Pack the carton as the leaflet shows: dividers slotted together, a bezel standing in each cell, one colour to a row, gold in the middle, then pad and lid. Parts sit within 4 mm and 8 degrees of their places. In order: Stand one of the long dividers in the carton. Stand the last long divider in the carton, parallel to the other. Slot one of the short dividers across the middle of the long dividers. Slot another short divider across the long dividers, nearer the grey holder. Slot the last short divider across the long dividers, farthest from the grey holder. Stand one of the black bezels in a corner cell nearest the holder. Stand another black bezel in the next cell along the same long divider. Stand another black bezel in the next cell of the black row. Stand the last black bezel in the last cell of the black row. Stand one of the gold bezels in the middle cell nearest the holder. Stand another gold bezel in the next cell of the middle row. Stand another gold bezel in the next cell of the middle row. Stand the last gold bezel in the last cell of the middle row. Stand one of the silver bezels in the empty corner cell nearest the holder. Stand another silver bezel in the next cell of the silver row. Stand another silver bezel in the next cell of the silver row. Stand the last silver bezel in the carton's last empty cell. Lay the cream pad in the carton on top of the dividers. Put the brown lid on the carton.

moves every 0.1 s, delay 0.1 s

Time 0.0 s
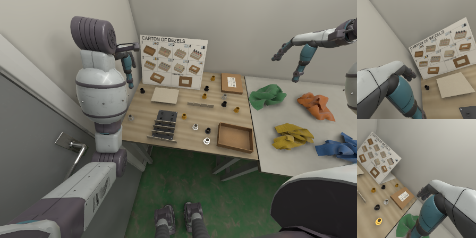C559 R613587367500600500486501599119t521486652i530630654m506630655e648600256 L441600370500600499514499401119t521514652i530370654m506370654e426634278

hold
Ri499500500m500498500
Ri497500500m500476498
Ri494500500m501446482
Ri493500499m502435454
Rm502454449
Rm502481465
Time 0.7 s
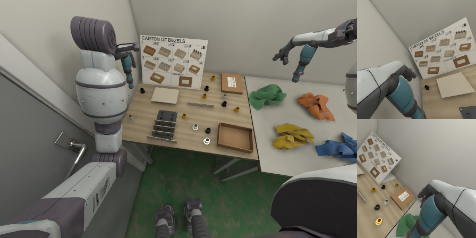C559 R613587367500600500486500599094t521486652i524628654m507573633e648600256 L441600370500600499514499401119t521514652i530370654m506370654e426634278

hold
Rm500499492
hold
B499498500
B495492500
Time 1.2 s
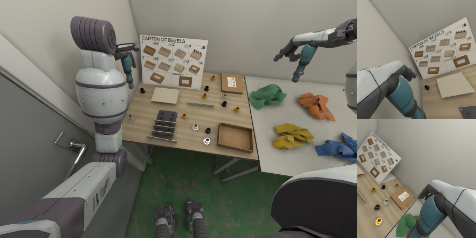C559 R613587367500600500486500599083t521486652i522626654m508554594e648600256 L441600370500600499514499401119t521514652i530370654m506370654e426634278

B491484500
B487477500
B483471500
B481468500
B481467500
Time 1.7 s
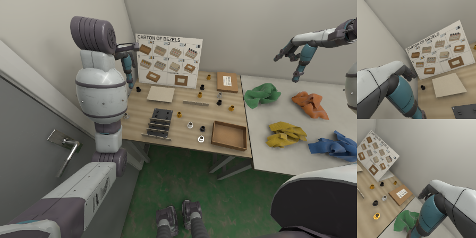C559 R613587367501600499486501599083t521486652i522626654m508554593e648600256 L442600370500600499514499401119t521514652i530370654m506370654e427634278

B482468500
B483471500
B486477500
B490484500
B495492500
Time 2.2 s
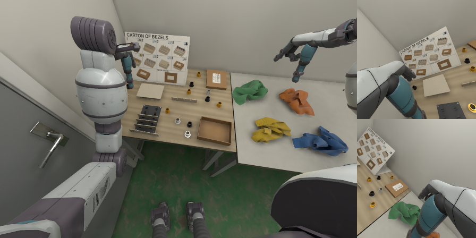C558 R613587367500600500486500599083t521486652i522626654m508554593e647600256 L441600370500600499514499401119t521514652i530370654m506370654e426634278

hold
hold
hold
hold
hold
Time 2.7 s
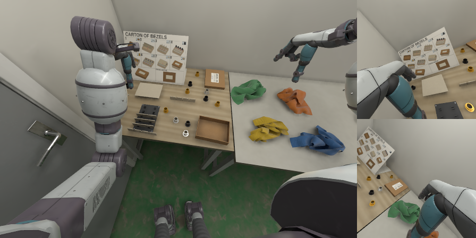C559 R613587367500600500486501599083t521486652i522626654m508554593e648600255 L442601370500600499514499401119t521514652i530370654m506370654e427634277

Rt500502501i499498501 L504507496499504499500e489502493
Rt500505501i500494500 L505517491498508498500e476504486
Rt500508501i500491500 L507527485497512496500e462506476
Rt500510501i500491500 L511533479496515495500e456506469
Rt500511501i500491500 L514535474496517494500e469509466
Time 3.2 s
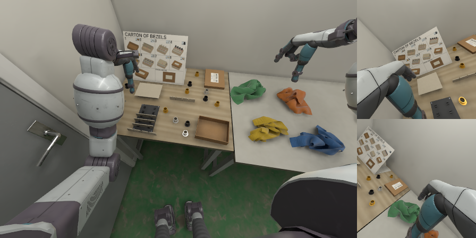C559 R613587367500600500486501599073t521492653i522617654m508554593e648600256 L444608365503600496501496400119t521514652i530370654m506370654e413636269

Rt500507499i500490500 L515535472496518492500e488515464
Rt500505499i500489500 L516533470496518491500
Rt500506499i500489500 L516530469497517491500
Rt500509500i500489500 L515529467498517491500
Rt500510500i500490500 L515527465498517491500
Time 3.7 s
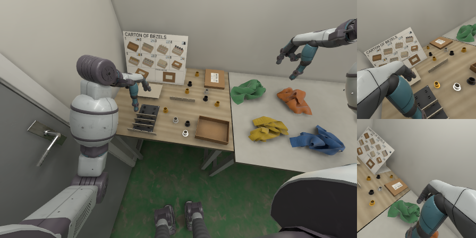C559 R613587367500600500486500599054t522504653i522602655m508554593e647600256 L452624351512599488472492404119t521514652i530370654m506370654e409642254

Rt500511500i501490500 L515524464498516490500
Rt500511500i501489500 L516522462499516489500
Rt500511500i501489500 L515520461500516488500e506511457
Rt500510500i501489500 L515517460500515487500e508510457
Rt500510500i500495500 L515514458500514487500e507508457
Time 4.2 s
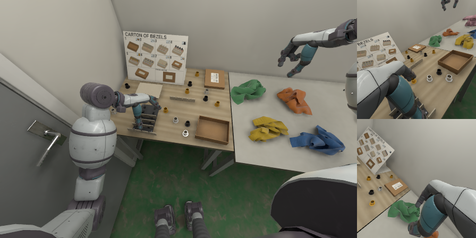C559 R613587367500600500486500599029t522521653i523585655m508554593e647600256 L461636332524595482444499417119t521514652i530370654m506370654e410648233

Rt500511500i500496500 L514512457501513487500e506507457
Rt500511500 L513509457501513486500e507505457
Rt500503499i501495499m500500499 L512506457501513485500e509503457
Rt501511497i502486496m500500497 L511502456502512485500e510501457
Rt500502500i500501500m501500500 L511500455502510484500e511501456
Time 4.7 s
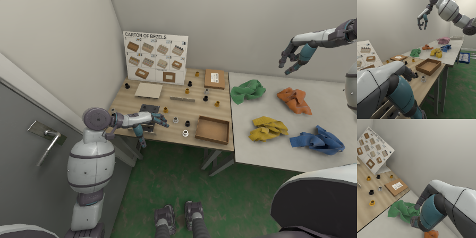C559 R613587367500600500486500599010t522536653i524577655m508554593e647600256 L469641310542588477428517433119t521514652i530370654m506370654e414652210

Rt500504500i500499500m501500500 L509496455503509483500e512500456
Rt501512497i502491497m500500497 L508493456503509483500e513498457
Rt499498500i499503501m500500501 L507490457503508483500e515495458
Rt499495501i498508502 L505488458503507482500e517494458
Ri498510503 L503485458503505482500e504489456
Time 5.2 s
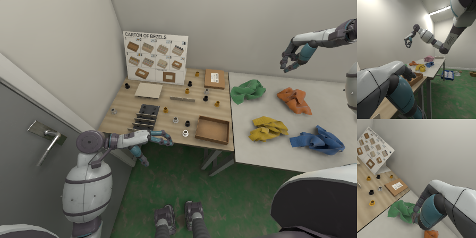C559 R613587367500600500486500599000t522543652i524571653m509554592e647600256 L474636284564572474428546448119t521514652i530370654m506370654e422650182

L502483459503504481500e494486455
L500479460503503481500
L498477462503502481500
L496475464503500481500e509483460
L495474466502499481500e500479459
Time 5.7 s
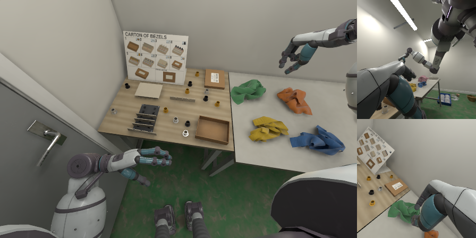C559 R613587367500600500486500599008t521538653i523578655m509554593e648600256 L475624263584549476445571455119t521514652i530370654m506370654e425642159

L492472469502498481500e507480462
L490471470502497481500e507478463
L488470473502496481500e503476463
L487469475501495481500e508476465
L484469478501493482500e505473465
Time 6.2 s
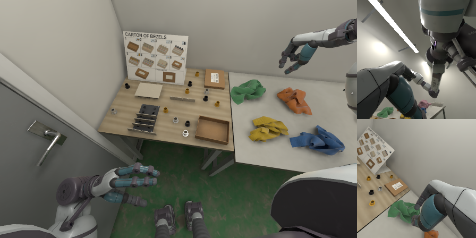C559 R613587367500600500486500599008t521538653i523578655m509554593e647600256 L470608248597520484474586457119t521514652i530370654m506370654e427630139

L483471480500493483500e505474467
L487478486500495487500e508482478
L492486493499497491500
L496493498
L499499499500500498500
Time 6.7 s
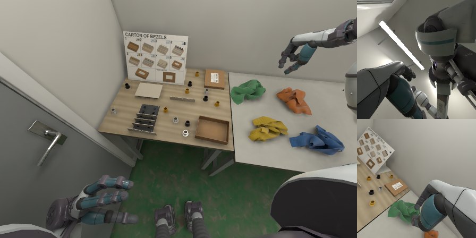C559 R613587367500600500486500599008t521538653i523578655m509554593e647600256 L464596242600498494499589455119t521514652i530370654m506370654e431622129

hold
L500500500500500500500
L500500500
hold
hold
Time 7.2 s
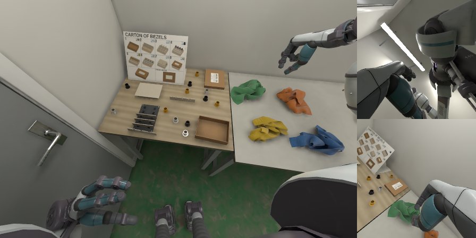C559 R613587367500600500486500599008t521538653i523578655m509554593e647600256 L464595241600498494499589455119t521514652i530370654m506370654e431622129

R499500500
hold
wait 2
R491503498500496500500t500502501i500497500
R481507496500491500500t500502500i500496499m500500499
R470511493500487500500t501512497i502486496m500500497
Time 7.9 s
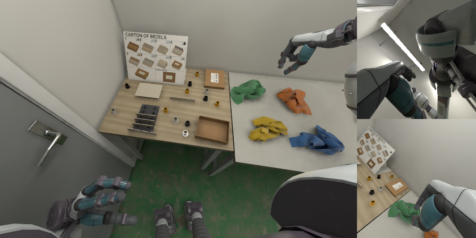C559 R611588367500600500484500599007t521538653i523577655m509554593e647600256 L464595241600498494499589455119t521514652i530370654m506370654e431622129

R463514491500483500500t500502500i500499500m499500500
R458516490500481500500t501506499i501495499m500500499
R457516490500481501500t499496502i499506502m500500502e492511504
R457516490500481501500m500500501e491511506
R456516490500480501500e491510507
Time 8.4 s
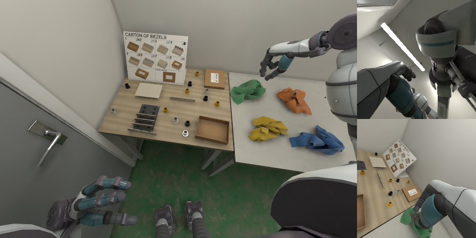C559 R592595363501600500456500590000t522545652i525570654m509554592e645604256 L464595241600498494499589455119t521514652i530370654m506370654e431622129

R457514490500480501500t500499500e491507509
R457516490499480501500e490508510
R456516490499480501500e489509512
R456516490500480501500e487509513
R457515490500481501500e486510514
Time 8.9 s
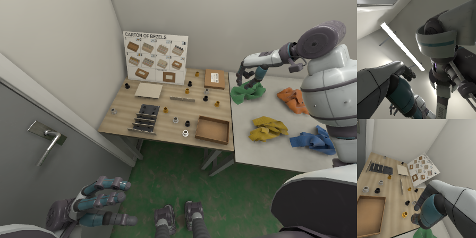C559 R567604357501600500424501565002t521542653i524574655m508554593e639609262 L464595241600498494499589455119t521514652i530370654m506370654e431622129

R457515490500481501500e484510516
R457516490500480501500e482511517
R457516490499480501500e480511518
R457515490499481501500e478511519
R457515490500481501500e477512520
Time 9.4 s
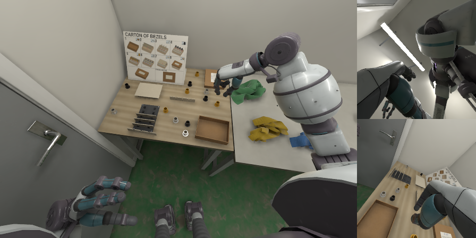C559 R544612352501600500406501535002t521542653i524574655m508554593e629614272 L464595241600498494499589455119t521514652i530370654m506370654e431622129

R457515490500481501500e475512520
R457515490500481501500e473512521
R457515491500480500500e471510521
R457517490500480500500e470511521
R457514490500481501500e469509520
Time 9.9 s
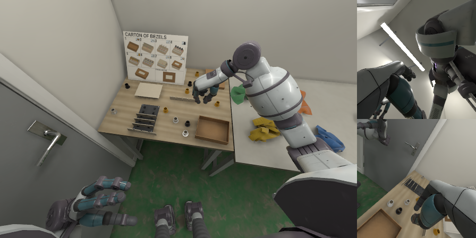C559 R521621346501600500400501499002t521542653i524574655m508554593e614620283 L464595241600498494499589455119t521514652i530370654m506370654e431622129

R457516490499481501500e468510520
R457514490500481501500e466508520
R457516490500481500500e465508519
R457515491500481500500e463506519
R457515490500481500500e462505518
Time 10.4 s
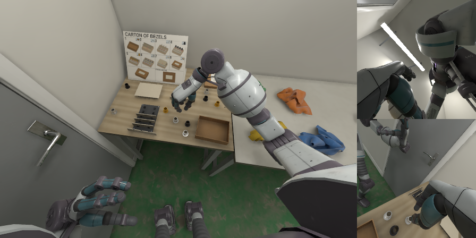C559 R500628341500600500405500468002t521542653i524574655m508554593e600623292 L464595241600498494499589455119t521514652i530370654m506370654e431622129

R457515490500481501500
R457515490500480501500
R457515490500481500500e470491525
R457515490500481500500e470488526
R458515491500481500500
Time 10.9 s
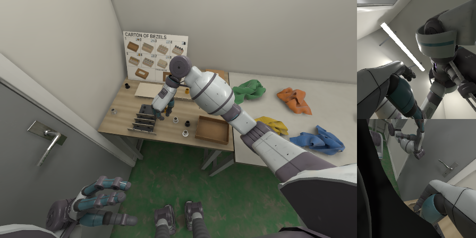C559 R475637336501600500425501434002t521542653i524574655m508554593e578622305 L464595241600498494499589455119t521514652i530370654m506370654e431622129

R457516490500481501500
R456514490500481501500e463486522
R458514490500481500500e464483523
R463512492501484500500e466484519
R469512492500486501500e473484517
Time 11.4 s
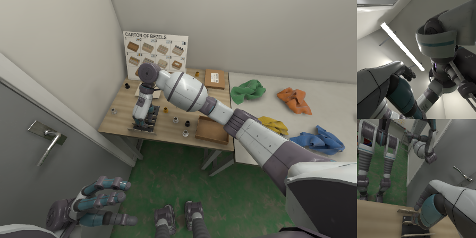C559 R454644331501600500450500413002t521542653i524574655m508554593e561618314 L464595241600498494499589455119t521514652i530370654m506370654e431622129

R477507495500491501500e482482516
R485505496500495501500e489487510
R493503498e495495504
hold
hold
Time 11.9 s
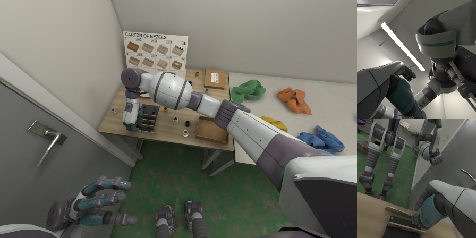C559 R443649329500600500464500407002t521542653i524574655m508554593e551611320 L464595241600498494499589455119t521514652i530370654m506370654e431622129

R500499500500500500500
hold
Re505488510
Re510475519
Re511469522
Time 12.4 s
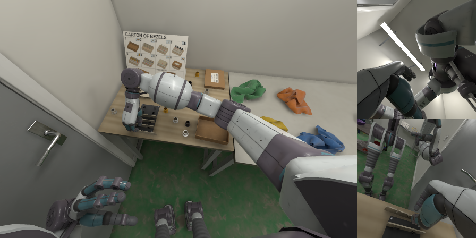C559 R443649328500600500464500407002t521542653i524574655m508554593e552609321 L464595241600498494499589455119t521514652i530370654m506370654e431622129

Re509468520
Re508468519
R500500500e506467519
Re505467518
Re503466517
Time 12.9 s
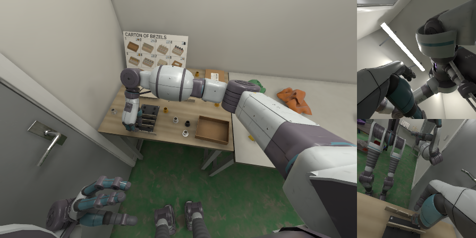C559 R443649328500600500464501407002t521542653i524574655m508554593e556589334 L464595241600498494499589455119t521514652i530370654m506370654e431622128

Re501465515
R501500500e499465514
Re498465513
R501501499499500500500e496466512
Re494466510
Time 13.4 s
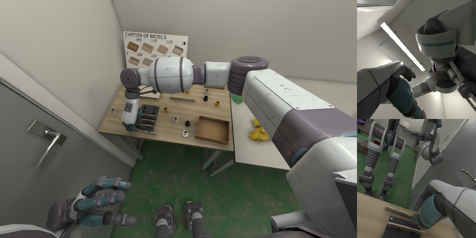C559 R443649329500600500464501407002t521542653i524574655m508554593e556574340 L464595241600498494499589455119t521514652i530370654m506370654e431622129

Re493467509
Re495477506
hold
hold
R502506500
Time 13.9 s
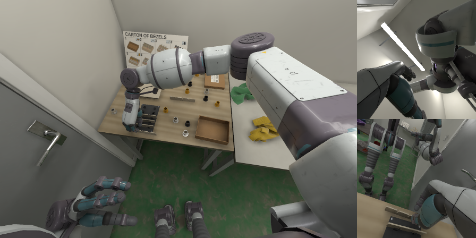C559 R443648328500600500464500407002t521542653i524574655m508554593e554561344 L464595241600498494499589455119t521514652i530370654m506370654e431622128

R504514499
R504519499
R501518500t500503500i500498500e499508498
R500515500t500506500i500495500e498506498
R499512500i501494500e498505498
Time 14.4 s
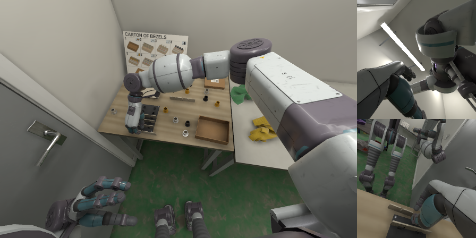C559 R444655328500600500464500407002t521542653i524574655m508554593e554565343 L464595241600498494499589455119t521514652i530370654m506370654e431622128

R500507500t500505500i501494500
Rt500505500i501494500
Rt500502499i500497499
Rt501505498i501494498m500500498
R500498500t501509496i501491496m500499496
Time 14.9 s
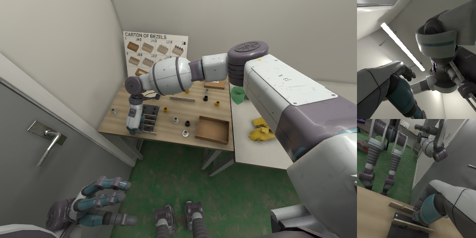C559 R444658328500600500464500407000t521548654i525568655m508554593e553567343 L464595241600498494499589455119t521514652i530370654m506370654e431622129

R500489500500501500500
R502479500t501509497i501491497m500500496
R509468501500502500500m500500496e515480504
R517462501499503500500m500500496e525476504
R531466503499504501500m500500496e539478501
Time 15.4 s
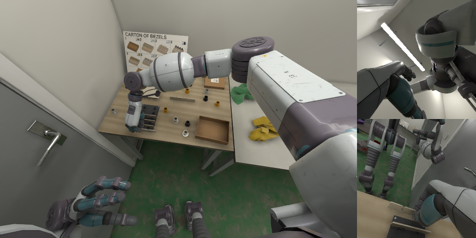C559 R446651328500600500463500407000t521549653i525567655m508554587e557562343 L464595241600498494499589455119t521514652i530370654m506370654e431622128

R544478503499505501500e549486496
R551489504498505500500m500500496e554491492
R553496505498504500500e553495489
R554500505499504500500m500501497e553497486
R553500505499505500500e553496483
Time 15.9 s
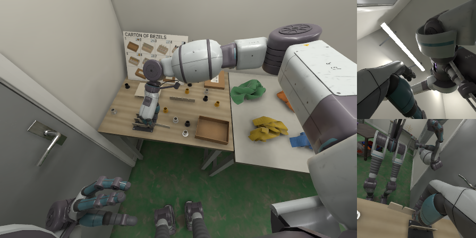C559 R470640330498600499454498411000t521549653i525567655m509554581e587554339 L464595241600498494499589455119t521514652i530370654m506370654e431622128

R553500504499505500500e550495481
R553500504499504500500t502509498m500501499e549496478
R553500504499504500500e547496476
R553501505498505499500e545494475
R553501505498505499500e543495473
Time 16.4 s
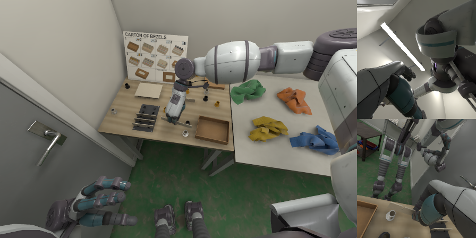C559 R499640332497600498447497415000t521549653i525567655m508556579e614551327 L464595241600498494499589455119t521514652i530370654m506370654e431622129

R553500505499504500500e542495471
R553500504499504500500e541495469
R553501504499505500500e537495469
R552502505499505500500e535495468
R550505504500504500500e530497470
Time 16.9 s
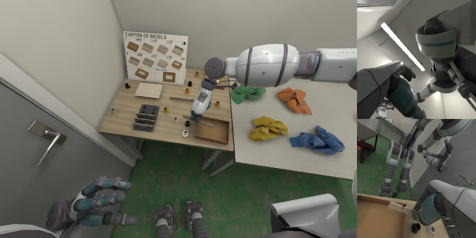C559 R524640334496600496440495420000t521549653i525567655m508556579e632549314 L464595241600498494499589455119t521514652i530370654m506370654e431622129

R542509504500503499500e523499475
R533512503499503499500e515502482
R520513503e508502490
R510514501e503504496
R503508501e500502500
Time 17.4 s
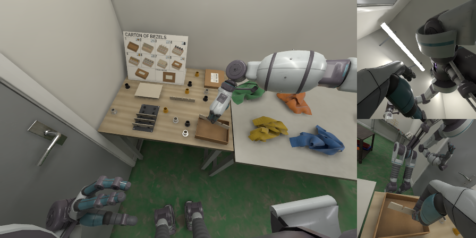C559 R545645336496600495436494424000t521549653i525567655m508556579e643549302 L464595241600498494499589455119t521514652i530370654m506370654e431622129

hold
hold
hold
R500500500500501500500
hold
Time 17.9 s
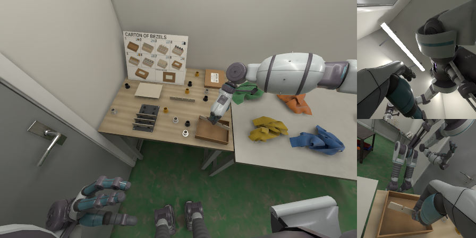C559 R546647336496600495436494424000t521549653i525567655m508556579e643550302 L464595241600498494499589455119t521514652i530370654m506370654e431622129

R501502501498502501500
R501505501497503501500
R501508501497503501500
R500509500
R500512500
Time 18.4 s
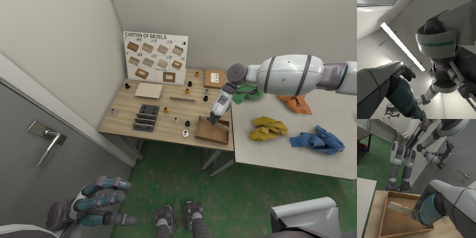C559 R546649336495600492433491426000t521549653i525567655m508556579e643551301 L464595241600498494499589455119t521514652i530370654m506370654e431622129

R500515500
R500516500
R500514500501499500500
R500509500501495500500e494501507
R500503499500489500500
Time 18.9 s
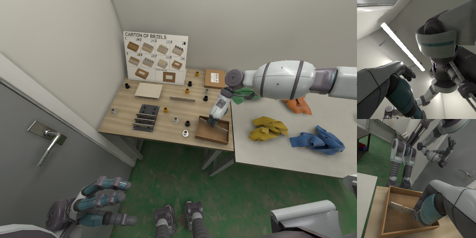C559 R546656336495600492433491426000t521549653i525567655m508556579e641555303 L464595241600498494499589455119t521514652i530370654m506370654e431622129

R500500500500486500500
R500500500500486500500
R500500500500487499500
R499500500500490499500
R499500500500494500500
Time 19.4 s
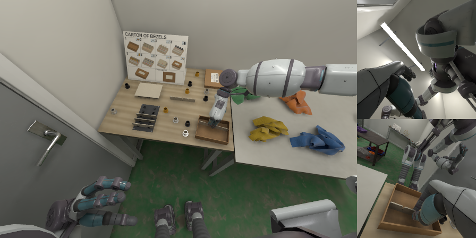C559 R546657336496600491451491413000t521549653i525567655m508556579e636555308 L464595241600498494499589455119t521514652i530370654m506370654e431622128

R500500500500498500500
hold
hold
R500501499500500499500
R499502499
R499504499
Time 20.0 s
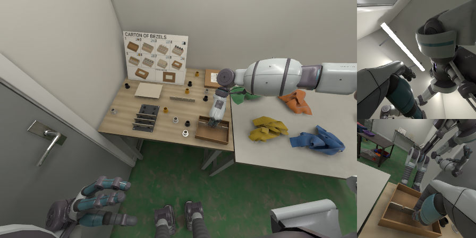C559 R546657336497600491455491411000t521549653i525567655m508556579e635555309 L464595241600498494499589455119t521514652i530370654m506370654e431622129

R500505499
hold
hold
R500500500
hold
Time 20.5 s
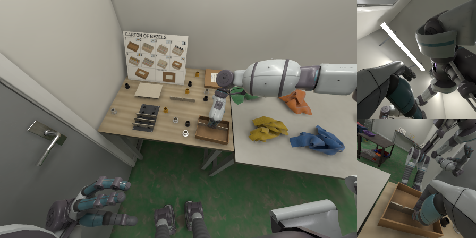C559 R546658335498600491455491411000t521549653i525567655m508556579e635556310 L464595241600498494499589455119t521514652i530370654m506370654e431622129

hold
hold
R500500500
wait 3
Rt502506498i501493498
Rt500502499i500498499
Rt500499500i500501500
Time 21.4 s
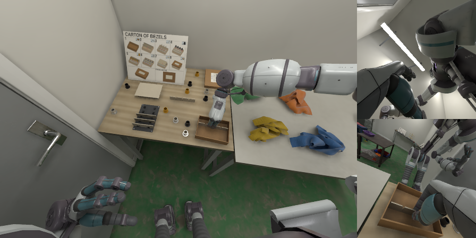C559 R546658335498600491455491411000t521549653i525567655m508556579e635556309 L464595241600498494499589455119t521514652i530370654m506370654e431622128

hold
Rt500499500i500501500
Rt500499500
Rt500496500i499503500
Rt500494500i499506500m500500502
Rt501495500m500501505
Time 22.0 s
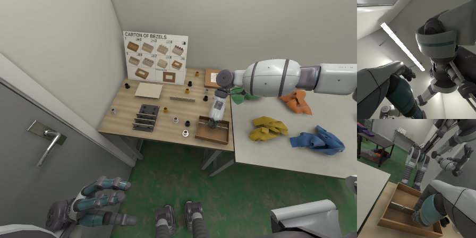C559 R546658335498600491455491411000t521545653i524571655m508556579e635556309 L464595241600498494499589455119t521514652i530370654m506370654e431622128

Rm500499506
Ri500501500m500498510
Rm500499507
R500498500m500500506
R500490500
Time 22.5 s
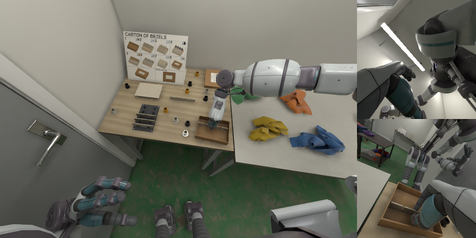C559 R546658335498600491455491411003t521542653i524575655m509554590e635556309 L464595241600498494499589455119t521514652i530370654m506370654e431622128

R499481502500499500500m500500502
R495473506
R489472512500499499500t500498500i500502500
R478478524501498499500t500497500i500503500e481491520
R469487534502497499500e469495530
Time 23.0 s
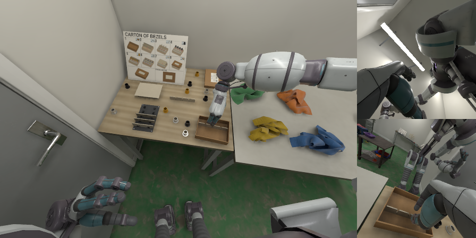C558 R542646339499600492457492410004t521540653i524576655m509554593e632552313 L464595241600498494499589455119t521514652i530370654m506370654e431622129

R465494540502497499500e462500533
R465499541502497500500e459504531
R465499540502497500500e458503529
R465500539502497500500e456503527
R465502539503497499500e455505525
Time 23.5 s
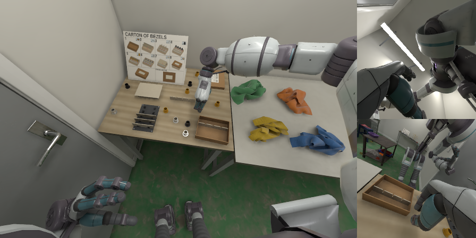C559 R526643358499600494461494408007t521539653i524578655m509554593e615552326 L464595241600498494499589455119t521514652i530370654m506370654e431622128

R464502541503497499500e454504523
R465505539503497500500e452505521
R467506538503498500500e453506518
R472507533503498500500e457506514
R477512525503498500500e463508511
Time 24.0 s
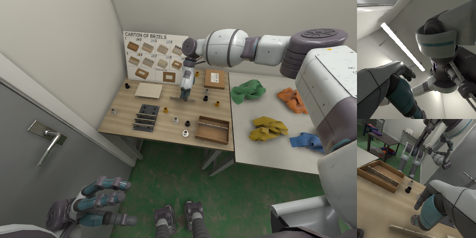C559 R507645381500600497466498406007t521538653i524578655m509554593e585556339 L464595241600498494499589455119t521514652i530370654m506370654e431622128

R484510518
R491507512
R496504506
hold
hold
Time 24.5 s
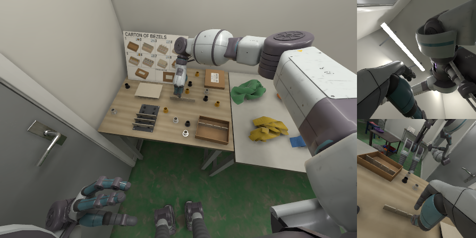C559 R500649388500600499468499405007t521539653i524578655m509554593e577558341 L464595241600498494499589455119t521514652i530370654m506370654e431622128

hold
hold
hold
R501501500
hold
hold
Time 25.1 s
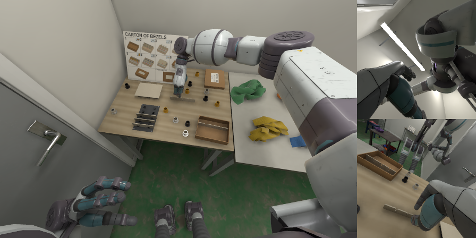C559 R500649388500600500468500405007t521539653i524578655m509554593e577558341 L464595241600498494499589455119t521514652i530370654m506370654e431622128

hold
R505505497
R510510495
R509516496
R504517498t500502500i500497500
R500516499t500505500i500494500
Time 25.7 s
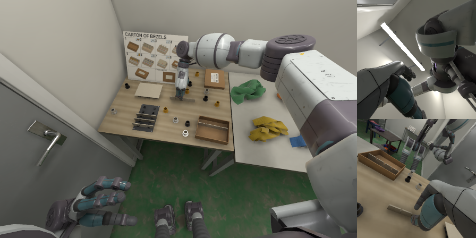C559 R503655386500600500468500405007t521539653i524577655m509554593e579562340 L464595241600498494499589455119t521514652i530370654m506370654e431622129

R499512501t500505500i500494500e495503501
R499507500t500505500i501493500
Rt500504500i501493500
Rt500504500i501494500
Rt500504500
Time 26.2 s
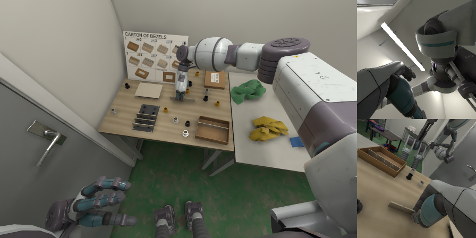C559 R503658386500600500468500405000t522546653i525568656m509554593e578562340 L464595241600498494499589455119t521514652i530370654m506370654e431622128

Rt500501500i501497499
Rt500504498i500495498m500500499
R500499501t501508497i501492497m500500496
R501489500t501512496i501492497
R502478498500501500500i501494498m500500496
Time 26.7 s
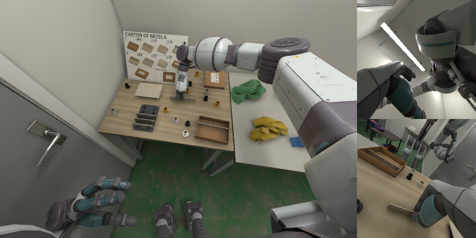C559 R503656386500600500468500405000t521544653i525562654m509555589e579562340 L464595241600498494499589455119t521514652i530370654m506370654e431622128

R506466491500503500500t501511497m500500496
R512463481499506500500m500500496e534478494
R521470469498507500500e547480487
R528482460497507501500i501495499m500500496e553487481
R531494455497508501500e555495476
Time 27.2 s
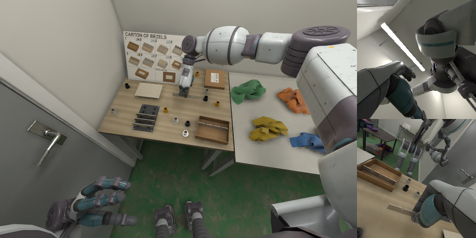C559 R511642374500600499459499409000t521545653i525563655m509555584e598553335 L464595241600498494499589455119t521514652i530370654m506370654e431622128

R531496455498508501500t502512496m500500496e554496472
R531499453498508501500e552498470
R531500453497508501500t502509497i501491497m500501497e549497468
R531501453497508501500e547497466
R531500453497508502500e545497463
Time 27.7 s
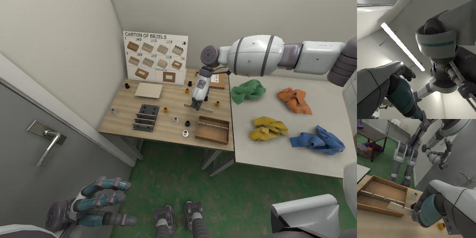C559 R527641350499600497446497416000t522547653i525565655m509556579e625550319 L464595241600498494499589455119t521514652i530370654m506370654e431622129

R532503453497508501500e544498461
R531503455498507501500e540498460
R526507460498506501500e533499464
R521508468498506501500
R514512479
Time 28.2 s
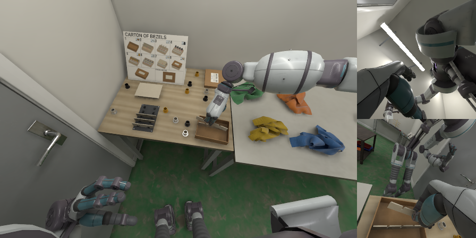C558 R540643330496600495437494423000t522547653i525565655m509556578e641549303 L464595241600498494499589455119t521514652i530370654m506370654e431622129

R507512489499502500500
R502508496
hold
hold
hold
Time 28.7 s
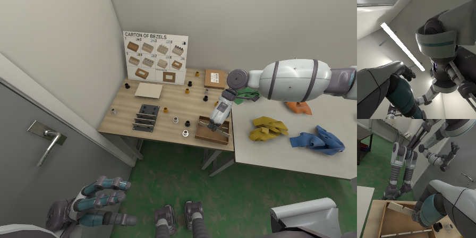C559 R543647325496600494434493425000t522547653i525565655m509556578e646551298 L464595241600498494499589455119t521514652i530370654m506370654e431622128

R500502500498500502500
R500505500496501504500
R501508500
R500510500499500502500
R500513500
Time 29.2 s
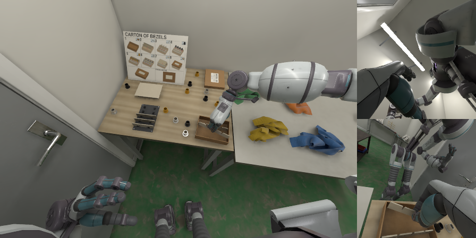C559 R543650325492599491434488426000t522547653i525565655m509556578e645553297 L464595241600498494499589455119t521514652i530370654m506370654e431622128

R500516500500500500500
R500516500e496504505
R500514500500499500500e495503506
R500508501500494500500
R500503500500489500500
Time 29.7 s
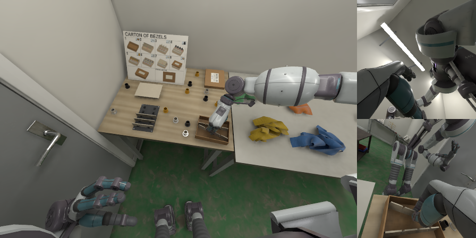C559 R543656325492599490436487425000t522547653i525565655m509556578e644555299 L464595241600498494499589455119t521514652i530370654m506370654e431622128

R499501500501486500500
R499500500501486500500
R500499500500488499500
R500500500500490499500
hold
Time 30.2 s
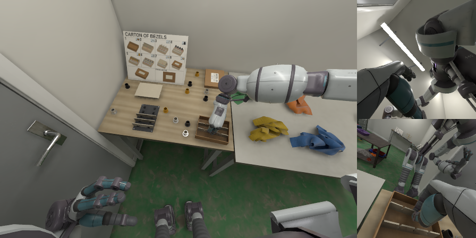C559 R543656325495599489454488412000t522547653i525565655m509556578e639556305 L464595241600498494499589455119t521514652i530370654m506370654e431622128

hold
hold
R500500499499499500500
R499501498499499499500
R499503498
R499504499
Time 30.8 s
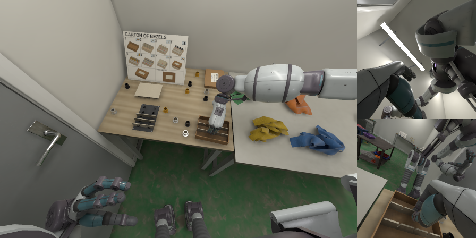C559 R543657325496599488458488410000t522547653i525565655m509556578e637557307 L464595241600498494499589455119t521514652i530370654m506370654e431622128

R500503500
hold
hold
R500499500e500496501
R500497500
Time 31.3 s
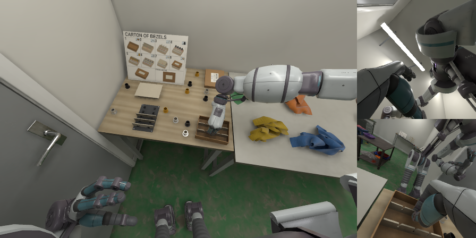C559 R543658324496599488458488410000t521547653i525565655m509556578e637557307 L464595241600498494499589455119t521514652i530370654m506370654e431622129

R500497500
hold
hold
hold
R501500501501500501500
hold
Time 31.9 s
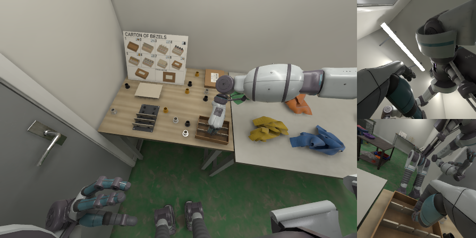C559 R543657324496599488458488410000t521547653i525565655m509556578e637556307 L464595241600498494499589455119t521514652i530370654m506370654e431622128

R500502501
R500504501
R500504500
hold
hold
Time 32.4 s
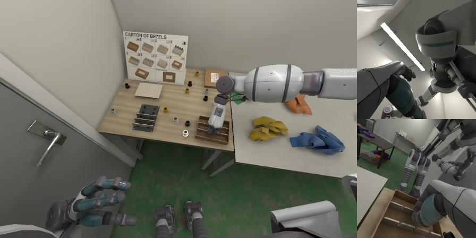C559 R543658325495599489458488410000t521547653i525565655m509556578e637556307 L464595241600498494499589455119t521514652i530370654m506370654e431622128

hold
R500501500t502504499i501495499
Rt501500500i500499500
Rt500499500i500501500
hold
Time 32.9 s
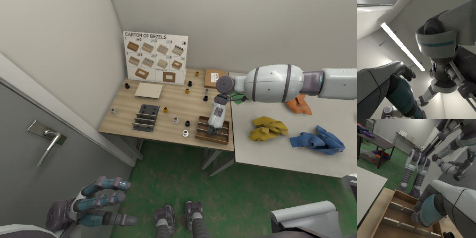C559 R543658325495599489458488410000t521546653i525565655m509556578e637556307 L464595241600498494499589455119t521514652i530370654m506370654e431622129

Rt500500499i500502500
Rt500500499i499503500
Rt500496500i498509500m500500501
Rt500494500i497517500m500499506
Ri498516500m500498509
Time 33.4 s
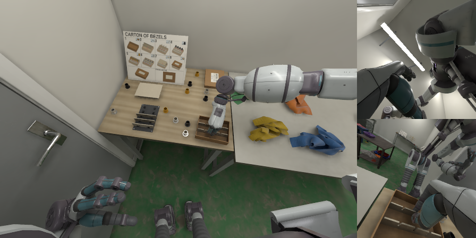C559 R543658325495599489458488410000t521542653i524568655m509556579e637556307 L464595241600498494499589455119t521514652i530370654m506370654e431622128

Rt500499501i499505500m500500506
R500495500t500502501i500497500m500500503
R500485500m500500503
R498475500t500502500m500500503
R493469501501500499500i500499500m500500503e502486501
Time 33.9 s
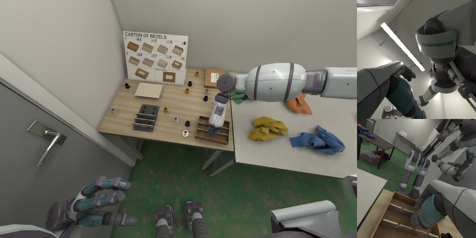C559 R543654325495599489458488410004t521540654i524575655m509554588e638556306 L464595241600498494499589455119t521514652i530370654m506370654e431622128

R481470502501499499500m500500503e493488510
R465477505501499499500m500500503e481494521
R452487506501498499500e470501530
R448494507e463504533
R447498506501498500500e461505532
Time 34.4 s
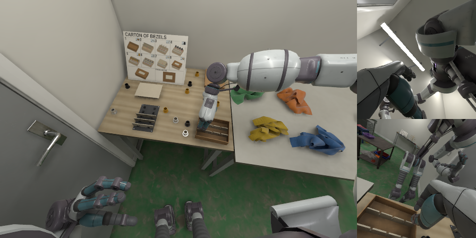C559 R527642327497600492460491409003t521541654i524575655m509554592e631551313 L464595241600498494499589455119t521514652i530370654m506370654e431622128

R448500506502498500500e459505530
R448500506e457506528
R448500506502499500500e456505526
R447501506502499500500e455505525
R447500507502499500500e455505522
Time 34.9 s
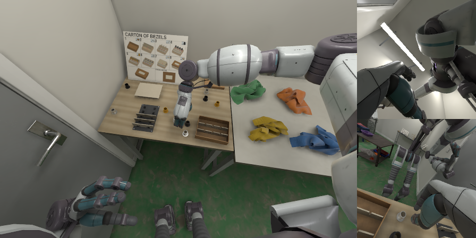C559 R499642330499600494462494408003t521541654i524575655m509554593e609554330 L464595241600498494499589455119t521514652i530370654m506370654e431622129

R448499507502498500500e453504520
R448499506502498500500e452503518
R448501505502499500500e451504515
R448502506502499500500e450504513
R448503507503498500500e449504510
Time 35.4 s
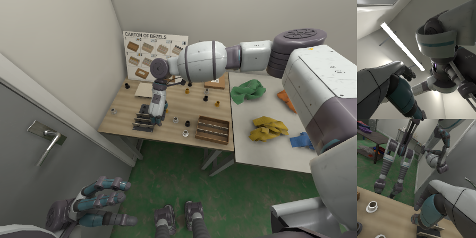C559 R468642335500600497465497406003t521541654i524575655m509554593e577557342 L464595241600498494499589455119t521514652i530370654m506370654e431622129

R449506506e450506508
R453506506502499501500e454505505
R461510505502499500500
R471509504
R480508502
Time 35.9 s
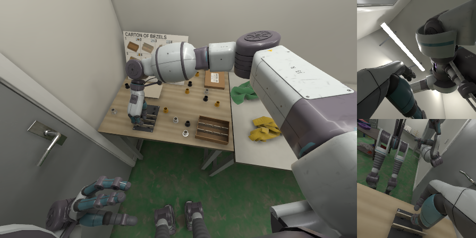C559 R447646337501600499467499406003t521541654i524575655m509554593e557560344 L464595241600498494499589455119t521514652i530370654m506370654e431622129

R489506501501500501500
hold
hold
hold
hold
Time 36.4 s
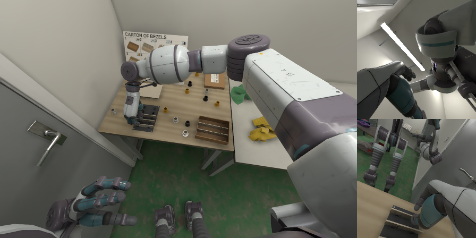C559 R443648338500600500467500406003t521541654i524575655m509554593e551562344 L464595241600498494499589455119t521514652i530370654m506370654e431622129

R504506499
R507513499e505504499
R506518499e503506499
R502517500t500503500i500498500
R500516499t501506500i501494500
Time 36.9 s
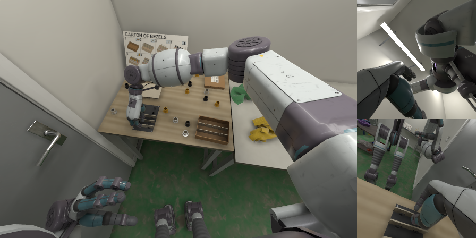C559 R445654337500600500467500406002t521542654i524574655m509554593e552564343 L464595241600498494499589455119t521514652i530370654m506370654e431622128

R500512500t500506500
R500507500t500506500i501494500
Rt500506500i501494500
Rt500503499i500496499
Rt501506497i501493497m500500498
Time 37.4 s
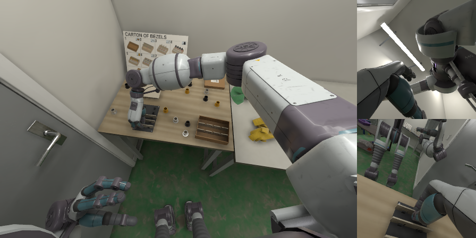C559 R445657337500600500467500406000t521548654i525568656m509554593e551567342 L464595241600498494499589455119t521514652i530370654m506370654e431622128

R500499500t501509496i502491496m500499496
R500490500
R501480500t501509497i501491497m500500496e505487503
R503471500500503500500m500500496e511481504
R508468500500508500500m500500496e520481503
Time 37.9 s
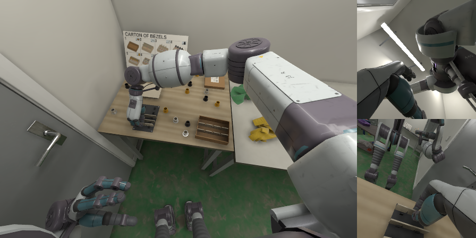C559 R445651337500600500467500406000t521549653i525567655m509554587e552564343 L464595241600498494499589455119t521514652i530370654m506370654e431622128

R518471499500513500500m500500496e536482501
R528477498499516501500e548485498
R536486498499518501500m500500496e556489494
R540492498499519501500e558491490
R541497497499519501500e557493487
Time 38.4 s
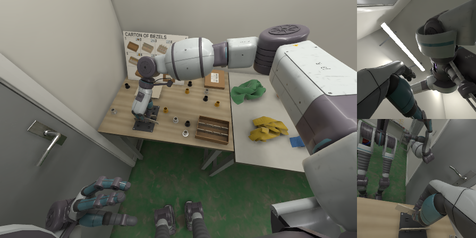C559 R460639336499600501440500420000t521549653i525567655m509554581e578554342 L464595241600498494499589455119t521514652i530370654m506370654e431622128

R540499497499519501500m500501498e555494484
R540500497499518500500e554494482
R541500498499518500500e552493479
R541501497499518501500e551492476
R540500498499519501500e550491474
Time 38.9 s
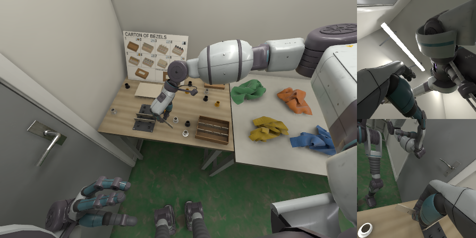C559 R482639335498600500417499445000t521549653i525567655m509555579e606550332 L464595241600498494499589455119t521514652i530370654m506370654e431622128

R540500497499519501500e548492472
R540500497499518501500
R540499498500518500500
R540501497500518500500
R540500497500518500500e542491463
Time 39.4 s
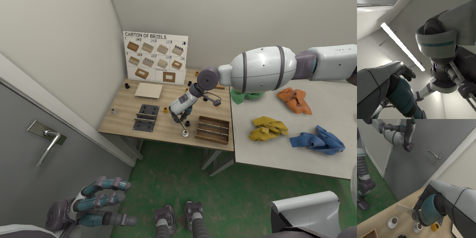C559 R501639333497600500404497473000t521549653i525567655m509555579e626547319 L464595241600498494499589455119t521514652i530370654m506370654e431622128

R540500497500519500500e539491462
R540499498500519501500e537493459
R540501497500518501500e535496457
R540500498500518500500
R540502497500518500500
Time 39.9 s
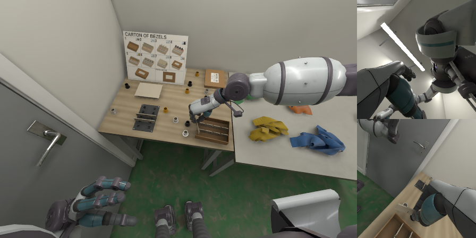C559 R522639332496600501400496507000t521549653i525567655m509555579e647543297 L464595241600498494499589455119t521514652i530370654m506370654e431622128

R539503497500518500500
R538506497500518500500
R533508498500516500500
R526511499501513500500
R516513499501509500500
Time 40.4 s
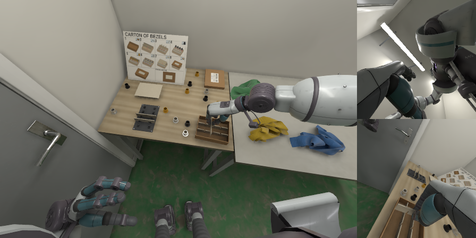C559 R541642331496600503407495538000t521549653i525567655m509555579e660543274 L464595241600498494499589455119t521514652i530370654m506370654e431622129

R509513499500505500500
R504508500
R501503500500501499500
hold
hold
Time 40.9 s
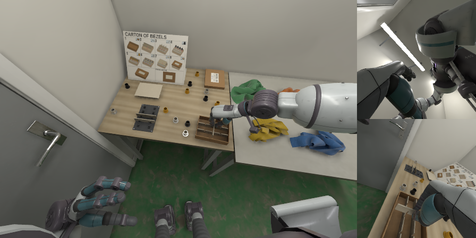C559 R545646330496600503410495544000t521549653i525567655m509555579e662544270 L464595241600498494499589455119t521514652i530370654m506370654e431622128

R502504500501498502500
R503507501501498504500
R503506501
R501502501500499502500
hold
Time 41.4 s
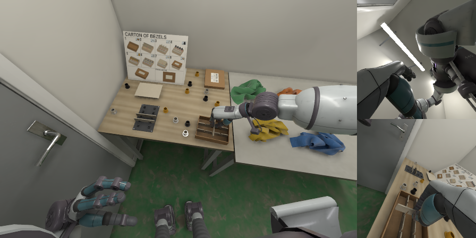C559 R546648330493600504410492542000t521549653i525567655m509555579e662545269 L464595241600498494499589455119t521514652i530370654m506370654e431622128

R500499500500500500500
hold
R500500500
hold
R500501500
R500502500
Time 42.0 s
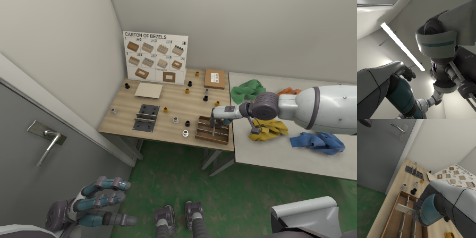C559 R546648330492600504410491542000t521549653i525567655m509555579e662545269 L464595241600498494499589455119t521514652i530370654m506370654e431622128

R500503500
R500503500
R500503500
R500503500
R500504500
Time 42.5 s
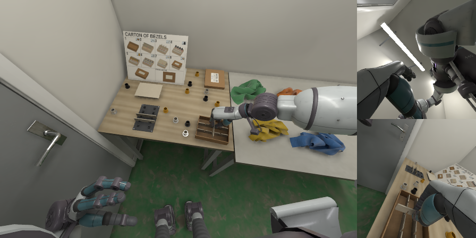C559 R546649330492600504410491542000t521549653i525567655m509555579e662545269 L464595241600498494499589455119t521514652i530370654m506370654e431622128

R500504500
R500503500
R500503500
R500503500
R500503500
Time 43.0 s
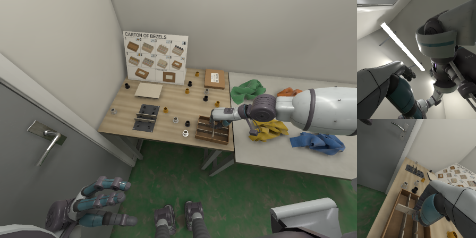C559 R546651330492600504410491542000t521549653i525567655m509555579e661546270 L464595241600498494499589455119t521514652i530370654m506370654e431622128

hold
hold
hold
R500504500
R500509500e498500505
R500511500e498500506
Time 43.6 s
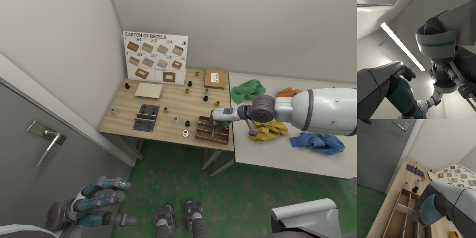C559 R546654330492600504410491542000t521549653i525567655m509555579e661546272 L464595241600498494499589455119t521514652i530370654m506370654e431622129

R500510500
R500509500
R501506500t501506499i501493498m500501500
R501504500t500502499i500498499
Rt500500499i500501500m500499500
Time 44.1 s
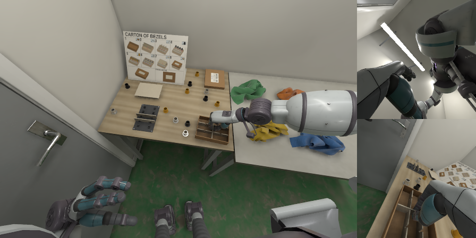C559 R546658331492600504410491542000t521549653i525568655m509556579e660547273 L464595241600498494499589455119t521514652i530370654m506370654e431622129

Rt500499500m500499500
Rt500499500i500501500
Rt500499500
Rt500497500i499503500
Rt500495500i499506500m500500502
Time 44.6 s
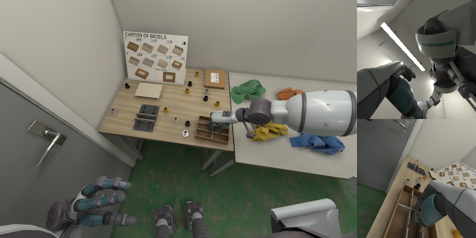C559 R546658330492600504410491542000t521546653i524570655m509555579e660547273 L464595241600498494499589455119t521514652i530370654m506370654e431622128

Ri499505500m500499505
Rm500500510
R500495500i500501500m500500508
R500486500m500500506
R497476500500502500500m500500503
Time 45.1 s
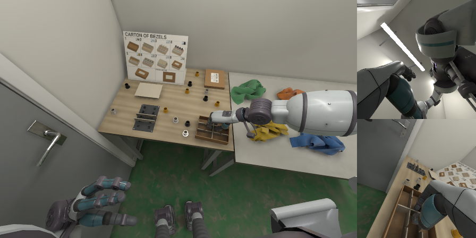C559 R546656330492600504410491542002t521542653i524575655m509554589e660547273 L464595241600498494499589455119t521514652i530370654m506370654e431622128

R492469501500506500500m500500503
R484470503499510500500
R474479506499514499500
R465487508499516499500
R460493510500517499500m500500501
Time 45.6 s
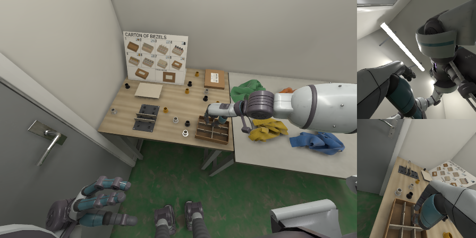C558 R538643332494600504418492557002t521542653i524575655m509554592e660546273 L464595241600498494499589455119t521514652i530370654m506370654e431622129

R457497510500519499500
R455499510500519499500
R455500510500519499500
R455501510500519499500
R455501510500519499500
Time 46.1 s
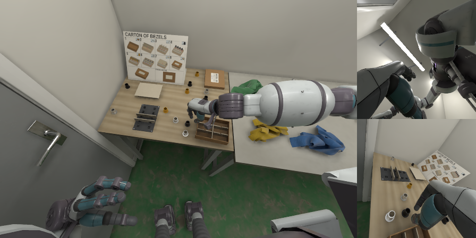C559 R515642338496600504442494581002t521542653i524575655m509554593e646559294 L464595241600498494499589455119t521514652i530370654m506370654e431622129

R455501510500519499500
R455501510499519499500e442528544
R455501509499519498500e438526542
R455501510500519498500e436525537
R455502509499519498500e434525531
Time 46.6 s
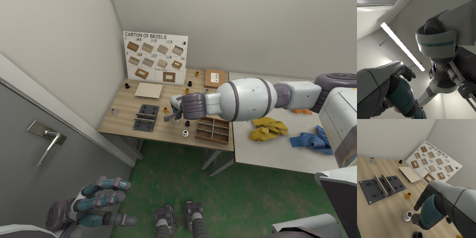C559 R490642344498600503477496597002t521542653i524575655m509554593e613577320 L464595241600498494499589455119t521514652i530370654m506370654e431622128

R455501510499519499500e433519528
R455502510499519499500e432513526
R455503510500519498500e432514521
R455504510499518498500e433517514
R457506509499518499500e437518508
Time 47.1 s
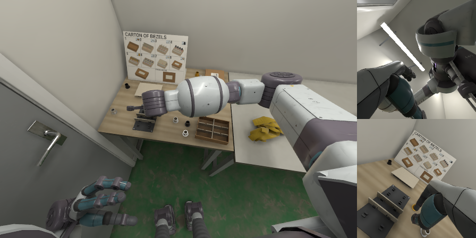C559 R466643349499600501512499599002t521542653i524575655m509554593e579587331 L464595241600498494499589455119t521514652i530370654m506370654e431622129

R462508508500516499500e445516504
R469510506500513499500e455513500
R478510505500509500500e468509499
R485507504500505500500
R493505501
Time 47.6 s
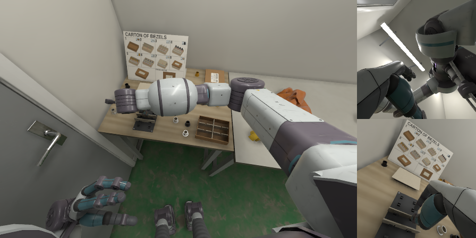C559 R453647353500600500532500595002t521542653i524575655m509554593e560592332 L464595241600498494499589455119t521514652i530370654m506370654e431622129

hold
R500500500
hold
R499502501
R495507502
R493513503500501500500
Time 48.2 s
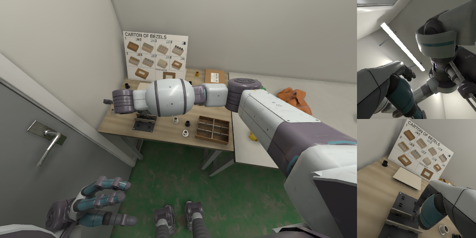C559 R451647353500600500532500595002t521542653i524575655m509554593e557593332 L464595241600498494499589455119t521514652i530370654m506370654e431622128

R494517502
R498518500t500501500i500498500
R500515500t500504500i500495500
R501511500e501502499
R500506500i501494500
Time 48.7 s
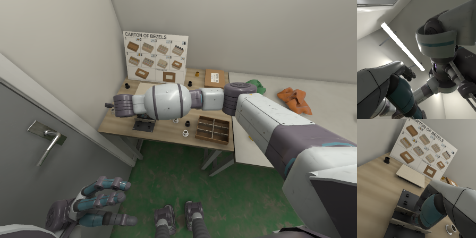C559 R449655354500600500533500594000t521544653i524573655m509554593e555596330 L464595241600498494499589455119t521514652i530370654m506370654e431622128

Rt500503500i501494500
hold
R500500499t500501501i500498500
Rt501502499i501496498m500500499
Rt501506498i501492497m500500497
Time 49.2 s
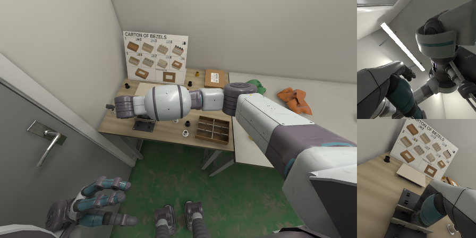C559 R449657354500600501533499594000t521546653i525567656m509554593e555596330 L464595241600498494499589455119t521514652i530370654m506370654e431622128

R500494500t501509496i501490496m500499496
R500483500t501508497m500500496
R503473500500497500500m500500496
R507469499500493500500t501508498m500500496e513482509
R516471496501489500500m500500496e526479509
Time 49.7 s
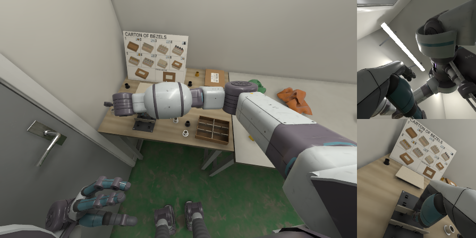C559 R450650353500600501532499595000t521547652i525565655m509554588e556594331 L464595241600498494499589455119t521514652i530370654m506370654e431622128

R528478493501484500500e542479505
R537487491500482500500m500500496e554482500
R541493490500481500500e560483495
R542498490500481500500m500500497e562484491
R541500490501481500500m500501498e563482487
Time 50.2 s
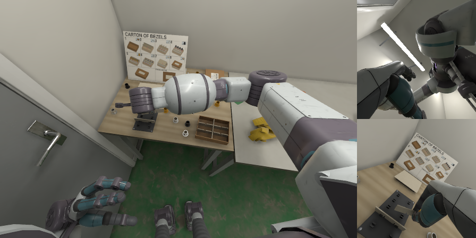C559 R466640349500600503500497600000t521547653i525565655m509554581e584582332 L464595241600498494499589455119t521514652i530370654m506370654e431622128

R541500490501481500500e563482482
R541499490500481501500m500502498e563480478
R542501490500481501500e563479474
R542501490500480501500e562478471
R542500490500480501500e560477467
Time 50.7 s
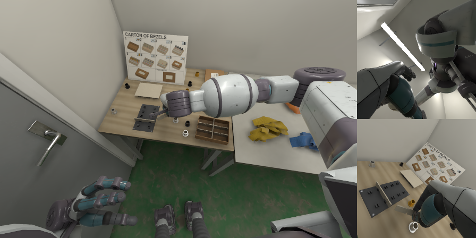C559 R485640345499600505469495595000t521547653i525565655m509556579e610574323 L464595241600498494499589455119t521514652i530370654m506370654e431622129

R542500490500481501500e557476463
R542500491500481502500e553473460
R541500491500481502500e549472458
R542501491500481501500e545473457
R542501491500481501500e540472457
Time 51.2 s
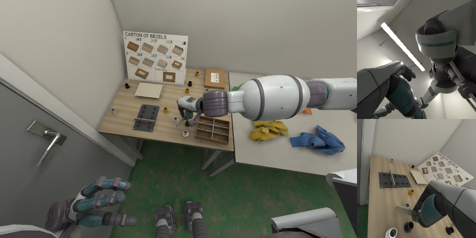C559 R507640339497600505438494578000t521547653i525565655m509556578e638561304 L464595241600498494499589455119t521514652i530370654m506370654e431622128

R542503491500481501500e535473459
R541504492500481502500
R537507492499482502500
R531509494499485501500
R523512497500489501500
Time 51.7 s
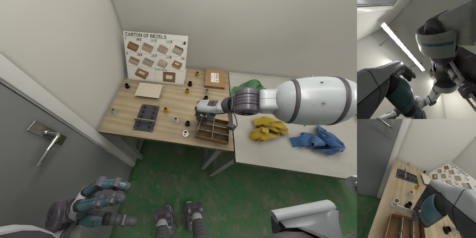C559 R530642334493600505414492550000t521547653i525565655m509556578e656547281 L464595241600498494499589455119t521514652i530370654m506370654e431622128

R514513499500493501500
R507510500
R502505500499499500500
hold
hold
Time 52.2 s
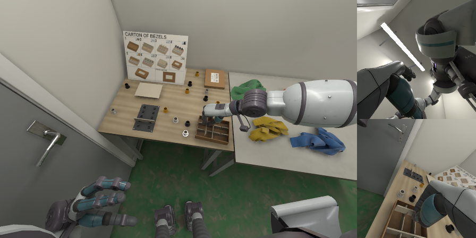C559 R535646333492600504410491542000t521547653i525565655m509556578e658546279 L464595241600498494499589455119t521514652i530370654m506370654e431621128

R500501500500500499500
R500503501499501498500
R499506502499503497500
R499506502
R500506501
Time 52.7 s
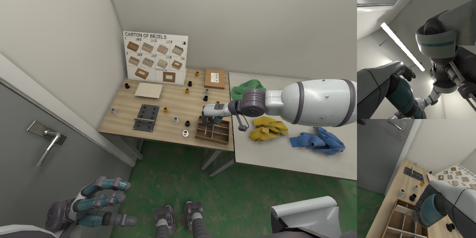C559 R535648333495600503411494544000t521547653i525565655m509556578e656547281 L464595241600498494499589455119t521514652i530370654m506370654e431622128

R501505500
R500505499
R500505500
R500505501
Rt502509497i501492498
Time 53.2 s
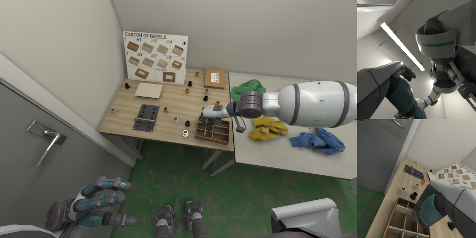C559 R535651333495600503411494544000t521547653i525565655m509556578e656548282 L464595241600498494499589455119t521514652i530370654m506370654e431622128

R500501500
hold
hold
hold
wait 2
R500497500
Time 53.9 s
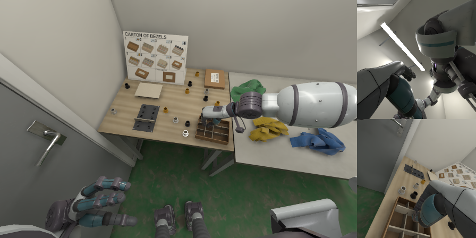C559 R535651333495600503411494544000t521548652i525566655m509556578e656548282 L464595241600498494499589455119t521514652i530370654m506370654e431622128

R500493500
R500491500
R500492500
R500492500e500494500
R500492500
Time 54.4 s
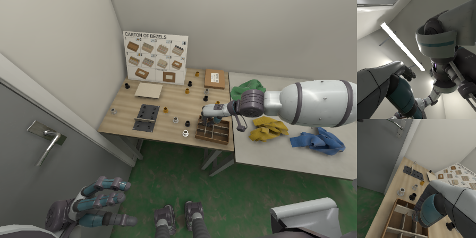C559 R535648333495600503411494544000t521548652i525566655m509556578e657547281 L464595241600498494499589455119t521514652i530370654m506370654e431622128

hold
hold
hold
hold
R501502500500499505500
R502504500500499510500
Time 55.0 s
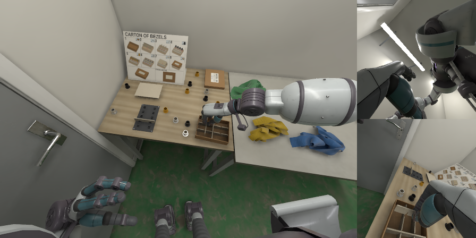C559 R535647333495600503411494545000t521548652i525566655m509556578e657546281 L464595241600498494499589455119t521514652i530370654m506370654e431622128

hold
R501501500500500503500
R500500501
hold
hold
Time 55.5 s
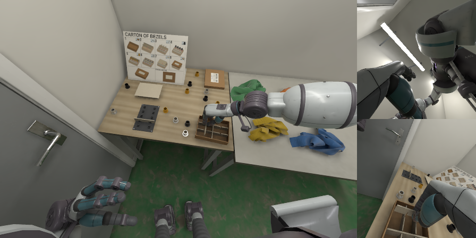C559 R535648334486599503411486544000t521548652i525566655m509556578e658546278 L464595241600498494499589455119t521514652i530370654m506370654e431622128

R500501499
R500503499
R500504500
R500505501
R500505500
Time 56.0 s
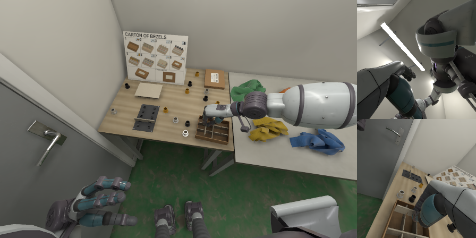C559 R535649333486599503411486544000t521548652i525566655m509556578e658546278 L464595241600498494499589455119t521514652i530370654m506370654e431622129

R500505500
R500505500
R500505500
R500504500
hold
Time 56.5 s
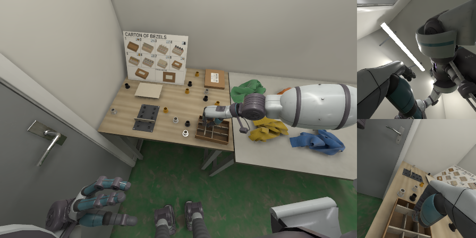C559 R535652333486599503411486544000t521548652i525566655m509556578e657548279 L464595241600498494499589455119t521514652i530370654m506370654e431622128

R500500500
hold
R500501500
R500507500
R500512500
R500513500
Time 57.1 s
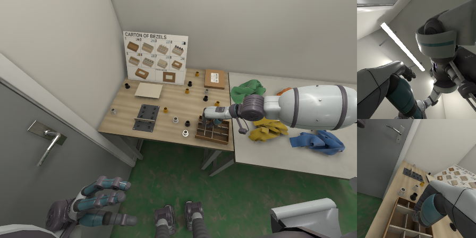C559 R535654333486599503411486544000t521548652i525566655m509556578e657548280 L464595241600498494499589455119t521514652i530370654m506370654e431622129

R500510499t501506498i501493498
R500506500t500502499i500498499
R500503500t500499500i500501500
hold
Ri499504501
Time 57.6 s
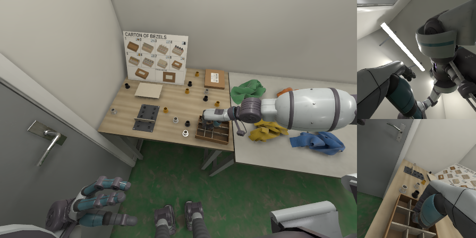C559 R535657333486599503411486544000t521545653i525564655m509556578e656550281 L464595241600498494499589455119t521514652i530370654m506370654e431622129

Rt501500500i499506501
Rt500498500i499506500
Rt501494500i499512499m500499504
Rt501493500i498516499m500498509
Rt500497500i499509498m500498509
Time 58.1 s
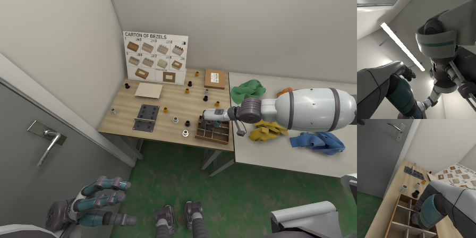C559 R535657333486599503411486544004t522540653i524575655m509555583e656550281 L464595241600498494499589455119t521514652i530370654m506370654e431622128

Ri500501500m500497505
R500497500t500502500m500499504
R500488500t500502500i500497500m500502504
R498478500500501500500i500498500m500502504
R493471500500505500500
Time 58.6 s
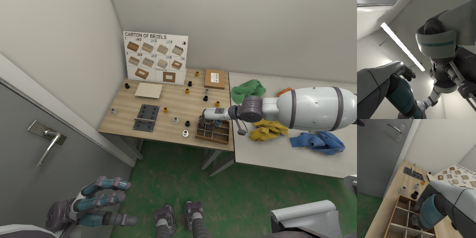C559 R535654333486599503411486544004t521541653i524576655m509554591e657549280 L464595241600498494499589455119t521514652i530370654m506370654e431622128

R486472501500510499500
R476479502499514498500
R468487503499516498500e486516522
R462493505500518498500
R460496506500519498500
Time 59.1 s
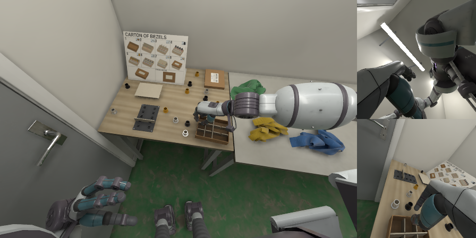C559 R524643335489599505423488562003t521541653i524575655m509554592e655552283 L464595241600498494499589455119t521514652i530370654m506370654e431622129

R460499505499519498500
R460499504500519498500e462531541
R460500504500519498500e456531542
R460501505499519498500e451531541
R460502505499519498500e446531540
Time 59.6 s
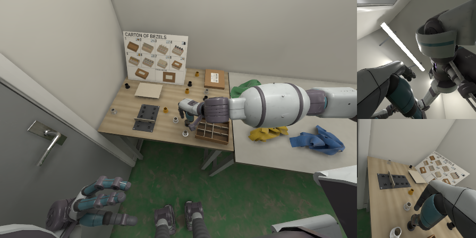C559 R503642338493600506449491586003t521541653i524575655m509554592e637568303 L464595241600498494499589455119t521514652i530370654m506370654e431622129

R459501505499518498500
R459501504499518497500
R460501504499519497500
R460501504499519498500e435524526
R460502504499518498500e435521523
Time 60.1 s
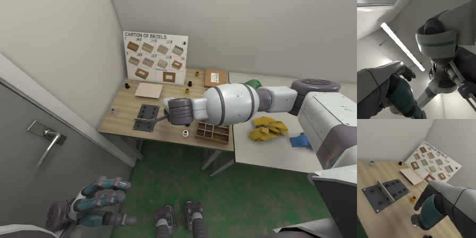C559 R480642341497600504485495599003t521541653i524575655m509554592e602586323 L464595241600498494499589455119t521514652i530370654m506370654e431622129

R459502505499518498500e434520518
R459504504498518498500e434522512
R460503505498518498500e436519508
R462507504498518498500e440518504
R467508504499516499500
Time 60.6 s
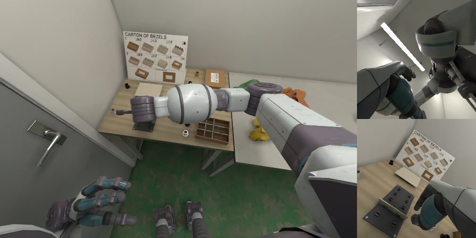C559 R460644343499600501518499598003t521541653i524575655m509554592e570596328 L464595241600498494499589455119t521514652i530370654m506370654e431622129

R473508503499513499500
R480508502500508499500
R485507501500505499500
R492504501
hold
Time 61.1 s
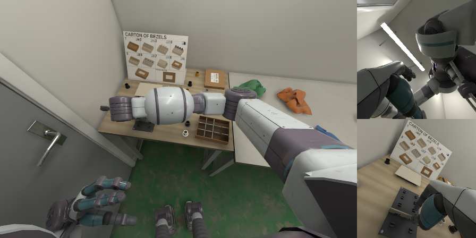C559 R450647344501600500532500595003t521541653i524575655m509554592e556601327 L464595241600498494499589455119t521514652i530370654m506370654e431622129

hold
R500501500
R496507502500500501500
R493513503e496503499
R495518502e497504498
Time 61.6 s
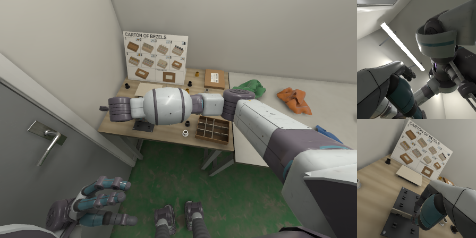C559 R449650345500600500532500595003t521541653i524575655m509554592e554602327 L464595241600498494499589455119t521514652i530370654m506370654e431622129

R497518500i500499500e499505496
R499516500t500504500i501495500e501506496
R500512500e501505497
R501508499t500504500i501495500e501503498
Rt500504500i500495500
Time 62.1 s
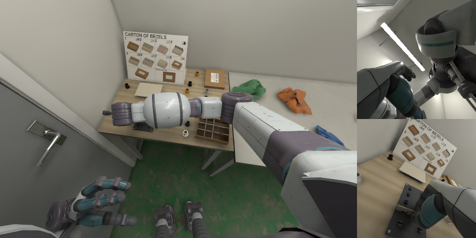C559 R448657345500600500532500595000t521544653i525570655m509554592e554604325 L464595241600498494499589455119t521514652i530370654m506370654e431622128

R500500500i500495500
Rt500504500
Rt500501500
Rt501505498i501494497m500500498
R500499500t501508497i502491496m500499496
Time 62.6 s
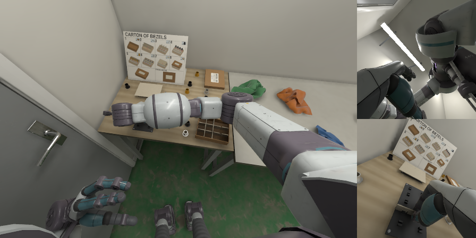C559 R448657345500600500532500595000t521547653i525566655m509554592e554604325 L464595241600498494499589455119t521514652i530370654m506370654e431622129

R500490500t501509497
R501479500m500500496
R504470499500497500500i501491497m500500496e506487509
R510467498500493500500m500500496e515482511
R525470497501487500500m500500496e535480510
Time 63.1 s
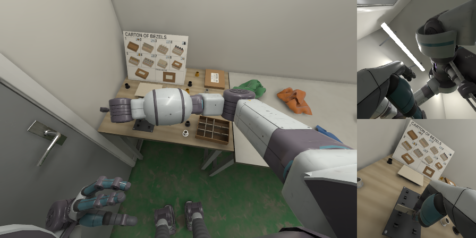C559 R449648345500600501529499596000t522548653i525566655m509554586e555601327 L464595241600498494499589455119t521514652i530370654m506370654e431622128

R540478494501483500500e555479505
R550489492500481500500m500500496e568480499
R552494492500481500500e572480492
R553499491500481500500e575480486
R552500491500481500500m500502498e576476480
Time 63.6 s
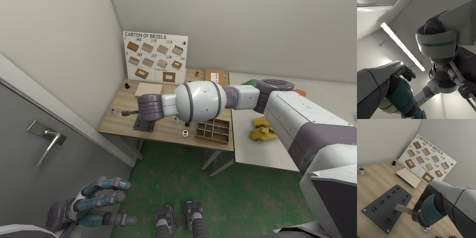C559 R471639341500600503498497600000t522548653i525566655m509554580e582591328 L464595241600498494499589455119t521514652i530370654m506370654e431622128

R552501491500481500500e576475474
R552500492500481501500e575472468
R553501491500481501500e575470462
R553500492500481501500e572467456
R552500492500481501500e568465451
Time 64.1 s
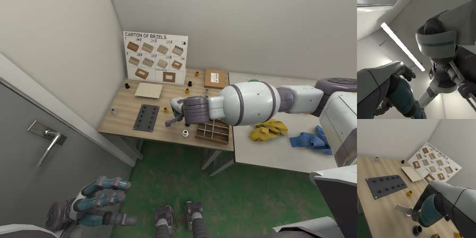C559 R501640337499600504461496592000t521548653i525566655m509556579e628574310 L464595241600498494499589455119t521514652i530370654m506370654e431622128

R552500492500481502500e563463447
R553501492500481502500e557462443
R553500492500481501500e550462442
R553499492500480501500e541462442
R552502492500481502500e533465444
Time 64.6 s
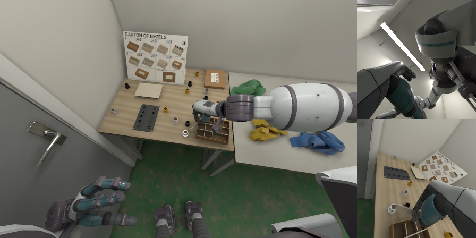C559 R526639332497600505434495575000t521548653i525566655m509556579e651558287 L464595241600498494499589455119t521514652i530370654m506370654e431622128

R548502494500483502500
R544504495500484501500
R539507496499485501500
R536511497499487501500
R528513498500490501500
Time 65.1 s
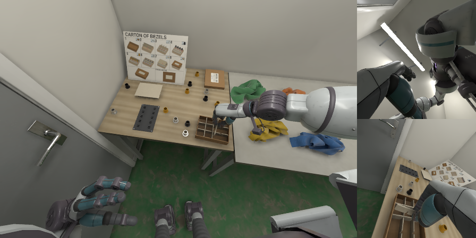C559 R549642329494600504415493552000t521548653i525566655m509556579e664545262 L464595241600498494499589455119t521514652i530370654m506370654e431622129

R517514499500493501500
R508511500
R503506500
R500502500
hold
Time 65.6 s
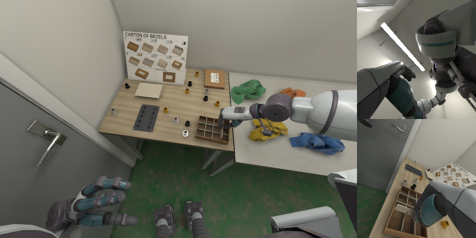C559 R556647328493600503411492544000t521548653i525566655m509556579e666543258 L464595241600498494499589455119t521514652i530370654m506370654e431622128

hold
R502504500500498499500
R502508501500497498500
R501509501
R501507501
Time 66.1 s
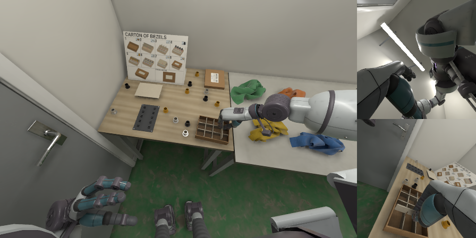C559 R556649328495600503409494542000t521548653i525566655m509556579e665544259 L464595241600498494499589455119t521514652i530370654m506370654e431622129

R501505500
R500505499
R500505500
R500505501
hold
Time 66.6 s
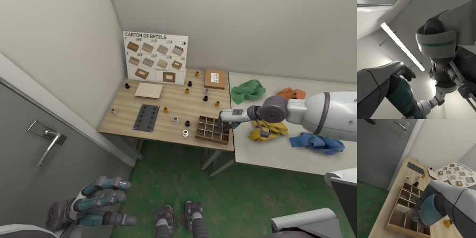C559 R556652328495600503409494542000t521548653i525566655m509556579e665545260 L464595241600498494499589455119t521514652i530370654m506370654e431622129

hold
hold
R500506499
R500513499
R500514499500501500500
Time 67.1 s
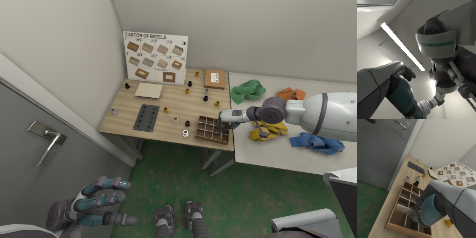C559 R556654328495600503409494542000t521548653i525566655m509556579e665545261 L464595241600498494499589455119t521514652i530370654m506370654e431622129

R500511500t501506498i501494498
R500506501t500502499i500498499
R500503500t500499500i500501500
hold
Rt500499500
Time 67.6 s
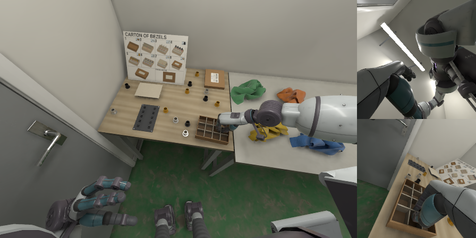C559 R556658328495600503410494543000t521547653i525568655m509556579e664547263 L464595241600498494499589455119t521514652i530370654m506370654e431622129

Rt500499500i500501500
Rt500497500i499503500
Rt500496500i499505500
Ri499505500m500500502
Rm500499506
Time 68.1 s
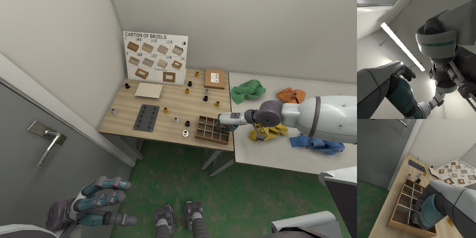C559 R556658328495600503410494543001t521542653i524572655m509556579e664547263 L464595241600498494499589455119t521514652i530370654m506370654e431622129

R500497500i500502500m500496507
R500489500m500499508
R500481500i500501500
R500475500m499502504
R500475500m500500503
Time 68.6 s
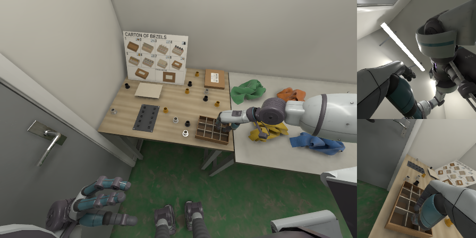C559 R556651328495600503410494543002t521542653i524574655m509554589e665545260 L464595241600498494499589455119t521514652i530370654m506370654e431622129

R500480500m500500503
R500487500
Rm500500502
R500498501
hold
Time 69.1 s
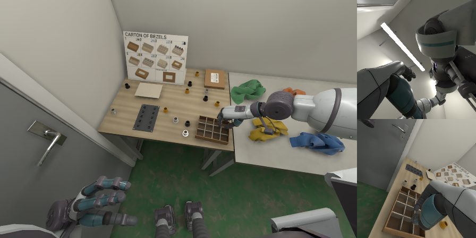C559 R556645328495600503410494543002t521542653i524575655m509554593e666543257 L464595241600498494499589455119t521514652i530370654m506370654e431622129

hold
Rt500499501i499501501
Rt500491502i499511502
Rt500474504i498530503
Rt500461501i498544499
Rt501460498i499539496
Rt500469495i500524495
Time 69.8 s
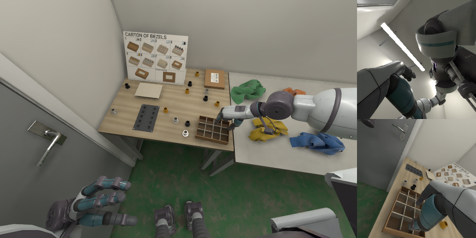C559 R556645328495600503410494543043t521517657i522606658m509554593e666543257 L464595241600498494499589455119t521514652i530370654m506370654e431622129

Rt500483496
hold
hold
R499501508t500507502i500498501
R498502516499501499500t500511502i500495502
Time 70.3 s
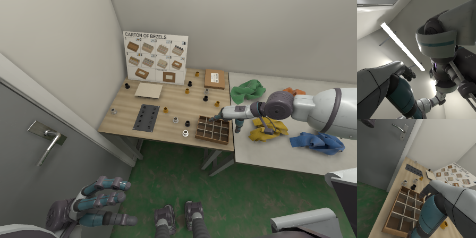C559 R556645328495600503410494543085t521487652i522629653m509554593e666543258 L464595241600498494499589455119t521514652i530370654m506370654e431622129

R497502520t500513501i500492502
R496502520t500511500i500490501
R496502520500501500500t500509499i500490500
R497502520t500509500i500490500e494502517
R497502520500501499500t500509499i499490500
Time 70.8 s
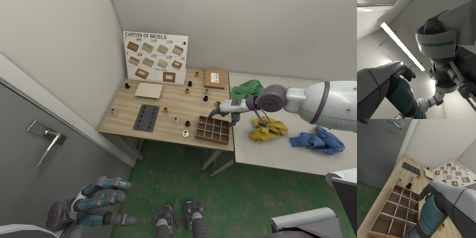C559 R555646339496600502411495544059t521505653i522615655m509554593e663546267 L464595241600498494499589455119t521514652i530370654m506370654e431622128

R497502521t501510493i500490498
R497502520500501499500t502511485i500490492
R497502520t502509483i502491487
R497502520500501500500t502506487i503491484
R497503520500501500500t501506494i503491489
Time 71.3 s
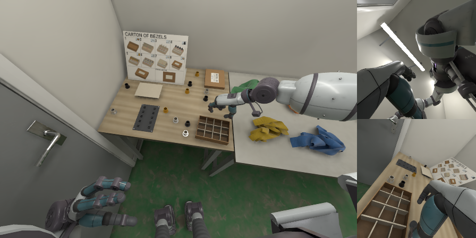C559 R553646348497600502411497545035t523521639i522598647m509554593e660547273 L464595241600498494499589455119t521514652i530370654m506370654e431622128

R497503521t500506498i502491494
R496502520500501499500t500506499i501491498
R497502520500502499500t500507500i501494500
R497502520t500497501i500499500
R498502520t500499499i500497499m500500498e492501514
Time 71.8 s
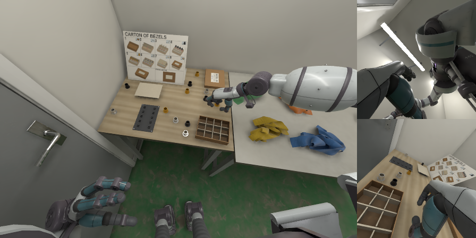C559 R551648360498600501412498548018t524531633i526584635m509554593e655550282 L464595241600498494499589455119t521514652i530370654m506370654e431622128

R497502521500501499500t500500499i500499500m499500500e491500516
R497502521t500504499e491501515
R496503520500501500500t500504501m500500501
R497502520500501500500t500500501i500499500
R497503520500501499500t500502500i500497499m500500498
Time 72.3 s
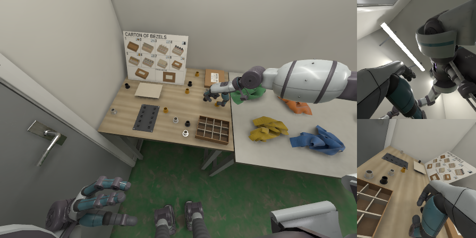C559 R550649370498600501413498549016t524532633i526583635m508554593e652550289 L464595241600498494499589455119t521514652i530370654m506370654e431622128

R497502521i499500500m500501500
R497502521500501500500i500501500
R497502520500501500500m500500501
R497502520500501499500
R497502520500501499500e489500514
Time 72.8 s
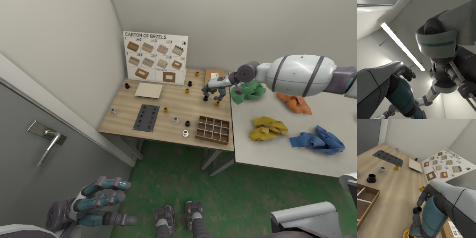C559 R548650381499600500413499550015t524534633i526583635m508555593e647553296 L464595241600498494499589455119t521514652i530370654m506370654e431622128

R497502521e489500514
R496502521500501500500
R497503519500501499500
R497501518
R498501515501501500500
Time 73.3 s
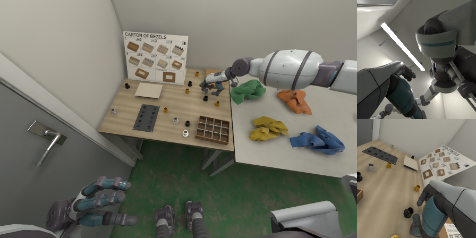C559 R547651391500600499414500551014t524534633i526583635m508554593e641554303 L464595241600498494499589455119t521514652i530370654m506370654e431622128

R499502508
hold
hold
hold
R496503492
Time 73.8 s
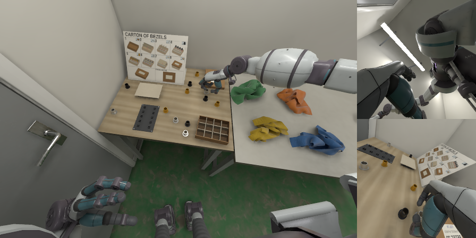C559 R546652395500600500415500552014t524534633i526583635m508554593e639555305 L464595241600498494499589455119t521514652i530370654m506370654e431622129

R492507485
R493513485
R496516491t500501500i500499500e498503502
R498518496t500505500i501495500
R499514500
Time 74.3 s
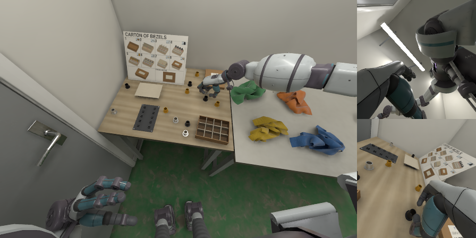C559 R544658390500600500415500552014t524534633i526582635m508554593e639557305 L464595241600498494499589455119t521514652i530370654m506370654e431622129

R500508500i500495500
Ri500495500
Rt500496500i500495500
Rt500498500i500499500
R500501500t500501499i500499499m500500497
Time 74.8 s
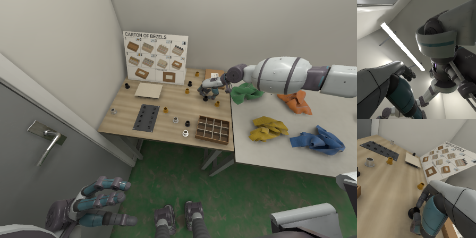C559 R543660390500600500415500552007t524537633i527575635m508554593e638558305 L464595241600498494499589455119t521514652i530370654m506370654e431622129

R500500500m500499496
R500499500t500504499i500497499m500500496
R500497500m500500496
R500495500m500500496
R500490500i501496499m500500496
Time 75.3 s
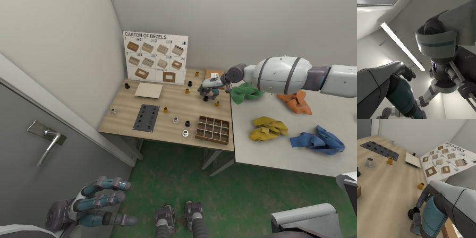C559 R544660390500600500415500552007t524537633i527575635m508554588e638557305 L464595241600498494499589455119t521514652i530370654m506370654e431622128

R499484498t501504499m500500496
R497473490
R496466480m500501497
R493470466e516483484
R490482456e515487483
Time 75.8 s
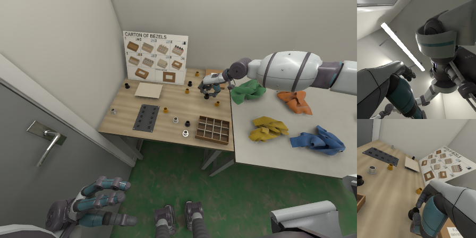C559 R542649386500600500415500552007t524538633i527574636m508554582e642553301 L464595241600498494499589455119t521514652i530370654m506370654e431622128

R488492451
R488498451499500500500
R489501451
R489502453
R490505459
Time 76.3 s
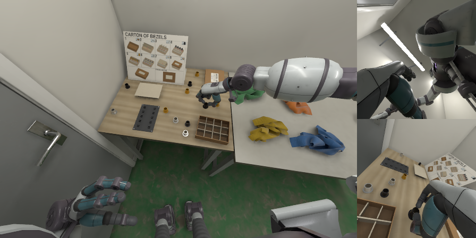C559 R537645361500600500415500553007t524538633i527574636m508555581e650550292 L464595241600498494499589455119t521514652i530370654m506370654e431622128

R492507466e504503493
R495508478e501502497
R497509488
R498506495
hold
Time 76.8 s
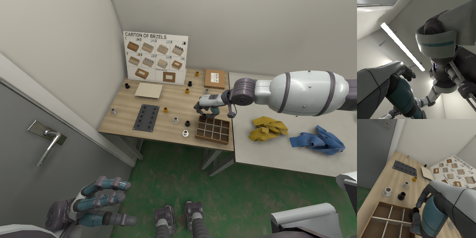C559 R533648346500600500415500553007t524538633i527574636m508555581e652552288 L464595241600498494499589455119t521514652i530370654m506370654e431622129

hold
hold
R499503499
R498507499
R499512499
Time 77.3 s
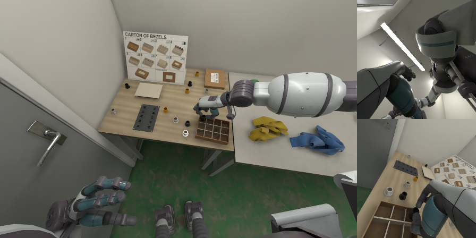C559 R532650345500600500415500552007t524538633i527574636m508555581e652553288 L464595241600498494499589455119t521514652i530370654m506370654e431622129

R499514500t500503499i500497498
R500514499t500501500i500499500
R500512499t500499500i500501500
R500507500
Ri500502500m500500501
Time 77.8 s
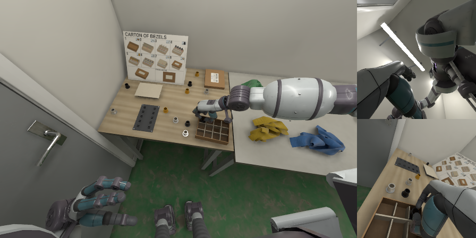C559 R532656345500600500415500552008t524537633i527575636m508555581e650556290 L464595241600498494499589455119t521514652i530370654m506370654e431622128

R500500500t500498500i499504500m500499506
Rt500499500m500500507
R500499500500501500500t500501500m500500507
R499492500500502500500m500500506
R497485500500503500500t500499500i500502500
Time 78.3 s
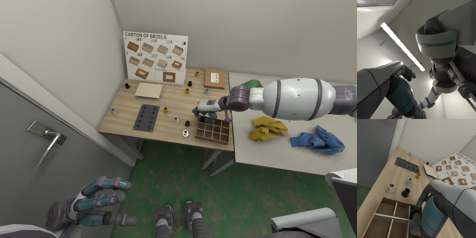C559 R532655345500600500416500554009t524537633i526579636m508554590e650556289 L464595241600498494499589455119t521514652i530370654m506370654e431622128

R493485500500508500500t500497500i500504499
R488490499500514499500m500500501
R485496499500517499500m500500501e492512508
R483498499500518500500e490514511
R483500500500518500500e488517512
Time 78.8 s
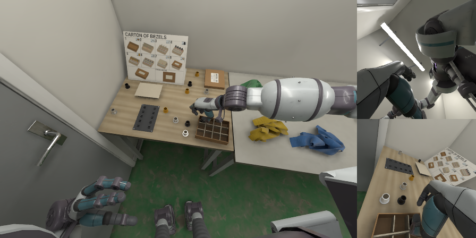C559 R527651345500600500428501570014t524534633i526583635m508554593e649559291 L464595241600498494499589455119t521514652i530370654m506370654e431622129

R483502499500517500500e486519513
R485501500501515500500
R487503499501513499500
R490503499501509499500
R491504499500505500500
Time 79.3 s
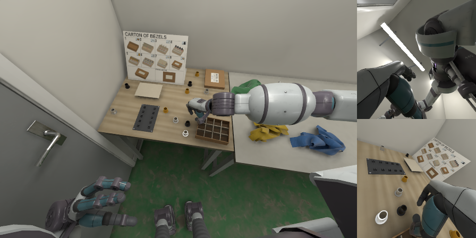C559 R519651345500600500452500587014t524534633i526583635m508554593e642568297 L464595241600498494499589455119t521514652i530370654m506370654e431622128

R495503500500502500500
hold
hold
hold
R492503496
R485508492500499500500
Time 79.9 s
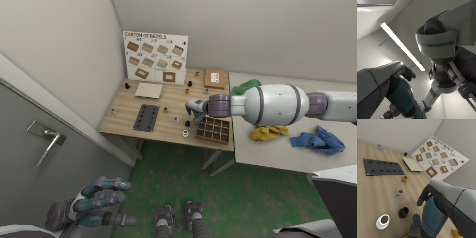C559 R517652345500600500453500588014t524534633i526583635m508554593e640569298 L464595241600498494499589455119t521514652i530370654m506370654e431622128

R485513493
R491516496t500502500i500499500
R496517498t500505500i500496500e494508502
R499514498e496505501
R500508500i500496500
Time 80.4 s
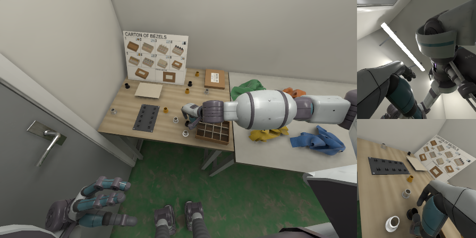C559 R512659342500600500452500588011t524536633i526581635m508554593e636575301 L464595241600498494499589455119t521514652i530370654m506370654e431622128

Ri501496500
Ri500496500
Rt500500501i500496500
Rt500501501i500496500
Rt500499501i500501500
R501502500i500499499m500500499
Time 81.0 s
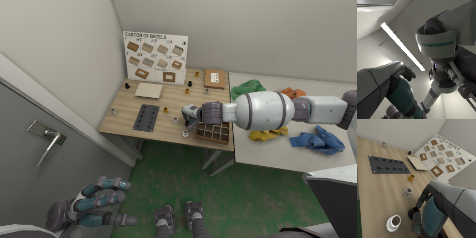C559 R511660342500600500452500588005t524539632i527575636m508554593e635576301 L464595241600498494499589455119t521514652i530370654m506370654e431622129

R501501500t501501500i501497498m500500496
R500500500
R500497500t500502500m500500496
R500492500500499500500i500497499m500500496
R502485500t500502500i500498500m500500496
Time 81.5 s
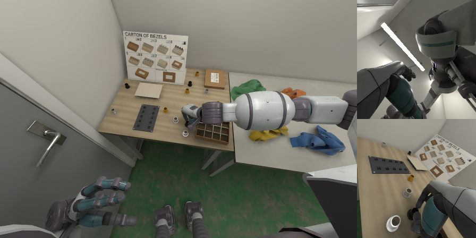C559 R512658342500600500452500588002t524541632i527572634m509554587e636575301 L464595241600498494499589455119t521514652i530370654m506370654e431622128

R509475500500496500500i500498500m500500496
R518468501500493500500t500501501i500500501m500500507
R531472502500491500500t500504501i500497501e530465477
R542482502500490500500t500504501i500497501e534464468
R546492502500490500500t500505501i501496501e534468463
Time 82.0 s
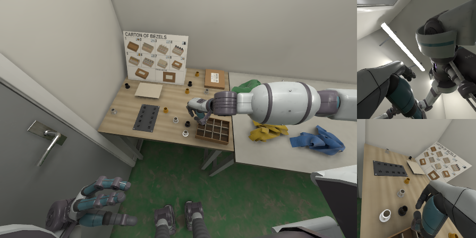C559 R524646343501600501441500581000t524545633i527569635m509554592e647562292 L464595241600498494499589455119t521514652i530370654m506370654e431622129

R545499502499491501500t500504500i501496500e528475463
R539502503499493501500t499504500e522480469
R532505502500494500500t500504500i500498500
R521508501500496500500t500501499i500499499
R512508501t500501499i500497499m500500497
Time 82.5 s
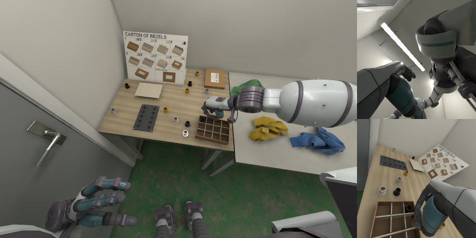C559 R542647343500600501432499573000t524549634i528566636m509554593e657553279 L464595241600498494499589455119t521514652i530370654m506370654e431621128

R505506500t500501499m500499496
Rm500500496
Rm500500496
hold
R498501500
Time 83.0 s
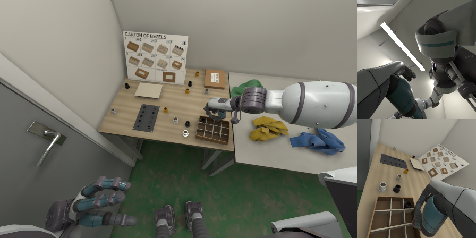C559 R544648343500600500431500573000t524548633i528565635m509554587e658552277 L464595241600498494499589455119t521514652i530370654m506370654e431622128

R489502501500503500500t501498500i500503500m500500501
R478503501500506500500t500491501i498511500m500500503
R465505501499510500500t500486500i498516500m500500506
R457505502500513499500t500488500i498513500m500499504
R457506502500513499500i499507500m500500503e470527537
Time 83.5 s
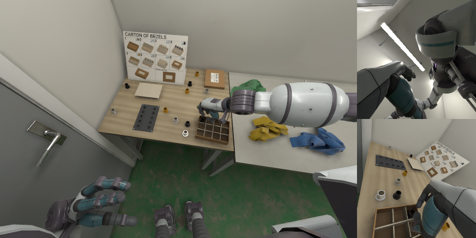C559 R530650344500600499442500581011t524536634i526580635m509554591e650561287 L464595241600498494499589455119t521514652i530370654m506370654e431622128

R463505502500511500500
R473503502501507500500
R482503500501504499500
R491501500
R497500500500500500500
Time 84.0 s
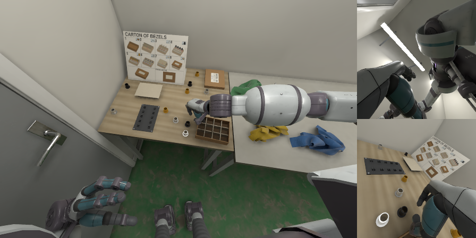C559 R518652345500600500452500588014t524534634i526582636m509554593e641569298 L464595241600498494499589455119t521514652i530370654m506370654e431622129

hold
hold
R492503495
R485507491
R485513491
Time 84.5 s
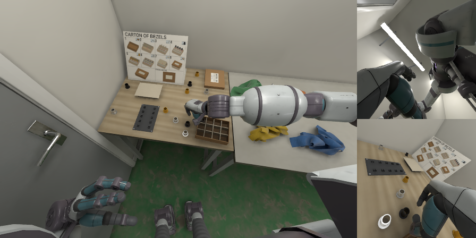C559 R514654343500600500452500588014t524534634i526582636m509554593e638572300 L464595241600498494499589455119t521514652i530370654m506370654e431622129

R489516494501501501500e491511505
R495517497e494508502
R499513499500500500500e497506500
R501508500
hold
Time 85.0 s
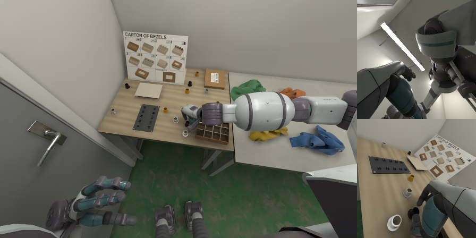C559 R512661341500600500453500588014t524534634i526582636m509554593e635576301 L464595241600498494499589455119t521514652i530370654m506370654e431622129

hold
Rt500502500i500498500
Rt500505500i501495500
R500501500i501495500
Ri501495500
Rt500497500i501495500
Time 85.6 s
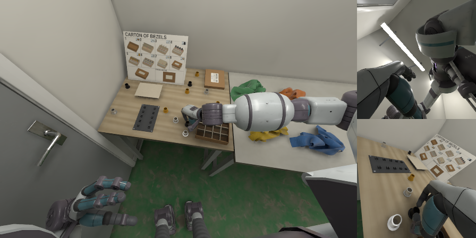C559 R512661342500600500453500588008t524537634i526578636m509554593e635576301 L464595241600498494499589455119t521514652i530370654m506370654e431622129

Rt500498499i500499499
Rt500501498i500498498m500500497
Rm500499496
Rt500503499i500497499m500500496
Rm500500496
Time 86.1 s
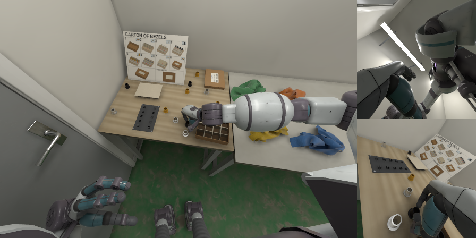C559 R512661342500600500453500588007t524537632i527575634m509554589e635576301 L464595241600498494499589455119t521514652i530370654m506370654e431622129

Rm500500496
Rt500503500m500500496
Ri500497500m500500496
Rm500501497
R500500500m500501498
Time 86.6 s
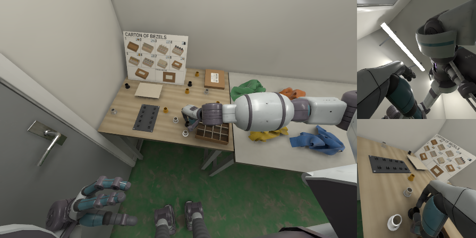C559 R512661342500600500453500588007t524537633i527575635m509554584e635576301 L464595241600498494499589455119t521514652i530370654m506370654e431622129

R500499500
R500498500
R500496500t501504499i501496498
R500491500
R502485500500498500500
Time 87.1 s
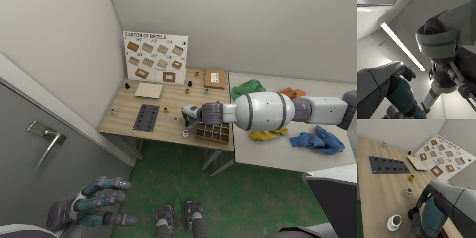C559 R512660341500600500453500588007t524538633i527574636m509555582e636576301 L464595241600498494499589455119t521514652i530370654m506370654e431622128

R509474500500495500500
R517466501500493500500
R530470502500491500500e529465478
R541481502500491501500e533464469
R546491503500491501500
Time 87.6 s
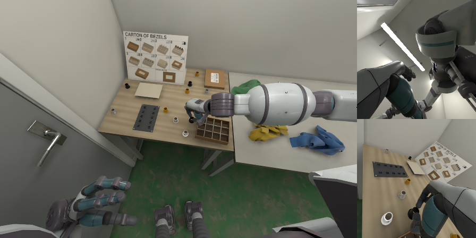C559 R521646342500600501443500582007t525537634i527574635m509555582e648561292 L464595241600498494499589455119t521514652i530370654m506370654e431622129

R546499503499491500500
R540502504499492500500
R532506503500494500500
R520508501500496500500
R512508500
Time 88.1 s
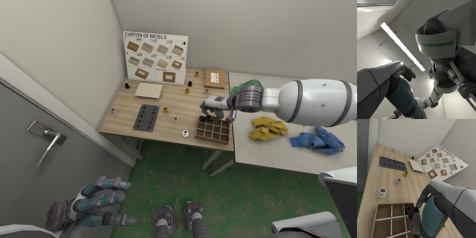C559 R541646343500600501432499573007t525537634i527574635m509555582e658552277 L464595241600498494499589455119t521514652i530370654m506370654e431622128

R505505500499499500500
hold
hold
hold
R500504500
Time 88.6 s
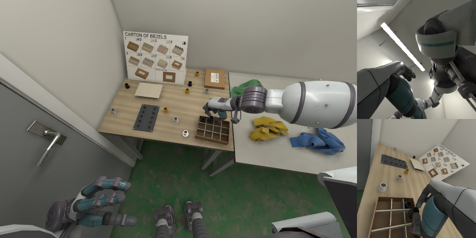C559 R543648343500600500431500573007t525537634i527574635m509555582e658552277 L464595241600498494499589455119t521514652i530370654m506370654e431622128

R500507500
R500509500
R500509500
R500512500
R499514499t500503499i500497499
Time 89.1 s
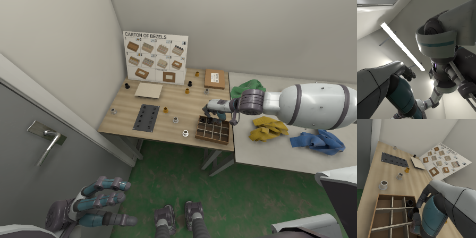C559 R543652343500600500431500572007t525537634i527574635m509555582e657554277 L464595241600498494499589455119t521514652i530370654m506370654e431622128

R499514499t500501500i500499500
R500511500t500499500i500501500
R500506500
Rt500498500i500503500m500500501
R500500500i500504500m500499504
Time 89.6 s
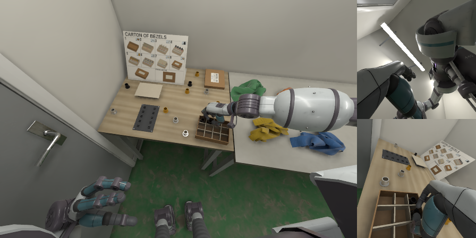C559 R543657343500600500431500572008t524537634i527575635m509555582e656556278 L464595241600498494499589455119t521514652i530370654m506370654e431622128

Rt500500499m500499506
R500499500t500501500m500500507
R500490501500501500500i499501500m500500505
R499481505500502500500t500499500i499502500m500500504e502491500
R496477518500506500500t500497500i499504500e498493507
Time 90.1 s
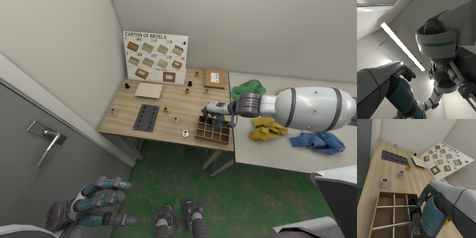C559 R543655343500600500432500573009t524537633i526579635m509554590e657556278 L464595241600498494499589455119t521514652i530370654m506370654e431622128

R493478532500510500500m500500502e492498516
R491486542500513500500e486504524
R489493549500514500500
R489499550500514500500
R489499550501514499500
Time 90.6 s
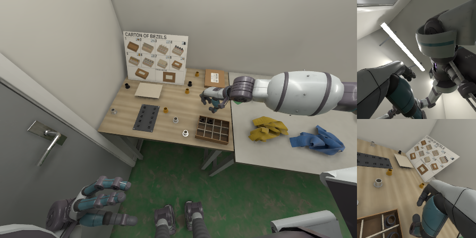C559 R539647363499600499448500585014t524534633i526582635m509554592e652556287 L464595241600498494499589455119t521514652i530370654m506370654e431622128

R489500550501514499500e475510532
R488500550501513500500e474509531
R489500551501513500500e473509530
R489501550501514499500e471510529
R489501550501514499500e469510529
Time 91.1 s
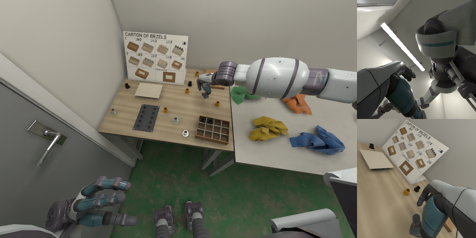C559 R534647389499600499471500596014t524534633i526582635m509554593e639561304 L464595241600498494499589455119t521514652i530370654m506370654e431622128

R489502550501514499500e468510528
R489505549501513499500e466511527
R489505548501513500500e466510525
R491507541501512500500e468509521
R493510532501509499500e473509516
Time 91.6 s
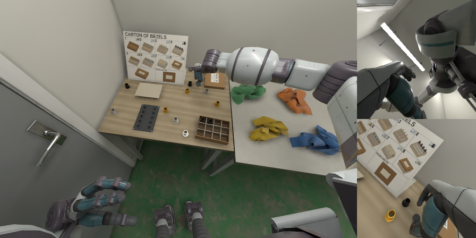C559 R528649416499600499497501600014t524534633i526582635m509554593e618567320 L464595241600498494499589455119t521514652i530370654m506370654e431622128

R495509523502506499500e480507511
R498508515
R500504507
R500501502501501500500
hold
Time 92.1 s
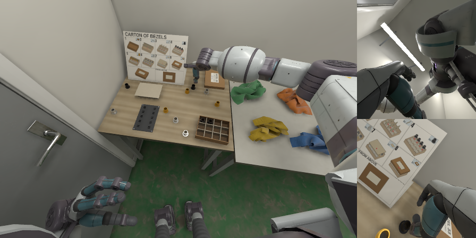C559 R526652424500600500503500600014t524534633i526582635m509554593e612569324 L464595241600498494499589455119t521514652i530370654m506370654e431622128

hold
hold
R506500491
R513500481
R519499474500499500500
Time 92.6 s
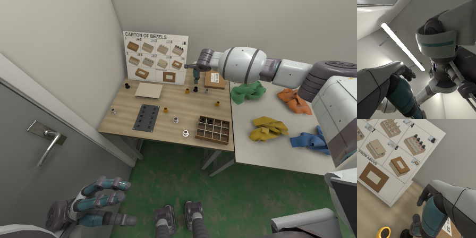C559 R528652421500600501503499600014t524534633i526582635m509554593e613569323 L464595241600498494499589455119t521514652i530370654m506370654e431622128

R520499472499499500500
R516500477e520494487
R510500485
R505499493
hold
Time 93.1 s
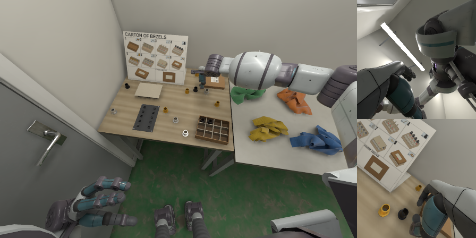C559 R535651410500600501503499600014t524534633i526582635m509554593e624567316 L464595241600498494499589455119t521514652i530370654m506370654e431622128

hold
hold
R490504501
R482508501500500499500
R482515500
R490517501
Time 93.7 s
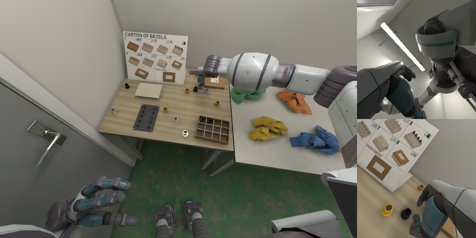C559 R532653410500600500502500600014t524534633i526582635m509554593e622569317 L464595241600498494499589455119t521514652i530370654m506370654e431622129

R495517500
R499513500t500502500i500498500
R500508500t500505500i501495500
R500504500
Ri501495500
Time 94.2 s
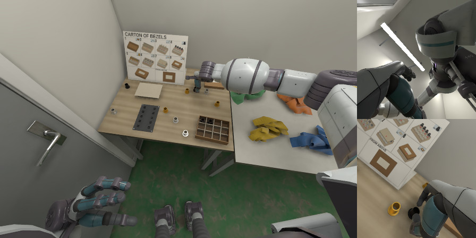C559 R529660410501600500503500600009t524537633i526579635m509554593e618573318 L464595241600498494499589455119t521514652i530370654m506370654e431622128

Rt500497500i501495500
Rt500498499i500499499
Rt500501498i500498498m500500497
R500500500m500499496
R500499500t500503500i500498500m500500496e500496501
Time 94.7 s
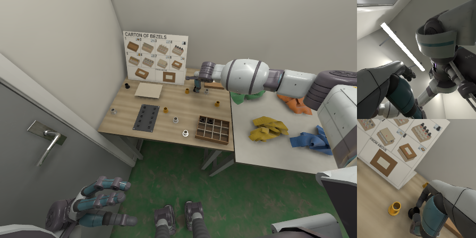C559 R529661410501600500503500600008t524537632i527576634m509554591e618573318 L464595241600498494499589455119t521514652i530370654m506370654e431622128

R500498500t500503500m500500496
R500497501i500498500m500500496
R500496500t500503499i500497499m500500496
R500488500500499500500m500500496
R501480498500497500500t500503499m500501497
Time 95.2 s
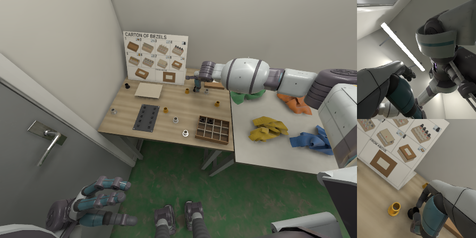C559 R529659410501600500502500600006t524538633i527575635m509554584e619572318 L464595241600498494499589455119t521514652i530370654m506370654e431622128

R504468489500492500500m500501498
R508463477500488500500e528476486
R514468465500486501500i501497499e536476477
R517480454499485501500e539481470
R519491448499485500500e539485465
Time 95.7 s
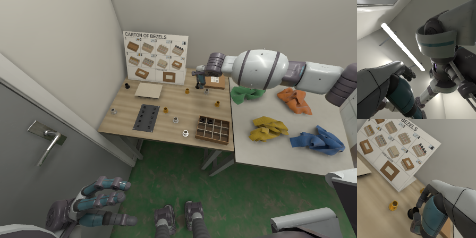C559 R532645402501600501487499599006t524538633i527575635m509555582e630563312 L464595241600498494499589455119t521514652i530370654m506370654e431622128

R519497447499485500500e536487463
R519501446499484501500e534487461
R520501446499484501500e532486460
R520500446499485500500e530485460
R519500447499485500500
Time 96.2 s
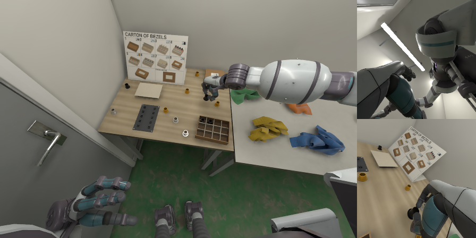C559 R542643374501600501460499592006t524538633i527575635m509555582e648557293 L464595241600498494499589455119t521514652i530370654m506370654e431622128

R519503446498484501500
R519504448498485501500
R516507454499487501500
R513509463499489500500
R509512476499492500500
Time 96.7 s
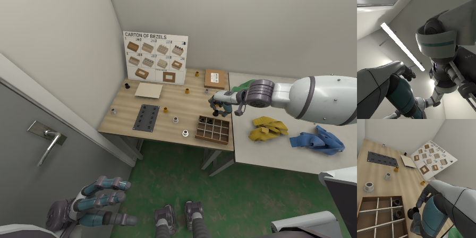C559 R551644348500600501437499578006t524538633i527575635m509555582e660550272 L464595241600498494499589455119t521514652i530370654m506370654e431622129

R505512487
R502509495
R500503499499499500500
R500500500
hold
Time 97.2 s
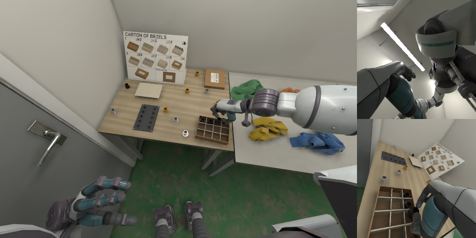C559 R554648340500600500431500573006t524538633i527575635m509555582e662549267 L464595241600498494499589455119t521514652i530370654m506370654e431622128

Rt501504499
R500503500
R501507501
R501509500
R500509500
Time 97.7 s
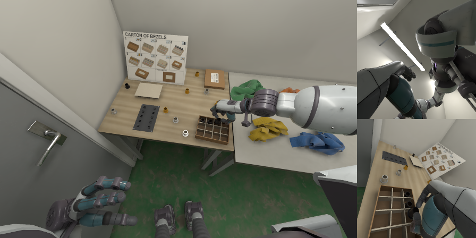C559 R554650341501600500431500573006t525539633i527575636m509555582e662549268 L464595241600498494499589455119t521514652i530370654m506370654e431622129

R500511500
R500514500t500502499i500497499
R500514500t500501500i500499500
R499511500t500499500i500501500
hold
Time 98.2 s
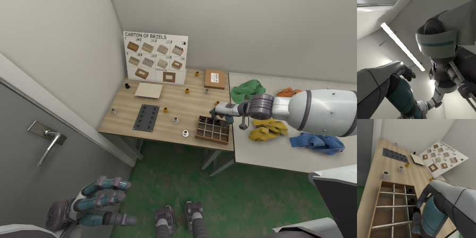C559 R554656340500600500431500572006t525539633i527575636m509555582e661552269 L464595241600498494499589455119t521514652i530370654m506370654e431622129

Rt500498500i500502500m500500501
Ri500503500m500499504
Rt500499500m500500507
R500499500t499500500i499502500m500500507
R499489501m500500506
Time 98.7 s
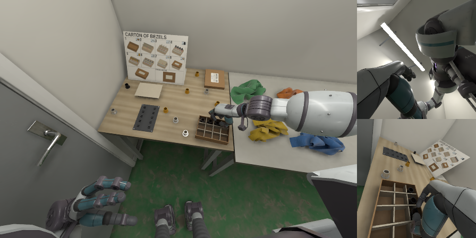C559 R554657340501600500431500572009t525537633i527578636m509554586e661552270 L464595241600498494499589455119t521514652i530370654m506370654e431622129

R495479503500501500500t500499500i500501500m500500504e501491501
R482475510500502500500t500497500i499504500
R467478518500502500500
R456486525499502500500m500500501
R453494528500502500500
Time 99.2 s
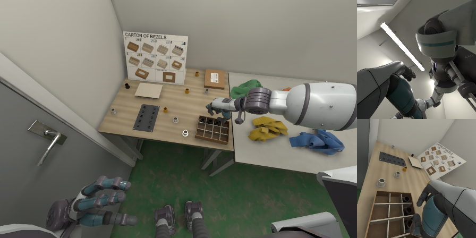C558 R547648345500600501433500574013t524535633i526582636m509554592e659552276 L464595241600498494499589455119t521514652i530370654m506370654e431622129

R451499528500502500500
R452500528500503500500e466517547
R452499527501503500500e463515546
R452500527501503500500e462515542
R451500528e460516539
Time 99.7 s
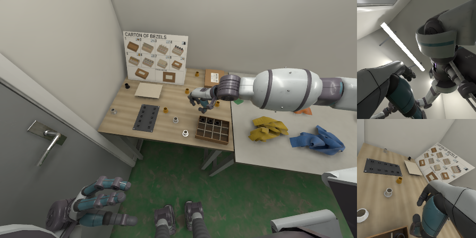C559 R521646359500600500436500577014t524534633i525583636m509554593e642561300 L464595241600498494499589455119t521514652i530370654m506370654e431622128

R451500528501502500500e458514537
R452500528501503500500e456513535
R452500528501503500500e455511532
R452499528501503500500e454510530
R451500527e453509528
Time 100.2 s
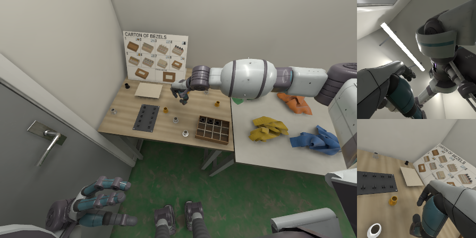C559 R496646374500600499440501580014t524534633i525583636m509554593e619568319 L464595241600498494499589455119t521514652i530370654m506370654e431622129

R452501528501502500500e452509525
R452500528501503501500e451507523
R452500528501503501500
R452500527501503500500
R451499528501503500500
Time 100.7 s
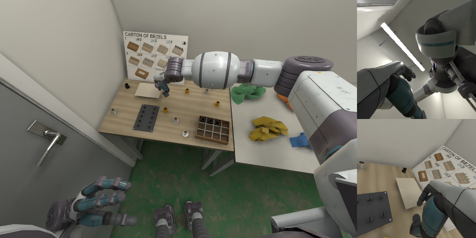C559 R467646390500600499444501583014t524534633i525583636m509554593e588572334 L464595241600498494499589455119t521514652i530370654m506370654e431622128

R451500528e447502514
R452501528501502500500e446500512
R452500529502503501500e445500509
R452501528501503501500
R452502528501503500500
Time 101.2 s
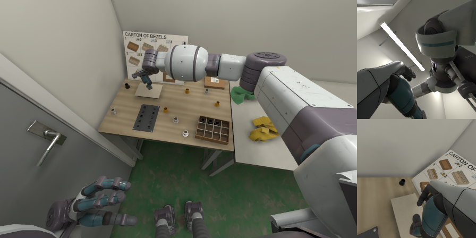C559 R444646404500600499448501585014t524534633i525583636m509554593e564572340 L464595241600498494499589455119t521514652i530370654m506370654e431622128

R452504528502503500500
R453506528502502500500e437500496
R459509524502502501500e442500493
R467511520502502501500e449502491
R478511515
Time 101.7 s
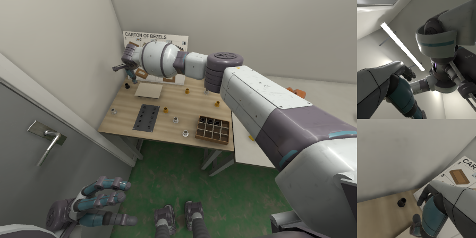C559 R420649418500600499452501587014t524534633i525583636m509554593e531573339 L464595241600498494499589455119t521514652i530370654m506370654e431622129

R486509510
R494505506
hold
R502500501501501500500
hold
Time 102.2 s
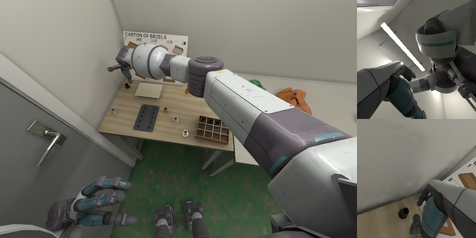C559 R412652422500600500453500588014t524534633i525583636m509554593e519574336 L464595241600498494499589455119t521514652i530370654m506370654e431622129

hold
R492504496
R484509492500499500500
R484514492
R490516495
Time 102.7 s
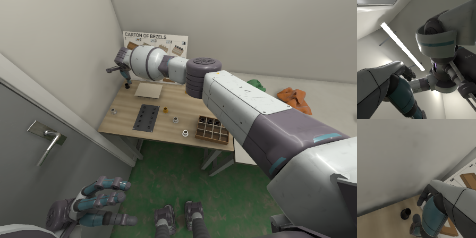C559 R408654420500600500452500588014t524534633i525583636m509554593e514575334 L464595241600498494499589455119t521514652i530370654m506370654e431622129

R496516498
R499513499t500502500i500498499
R501508501t500505500i501494500
R500504500
Rt500501500i500495500
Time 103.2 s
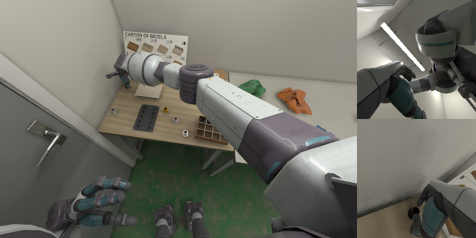C559 R407661420500600500452500588009t524537633i526579636m509554593e511578332 L464595241600498494499589455119t521514652i530370654m506370654e431622128

Rt500496500
Rt500498500i500498499m500500499
Rt501502499i501498499m500499496
Rt501502499
R500499500t500503499i500497499m500500496
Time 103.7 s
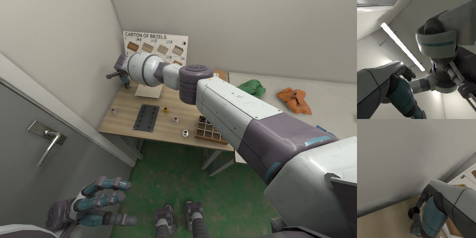C559 R407661420500600500452500588008t524536633i527576635m509554590e511578332 L464595241600498494499589455119t521514652i530370654m506370654e431622129

R500498500i500496499m500500496
R500497500m500500496
R500495500t500503500m500500496
R500489500i500497499m500500497
R502480499t500504499m500501497e510488508
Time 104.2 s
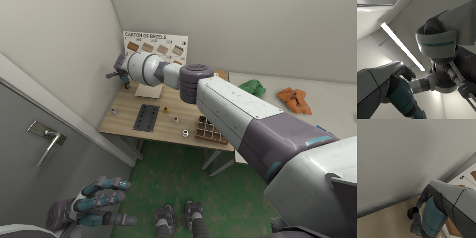C559 R407659419500600500452500588006t524537633i527574635m509554584e512577332 L464595241600498494499589455119t521514652i530370654m506370654e431622128

R509468496500499500500e525483515
R518460491500498500500
R532465484499497500500i501496499m500501499
R542476479499497500500
R549489476e565496509
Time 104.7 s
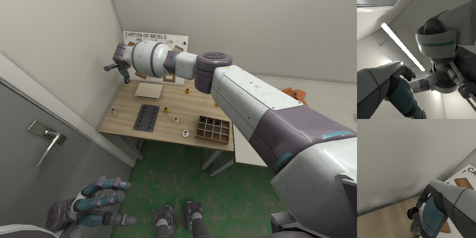C559 R414644416500600501450499587006t524538633i527574635m509555582e528571339 L464595241600498494499589455119t521514652i530370654m506370654e431622128

R550497474498498499500e563498505
R550500474498497499500e561499501
R550502473498497499500e559501497
R550499474499497500500e558499494
R551501474e556499491
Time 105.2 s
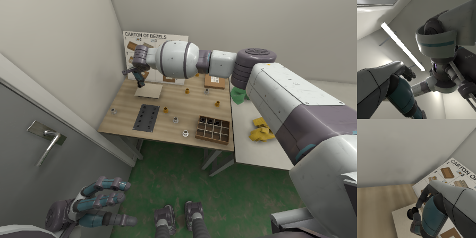C559 R439641403500600502447499585007t524538633i527574636m509555581e562570341 L464595241600498494499589455119t521514652i530370654m506370654e431621128

R551502474498498500500e555498488
R550500475498498499500e553497486
R550501474498497499500e552496484
R550502474e552496482
R551501474499498500500e552494479
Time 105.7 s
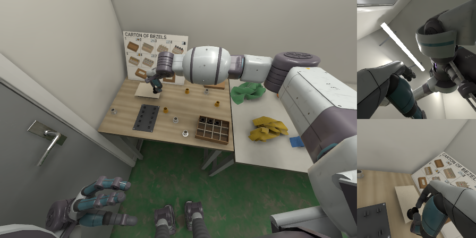C559 R465641389500600501443499582007t524538633i527574636m509555581e591570334 L464595241600498494499589455119t521514652i530370654m506370654e431622128

R551501474499497500500e550494477
R550500474e549492474
R550501474499498499500e547492472
R550500474499498500500e546490470
R550502474499497500500e546489467
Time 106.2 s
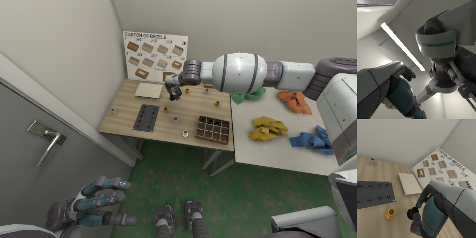C559 R492641376500600501440499580007t524538633i527574636m509555581e617566321 L464595241600498494499589455119t521514652i530370654m506370654e431622129

R550500475e544488465
R550500474499498500500e542486463
R550502474498497500500
R550500475499497500500
R550500475
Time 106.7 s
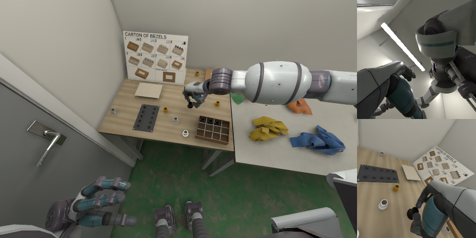C559 R518641362500600501437499577007t524538633i527574636m509555581e640560302 L464595241600498494499589455119t521514652i530370654m506370654e431621128

R549500474499498500500
R549500475499498500500
R549501475499498499500
R549503475499498499500
R547504476499498500500
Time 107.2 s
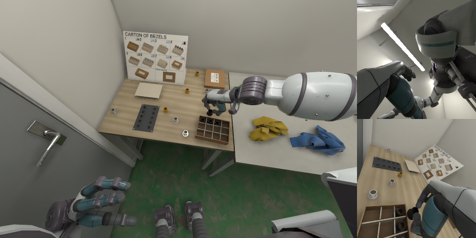C559 R544641348500600501434499575007t524538633i527574636m509555581e658551277 L464595241600498494499589455119t521514652i530370654m506370654e431622128

R541508479499498500500
R533512483500498500500
R521515490
R510514495499500500500t501504499
R503509499
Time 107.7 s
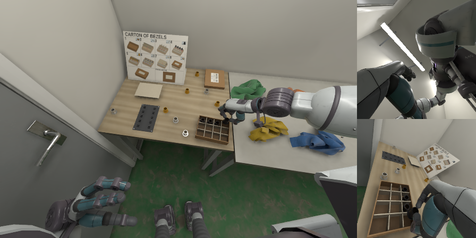C558 R564646338500600501431499573007t524538633i527574636m509555581e666544258 L464595241600498494499589455119t521514652i530370654m506370654e431622129

hold
hold
hold
R500502501
R501505502
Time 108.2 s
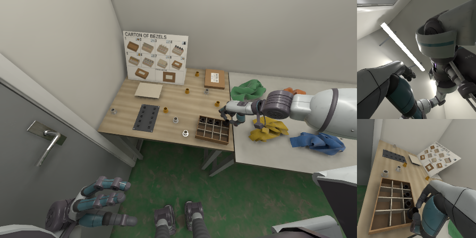C559 R565648338500600500431500573007t524538634i527574636m509555581e666544258 L464595241600498494499589455119t521514652i530370654m506370654e431622128

R501508501
R500509500
R499511499
R499513499t500503499i500497499
R500513500t500501500i500499500
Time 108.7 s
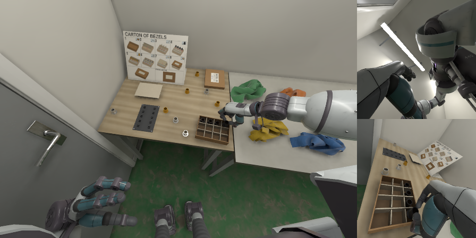C559 R565653338500600500431500573007t524538634i527574636m509555581e665546260 L464595241600498494499589455119t521514652i530370654m506370654e431622128

R500510500t500499500i500501500
R500506500
Rt500498500i500502500m500500501
Rt500497500i499505500m500499504
hold
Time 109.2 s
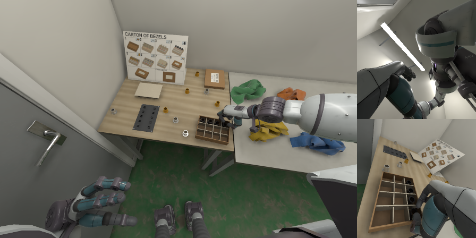C559 R565657338500600500431500573008t524537634i527575636m509555581e665547261 L464595241600498494499589455119t521514652i530370654m506370654e431622128

R500498500t500497500
R500490502
R500482508t500497500i500502500m500500502
R501482525i500504499m500500505e498495509
R501487541t500499500i500503499m500500506
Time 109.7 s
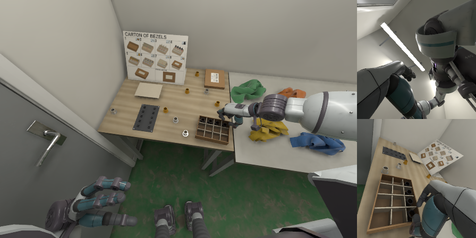C559 R564652340500600500431500573014t524533633i526580636m509554586e664546262 L464595241600498494499589455119t521514652i530370654m506370654e431622129

R501492552t500501500m500500505
R502498554
R502501554
R501501551501500500500m500500501
R501503545
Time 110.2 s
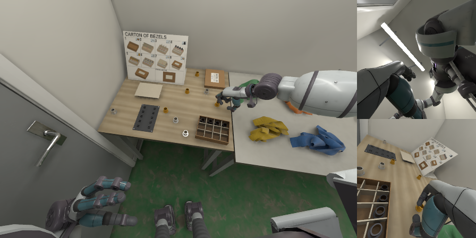C559 R565649367500600499431500573015t524533633i526583635m509554592e658550278 L464595241600498494499589455119t521514652i530370654m506370654e431622128

R501504538e487504524
R501506527501500500500e490502518
R501505518
R501504508
hold
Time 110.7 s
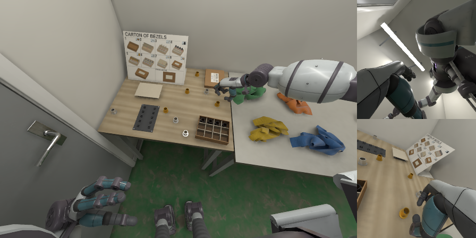C559 R566652383500600500431500572015t524533633i526583635m509554593e653552286 L464595241600498494499589455119t521514652i530370654m506370654e431622128

hold
hold
R494504493
R489508487
R489514487
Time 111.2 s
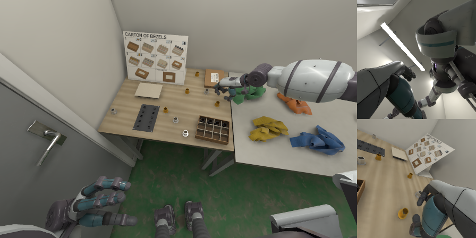C559 R564653381500600500431500573015t524533633i526583635m509554593e653552286 L464595241600498494499589455119t521514652i530370654m506370654e431622128

R493517492
R496517496
R499513499t500502500i500499500
R500508500t500505500i500495500
hold
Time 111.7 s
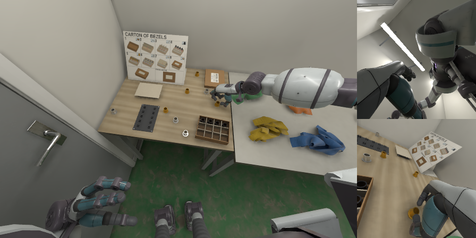C559 R562660378500600500431500573014t524534633i526583635m509554593e652555287 L464595241600498494499589455119t521514652i530370654m506370654e431622128

Ri501495500
Ri501495500
R500501500t500499500i500500501
R500501500t500499499i500499499m500500499
Rt500501498i500498498m500500496
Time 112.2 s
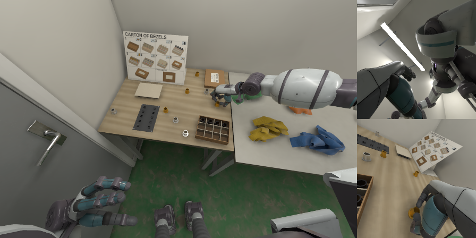C559 R562661378500600500431500573008t524537634i527577636m509554593e652555287 L464595241600498494499589455119t521514652i530370654m506370654e431622128

R500499500
R500498500t500503499i500497499m500500496
R500497500m500500496
R500496500i500498500m500500496
R499489500i500497500m500500496
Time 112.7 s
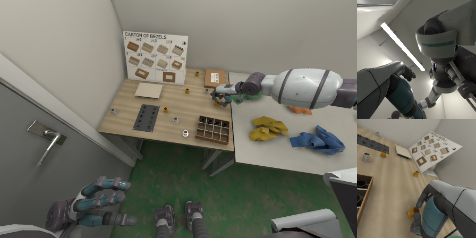C559 R562660378500600500431500573007t524538632i527575634m509554587e652555287 L464595241600498494499589455119t521514652i530370654m506370654e431622128

R498480498500499500500t501503500m500500496
R492469489500497500500
R485463478500494500500t501504499i501496498m500501498e508484490
R477471466500493500500
R471483459499493500500
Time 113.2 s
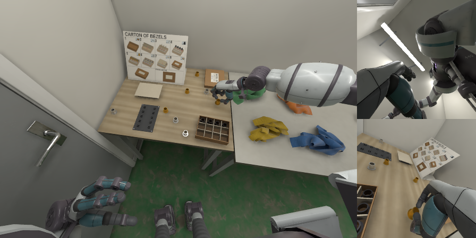C559 R558648373500600501428499569006t525538633i527575635m509555582e654551284 L464595241600498494499589455119t521514652i530370654m506370654e431622128

R468495454499493500500
R466498454499493500500
R467502453499493500500
R467502455500493500500
R471504460500493500500e496505506
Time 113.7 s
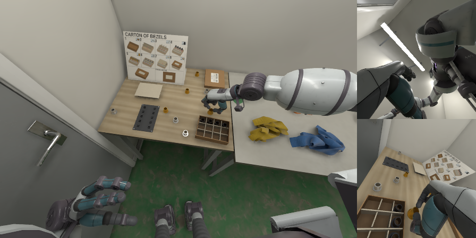C559 R542644351500600501420500560007t525538633i527575635m509555581e656551281 L464595241600498494499589455119t521514652i530370654m506370654e431622129

R476507467499494501500
R484510478
R491511488499498500500
R496506495
hold
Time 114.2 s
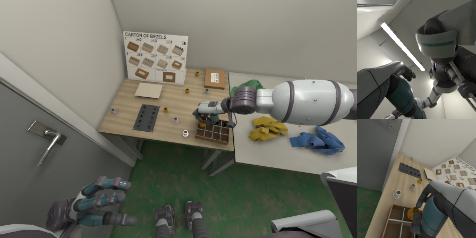C559 R531648336500600500415500553007t525538633i527575635m509555581e654555284 L464595241600498494499589455119t521514652i530370654m506370654e431622129

hold
R500503500
R500506501
R499508501
R499508500
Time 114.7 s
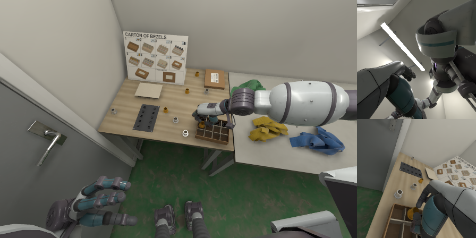C559 R530651336500600500415500553007t525538633i527575635m509555581e653556285 L464595241600498494499589455119t521514652i530370654m506370654e431622129

R500510499
R500512499t500503499i500497499
R500512500t500501500i500499500
R500509500t500499500i500501500
R499505500
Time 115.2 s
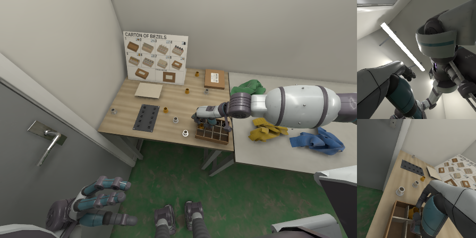C559 R530656335500600500415500553007t525538633i527575636m509555581e652559286 L464595241600498494499589455119t521514652i530370654m506370654e431622129

Rt500498500i500502500m500500501
Ri500503500m500499506
Rt499500500m500499506
R500498500t500501500m500499506
R499490501m500500505
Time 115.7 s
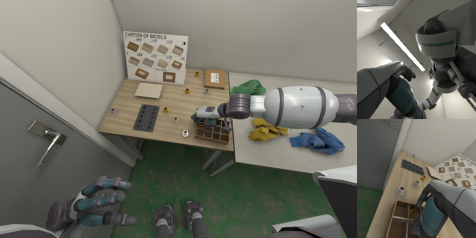C559 R530657335500600500415500553009t524537633i527578635m509554588e652559286 L464595241600498494499589455119t521514652i530370654m506370654e431622129

R496482503t500499500i499502500m500500504
R485480512t500496500i499504500m500500503
R472484521500500500500e483501528
R463490527e473506538
R460496529e469509539
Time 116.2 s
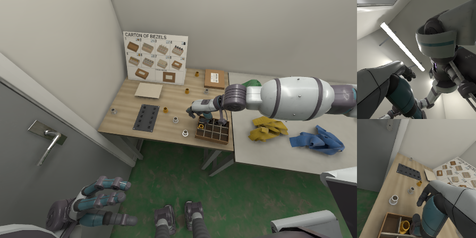C558 R522648342500600500415500553014t524534633i526582635m509554592e649558292 L464595241600498494499589455119t521514652i530370654m506370654e431622129

R460499530m500500501
R460499530
R460500530
R460501530
R460502529e463507530
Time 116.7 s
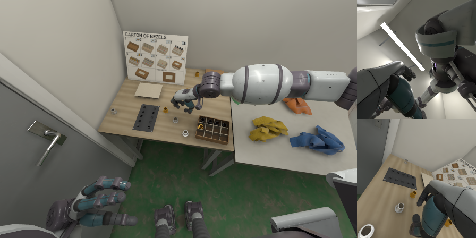C559 R500648358500600500415500553014t524534633i526582635m509554593e631564311 L464595241600498494499589455119t521514652i530370654m506370654e431622129

R462504528e464505527
R468505524
R474507519
R482507513
R489506509
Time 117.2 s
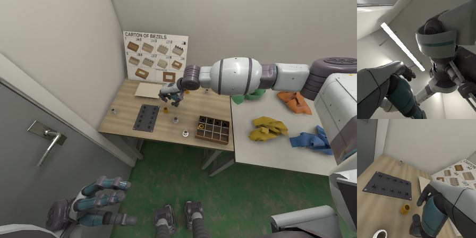C559 R482651371500600499415500553014t524534633i526582635m509554593e611568325 L464595241600498494499589455119t521514652i530370654m506370654e431622129

R495503505
hold
hold
hold
R495504492
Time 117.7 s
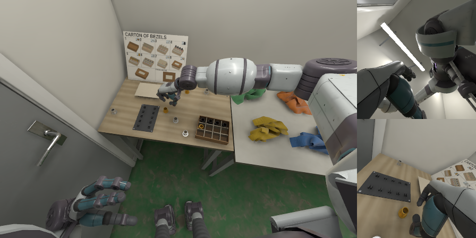C559 R481652372500600500415500553014t524534633i526582635m509554593e609569326 L464595241600498494499589455119t521514652i530370654m506370654e431622129

R490508486
R490514486500499500500
R494517492
R498517496
R500514499t500502500i500498500e498505500
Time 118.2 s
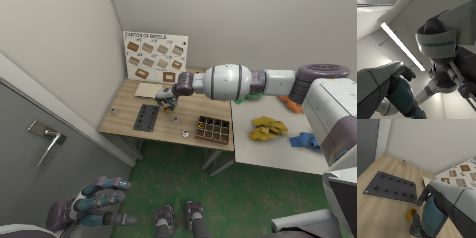C559 R477658367500600500415500552014t524534633i526582635m509554593e607573325 L464595241600498494499589455119t521514652i530370654m506370654e431622129

R500508500t500505500i501495500
Ri501495500
R500501500i501495500
Ri501495500
Rt500497500i500499500
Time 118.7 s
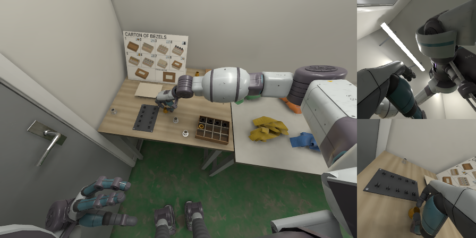C559 R477661367500600500415500552007t524538633i527577636m509554593e607574325 L464595241600498494499589455119t521514652i530370654m506370654e431622128

Rt500499499i500498498m500500498
Rt500501499i500498498m500499496
R500499500t500504499i500497499
R500498500m500500496
R500497500m500500496
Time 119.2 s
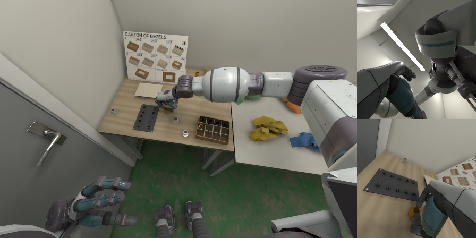C559 R477660367500600500415500552006t524537633i527575635m509553589e607574325 L464595241600498494499589455119t521514652i530370654m506370654e431622128

R500496500t500503499i500497499m500500496
R500489500m500500496
R502481499t501504499m500500497
R510469495i501496499m500501497
R519462490e524477493
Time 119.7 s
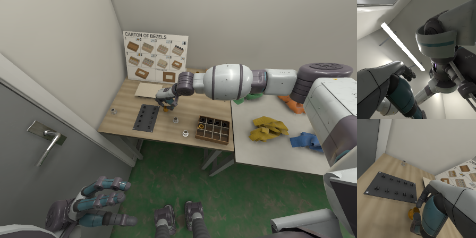C559 R478654366500600500415500552006t524538633i527575635m509554583e608572325 L464595241600498494499589455119t521514652i530370654m506370654e431622128

R531467483e534477485
R541480477e541482477
R547492475e544487470
R549497475e543488466
R549500474e542488463
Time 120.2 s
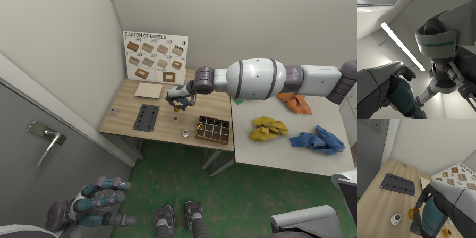C559 R497643356500600501415499552006t525538633i527575636m509554582e626563316 L464595241600498494499589455119t521514652i530370654m506370654e431622128

R548501474499500500500e541488461
R548500474e539487459
R548500474e537485457
R548502474e534484455
R546504475e531484455
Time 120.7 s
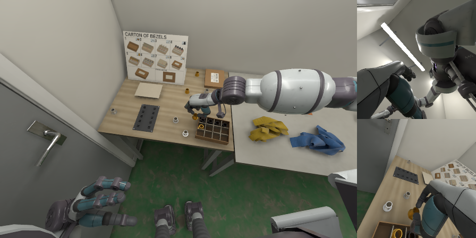C559 R523642342499600501415499552006t525538633i527575636m509554582e647556294 L464595241600498494499589455119t521514652i530370654m506370654e431622128

R541507479
R533509483
R521511489
R511511494
R504508498
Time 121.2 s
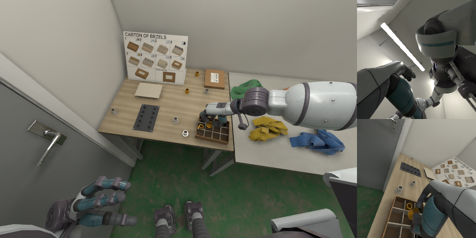C558 R540647333499600500415499552006t525538633i527575636m509554582e659551275 L464595241600498494499589455119t521514652i530370654m506370654e431622129

hold
hold
R500500500500501500500
R500500500
hold
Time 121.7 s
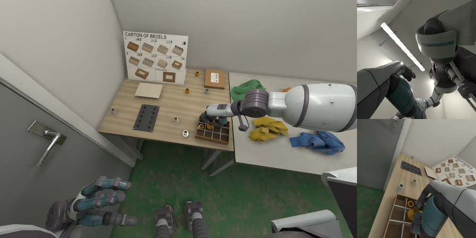C559 R541648333499600500415500553006t525538633i527575636m509554582e659551275 L464595241600498494499589455119t521514652i530370654m506370654e431622128

hold
R499503501
R499506501
R499508500
R499509500
R500512499
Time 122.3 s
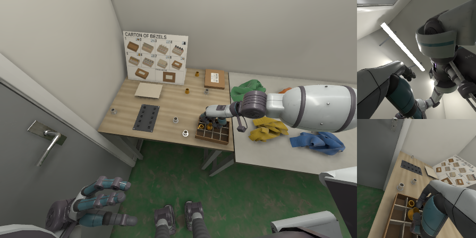C559 R540651333499600500415500553006t525538633i527575636m509554582e659552275 L464595241600498494499589455119t521514652i530370654m506370654e431622128

R500515499t500503499i500497499
R500514499t500501500i500499500
R499510499t500499500i500501500
R499505499
Rt500498500i500503500m500500501
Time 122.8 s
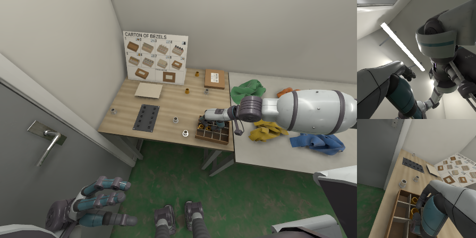C559 R540657332500600500415500553007t524538634i527575636m509554582e657555277 L464595241600498494499589455119t521514652i530370654m506370654e431622128

Ri499504500m500500506
Rt500500499m500500508
R500499501t500501500m500500507
R500491502m500500505
R499481505t500499500i500501499
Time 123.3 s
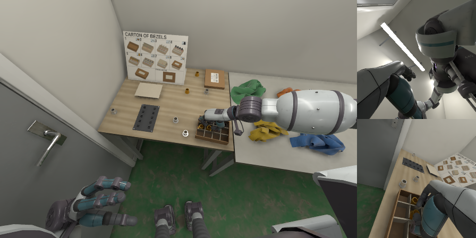C559 R540656333500600500415500553009t524537633i526579636m509554591e657554277 L464595241600498494499589455119t521514652i530370654m506370654e431622128

R495476517t500497500i500504499
R491479531m500500501e491495519
R487487543e485498529
R486494549t500499500e481501533
R485499549e479504534
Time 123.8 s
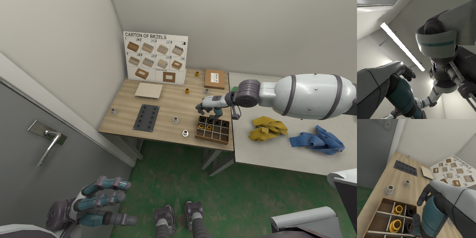C559 R536648347499600500415499553014t524534633i526583635m509554593e654553284 L464595241600498494499589455119t521514652i530370654m506370654e431622129

R485499549e478504533
R486500549e477504532
R486499550
R485501549
R485500550
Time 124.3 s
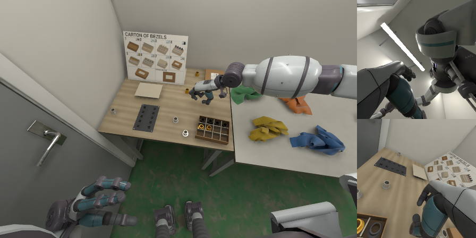C559 R528647373500600499415500553014t524534633i526583635m509554593e642554301 L464595241600498494499589455119t521514652i530370654m506370654e431622129

R485500550501500500500e472503529
R486501549e471503528
R486503548e470505526
R487505546e469508524
R488508540e472509520
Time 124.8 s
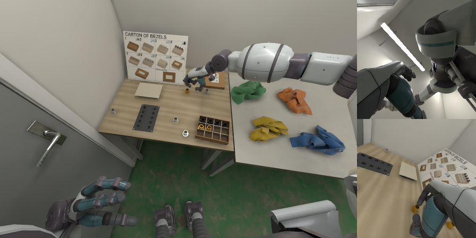C559 R520648401499600499415500552014t524534633i526583635m509554593e624558319 L464595241600498494499589455119t521514652i530370654m506370654e431622128

R491510532e476509516
R494509522
R496506515
hold
R500502502
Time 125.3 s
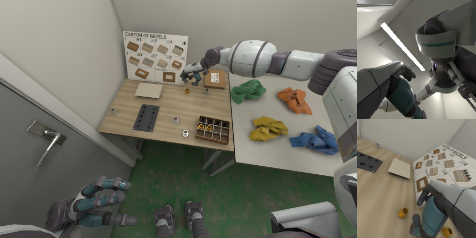C559 R517652412500600499415500552014t524534633i526583635m509554593e615561324 L464595241600498494499589455119t521514652i530370654m506370654e431622128

R500500500501500500500
R500500500
R499500499
R496503492
R492507485
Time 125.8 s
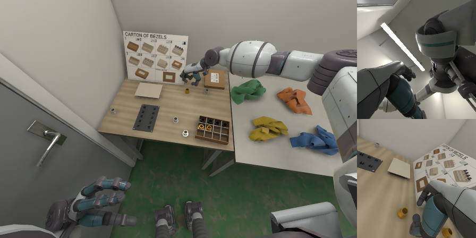C559 R516652412500600500415500553014t524534633i526583635m509554593e615562324 L464595241600498494499589455119t521514652i530370654m506370654e431622128

R491513484
R494517489
R497517495
R499513499t500502500i500499500
R500508500t500505500i500495500
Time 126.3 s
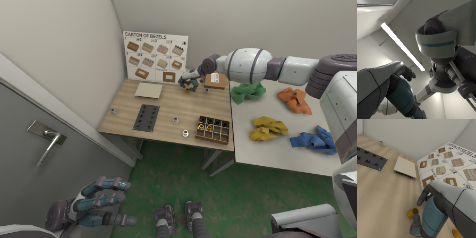C559 R513660407500600500415500552014t524534633i526583635m509554593e615565323 L464595241600498494499589455119t521514652i530370654m506370654e431622128

R500504500
Ri501495500
Rt500496500i501495500
Rt500497500i500499500
Rt500500499i500500499m500500499
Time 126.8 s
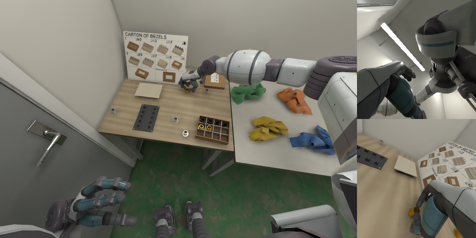C559 R513661407500600500415500552009t524535633i527576635m509554593e614566323 L464595241600498494499589455119t521514652i530370654m506370654e431622128

Ri500499499m500499496
R500499500t500504499i500497499
R500498500m500500496
R500497500m500500496
R500496500t500503499m500500496e500494501
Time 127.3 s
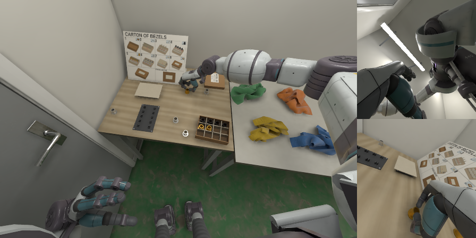C559 R513660407500600500415500552006t524538633i527575635m509554587e615565323 L464595241600498494499589455119t521514652i530370654m506370654e431622128

R500489500i500497499m500500496
R501479498
R505468489500499499500m500501497
R510461480
R517466468500500500500t500503499m500501498e532479481
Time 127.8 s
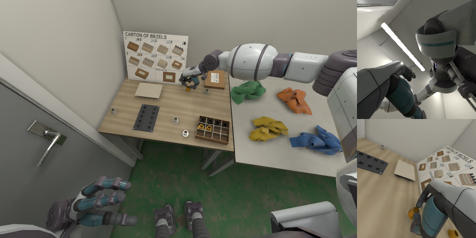C559 R515648403500600501414500552006t524538633i527575635m509554582e621558321 L464595241600498494499589455119t521514652i530370654m506370654e431622128

R522480456e537483474
R525491451e538489469
R525497450e536493467
R525500449e534494465
R525500449e532495464
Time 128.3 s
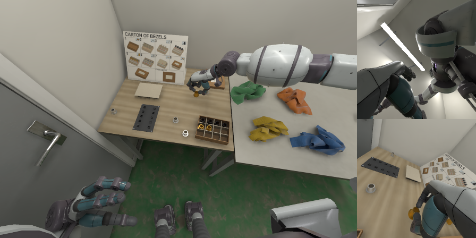C559 R527642378500600501415499552007t524538633i527575635m509555581e640552305 L464595241600498494499589455119t521514652i530370654m506370654e431622128

R526500449e531494462
R526502449e529494461
R525500450e527493459
R525500450e525493458
R525502450e524492457
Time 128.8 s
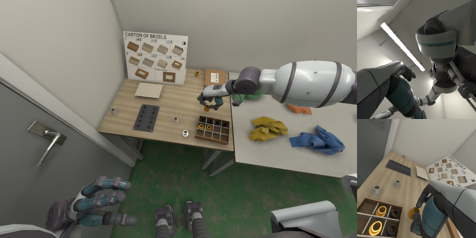C559 R539642354500600501415499552007t524538633i527575635m509555581e652550288 L464595241600498494499589455119t521514652i530370654m506370654e431622129

R524505451e521492458
R521507457
R517511465
R511513478
R505513489
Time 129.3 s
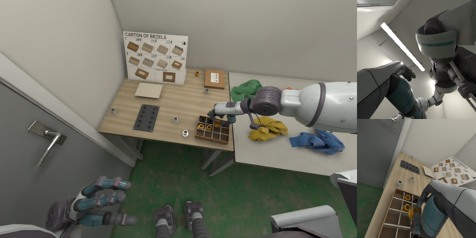C558 R550646332500600501415500552007t524538633i527575635m509555581e663546267 L464595241600498494499589455119t521514652i530370654m506370654e431622129

R501508497
hold
R500500500
hold
hold
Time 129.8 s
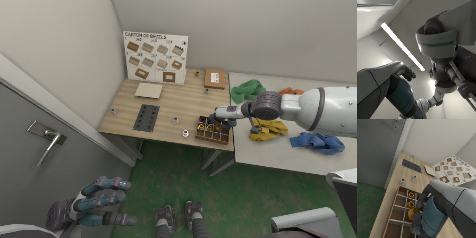C559 R551648330500600500415500552007t524538633i527575635m509555581e663546265 L464595241600498494499589455119t521514652i530370654m506370654e431622129

R500503499
R500507498
R499509498
R499509499
R500511499
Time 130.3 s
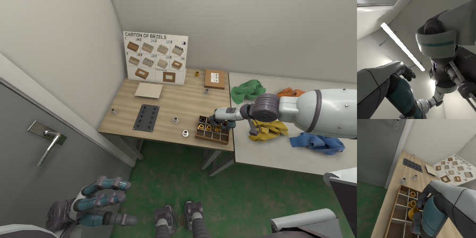C559 R551651329500600500415500552007t524538633i527575635m509555581e663547266 L464595241600498494499589455119t521514652i530370654m506370654e431622129

R500514499i500497499
R499514499t500501500i500499500
R499511499t500499500i500501500
R500506499
Rt500498500i500503500m500500501
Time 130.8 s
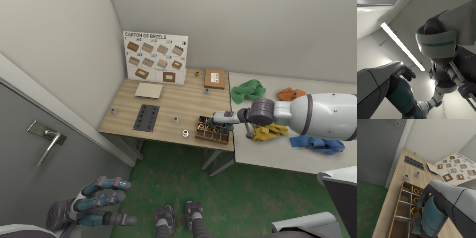C559 R551658329500600500414500552007t524538633i527576635m509555581e662550268 L464595241600498494499589455119t521514652i530370654m506370654e431622128

Rt500499500m500499506
Ri499502500m500499509
R500498501t500501500m500500508
R500489502500501500500i500501500m500501505
R499480505t500499500i500502500m500500503
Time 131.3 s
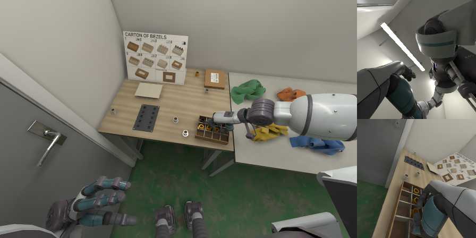C559 R551657329500600500415500552009t524537633i526578635m509554590e662550268 L464595241600498494499589455119t521514652i530370654m506370654e431622128

R498475518500503500500t500496500i499504500
R496477533500505500500
R495484547500506500500e490501524
R495494552499507500500i500501500e487502531
R495498555500507500500
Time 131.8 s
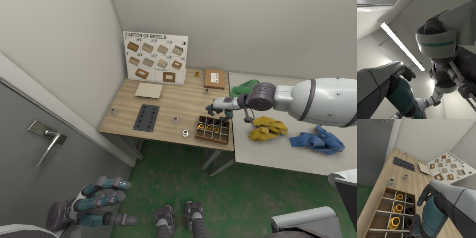C558 R549646345500600500419500559014t524534633i526582635m509554592e661548272 L464595241600498494499589455119t521514652i530370654m506370654e431622129

R495500554500506500500
R495499553501506500500
R495500553501507500500
R495500554501507499500e480504531
R495501554501507499500e478503531
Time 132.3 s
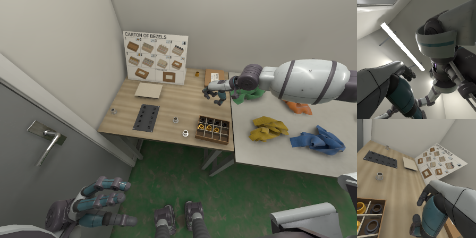C559 R546646373500600499427500568014t524534633i526583635m509554592e652551289 L464595241600498494499589455119t521514652i530370654m506370654e431622128

R495500555501507500500e478504529
R495501554501507500500e477506528
R495501553501507500500e475506529
R495500554501506500500e474505528
R495501554501506499500e472506528
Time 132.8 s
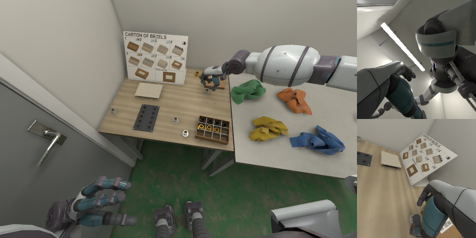C559 R544646404499600499436500577014t524534633i526583635m509554592e636554308 L464595241600498494499589455119t521514652i530370654m506370654e431622129

R495501554501507499500e470506527
R495501554501507500500e468506527
R496502554502507500500e466506526
R496505553502507499500e463509526
R496507552501507499500e461510525
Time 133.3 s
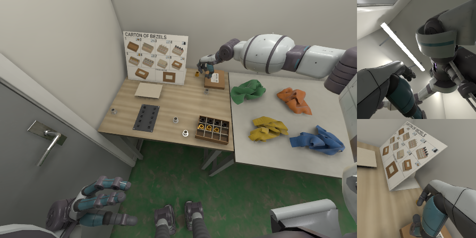C559 R541647430499600499445500584014t524534633i526583635m509554592e622557320 L464595241600498494499589455119t521514652i530370654m506370654e431622129

R496511545501506499500e463511522
R496511537502505499500e467511517
R498509526e475509511
R499508517e482507507
R501507507501501500500
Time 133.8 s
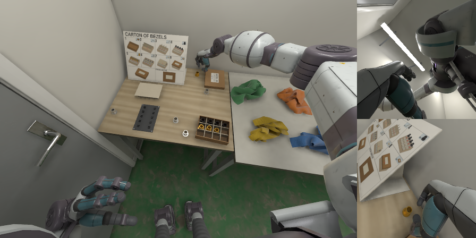C559 R539651450500600499452500588014t524534633i526583635m509554592e602563331 L464595241600498494499589455119t521514652i530370654m506370654e431622128

hold
hold
R500500500
R498501500
R492505500
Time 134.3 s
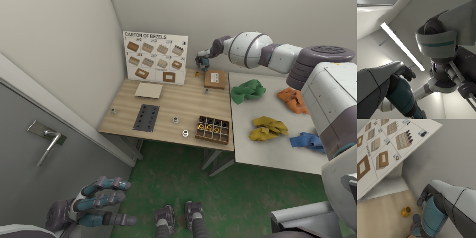C559 R540652451500600500453500588014t524534633i526583635m509554592e602563331 L464595241600498494499589455119t521514652i530370654m506370654e431622129

R486509499
R488515499500499499500
R493517500
R497516500
R499512500t500501500i500498500
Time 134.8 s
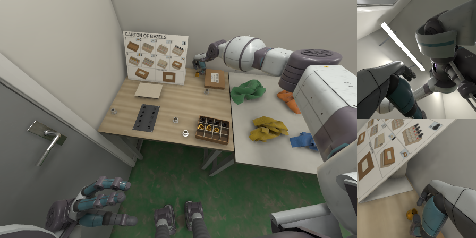C559 R535658450500600500452500588014t524534633i526583635m509554592e598566333 L464595241600498494499589455119t521514652i530370654m506370654e431622128

R501506500t500505500i500495500
R501503500
Ri500495500
Ri500495500
Rt500497500i500499500
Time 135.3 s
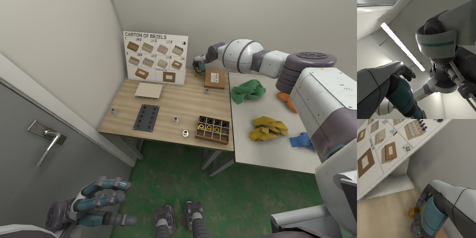C559 R535661450500600500452500588007t524538633i526577635m509554592e596568333 L464595241600498494499589455119t521514652i530370654m506370654e431622129

Rt500499499i500499499m500500499
Rt501501499i501499498m500500496
R500499500t501503499i501497499
R500498500m500500496
R500497500i500497500m500500496
R500496500t500503500m500500496
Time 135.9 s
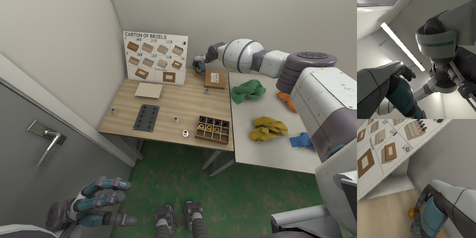C559 R535660450500600500452500588007t524537632i527575635m509554587e597568332 L464595241600498494499589455119t521514652i530370654m506370654e431622128

R500489500i500497499m500500496
R500481498500499500500e509486500
R502469491500497500500t500504499i501496499m500501497e519479496
R504461481500495500500e530477491
R508464468500495500500e540478483
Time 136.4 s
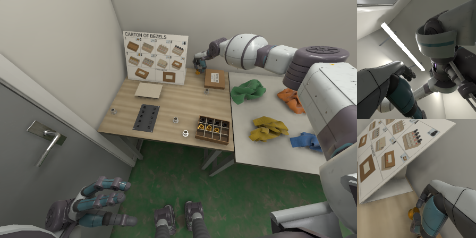C559 R535650448501600501450500586007t524538633i527575636m509555582e605560330 L464595241600498494499589455119t521514652i530370654m506370654e431622128

R510477456499494500500e544483477
R512488449499494501500e545489473
R512496447499494501500e542492472
R512500447499494500500e538494471
R511500447499493500500e535495471
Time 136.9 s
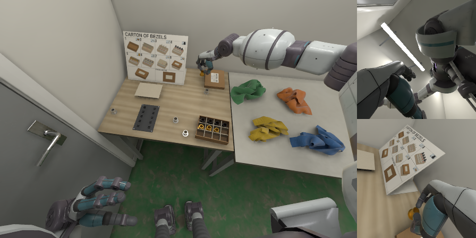C559 R540641427501600501442499582007t524538633i527575636m509555581e623554320 L464595241600498494499589455119t521514652i530370654m506370654e431622128

R511500446499493501500e534496469
R512501445498494501500e532495469
R513500446498494500500e530494468
R512501446499494500500e528494468
R511501446499494500500
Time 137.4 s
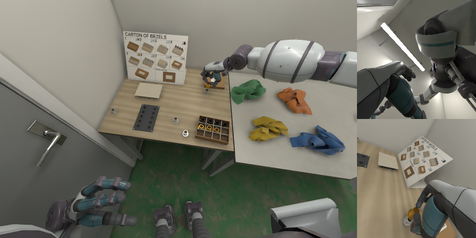C559 R546641396501600502433499574007t524538633i527575636m509555581e644551300 L464595241600498494499589455119t521514652i530370654m506370654e431622129

R512501446498494500500
R512500447499493500500
R512501447499493500500
R512500447499494501500
R511500446498494501500e519491464
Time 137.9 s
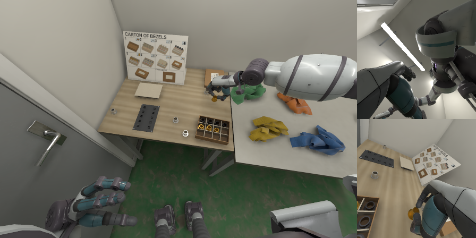C559 R553641368501600502425499566007t524538633i527575636m509555581e656548281 L464595241600498494499589455119t521514652i530370654m506370654e431622128

R512501446499494500500e517490464
R512501447499494500500e516490463
R512503447499494500500
R511505450499494500500
R509510456499495500500
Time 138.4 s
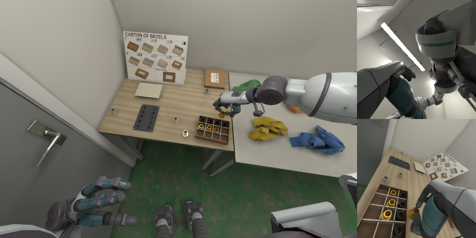C559 R559642340500600502418499558007t524538633i527575636m509555581e665543261 L464595241600498494499589455119t521514652i530370654m506370654e431622129

R507513466499496500500
R504514479499497500500
R503513490
R501508496499499500500
R500503499
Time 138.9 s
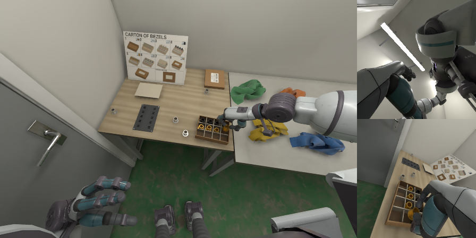C559 R561648328500600501415500553007t524538633i527575636m509555581e667543255 L464595241600498494499589455119t521514652i530370654m506370654e431622129

hold
hold
R500503500
R499506500
R499508499
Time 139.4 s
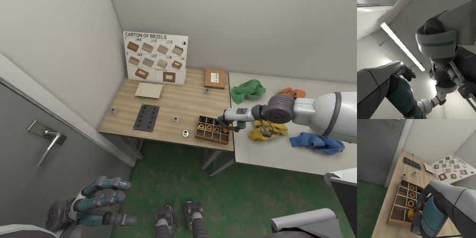C559 R561650327500600501415500553007t524538633i527575636m509555581e666543256 L464595241600498494499589455119t521514652i530370654m506370654e431622129

R499509499
R500511499
R500513499t500503499i500497499
R499513499t500501500i500499500
R499511499t500499500i500501500
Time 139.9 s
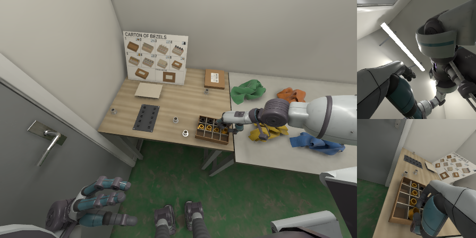C559 R561656327500600501415500553007t524538634i527575636m509555581e665545259 L464595241600498494499589455119t521514652i530370654m506370654e431622129

R500506499
Rt500498500i500502500m500500501
Rt500497500i500503500
hold
R500499500t500497501
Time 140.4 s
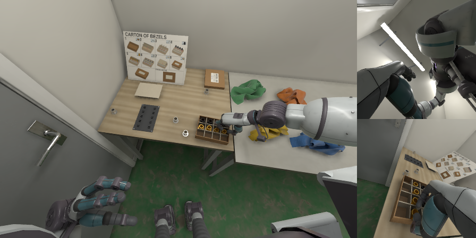C559 R561657326500600501415500553010t524536633i527578636m509555582e665546259 L464595241600498494499589455119t521514652i530370654m506370654e431622129

R498490501t500497501
R494481503t500496501i499502500
R479478509t500497500i499505500m500499504
R462482515t500499499i499504499m500500507
R452490521t500501499m500500507e482513547
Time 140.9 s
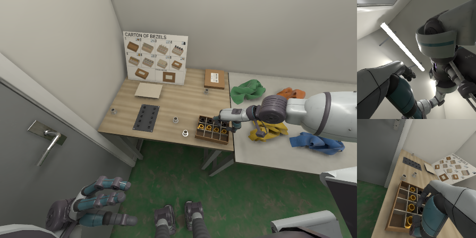C558 R555650329500600501415500553015t524532634i526581636m509554584e665545261 L464595241600498494499589455119t521514652i530370654m506370654e431622129

R450496523499500500500m500500506e477514553
R449499522
R449501520m499500503
R450500521
R450500521m500500501
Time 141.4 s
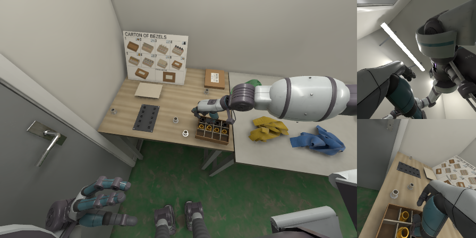C559 R528648340500600499415501553015t524533633i526582635m508554592e653554286 L464595241600498494499589455119t521514652i530370654m506370654e431622128

R450501521e464515543
R451503520e462514541
R457505519e466514534
R464507515e471514526
R475507511
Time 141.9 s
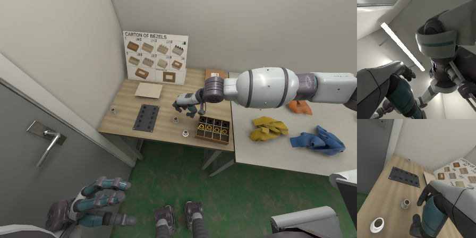C559 R504650351500600499415501553015t524533633i526583635m509554593e634562308 L464595241600498494499589455119t521514652i530370654m506370654e431621128

R484506506
R493504503
hold
hold
hold
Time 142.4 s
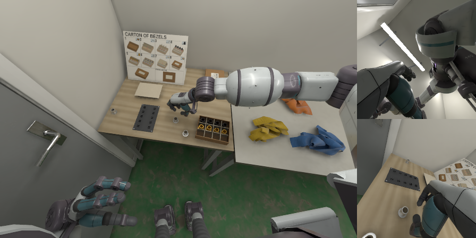C559 R497652354500600500415500553015t524533633i526583635m509554593e627565314 L464595241600498494499589455119t521514652i530370654m506370654e431622128

R495504492500499501500
R490508485
R490514485
R493516491
R497517496
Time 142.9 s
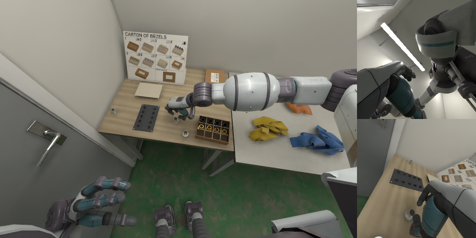C559 R494656349499600500415499552015t524533633i526583635m509554593e626569314 L464595241600498494499589455119t521514652i530370654m506370654e431622128

R499513499t500501500i500499500
R500508500t500504500i500495500
R500504500
Rt500504500i500495500
Ri500495500
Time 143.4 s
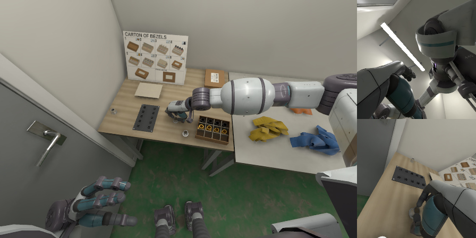C559 R493661348499600500415499552009t524537633i526578635m509554593e624573313 L464595241600498494499589455119t521514652i530370654m506370654e431622128

Rt500497500i500500501
Rt500499499i500499499m500500499
Rt501501499i501498498m500499496
R500499500t501503499i501497498
R500498500m500500496
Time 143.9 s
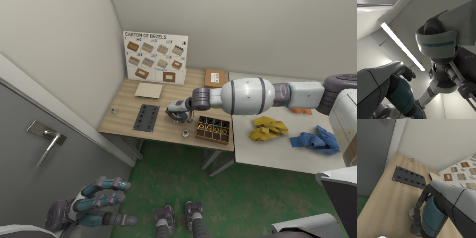C559 R493661348499600500415499552008t524537632i527576634m509554590e624573313 L464595241600498494499589455119t521514652i530370654m506370654e431622128

R500497500i500497500m500500496
R500495500t500502500m500500496
R501488500500499500500t500503500m500500496e502489502
R503480498500498500500t500504499i501497499m500500496
R511470492500495500500m500501497
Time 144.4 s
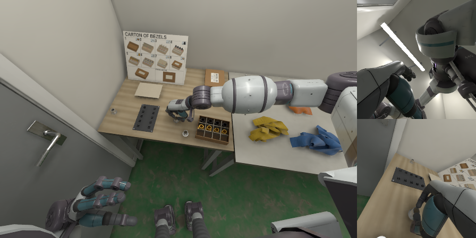C559 R494656348499600500414499551006t524538633i527575635m509554583e625569314 L464595241600498494499589455119t521514652i530370654m506370654e431622128

R522466484500493500500
R534471477500492500500i500496499m500501499
R542484471499491500500
R546495468499491500500e538477464
R546501469499491500500
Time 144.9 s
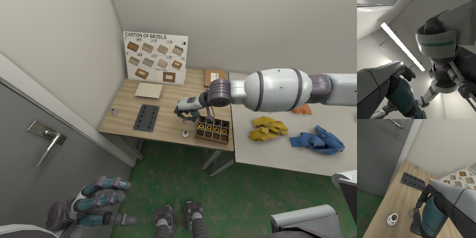C559 R511644336499600501408499538007t524538633i527575636m509555581e642556301 L464595241600498494499589455119t521514652i530370654m506370654e431622128

R540504472499492500500
R533506477499494500500
R523509484499496499500
R514510491
R506506496499499500500
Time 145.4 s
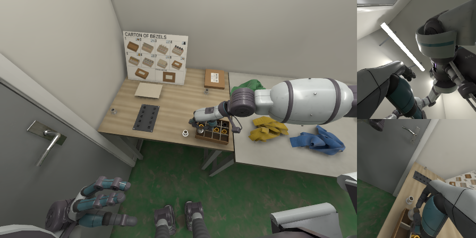C558 R526647325499600501404499529007t524538633i527575636m509555581e652552287 L464595241600498494499589455119t521514652i530370654m506370654e431622129

R502502499499499500500
hold
hold
R499503500
R498506500
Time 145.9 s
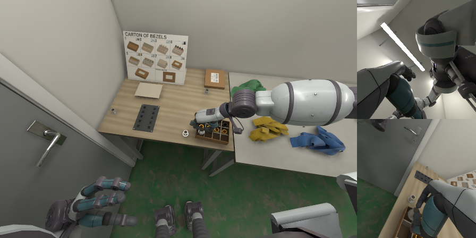C559 R527649325499600500404499528007t524538633i527575636m509555581e653552286 L464595241600498494499589455119t521514652i530370654m506370654e431622128

R498508499
R499508499
R499510499
R500513499t500503499i501497498
R500513499t500501500i500499500
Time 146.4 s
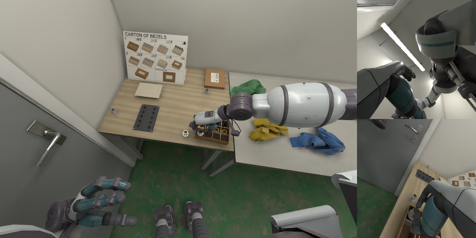C559 R526653324499600500404500528007t524538633i527575636m509555581e652554287 L464595241600498494499589455119t521514652i530370654m506370654e431622128

R500510499t500499500i500501500
hold
Rt500498500i500502500m500500501
R500500500t500498500i499504500m500500502
Rt500499500m500499506
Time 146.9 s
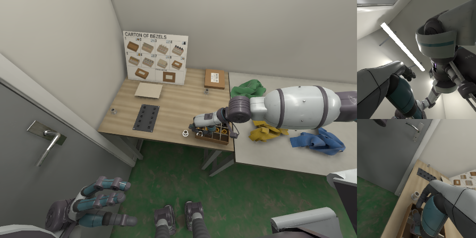C559 R527656324499600500404500528009t524536633i527576636m509555582e651556288 L464595241600498494499589455119t521514652i530370654m506370654e431622128

R500499500t500501500m500500507
R499491501500499500500i500502500m500500505e500493502
R496484502500497500500t500499500i500503500m500500503
R489483505500491500500t500497500i500504499m500500503
R481489506500486500500m500500503
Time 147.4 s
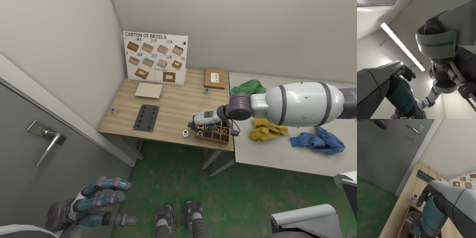C559 R525652325499600500403499525011t524536633i526581636m509554590e651554289 L464595241600498494499589455119t521514652i530370654m506370654e431622128

R476494509500483500500
R475499511500482499500
R475500511500482500500m500500501e472498534
R476501509500483500500
R479502508500486500500
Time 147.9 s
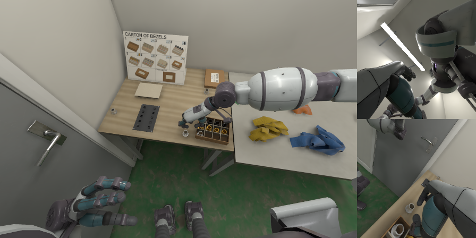C559 R513650330500600500400500493015t524534633i526583635m509554593e640553304 L464595241600498494499589455119t521514652i530370654m506370654e431622128

R482504506500488500500
R486503506500492500500
R490503505500495500500
R495503502
R498501500
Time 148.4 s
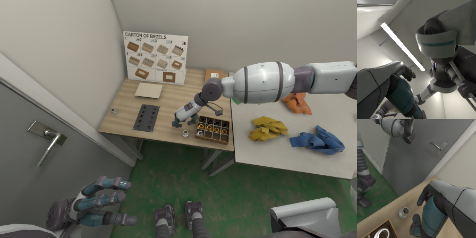C559 R505652333500600500403500477015t524534633i526583635m509554593e630555314 L464595241600498494499589455119t521514652i530370654m506370654e431622129

hold
hold
R502504492
R504508484
R504513484e503503497
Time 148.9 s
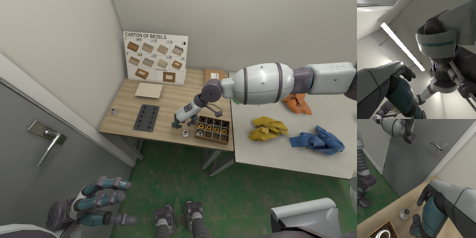C559 R505653331500600500403500477015t524534633i526583635m509554593e630555314 L464595241600498494499589455119t521514652i530370654m506370654e431622129

R503516490
R501516496
R501513499t500501500i500499500
R500507501t500505500i500496500
R500503500
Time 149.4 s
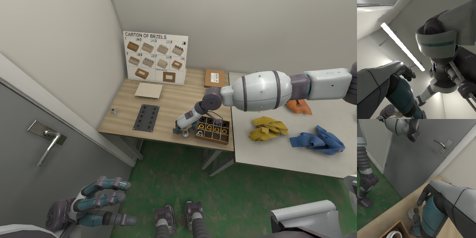C559 R507660327500600500403500477014t524534633i526582635m509554593e631558313 L464595241600498494499589455119t521514652i530370654m506370654e431622128

Ri500496500
Ri500496500
Rt500501500i500496500
Rt500501500i501496500
Rt500498500i500499500
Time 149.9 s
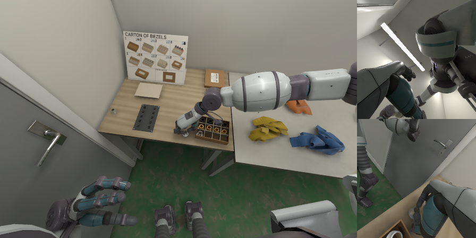C559 R506661327500600500403500477006t524539633i526577635m509554593e630558313 L464595241600498494499589455119t521514652i530370654m506370654e431622129

R500500500t500501499i500498499m500500497
R500499500m500499496
R500498500t500503499i500497499m500499496
R500496500m500500496
R500491500m500500496
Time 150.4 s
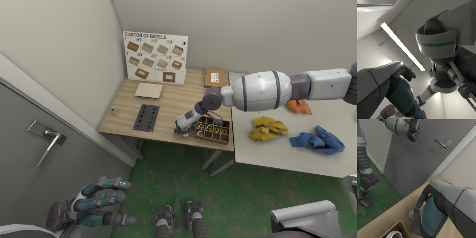C559 R506660327500600500403500477006t524538633i527575635m509554589e630558313 L464595241600498494499589455119t521514652i530370654m506370654e431622128

R501485500t501503499i501497499m500500496
R508475499m500500496e511485493
R517468498e519480486
R529471496t500504499i500496499m500501498e527482475
R539481494e532487467
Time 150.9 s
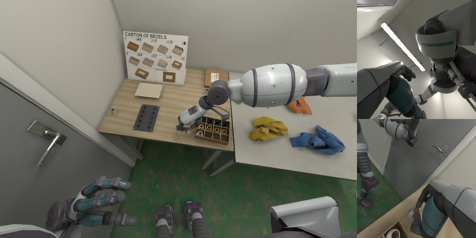C559 R513647326500600500403500477006t524538633i527575635m509554582e639551306 L464595241600498494499589455119t521514652i530370654m506370654e431622128

R544491494e532491463
R544499494e528494464
R537503496
R529506496
R519508497
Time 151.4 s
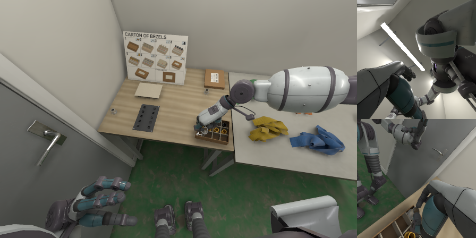C559 R532646323499600500403499477006t524538633i526575636m509555582e650548291 L464595241600498494499589455119t521514652i530370654m506370654e431622128

R511507499500499500500
R505505500
R502502501500500499500
hold
hold
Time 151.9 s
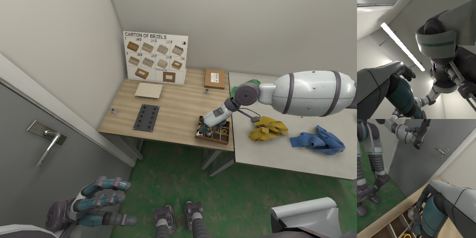C559 R537648322500600500403500477006t524538633i526575636m509555582e653548287 L464595241600498494499589455119t521514652i530370654m506370654e431622128

R500503498
R500506497
R500508497
R500509499
R500512499
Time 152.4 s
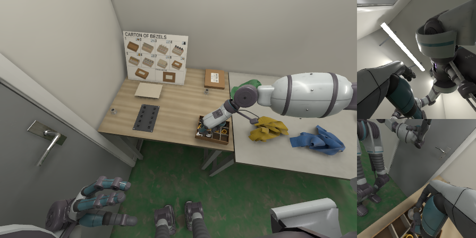C559 R537651322500600500403500477006t524538633i526575636m509555582e653549287 L464595241600498494499589455119t521514652i530370654m506370654e431622128

R500514499t500503499i500497499m500500499
R500513499t500501500i500499500m500500499
R500510499t500499500i500501500m500500501e498501503
R500506499m500500501e499499502
R500502500t500498500i500502500m500500501
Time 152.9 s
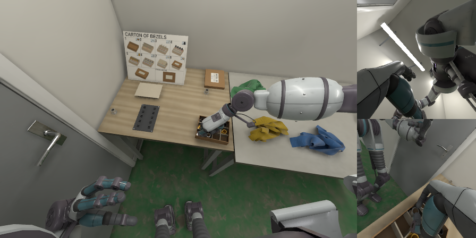C559 R537657321500600500403500477007t524538634i526575636m509555582e652551289 L464595241600498494499589455119t521514652i530370654m506370654e431622129

Ri499504500m500499505
Rt500500499m500500507
R500498500m500500507
R500489502t500501500i500500499m500500505
R501480506t500499500i500501499m500500503
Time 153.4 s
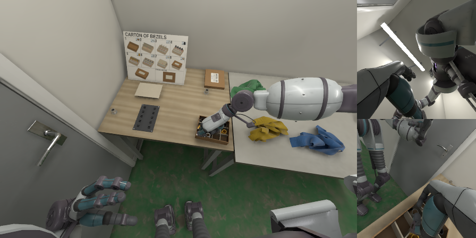C559 R537657321500600500403500477009t524537633i526579636m509554590e652551289 L464595241600498494499589455119t521514652i530370654m506370654e431622129

R502476521t500496500i500503499m500500502
R503479537
R503487549i500502500e489497518
R503495554e486497523
R504499556e484501524
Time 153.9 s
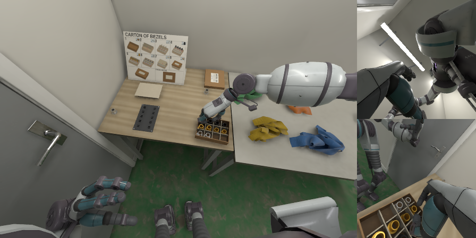C559 R538647341500600500403500477014t524534633i526582635m509554592e649548294 L464595241600498494499589455119t521514652i530370654m506370654e431622128

R504499556e483503523
R504500554e481504523
R504500555e480505523
R504501555e478505524
R504502555e477505524
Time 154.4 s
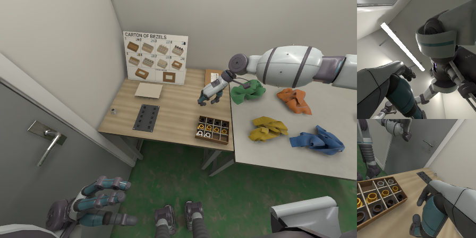C559 R540646367500600499403500477014t524534633i526582635m509554592e640550304 L464595241600498494499589455119t521514652i530370654m506370654e431622129

R504501555501501500500e475505525
R504502555e472507525
R504503555e469508526
R504506553e466509526
R503510546e467511523
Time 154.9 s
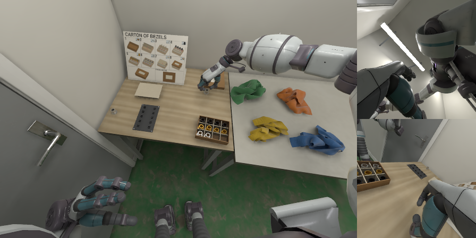C559 R543647396499600499403499477014t524534633i526582635m509554592e626554318 L464595241600498494499589455119t521514652i530370654m506370654e431622129

R502510538e470510519
R502510526e477508513
R502508517e485506508
R501504508
hold
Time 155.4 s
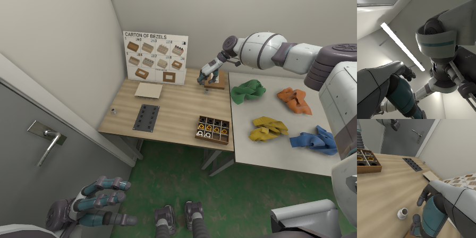C559 R544652411499600499403499477014t524534633i526582635m509554592e611559327 L464595241600498494499589455119t521514652i530370654m506370654e431622128

R500500500
hold
R500501498
R502503491
R505507484
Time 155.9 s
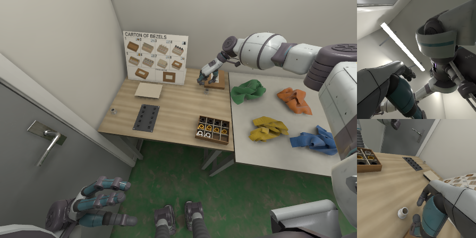C559 R544652411500600500403500477014t524534633i526582635m509554592e612559327 L464595241600498494499589455119t521514652i530370654m506370654e431622128

R506513484
R505515489500499500500
R502516494e500505499
R500514498500500500500t500501500i500499500e498503500
R499508501t500504500i500496500
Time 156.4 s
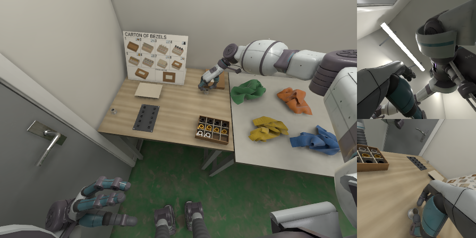C559 R546660405500600500403500477014t524534633i526582635m509554592e615562324 L464595241600498494499589455119t521514652i530370654m506370654e431622128

R500503500i500496500
R500501500t500504500i500496500
Ri500496500
Ri500496500
Rt500498500i500499500
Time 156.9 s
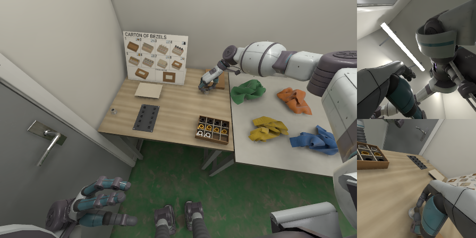C559 R546661405500600500403500477007t524538633i526577635m509554592e615562324 L464595241600498494499589455119t521514652i530370654m506370654e431622129

Rt500500499i500499499m500500499
R500500500i500498499m500499496
R500498500t501503499i501497499
R500497500m500500496
R500495500i500497500m500500496
R500489499t500503499i500497499m500500496
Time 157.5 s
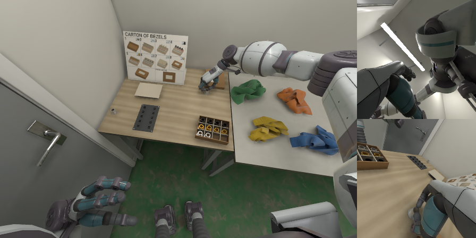C559 R546660405500600500403500477006t524538633i527575635m509554587e615562324 L464595241600498494499589455119t521514652i530370654m506370654e431622128

R500480497m500500496
R501468489t500504499
R501461478m500501498e527476485
R501466463i501497499m500501498e533476479
R502479451e535482474
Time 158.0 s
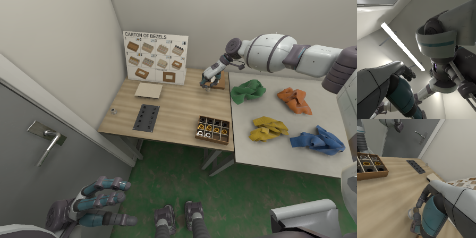C559 R546645399500600501403500477006t524538633i527575635m509554582e626552318 L464595241600498494499589455119t521514652i530370654m506370654e431622128

R502492445e535489470
R501497444e532493470
R501500443e529495470
R501500443e527495469
R501500443e525495469
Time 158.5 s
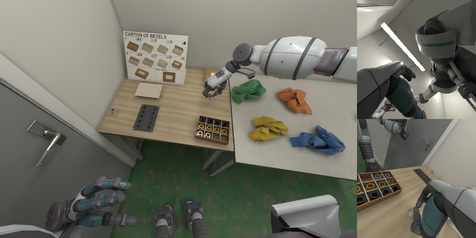C559 R546642370500600501403501477006t524538633i527575636m509555581e643547301 L464595241600498494499589455119t521514652i530370654m506370654e431621128

R501501443e523496470
R502501443e522497469
R501500444e520495470
R501501444
R501503446
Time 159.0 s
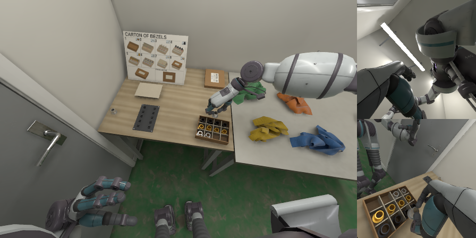C559 R547642340500600501403500477006t524538633i527575636m509555581e654545285 L464595241600498494499589455119t521514652i530370654m506370654e431622129

R501507452
R501510461
R500513475
R500512488
R500508496
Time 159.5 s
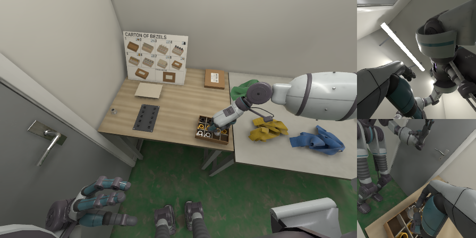C558 R547646321500600501403500477006t524538633i527575636m509555581e659546277 L464595241600498494499589455119t521514652i530370654m506370654e431622129

R500503499
hold
hold
R500503500
R499507500
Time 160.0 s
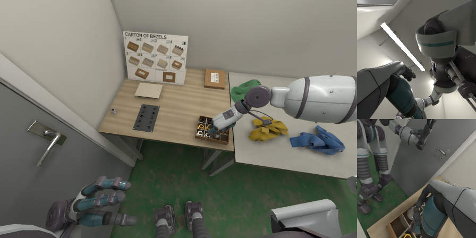C559 R547648319500600500403500477006t524538633i527575636m509555581e659547277 L464595241600498494499589455119t521514652i530370654m506370654e431622129

R499509500
R500509500
R501512500
R501515499t501502500e497501506
R500514499t500501500i500499500
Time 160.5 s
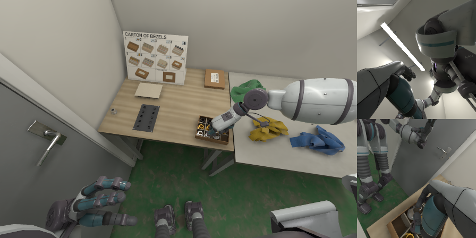C559 R547653319500600500403500477006t524538633i527575636m509555581e658548278 L464595241600498494499589455119t521514652i530370654m506370654e431622128

R500510500t500499500i500501500
R500506500
Rt500498500i500503500m500500501
Ri499504500m500499506
Rt501500500i499503500m500500508
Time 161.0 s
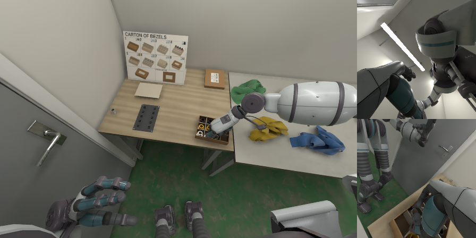C559 R547658319500600500403500477008t524537633i527576636m509555581e657549280 L464595241600498494499589455119t521514652i530370654m506370654e431622128

R500498500t500501500m500500508
R499489501500502500500m500500505
R495479502500504500500t500499500i500501500m500500503
R480474506500507500500t500496500i500503500
R464476511499511500500
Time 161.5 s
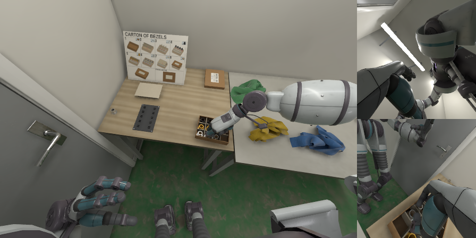C559 R546653320500600501402500479009t524537633i526579636m509554592e658548278 L464595241600498494499589455119t521514652i530370654m506370654e431622128

R453485515499514500500m500500501
R449493517500515500500e476504539
R447498517500515500500e471506543
R447499517501515500500
R447500516501515500500
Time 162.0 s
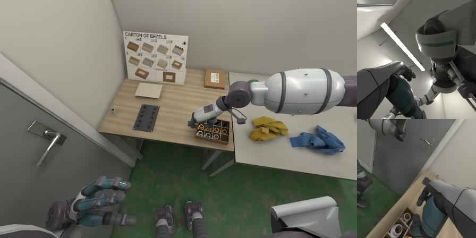C559 R523646327501600499400501503014t524534633i526582636m509554593e648549295 L464595241600498494499589455119t521514652i530370654m506370654e431622128

R447500517501515501500
R447500517501515501500
R447501517501515501500e460525531
R446501517501516500500e457526530
R446500518501516500500e455527528
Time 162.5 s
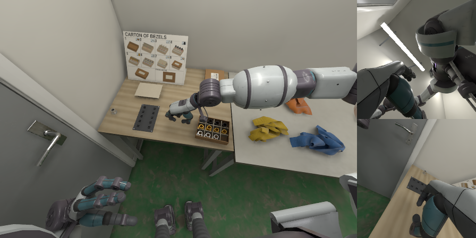C559 R492646337500600499406501533014t524534633i526582636m509554593e623562318 L464595241600498494499589455119t521514652i530370654m506370654e431622129

R447501517501515500500e453528525
R447501517501515500500e451526523
R447500517502515500500e448524521
R447501518502515500500e445523519
R447502517501515500500e443522517
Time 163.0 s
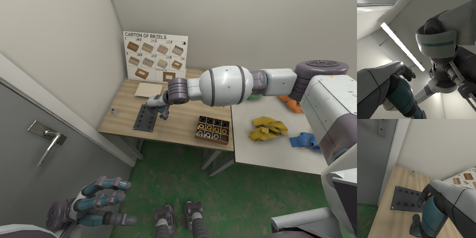C559 R466646346500600499417501556014t524534633i526582636m509554593e602572328 L464595241600498494499589455119t521514652i530370654m506370654e431622129

R446501517501515500500e441519515
R446500517501516500500e440517512
R447501518501516500500e439514509
R447502517501515500500e438512506
R446502517502515500500e436511503
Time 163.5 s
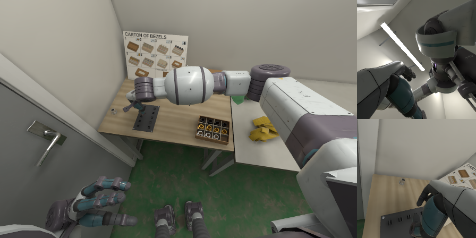C559 R438646355500600498436501577014t524534633i526582636m509554593e572581336 L464595241600498494499589455119t521514652i530370654m506370654e431622128

R447505517502515499500e435510499
R449507517501515499500e437509496
R455509515501513500500e444508493
R463512512501511500500e454507492
R474511509502507500500
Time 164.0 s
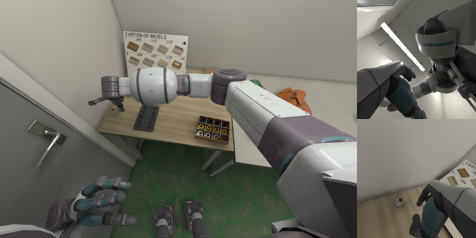C559 R412648364500600498458501591014t524534633i526582636m509554593e539586335 L464595241600498494499589455119t521514652i530370654m506370654e431622129

R484509506502504500500
R493506503
hold
hold
hold
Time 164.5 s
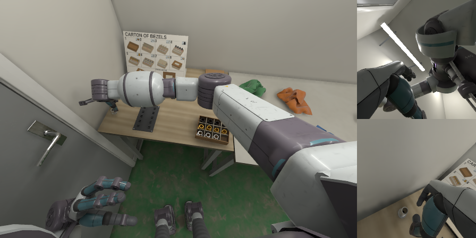C559 R403652367500600500465500594014t524534633i526582636m509554593e529587333 L464595241600498494499589455119t521514652i530370654m506370654e431622128

R491504496
R483508493
R483514493
R489517497
R495516499e494504496
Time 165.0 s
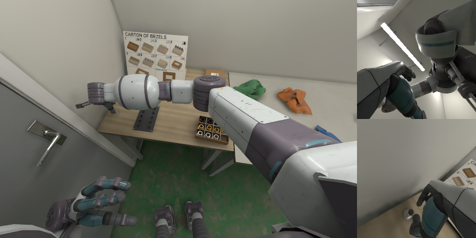C559 R398655364500600500465500594014t524534633i526582636m509554593e524589331 L464595241600498494499589455119t521514652i530370654m506370654e431622129

R499512500500499500500t500502500i500498500
R501507500t500505500i500494500
R500505499500500500500
Ri501494500
Rt500497500i500499500
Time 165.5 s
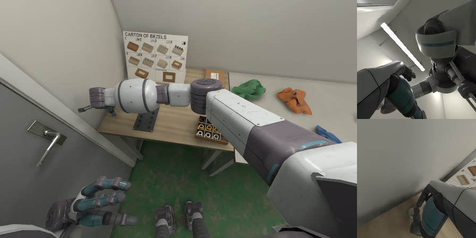C559 R397661364500600500464500593008t524537633i526577636m509554593e522591329 L464595241600498494499589455119t521514652i530370654m506370654e431622128

Rt500499499i500498498m500500499
Rt500501499i500497498m500499496
Ri501496498
R500499500t500503499m500500496
R500498500m500500496
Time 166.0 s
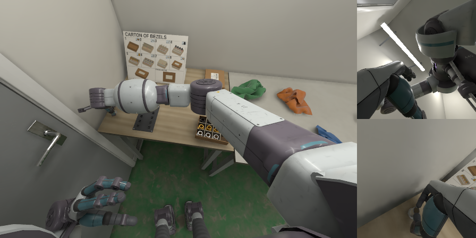C559 R397661364500600500464500593007t524537633i527575635m509553590e522591329 L464595241600498494499589455119t521514652i530370654m506370654e431622128

R500498500i500498500m500500496
R500496500t501503499i500497500m500500496
R501489500500499500500m500500497
R503479500500498500500t501504499m500501497
R510467498500496500500e515484512
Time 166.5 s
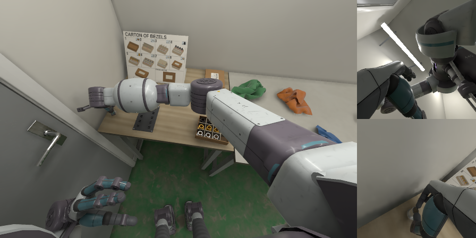C559 R397658364500600500464500593006t524537633i527574635m509554584e522590330 L464595241600498494499589455119t521514652i530370654m506370654e431622128

R520460494500494500500e527480516
R534465491500492500500t500504499i501496498m500501499e542484515
R546478487499492500500e552491511
R553490485499492500500e558496507
R555497485499491499500e560497503
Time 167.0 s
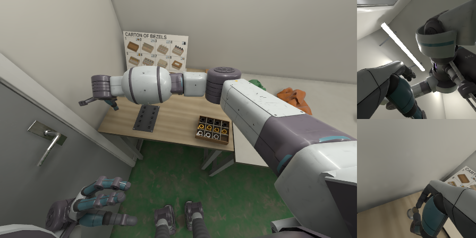C559 R413642359499600501453499588007t524538633i527574636m509555581e546583337 L464595241600498494499589455119t521514652i530370654m506370654e431622128

R555500485499491499500e560497500
R555500484499492499500e560495497
R555501483498492500500e560495494
R555501484498491500500e560493491
R555501484499491499500e559491488
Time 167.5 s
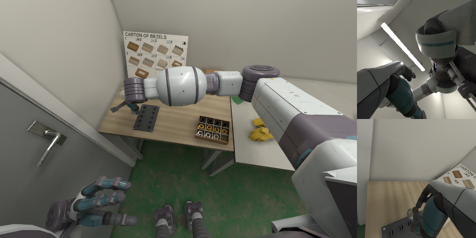C559 R439641352499600501441499581007t524538633i527574636m509555581e571581336 L464595241600498494499589455119t521514652i530370654m506370654e431622128

R555500485499492499500e559489485
R555501484499492500500e559488482
R555502484499492500500e559487479
R555501484499491500500e557484476
R555500484499491499500e556482473
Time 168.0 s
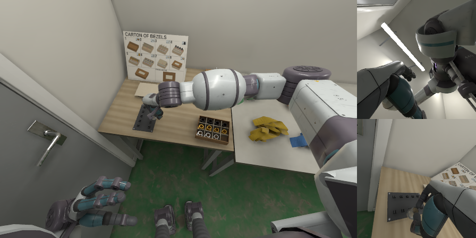C559 R467641343499600501429499571007t524538633i527574636m509555581e602576327 L464595241600498494499589455119t521514652i530370654m506370654e431622128

R555501484499492499500e555481470
R554500484499492500500e554479466
R554500485499492500500e552477463
R555500485499492500500e550475460
R555500484499491500500
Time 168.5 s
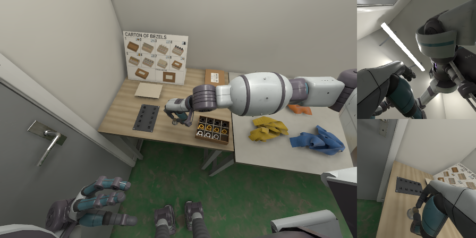C559 R496641335500600501419499559007t524538633i527574636m509555581e631566310 L464595241600498494499589455119t521514652i530370654m506370654e431622128

R555501484499491500500
R554500485499492500500
R554501485499492500500
R554500485499492500500
R555501485499492499500
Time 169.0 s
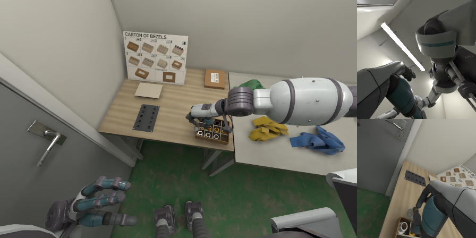C559 R527641326499600501410499544007t524538633i527574636m509555581e657551279 L464595241600498494499589455119t521514652i530370654m506370654e431622128

R555502485499492499500
R553505485499492500500
R546509488499493500500
R537513491499494500500
R524515494
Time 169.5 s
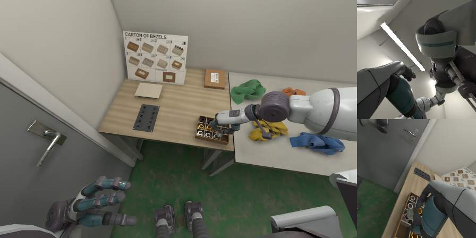C559 R551643319500600501405499532007t524538633i527574636m509555581e665543259 L464595241600498494499589455119t521514652i530370654m506370654e431622129

R512514497499498499500
R504509499
hold
hold
hold
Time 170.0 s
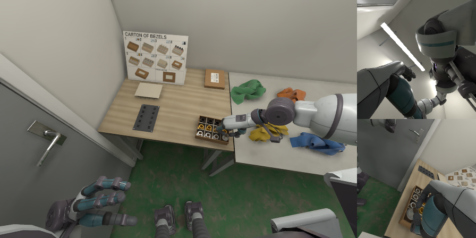C559 R558648317500600500404500528007t524538633i527574636m509555581e667543255 L464595241600498494499589455119t521514652i530370654m506370654e431622128

R500502502
R500505504
R500507504
R500508501
R501511499
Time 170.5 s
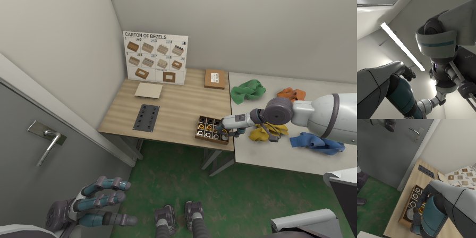C559 R558650318500600500404500528007t524538633i527574636m509555581e666543256 L464595241600498494499589455119t521514652i530370654m506370654e431622128

R501514499t501503499i500497499
R500513500t500501500i500499500
R500510500t500499500i500501500
R500506500
Rt500498500i500502500m500500501
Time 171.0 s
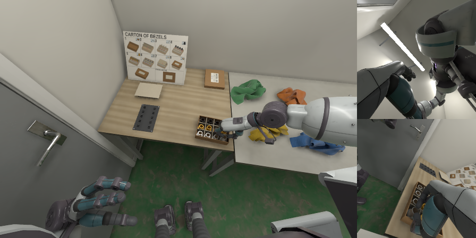C559 R558656318500600500404500528007t524538633i527574636m509555581e665545259 L464595241600498494499589455119t521514652i530370654m506370654e431622128

Rt500498500i499505500m500499506
Rt500499500m500499508
R500499500t500501500m500500507
R500492500m500500505
R500483500m500500504
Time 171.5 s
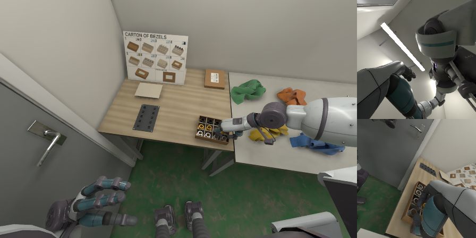C559 R558656318500600500404500528010t524536633i526579636m509555589e665545259 L464595241600498494499589455119t521514652i530370654m506370654e431622128

R500477499
R500476499
R500480500
R499486500
R500493501
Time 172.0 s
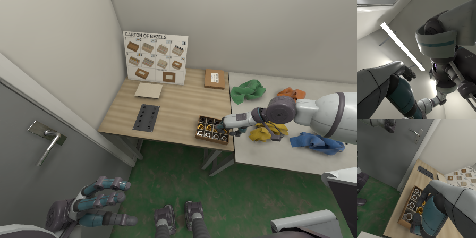C559 R558646318500600500404500528010t524537633i526579636m509554593e667542254 L464595241600498494499589455119t521514652i530370654m506370654e431622129

hold
hold
hold
Rt505502501i500504502m500500502
Rt531517502i499524510m499499518
Rt552538494i500556509m497536555
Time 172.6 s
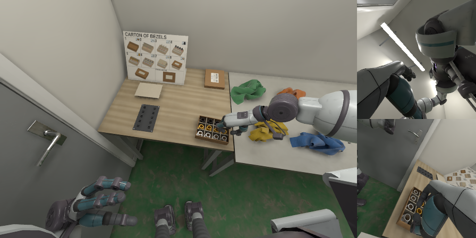C559 R558644318500600500404500528010t525537634i526580636m509554593e667542254 L464595241600498494499589455119t521514652i530370654m506370654e431622128

Rt552557477i504583485m497600552
Rt526564462i509563479m499624513
Rt495556461i511531482m501589480
R500500500t488533476i508511490
Rt492512491i502501499m500507494
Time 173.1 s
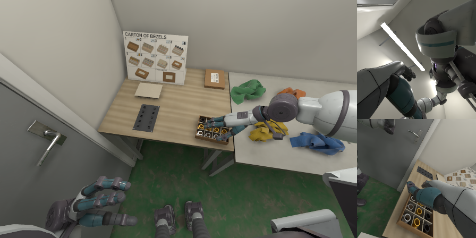C559 R558644318500600500404500528039t586614600i533670627m506675639e667542254 L464595241600498494499589455119t521514652i530370654m506370654e431622128

Rt499491507i493475520m499473516
Rt493472516i489434535m499415518
Rt480456516i491403525m501383477
Rt464448503i497421508m503411444
Rt466458494i500458497m502462448
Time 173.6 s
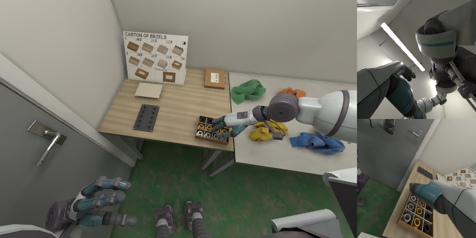C559 R558644318500600500404500528000t567600607i525608658m506592647e667542254 L464595241600498494499589455119t521514652i530370654m506370654e431622128

Rt478474493i501487498
Rt489490496i500495499m501499493
Rt495497496m500500497
R497500506t497498498i500498499
R492500515t498498498i501497499
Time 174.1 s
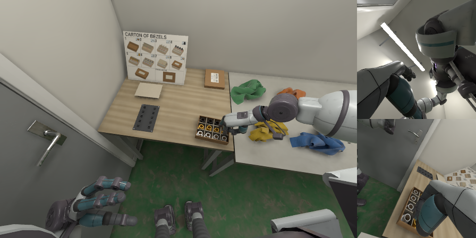C559 R558644318500600500404500528000t532557601i525566655m509554594e667542254 L464595241600498494499589455119t521514652i530370654m506370654e431622128

R486501528i501495499e493505529
R481502540500500501500t499500500i500498499
R479502545
R480505540
R485507530i500498500
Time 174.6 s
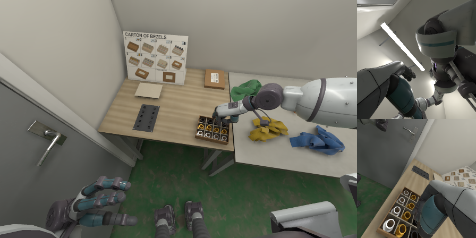C559 R551645333499600499404500528000t530555600i526560653m508554593e662546270 L464595241600498494499589455119t521514652i530370654m506370654e431622128

R491509519i500497499
R496507509i500498500
R499503503i500501501
Ri500498499
Ri500501500
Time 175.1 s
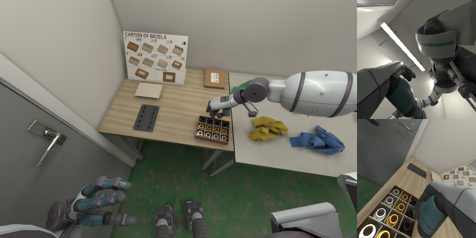C559 R546648343500600500404500528000t530555600i526559653m508554593e657549279 L464595241600498494499589455119t521514652i530370654m506370654e431622129

hold
R498503501
R495506502
R494509502
R496511502
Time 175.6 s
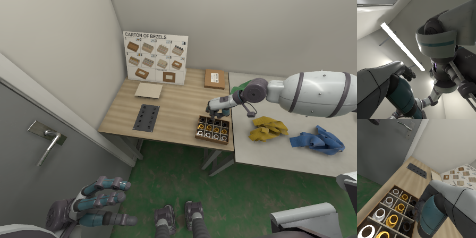C559 R545650343499600500404499528000t530554600i526559653m508554593e656549281 L464595241600498494499589455119t521514652i530370654m506370654e431622129

R499511501
R500508500e498500504
R500506500
R500504500
R500504499
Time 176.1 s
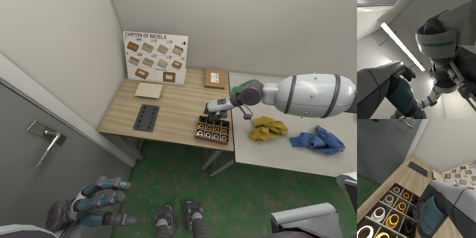C559 R544654344499600500404499528000t530554600i526559653m508554593e655551283 L464595241600498494499589455119t521514652i530370654m506370654e431622128

R499502499
R498500498
R498499497
R499496498
R500489500
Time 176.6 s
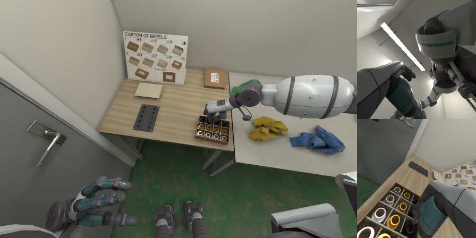C559 R544655343499600500404500528000t530554600i526559653m508554593e655551283 L464595241600498494499589455119t521514652i530370654m506370654e431622128

R500482501
R500479500
R499480499
R499484500
R500490500
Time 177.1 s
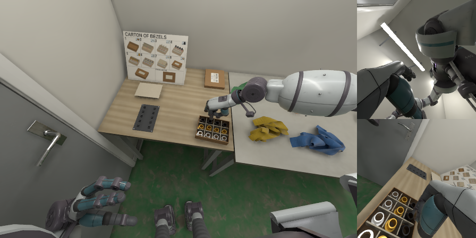C559 R543647342500600500404499528000t530554600i526559653m508554593e657548281 L464595241600498494499589455119t521514652i530370654m506370654e431622128

R500496499
hold
hold
hold
R498501493
R497502485500500499500
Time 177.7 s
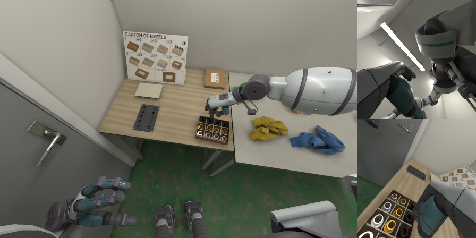C559 R543644342499600500404499528000t530554600i526559653m508554593e657548280 L464595241600498494499589455119t521514652i530370654m506370654e431622128

R496505480
R496508480
R497511486
R499510493
R500507498
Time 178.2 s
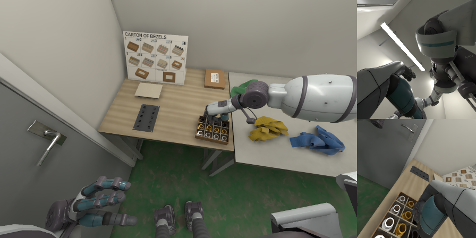C559 R542647334500600500404500528000t530554600i526559653m508554593e658549278 L464595241600498494499589455119t521514652i530370654m506370654e431622129

Re499498502
hold
hold
R499505499
R499509499
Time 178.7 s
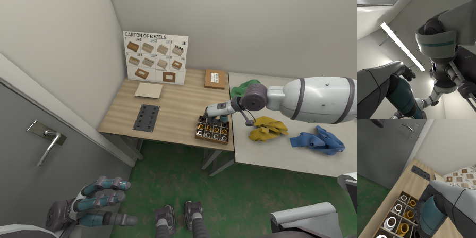C559 R542649333500600500404500528000t530554600i526559653m508554593e658549278 L464595241600498494499589455119t521514652i530370654m506370654e431622129

R500511500
R500509500
R500507500
R500505500
R500504500
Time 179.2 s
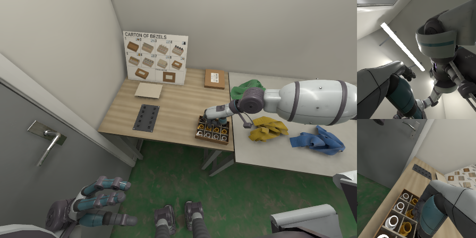C559 R541654333500600500404500528000t530554600i526559653m508554593e657551280 L464595241600498494499589455119t521514652i530370654m506370654e431622128

R500504500
R500502499
R499501498
R499500497
R499499498
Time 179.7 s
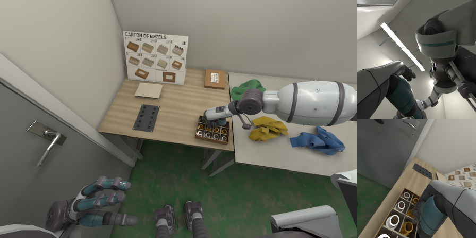C559 R541655333500600500404500528000t530554600i526559653m508554593e656551280 L464595241600498494499589455119t521514652i530370654m506370654e431622128

R500492500
R500485501
R500480500
R500479499
R500482499
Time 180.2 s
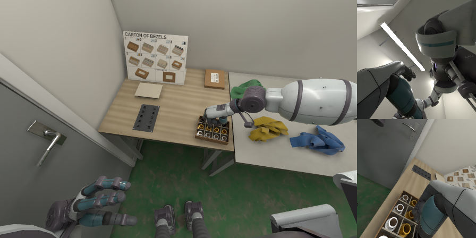C559 R541649332500600500404500528000t530554600i526559653m508554593e658549277 L464595241600498494499589455119t521514652i530370654m506370654e431622128

R499486499
hold
R500498500
hold
hold
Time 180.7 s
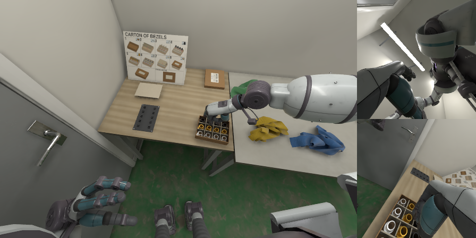C559 R541644332500600500404500528000t530554600i526559653m508554593e659548276 L464595241600498494499589455119t521514652i530370654m506370654e431622128

Rt500501503i499507502m500500501
Rt497497522i497536505m499506513
Rt496473546i497566498m498534540
Rt495437544i503584480m498572541
Rt494411509i507563474m499591521
Rt496431487i506535478m500569498
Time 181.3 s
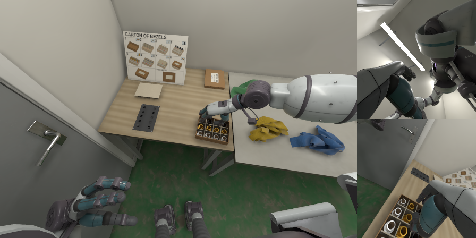C559 R541644332500600500404500528059t525527646i524624653m506589634e659548277 L464595241600498494499589455119t521514652i530370654m506370654e431622128

Rt498466483i503513489
Rt499487488i501505496m500512495
hold
hold
hold
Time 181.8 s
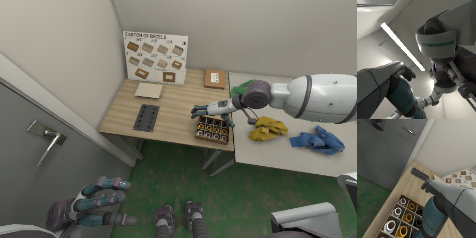C559 R541644332500600500404500528119t521456631i530660631m506660632e659548277 L464595241600498494499589455119t521514652i530370654m506370654e431622128

R492500507500504501500t500504503i500496504m500497504
R482501515500508501500t500507507i500492507m500493507e490502520
R470502523500513500500t500510509i500490509m500490509e482508532
R462501529500516500500t500511508i500489509m500489509
R458502531500518500500t500512508i500489509m500489509
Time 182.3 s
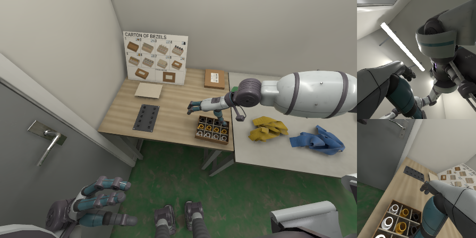C559 R532644339500600500409500542119t521464638i530651639m506651640e655549284 L464595241600498494499589455119t521514652i530370654m506370654e431622129

R458502533501519500500i500489508m500489508
R457502533501519500500m500494504
R457501533501519500500t500502501i500495503m500495503
R456501533502519500500t500502501i500496502m500496502e461524535
R457502533502519500500t500504503e458523534
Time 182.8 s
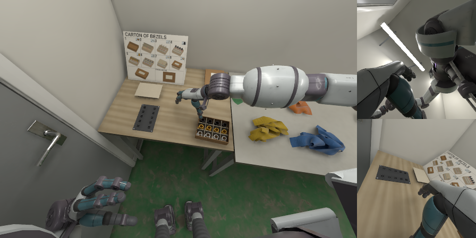C559 R507645358499600499431500572119t521476646i530637649m506638650e633564308 L464595241600498494499589455119t521514652i530370654m506370654e431622129

R456502534502519500500t500501500i500498501e455523533
R456503533501519500500t500501499i500496502m500497501e451524531
R457502533502519500500t500501500i500502499m500501500e449521529
R457501533502519500500t500504502i500501500m499500500e446519527
R457502533502519500500t500506503i500500499e443518525
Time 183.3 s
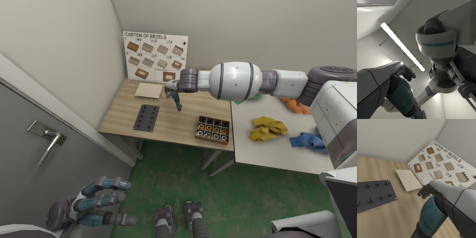C559 R484646376499600500460499592119t521480648i530636650m506636651e608574325 L464595241600498494499589455119t521514652i530370654m506370654e431622129

R456501534502519499500i500498501m500499500e441516523
R456503533501519499500t500498500i500501500m501500500e438514521
R456503533501519499500t500499500i500501500e437512518
R457502533502519499500t500497499m500501500e436509514
R458502532502518499500e435507511
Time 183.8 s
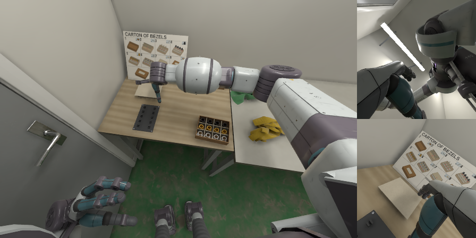C559 R464647392499600501490499600119t521482649i530636650m506636651e582580333 L464595241600498494499589455119t521514652i530370654m506370654e431622128

R463501528501517500500e441504507
R469502523501514500500
R478501517502509499500
R485502511501505499500
R493500506501502500500
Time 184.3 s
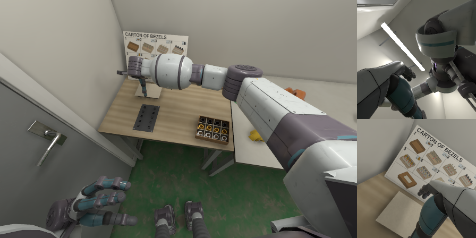C559 R448648405500600502514498599119t521480648i530635650m506637651e554582337 L464595241600498494499589455119t521514652i530370654m506370654e431622129

hold
hold
hold
R501508500
R501516500500501500500
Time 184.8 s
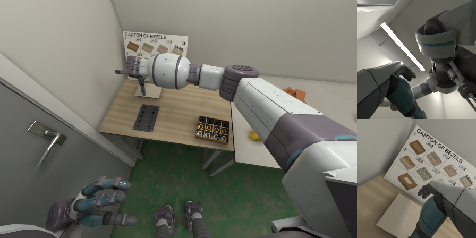C559 R446648406500600503515497599119t521480648i530635650m506637651e551582337 L464595241600498494499589455119t521514652i530370654m506370654e431622129

R501521500
R500520500e497506498
R500516500
R500512500
hold
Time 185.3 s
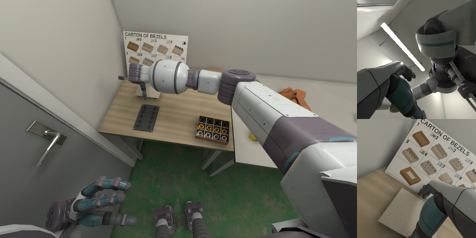C559 R447657406500600503516497599119t521480648i530635650m506637651e549586336 L464595241600498494499589455119t521514652i530370654m506370654e431622128

R500502500
hold
Rt500503502i500498502m500497502
Rt500504503i500497503m500495503
Rt501505503i500495503m500495503
Rt501506502i500492503m500495502
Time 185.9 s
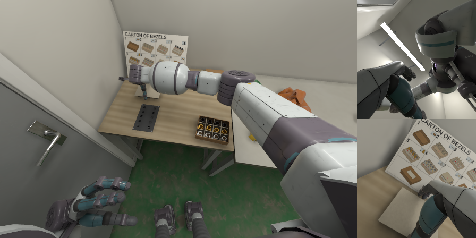C559 R447658406500600503516497599119t521482650i530635651m506634653e549587335 L464595241600498494499589455119t521514652i530370654m506370654e431622128

Rt500507502i500493502m500495501
Rt500501500i500497501m500495500
Rt500498500i500502500m499500500
Rt500503501i500499500m500499500
hold
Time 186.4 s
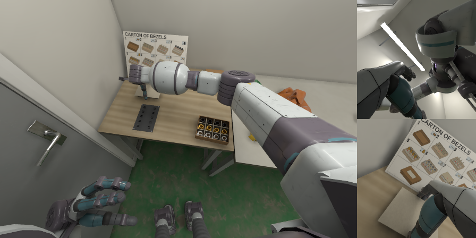C559 R447658406500600503516497599119t521485651i530629654m506628654e549587335 L464595241600498494499589455119t521514652i530370654m506370654e431622128

Rm500498500
hold
hold
R501490500
R504478500
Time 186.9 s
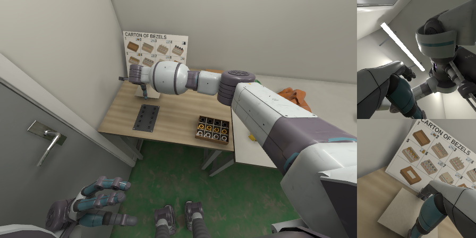C559 R447657405500600503516497599119t521484651i530626655m506627654e550586335 L464595241600498494499589455119t521514652i530370654m506370654e431622128

R514466500
R526464498500501499500e529483506
R540472498e540485503
R550485497499501500500e548491498
R555495495e552496494
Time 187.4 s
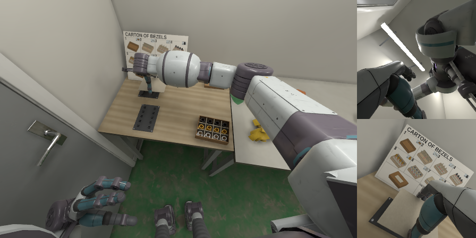C559 R460643405501600504517496598119t521484651i530626655m506627654e561581338 L464595241600498494499589455119t521514652i530370654m506370654e431622129

R555499492499501500500e552497491
R554500487e551498488
R552500481499501499500e550497485
R549501475499502499500e548497483
R547501471e547497481
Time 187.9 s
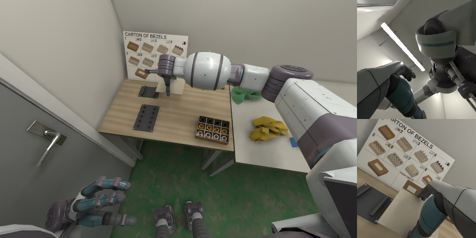C559 R490642396501600503519496598119t521484651i530626655m506627654e594579330 L464595241600498494499589455119t521514652i530370654m506370654e431622128

R545501467e546497479
R543500464499501500500e544496477
R539501461e541496476
R537501459498501499500e538496476
R535501457498501499500e536496476
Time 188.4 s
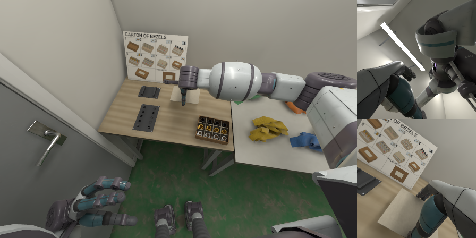C559 R512642377501600503521497598119t521484651i530626655m506627654e617577317 L464595241600498494499589455119t521514652i530370654m506370654e431622128

R534501456499502499500e535495474
R533501455e533495473
R532500454e532493472
R531502453498501499500e531493472
R531501454e530491470
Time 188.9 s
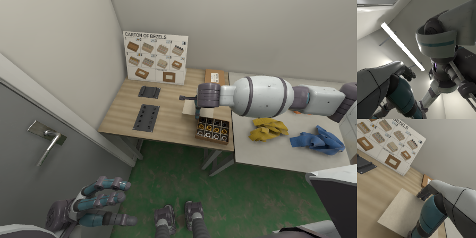C559 R529642353501600503523497597119t521484651i530626655m506627654e635574303 L464595241600498494499589455119t521514652i530370654m506370654e431622128

R531503455499502500500e529491469
R530505456e528491468
R526509462e523493471
R520512470
R512515481
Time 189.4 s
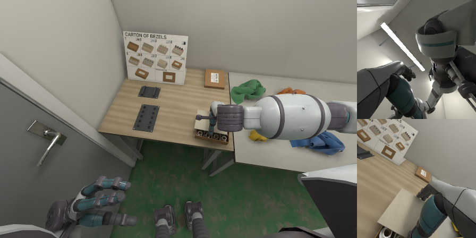C559 R542645334501600503524497597119t521484651i530626655m506627654e647570289 L464595241600498494499589455119t521514652i530370654m506370654e431622129

R507514491499501499500
R502508498
R500503500499500500500
R500500500
hold
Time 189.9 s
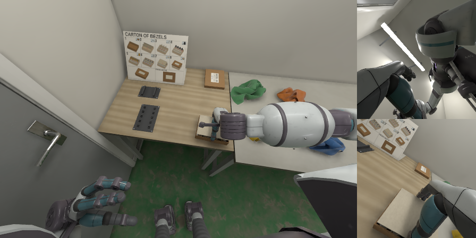C559 R545649330502600502525498597119t521484651i530626655m506627654e649571285 L464595241600498494499589455119t521514652i530370654m506370654e431622128

R500501500
R501505501501501501500
R502508502502501502500
R502507501502500502500
hold
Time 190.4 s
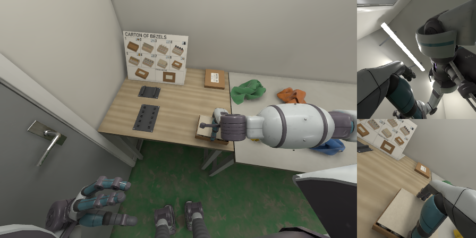C559 R545651330500600503525497597119t521484651i530626655m506627654e650571284 L464595241600498494499589455119t521514652i530370654m506370654e431622128

hold
hold
R499499500501501500500
R499499501502501501500
R500499500
hold
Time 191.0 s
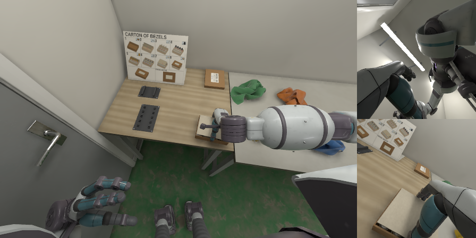C559 R545652331499600505526495596119t521484651i530626655m506627654e650571283 L464595241600498494499589455119t521514652i530370654m506370654e431622128

hold
hold
Rt500503501i500501500
Rt499500500
Rt500499500m500501500
hold
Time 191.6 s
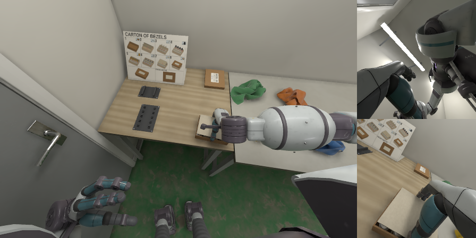C559 R545651331499600506526495596119t521483651i530627654m506627654e650571283 L464595241600498494499589455119t521514652i530370654m506370654e431622128

Rt501498499i500501500m500502500
Rt500499499i500502499m500502500
Rt500495497i500507497m500506498
Rt500497498m500507497
Rt500499500m500505498
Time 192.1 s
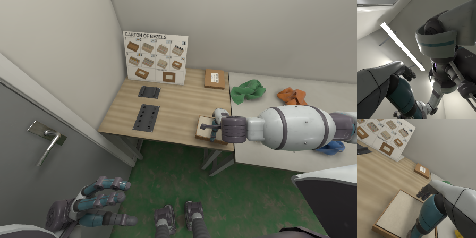C559 R545651331499600506526495596119t521480649i530630653m505631654e650571283 L464595241600498494499589455119t521514652i530370654m506370654e431622128

Rt500501501i500502499
Rt500501501
hold
Rt500501500
hold
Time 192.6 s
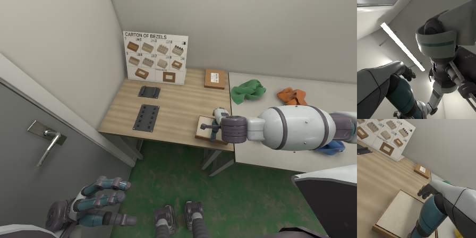C559 R545651331499600506526495596119t521480649i530635651m505635652e650571283 L464595241600498494499589455119t521514652i530370654m506370654e431622128

hold
hold
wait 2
R500490502500498500500
R501479506500495500500t500499499i500501499m500501499
R503476518500490500500t500496497i500505497m500504497
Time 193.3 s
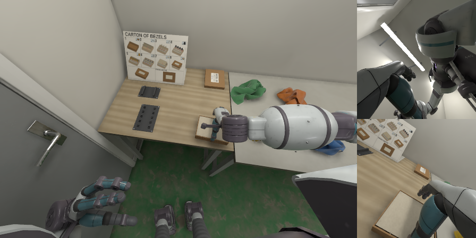C559 R546647332499600506523495597119t521481649i530635651m505636652e651569282 L464595241600498494499589455119t521514652i530370654m506370654e431622128

R505481530500485500500t500492495i500508495m500508495e511473493
R507489538499482500500t505490494i500510493m500510493
R508494542499481500500t503493495
R508498543500481501500t498497497
R508499543500481501500t497499499
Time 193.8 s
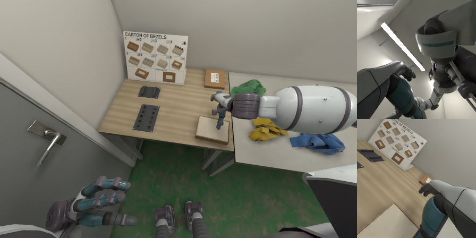C559 R548642348499600504495496600119t524470642i530645643m505646644e655559279 L464595241600498494499589455119t521514652i530370654m506370654e431622128

R508499543500481501500
R508499543500481501500e499491505
R508500544500482501500e496491510
R508500544501482501500
R508500544501481501500
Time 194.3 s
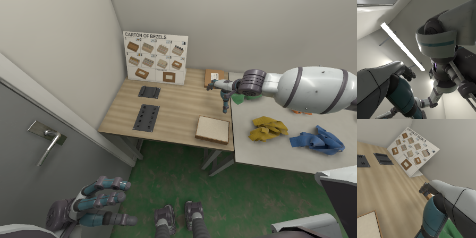C559 R553642373498600502458498591119t522470642i530646643m505647644e654554283 L464595241600498494499589455119t521514652i530370654m506370654e431622129

R508500543500481500500
R507500544500482500500
R508500544500482500500
R508500544501482500500
R508499543501481500500e480503527
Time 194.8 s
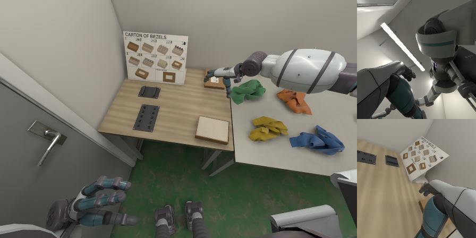C559 R557642393498600500432499574119t522470642i530646643m505647644e649553292 L464595241600498494499589455119t521514652i530370654m506370654e431622129

R508501542500481500500e477507529
R507500543501481500500e473511530
R506502543501481499500
R507502543501482499500
R507507541500482499500
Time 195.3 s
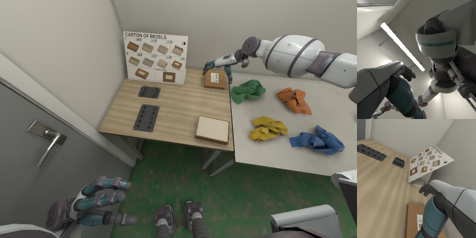C559 R561642416498600500411498546119t522470642i530646643m505647644e636558308 L464595241600498494499589455119t521514652i530370654m506370654e431622129

R507508541501482499500
R505509536501484499500
R505511529501487498500
R504510522501491498500
R503508515500495498500
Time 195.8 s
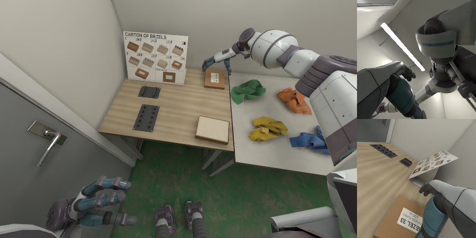C559 R564647434498600500402498519119t522470642i530646643m505647644e611567325 L464595241600498494499589455119t521514652i530370654m506370654e431622128

R502505508500498498500
hold
hold
hold
R501509499e501501500
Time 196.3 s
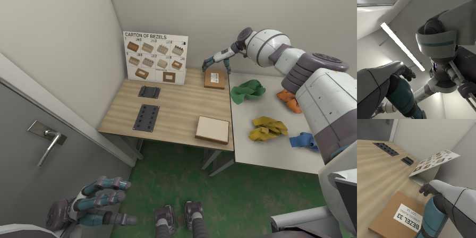C559 R565648437500600500401500516119t522470642i530646643m505647644e602568330 L464595241600498494499589455119t521514652i530370654m506370654e431622129

R502519498e498505500
R501525499500501499500
R500523500
R500521499
R501516499
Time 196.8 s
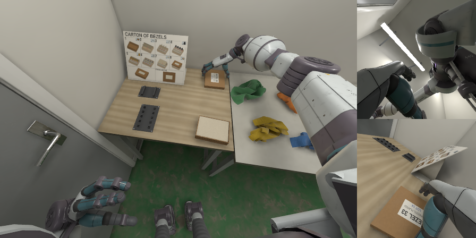C559 R565659436500600500401500516119t522470642i530646643m505647644e598572330 L464595241600498494499589455119t521514652i530370654m506370654e431622128

R500507501
hold
hold
Rt500502501i500498501m500498501
Rt500505503i500495504m500495504
hold
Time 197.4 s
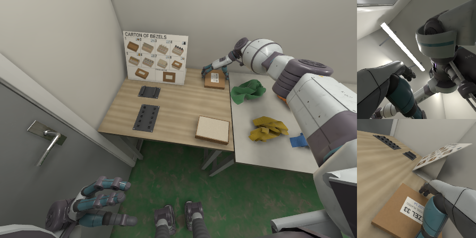C559 R565661436500600500401500516119t522470642i530646643m505646644e597573331 L464595241600498494499589455119t521514652i530370654m506370654e431622128

Ri500495503m500495503
Ri500494504m500495504
Rt500501501i500495503m500495503
Rt500502501i500495503m500495503
Rt500503502i500499500m500494503
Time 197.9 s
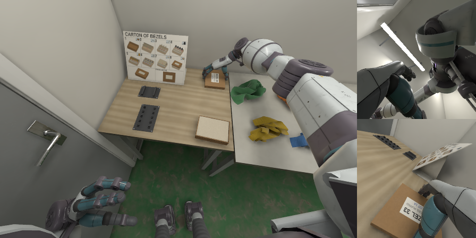C559 R565661436501600500401500516119t522475645i530638649m505638650e597573331 L464595241600498494499589455119t521514652i530370654m506370654e431622128

Rt500498499
Rt500502500i500497501m500500499
Rt500503501
Rm500501499
Rm500499500
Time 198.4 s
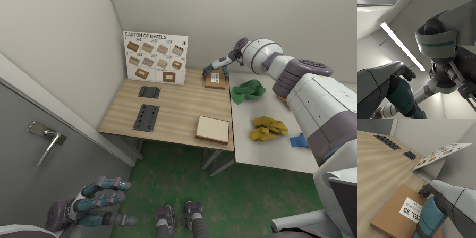C559 R565661436500600500401500516119t522477646i530636650m505636651e597573331 L464595241600498494499589455119t521514652i530370654m506370654e431622128

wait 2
R500490500500498500500
R499478498500496500500
R498465492500491500500
R497461482500486500500e523479495
R495466470500483500500e531481489
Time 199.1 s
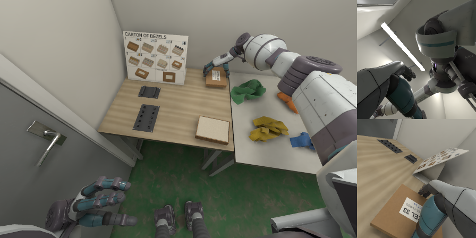C559 R565653434501600500400501510119t522477646i530636650m505636651e601569330 L464595241600498494499589455119t521514652i530370654m506370654e431622128

R493476459500482501500e535487484
R492489452499481501500e533494481
R492495449499481501500e530497482
R491500448498481501500e525499482
R491500449498481500500e522499483
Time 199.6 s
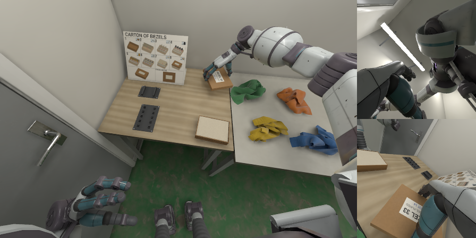C559 R561642414501600502403501477119t522477646i530636650m505636651e619563321 L464595241600498494499589455119t521514652i530370654m506370654e431622129

R491500449499481500500e519499486
R491501449498481501500e518499485
R491499449498482501500e516497486
R491500449498482500500e514498487
R491500449499481500500e513498488
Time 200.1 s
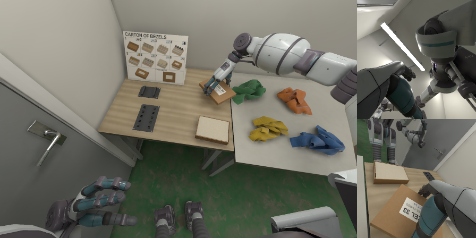C559 R557642388500600502416501446119t522477646i530636650m505636651e630562312 L464595241600498494499589455119t521514652i530370654m506370654e431622129

R490501448498481501500e512499489
R490501448498481501500e510499490
R491501449499482500500e509499491
R491500449499482500500e507499492
R491501449498481500500e506501493
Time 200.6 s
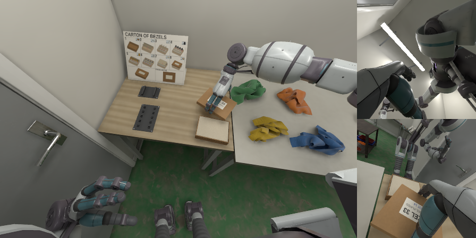C559 R551642358500600502441502419119t522477646i530636650m505636651e638560305 L464595241600498494499589455119t521514652i530370654m506370654e431622128

R491502450498481500500t499501500m501499501e504502495
R491506451499482500500e502503497
R492509459499485500500
R494512467499487500500
R496514479498491500500
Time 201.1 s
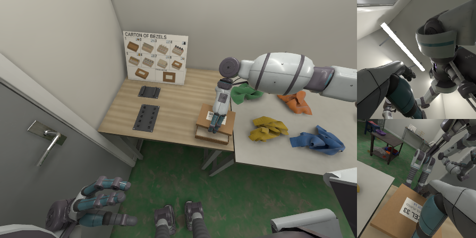C559 R547644336500600502467502406119t521477646i530636650m506636652e640561303 L464595241600498494499589455119t521514652i530370654m506370654e431622129

R498513490499495500500
R499508496
hold
hold
hold
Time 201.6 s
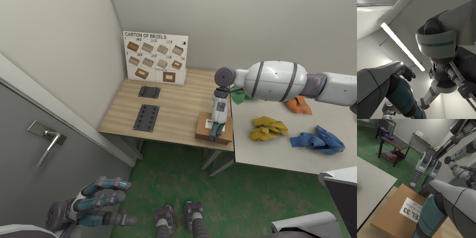C559 R546649330500600501475501403119t521477646i530636650m506636652e639564303 L464595241600498494499589455119t521514652i530370654m506370654e431622128

R498503499499500500500
R496506499498501501500
R497505499
Rt501501500m499499500
hold
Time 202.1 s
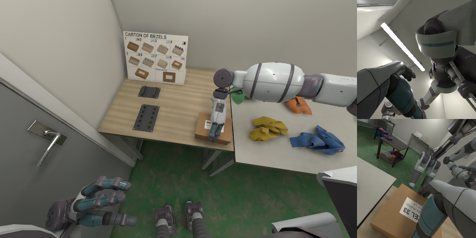C559 R545651329499600499474498403119t521477646i530636650m506636652e638565303 L464595241600498494499589455119t521514652i530370654m506370654e431622128

hold
R500504500
R499508500501499499500
R499510499
R500509500
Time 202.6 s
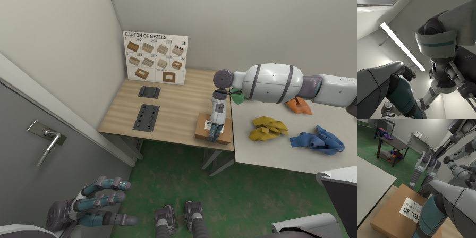C559 R545652329500600499475499403119t522477646i530636650m505636652e637566303 L464595241600498494499589455119t521514652i530370654m506370654e431622129

R501509500
R500508500
R500505499
hold
hold
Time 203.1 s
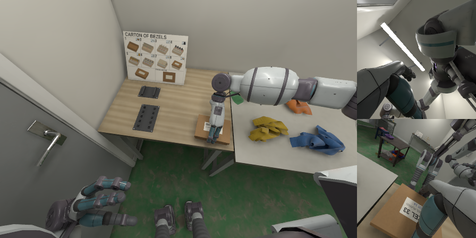C559 R545656329500600500475500403119t522476646i530636650m505636652e637567304 L464595241600498494499589455119t521514652i530370654m506370654e431622128

Ri500499500
Rt500501500i501500500
Rt500499500i500501500m500501500
Rt500499499i500501499m500501499
Rt500498499i500501499m500502499
Rt496499499i500502499m500502499
Rt497495497i500505496m500505496
Rt499495497i500506495m500508494
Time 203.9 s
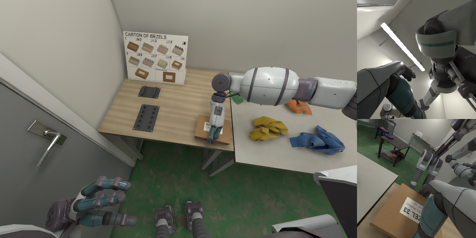C559 R545657329500600500475500403119t520474644i530639648m505638650e637567304 L464595241600498494499589455119t521514652i530370654m506370654e431622128

Rt501497498
Rt502500500
R500495500t501501501
R500487500i500501500e502492501
R500479500e503488501
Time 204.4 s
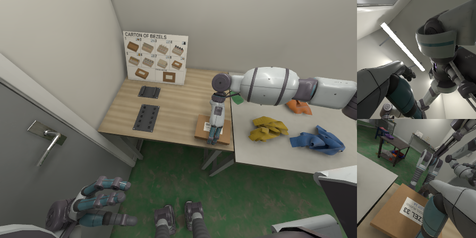C559 R545656329500600500475500403119t521471643i530644644m505645645e637567303 L464595241600498494499589455119t521514652i530370654m506370654e431622128

R500475500
R504469499
R512464496
R522463493
R532469488
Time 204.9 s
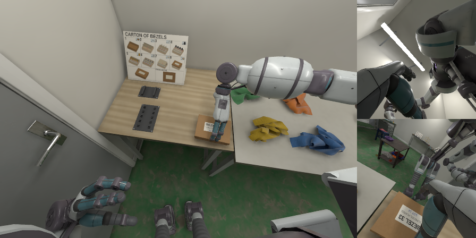C559 R548639328500600500475500403119t521471643i530645644m505645645e643558299 L464595241600498494499589455119t521514652i530370654m506370654e431622128

R535478486
R533485488e521483474
R526491491
R518494494
R511497496
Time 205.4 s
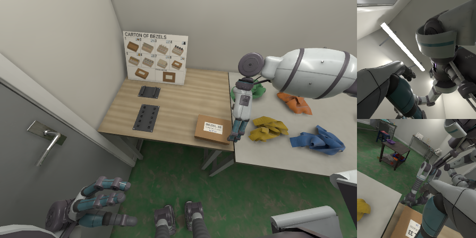C559 R563629322500600500475500403119t521471643i530645644m505645645e652551288 L464595241600498494499589455119t521514652i530370654m506370654e431621128

hold
hold
hold
hold
hold
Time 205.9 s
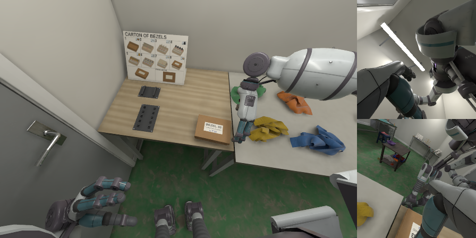C559 R566629321500600500475500403119t521471643i530645644m505645645e654550285 L464595241600498494499589455119t521514652i530370654m506370654e431621128

hold
hold
hold
hold
hold
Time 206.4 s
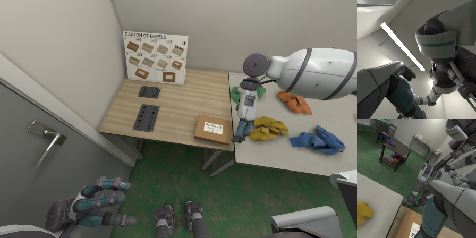C559 R566629321500600500475500403119t521471643i530645644m505645645e654550285 L464595241600498494499589455119t521514652i530370654m506370654e431622128

hold
hold
hold
hold
hold
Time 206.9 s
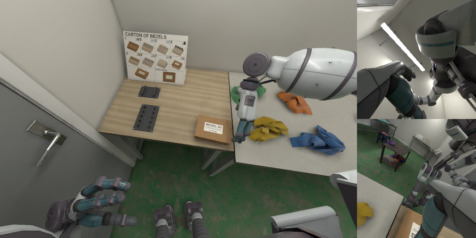C559 R566629321500600500475500403119t521471643i530645644m505645645e654550285 L464595241600498494499589455119t521514652i530370654m506370654e431622128

done
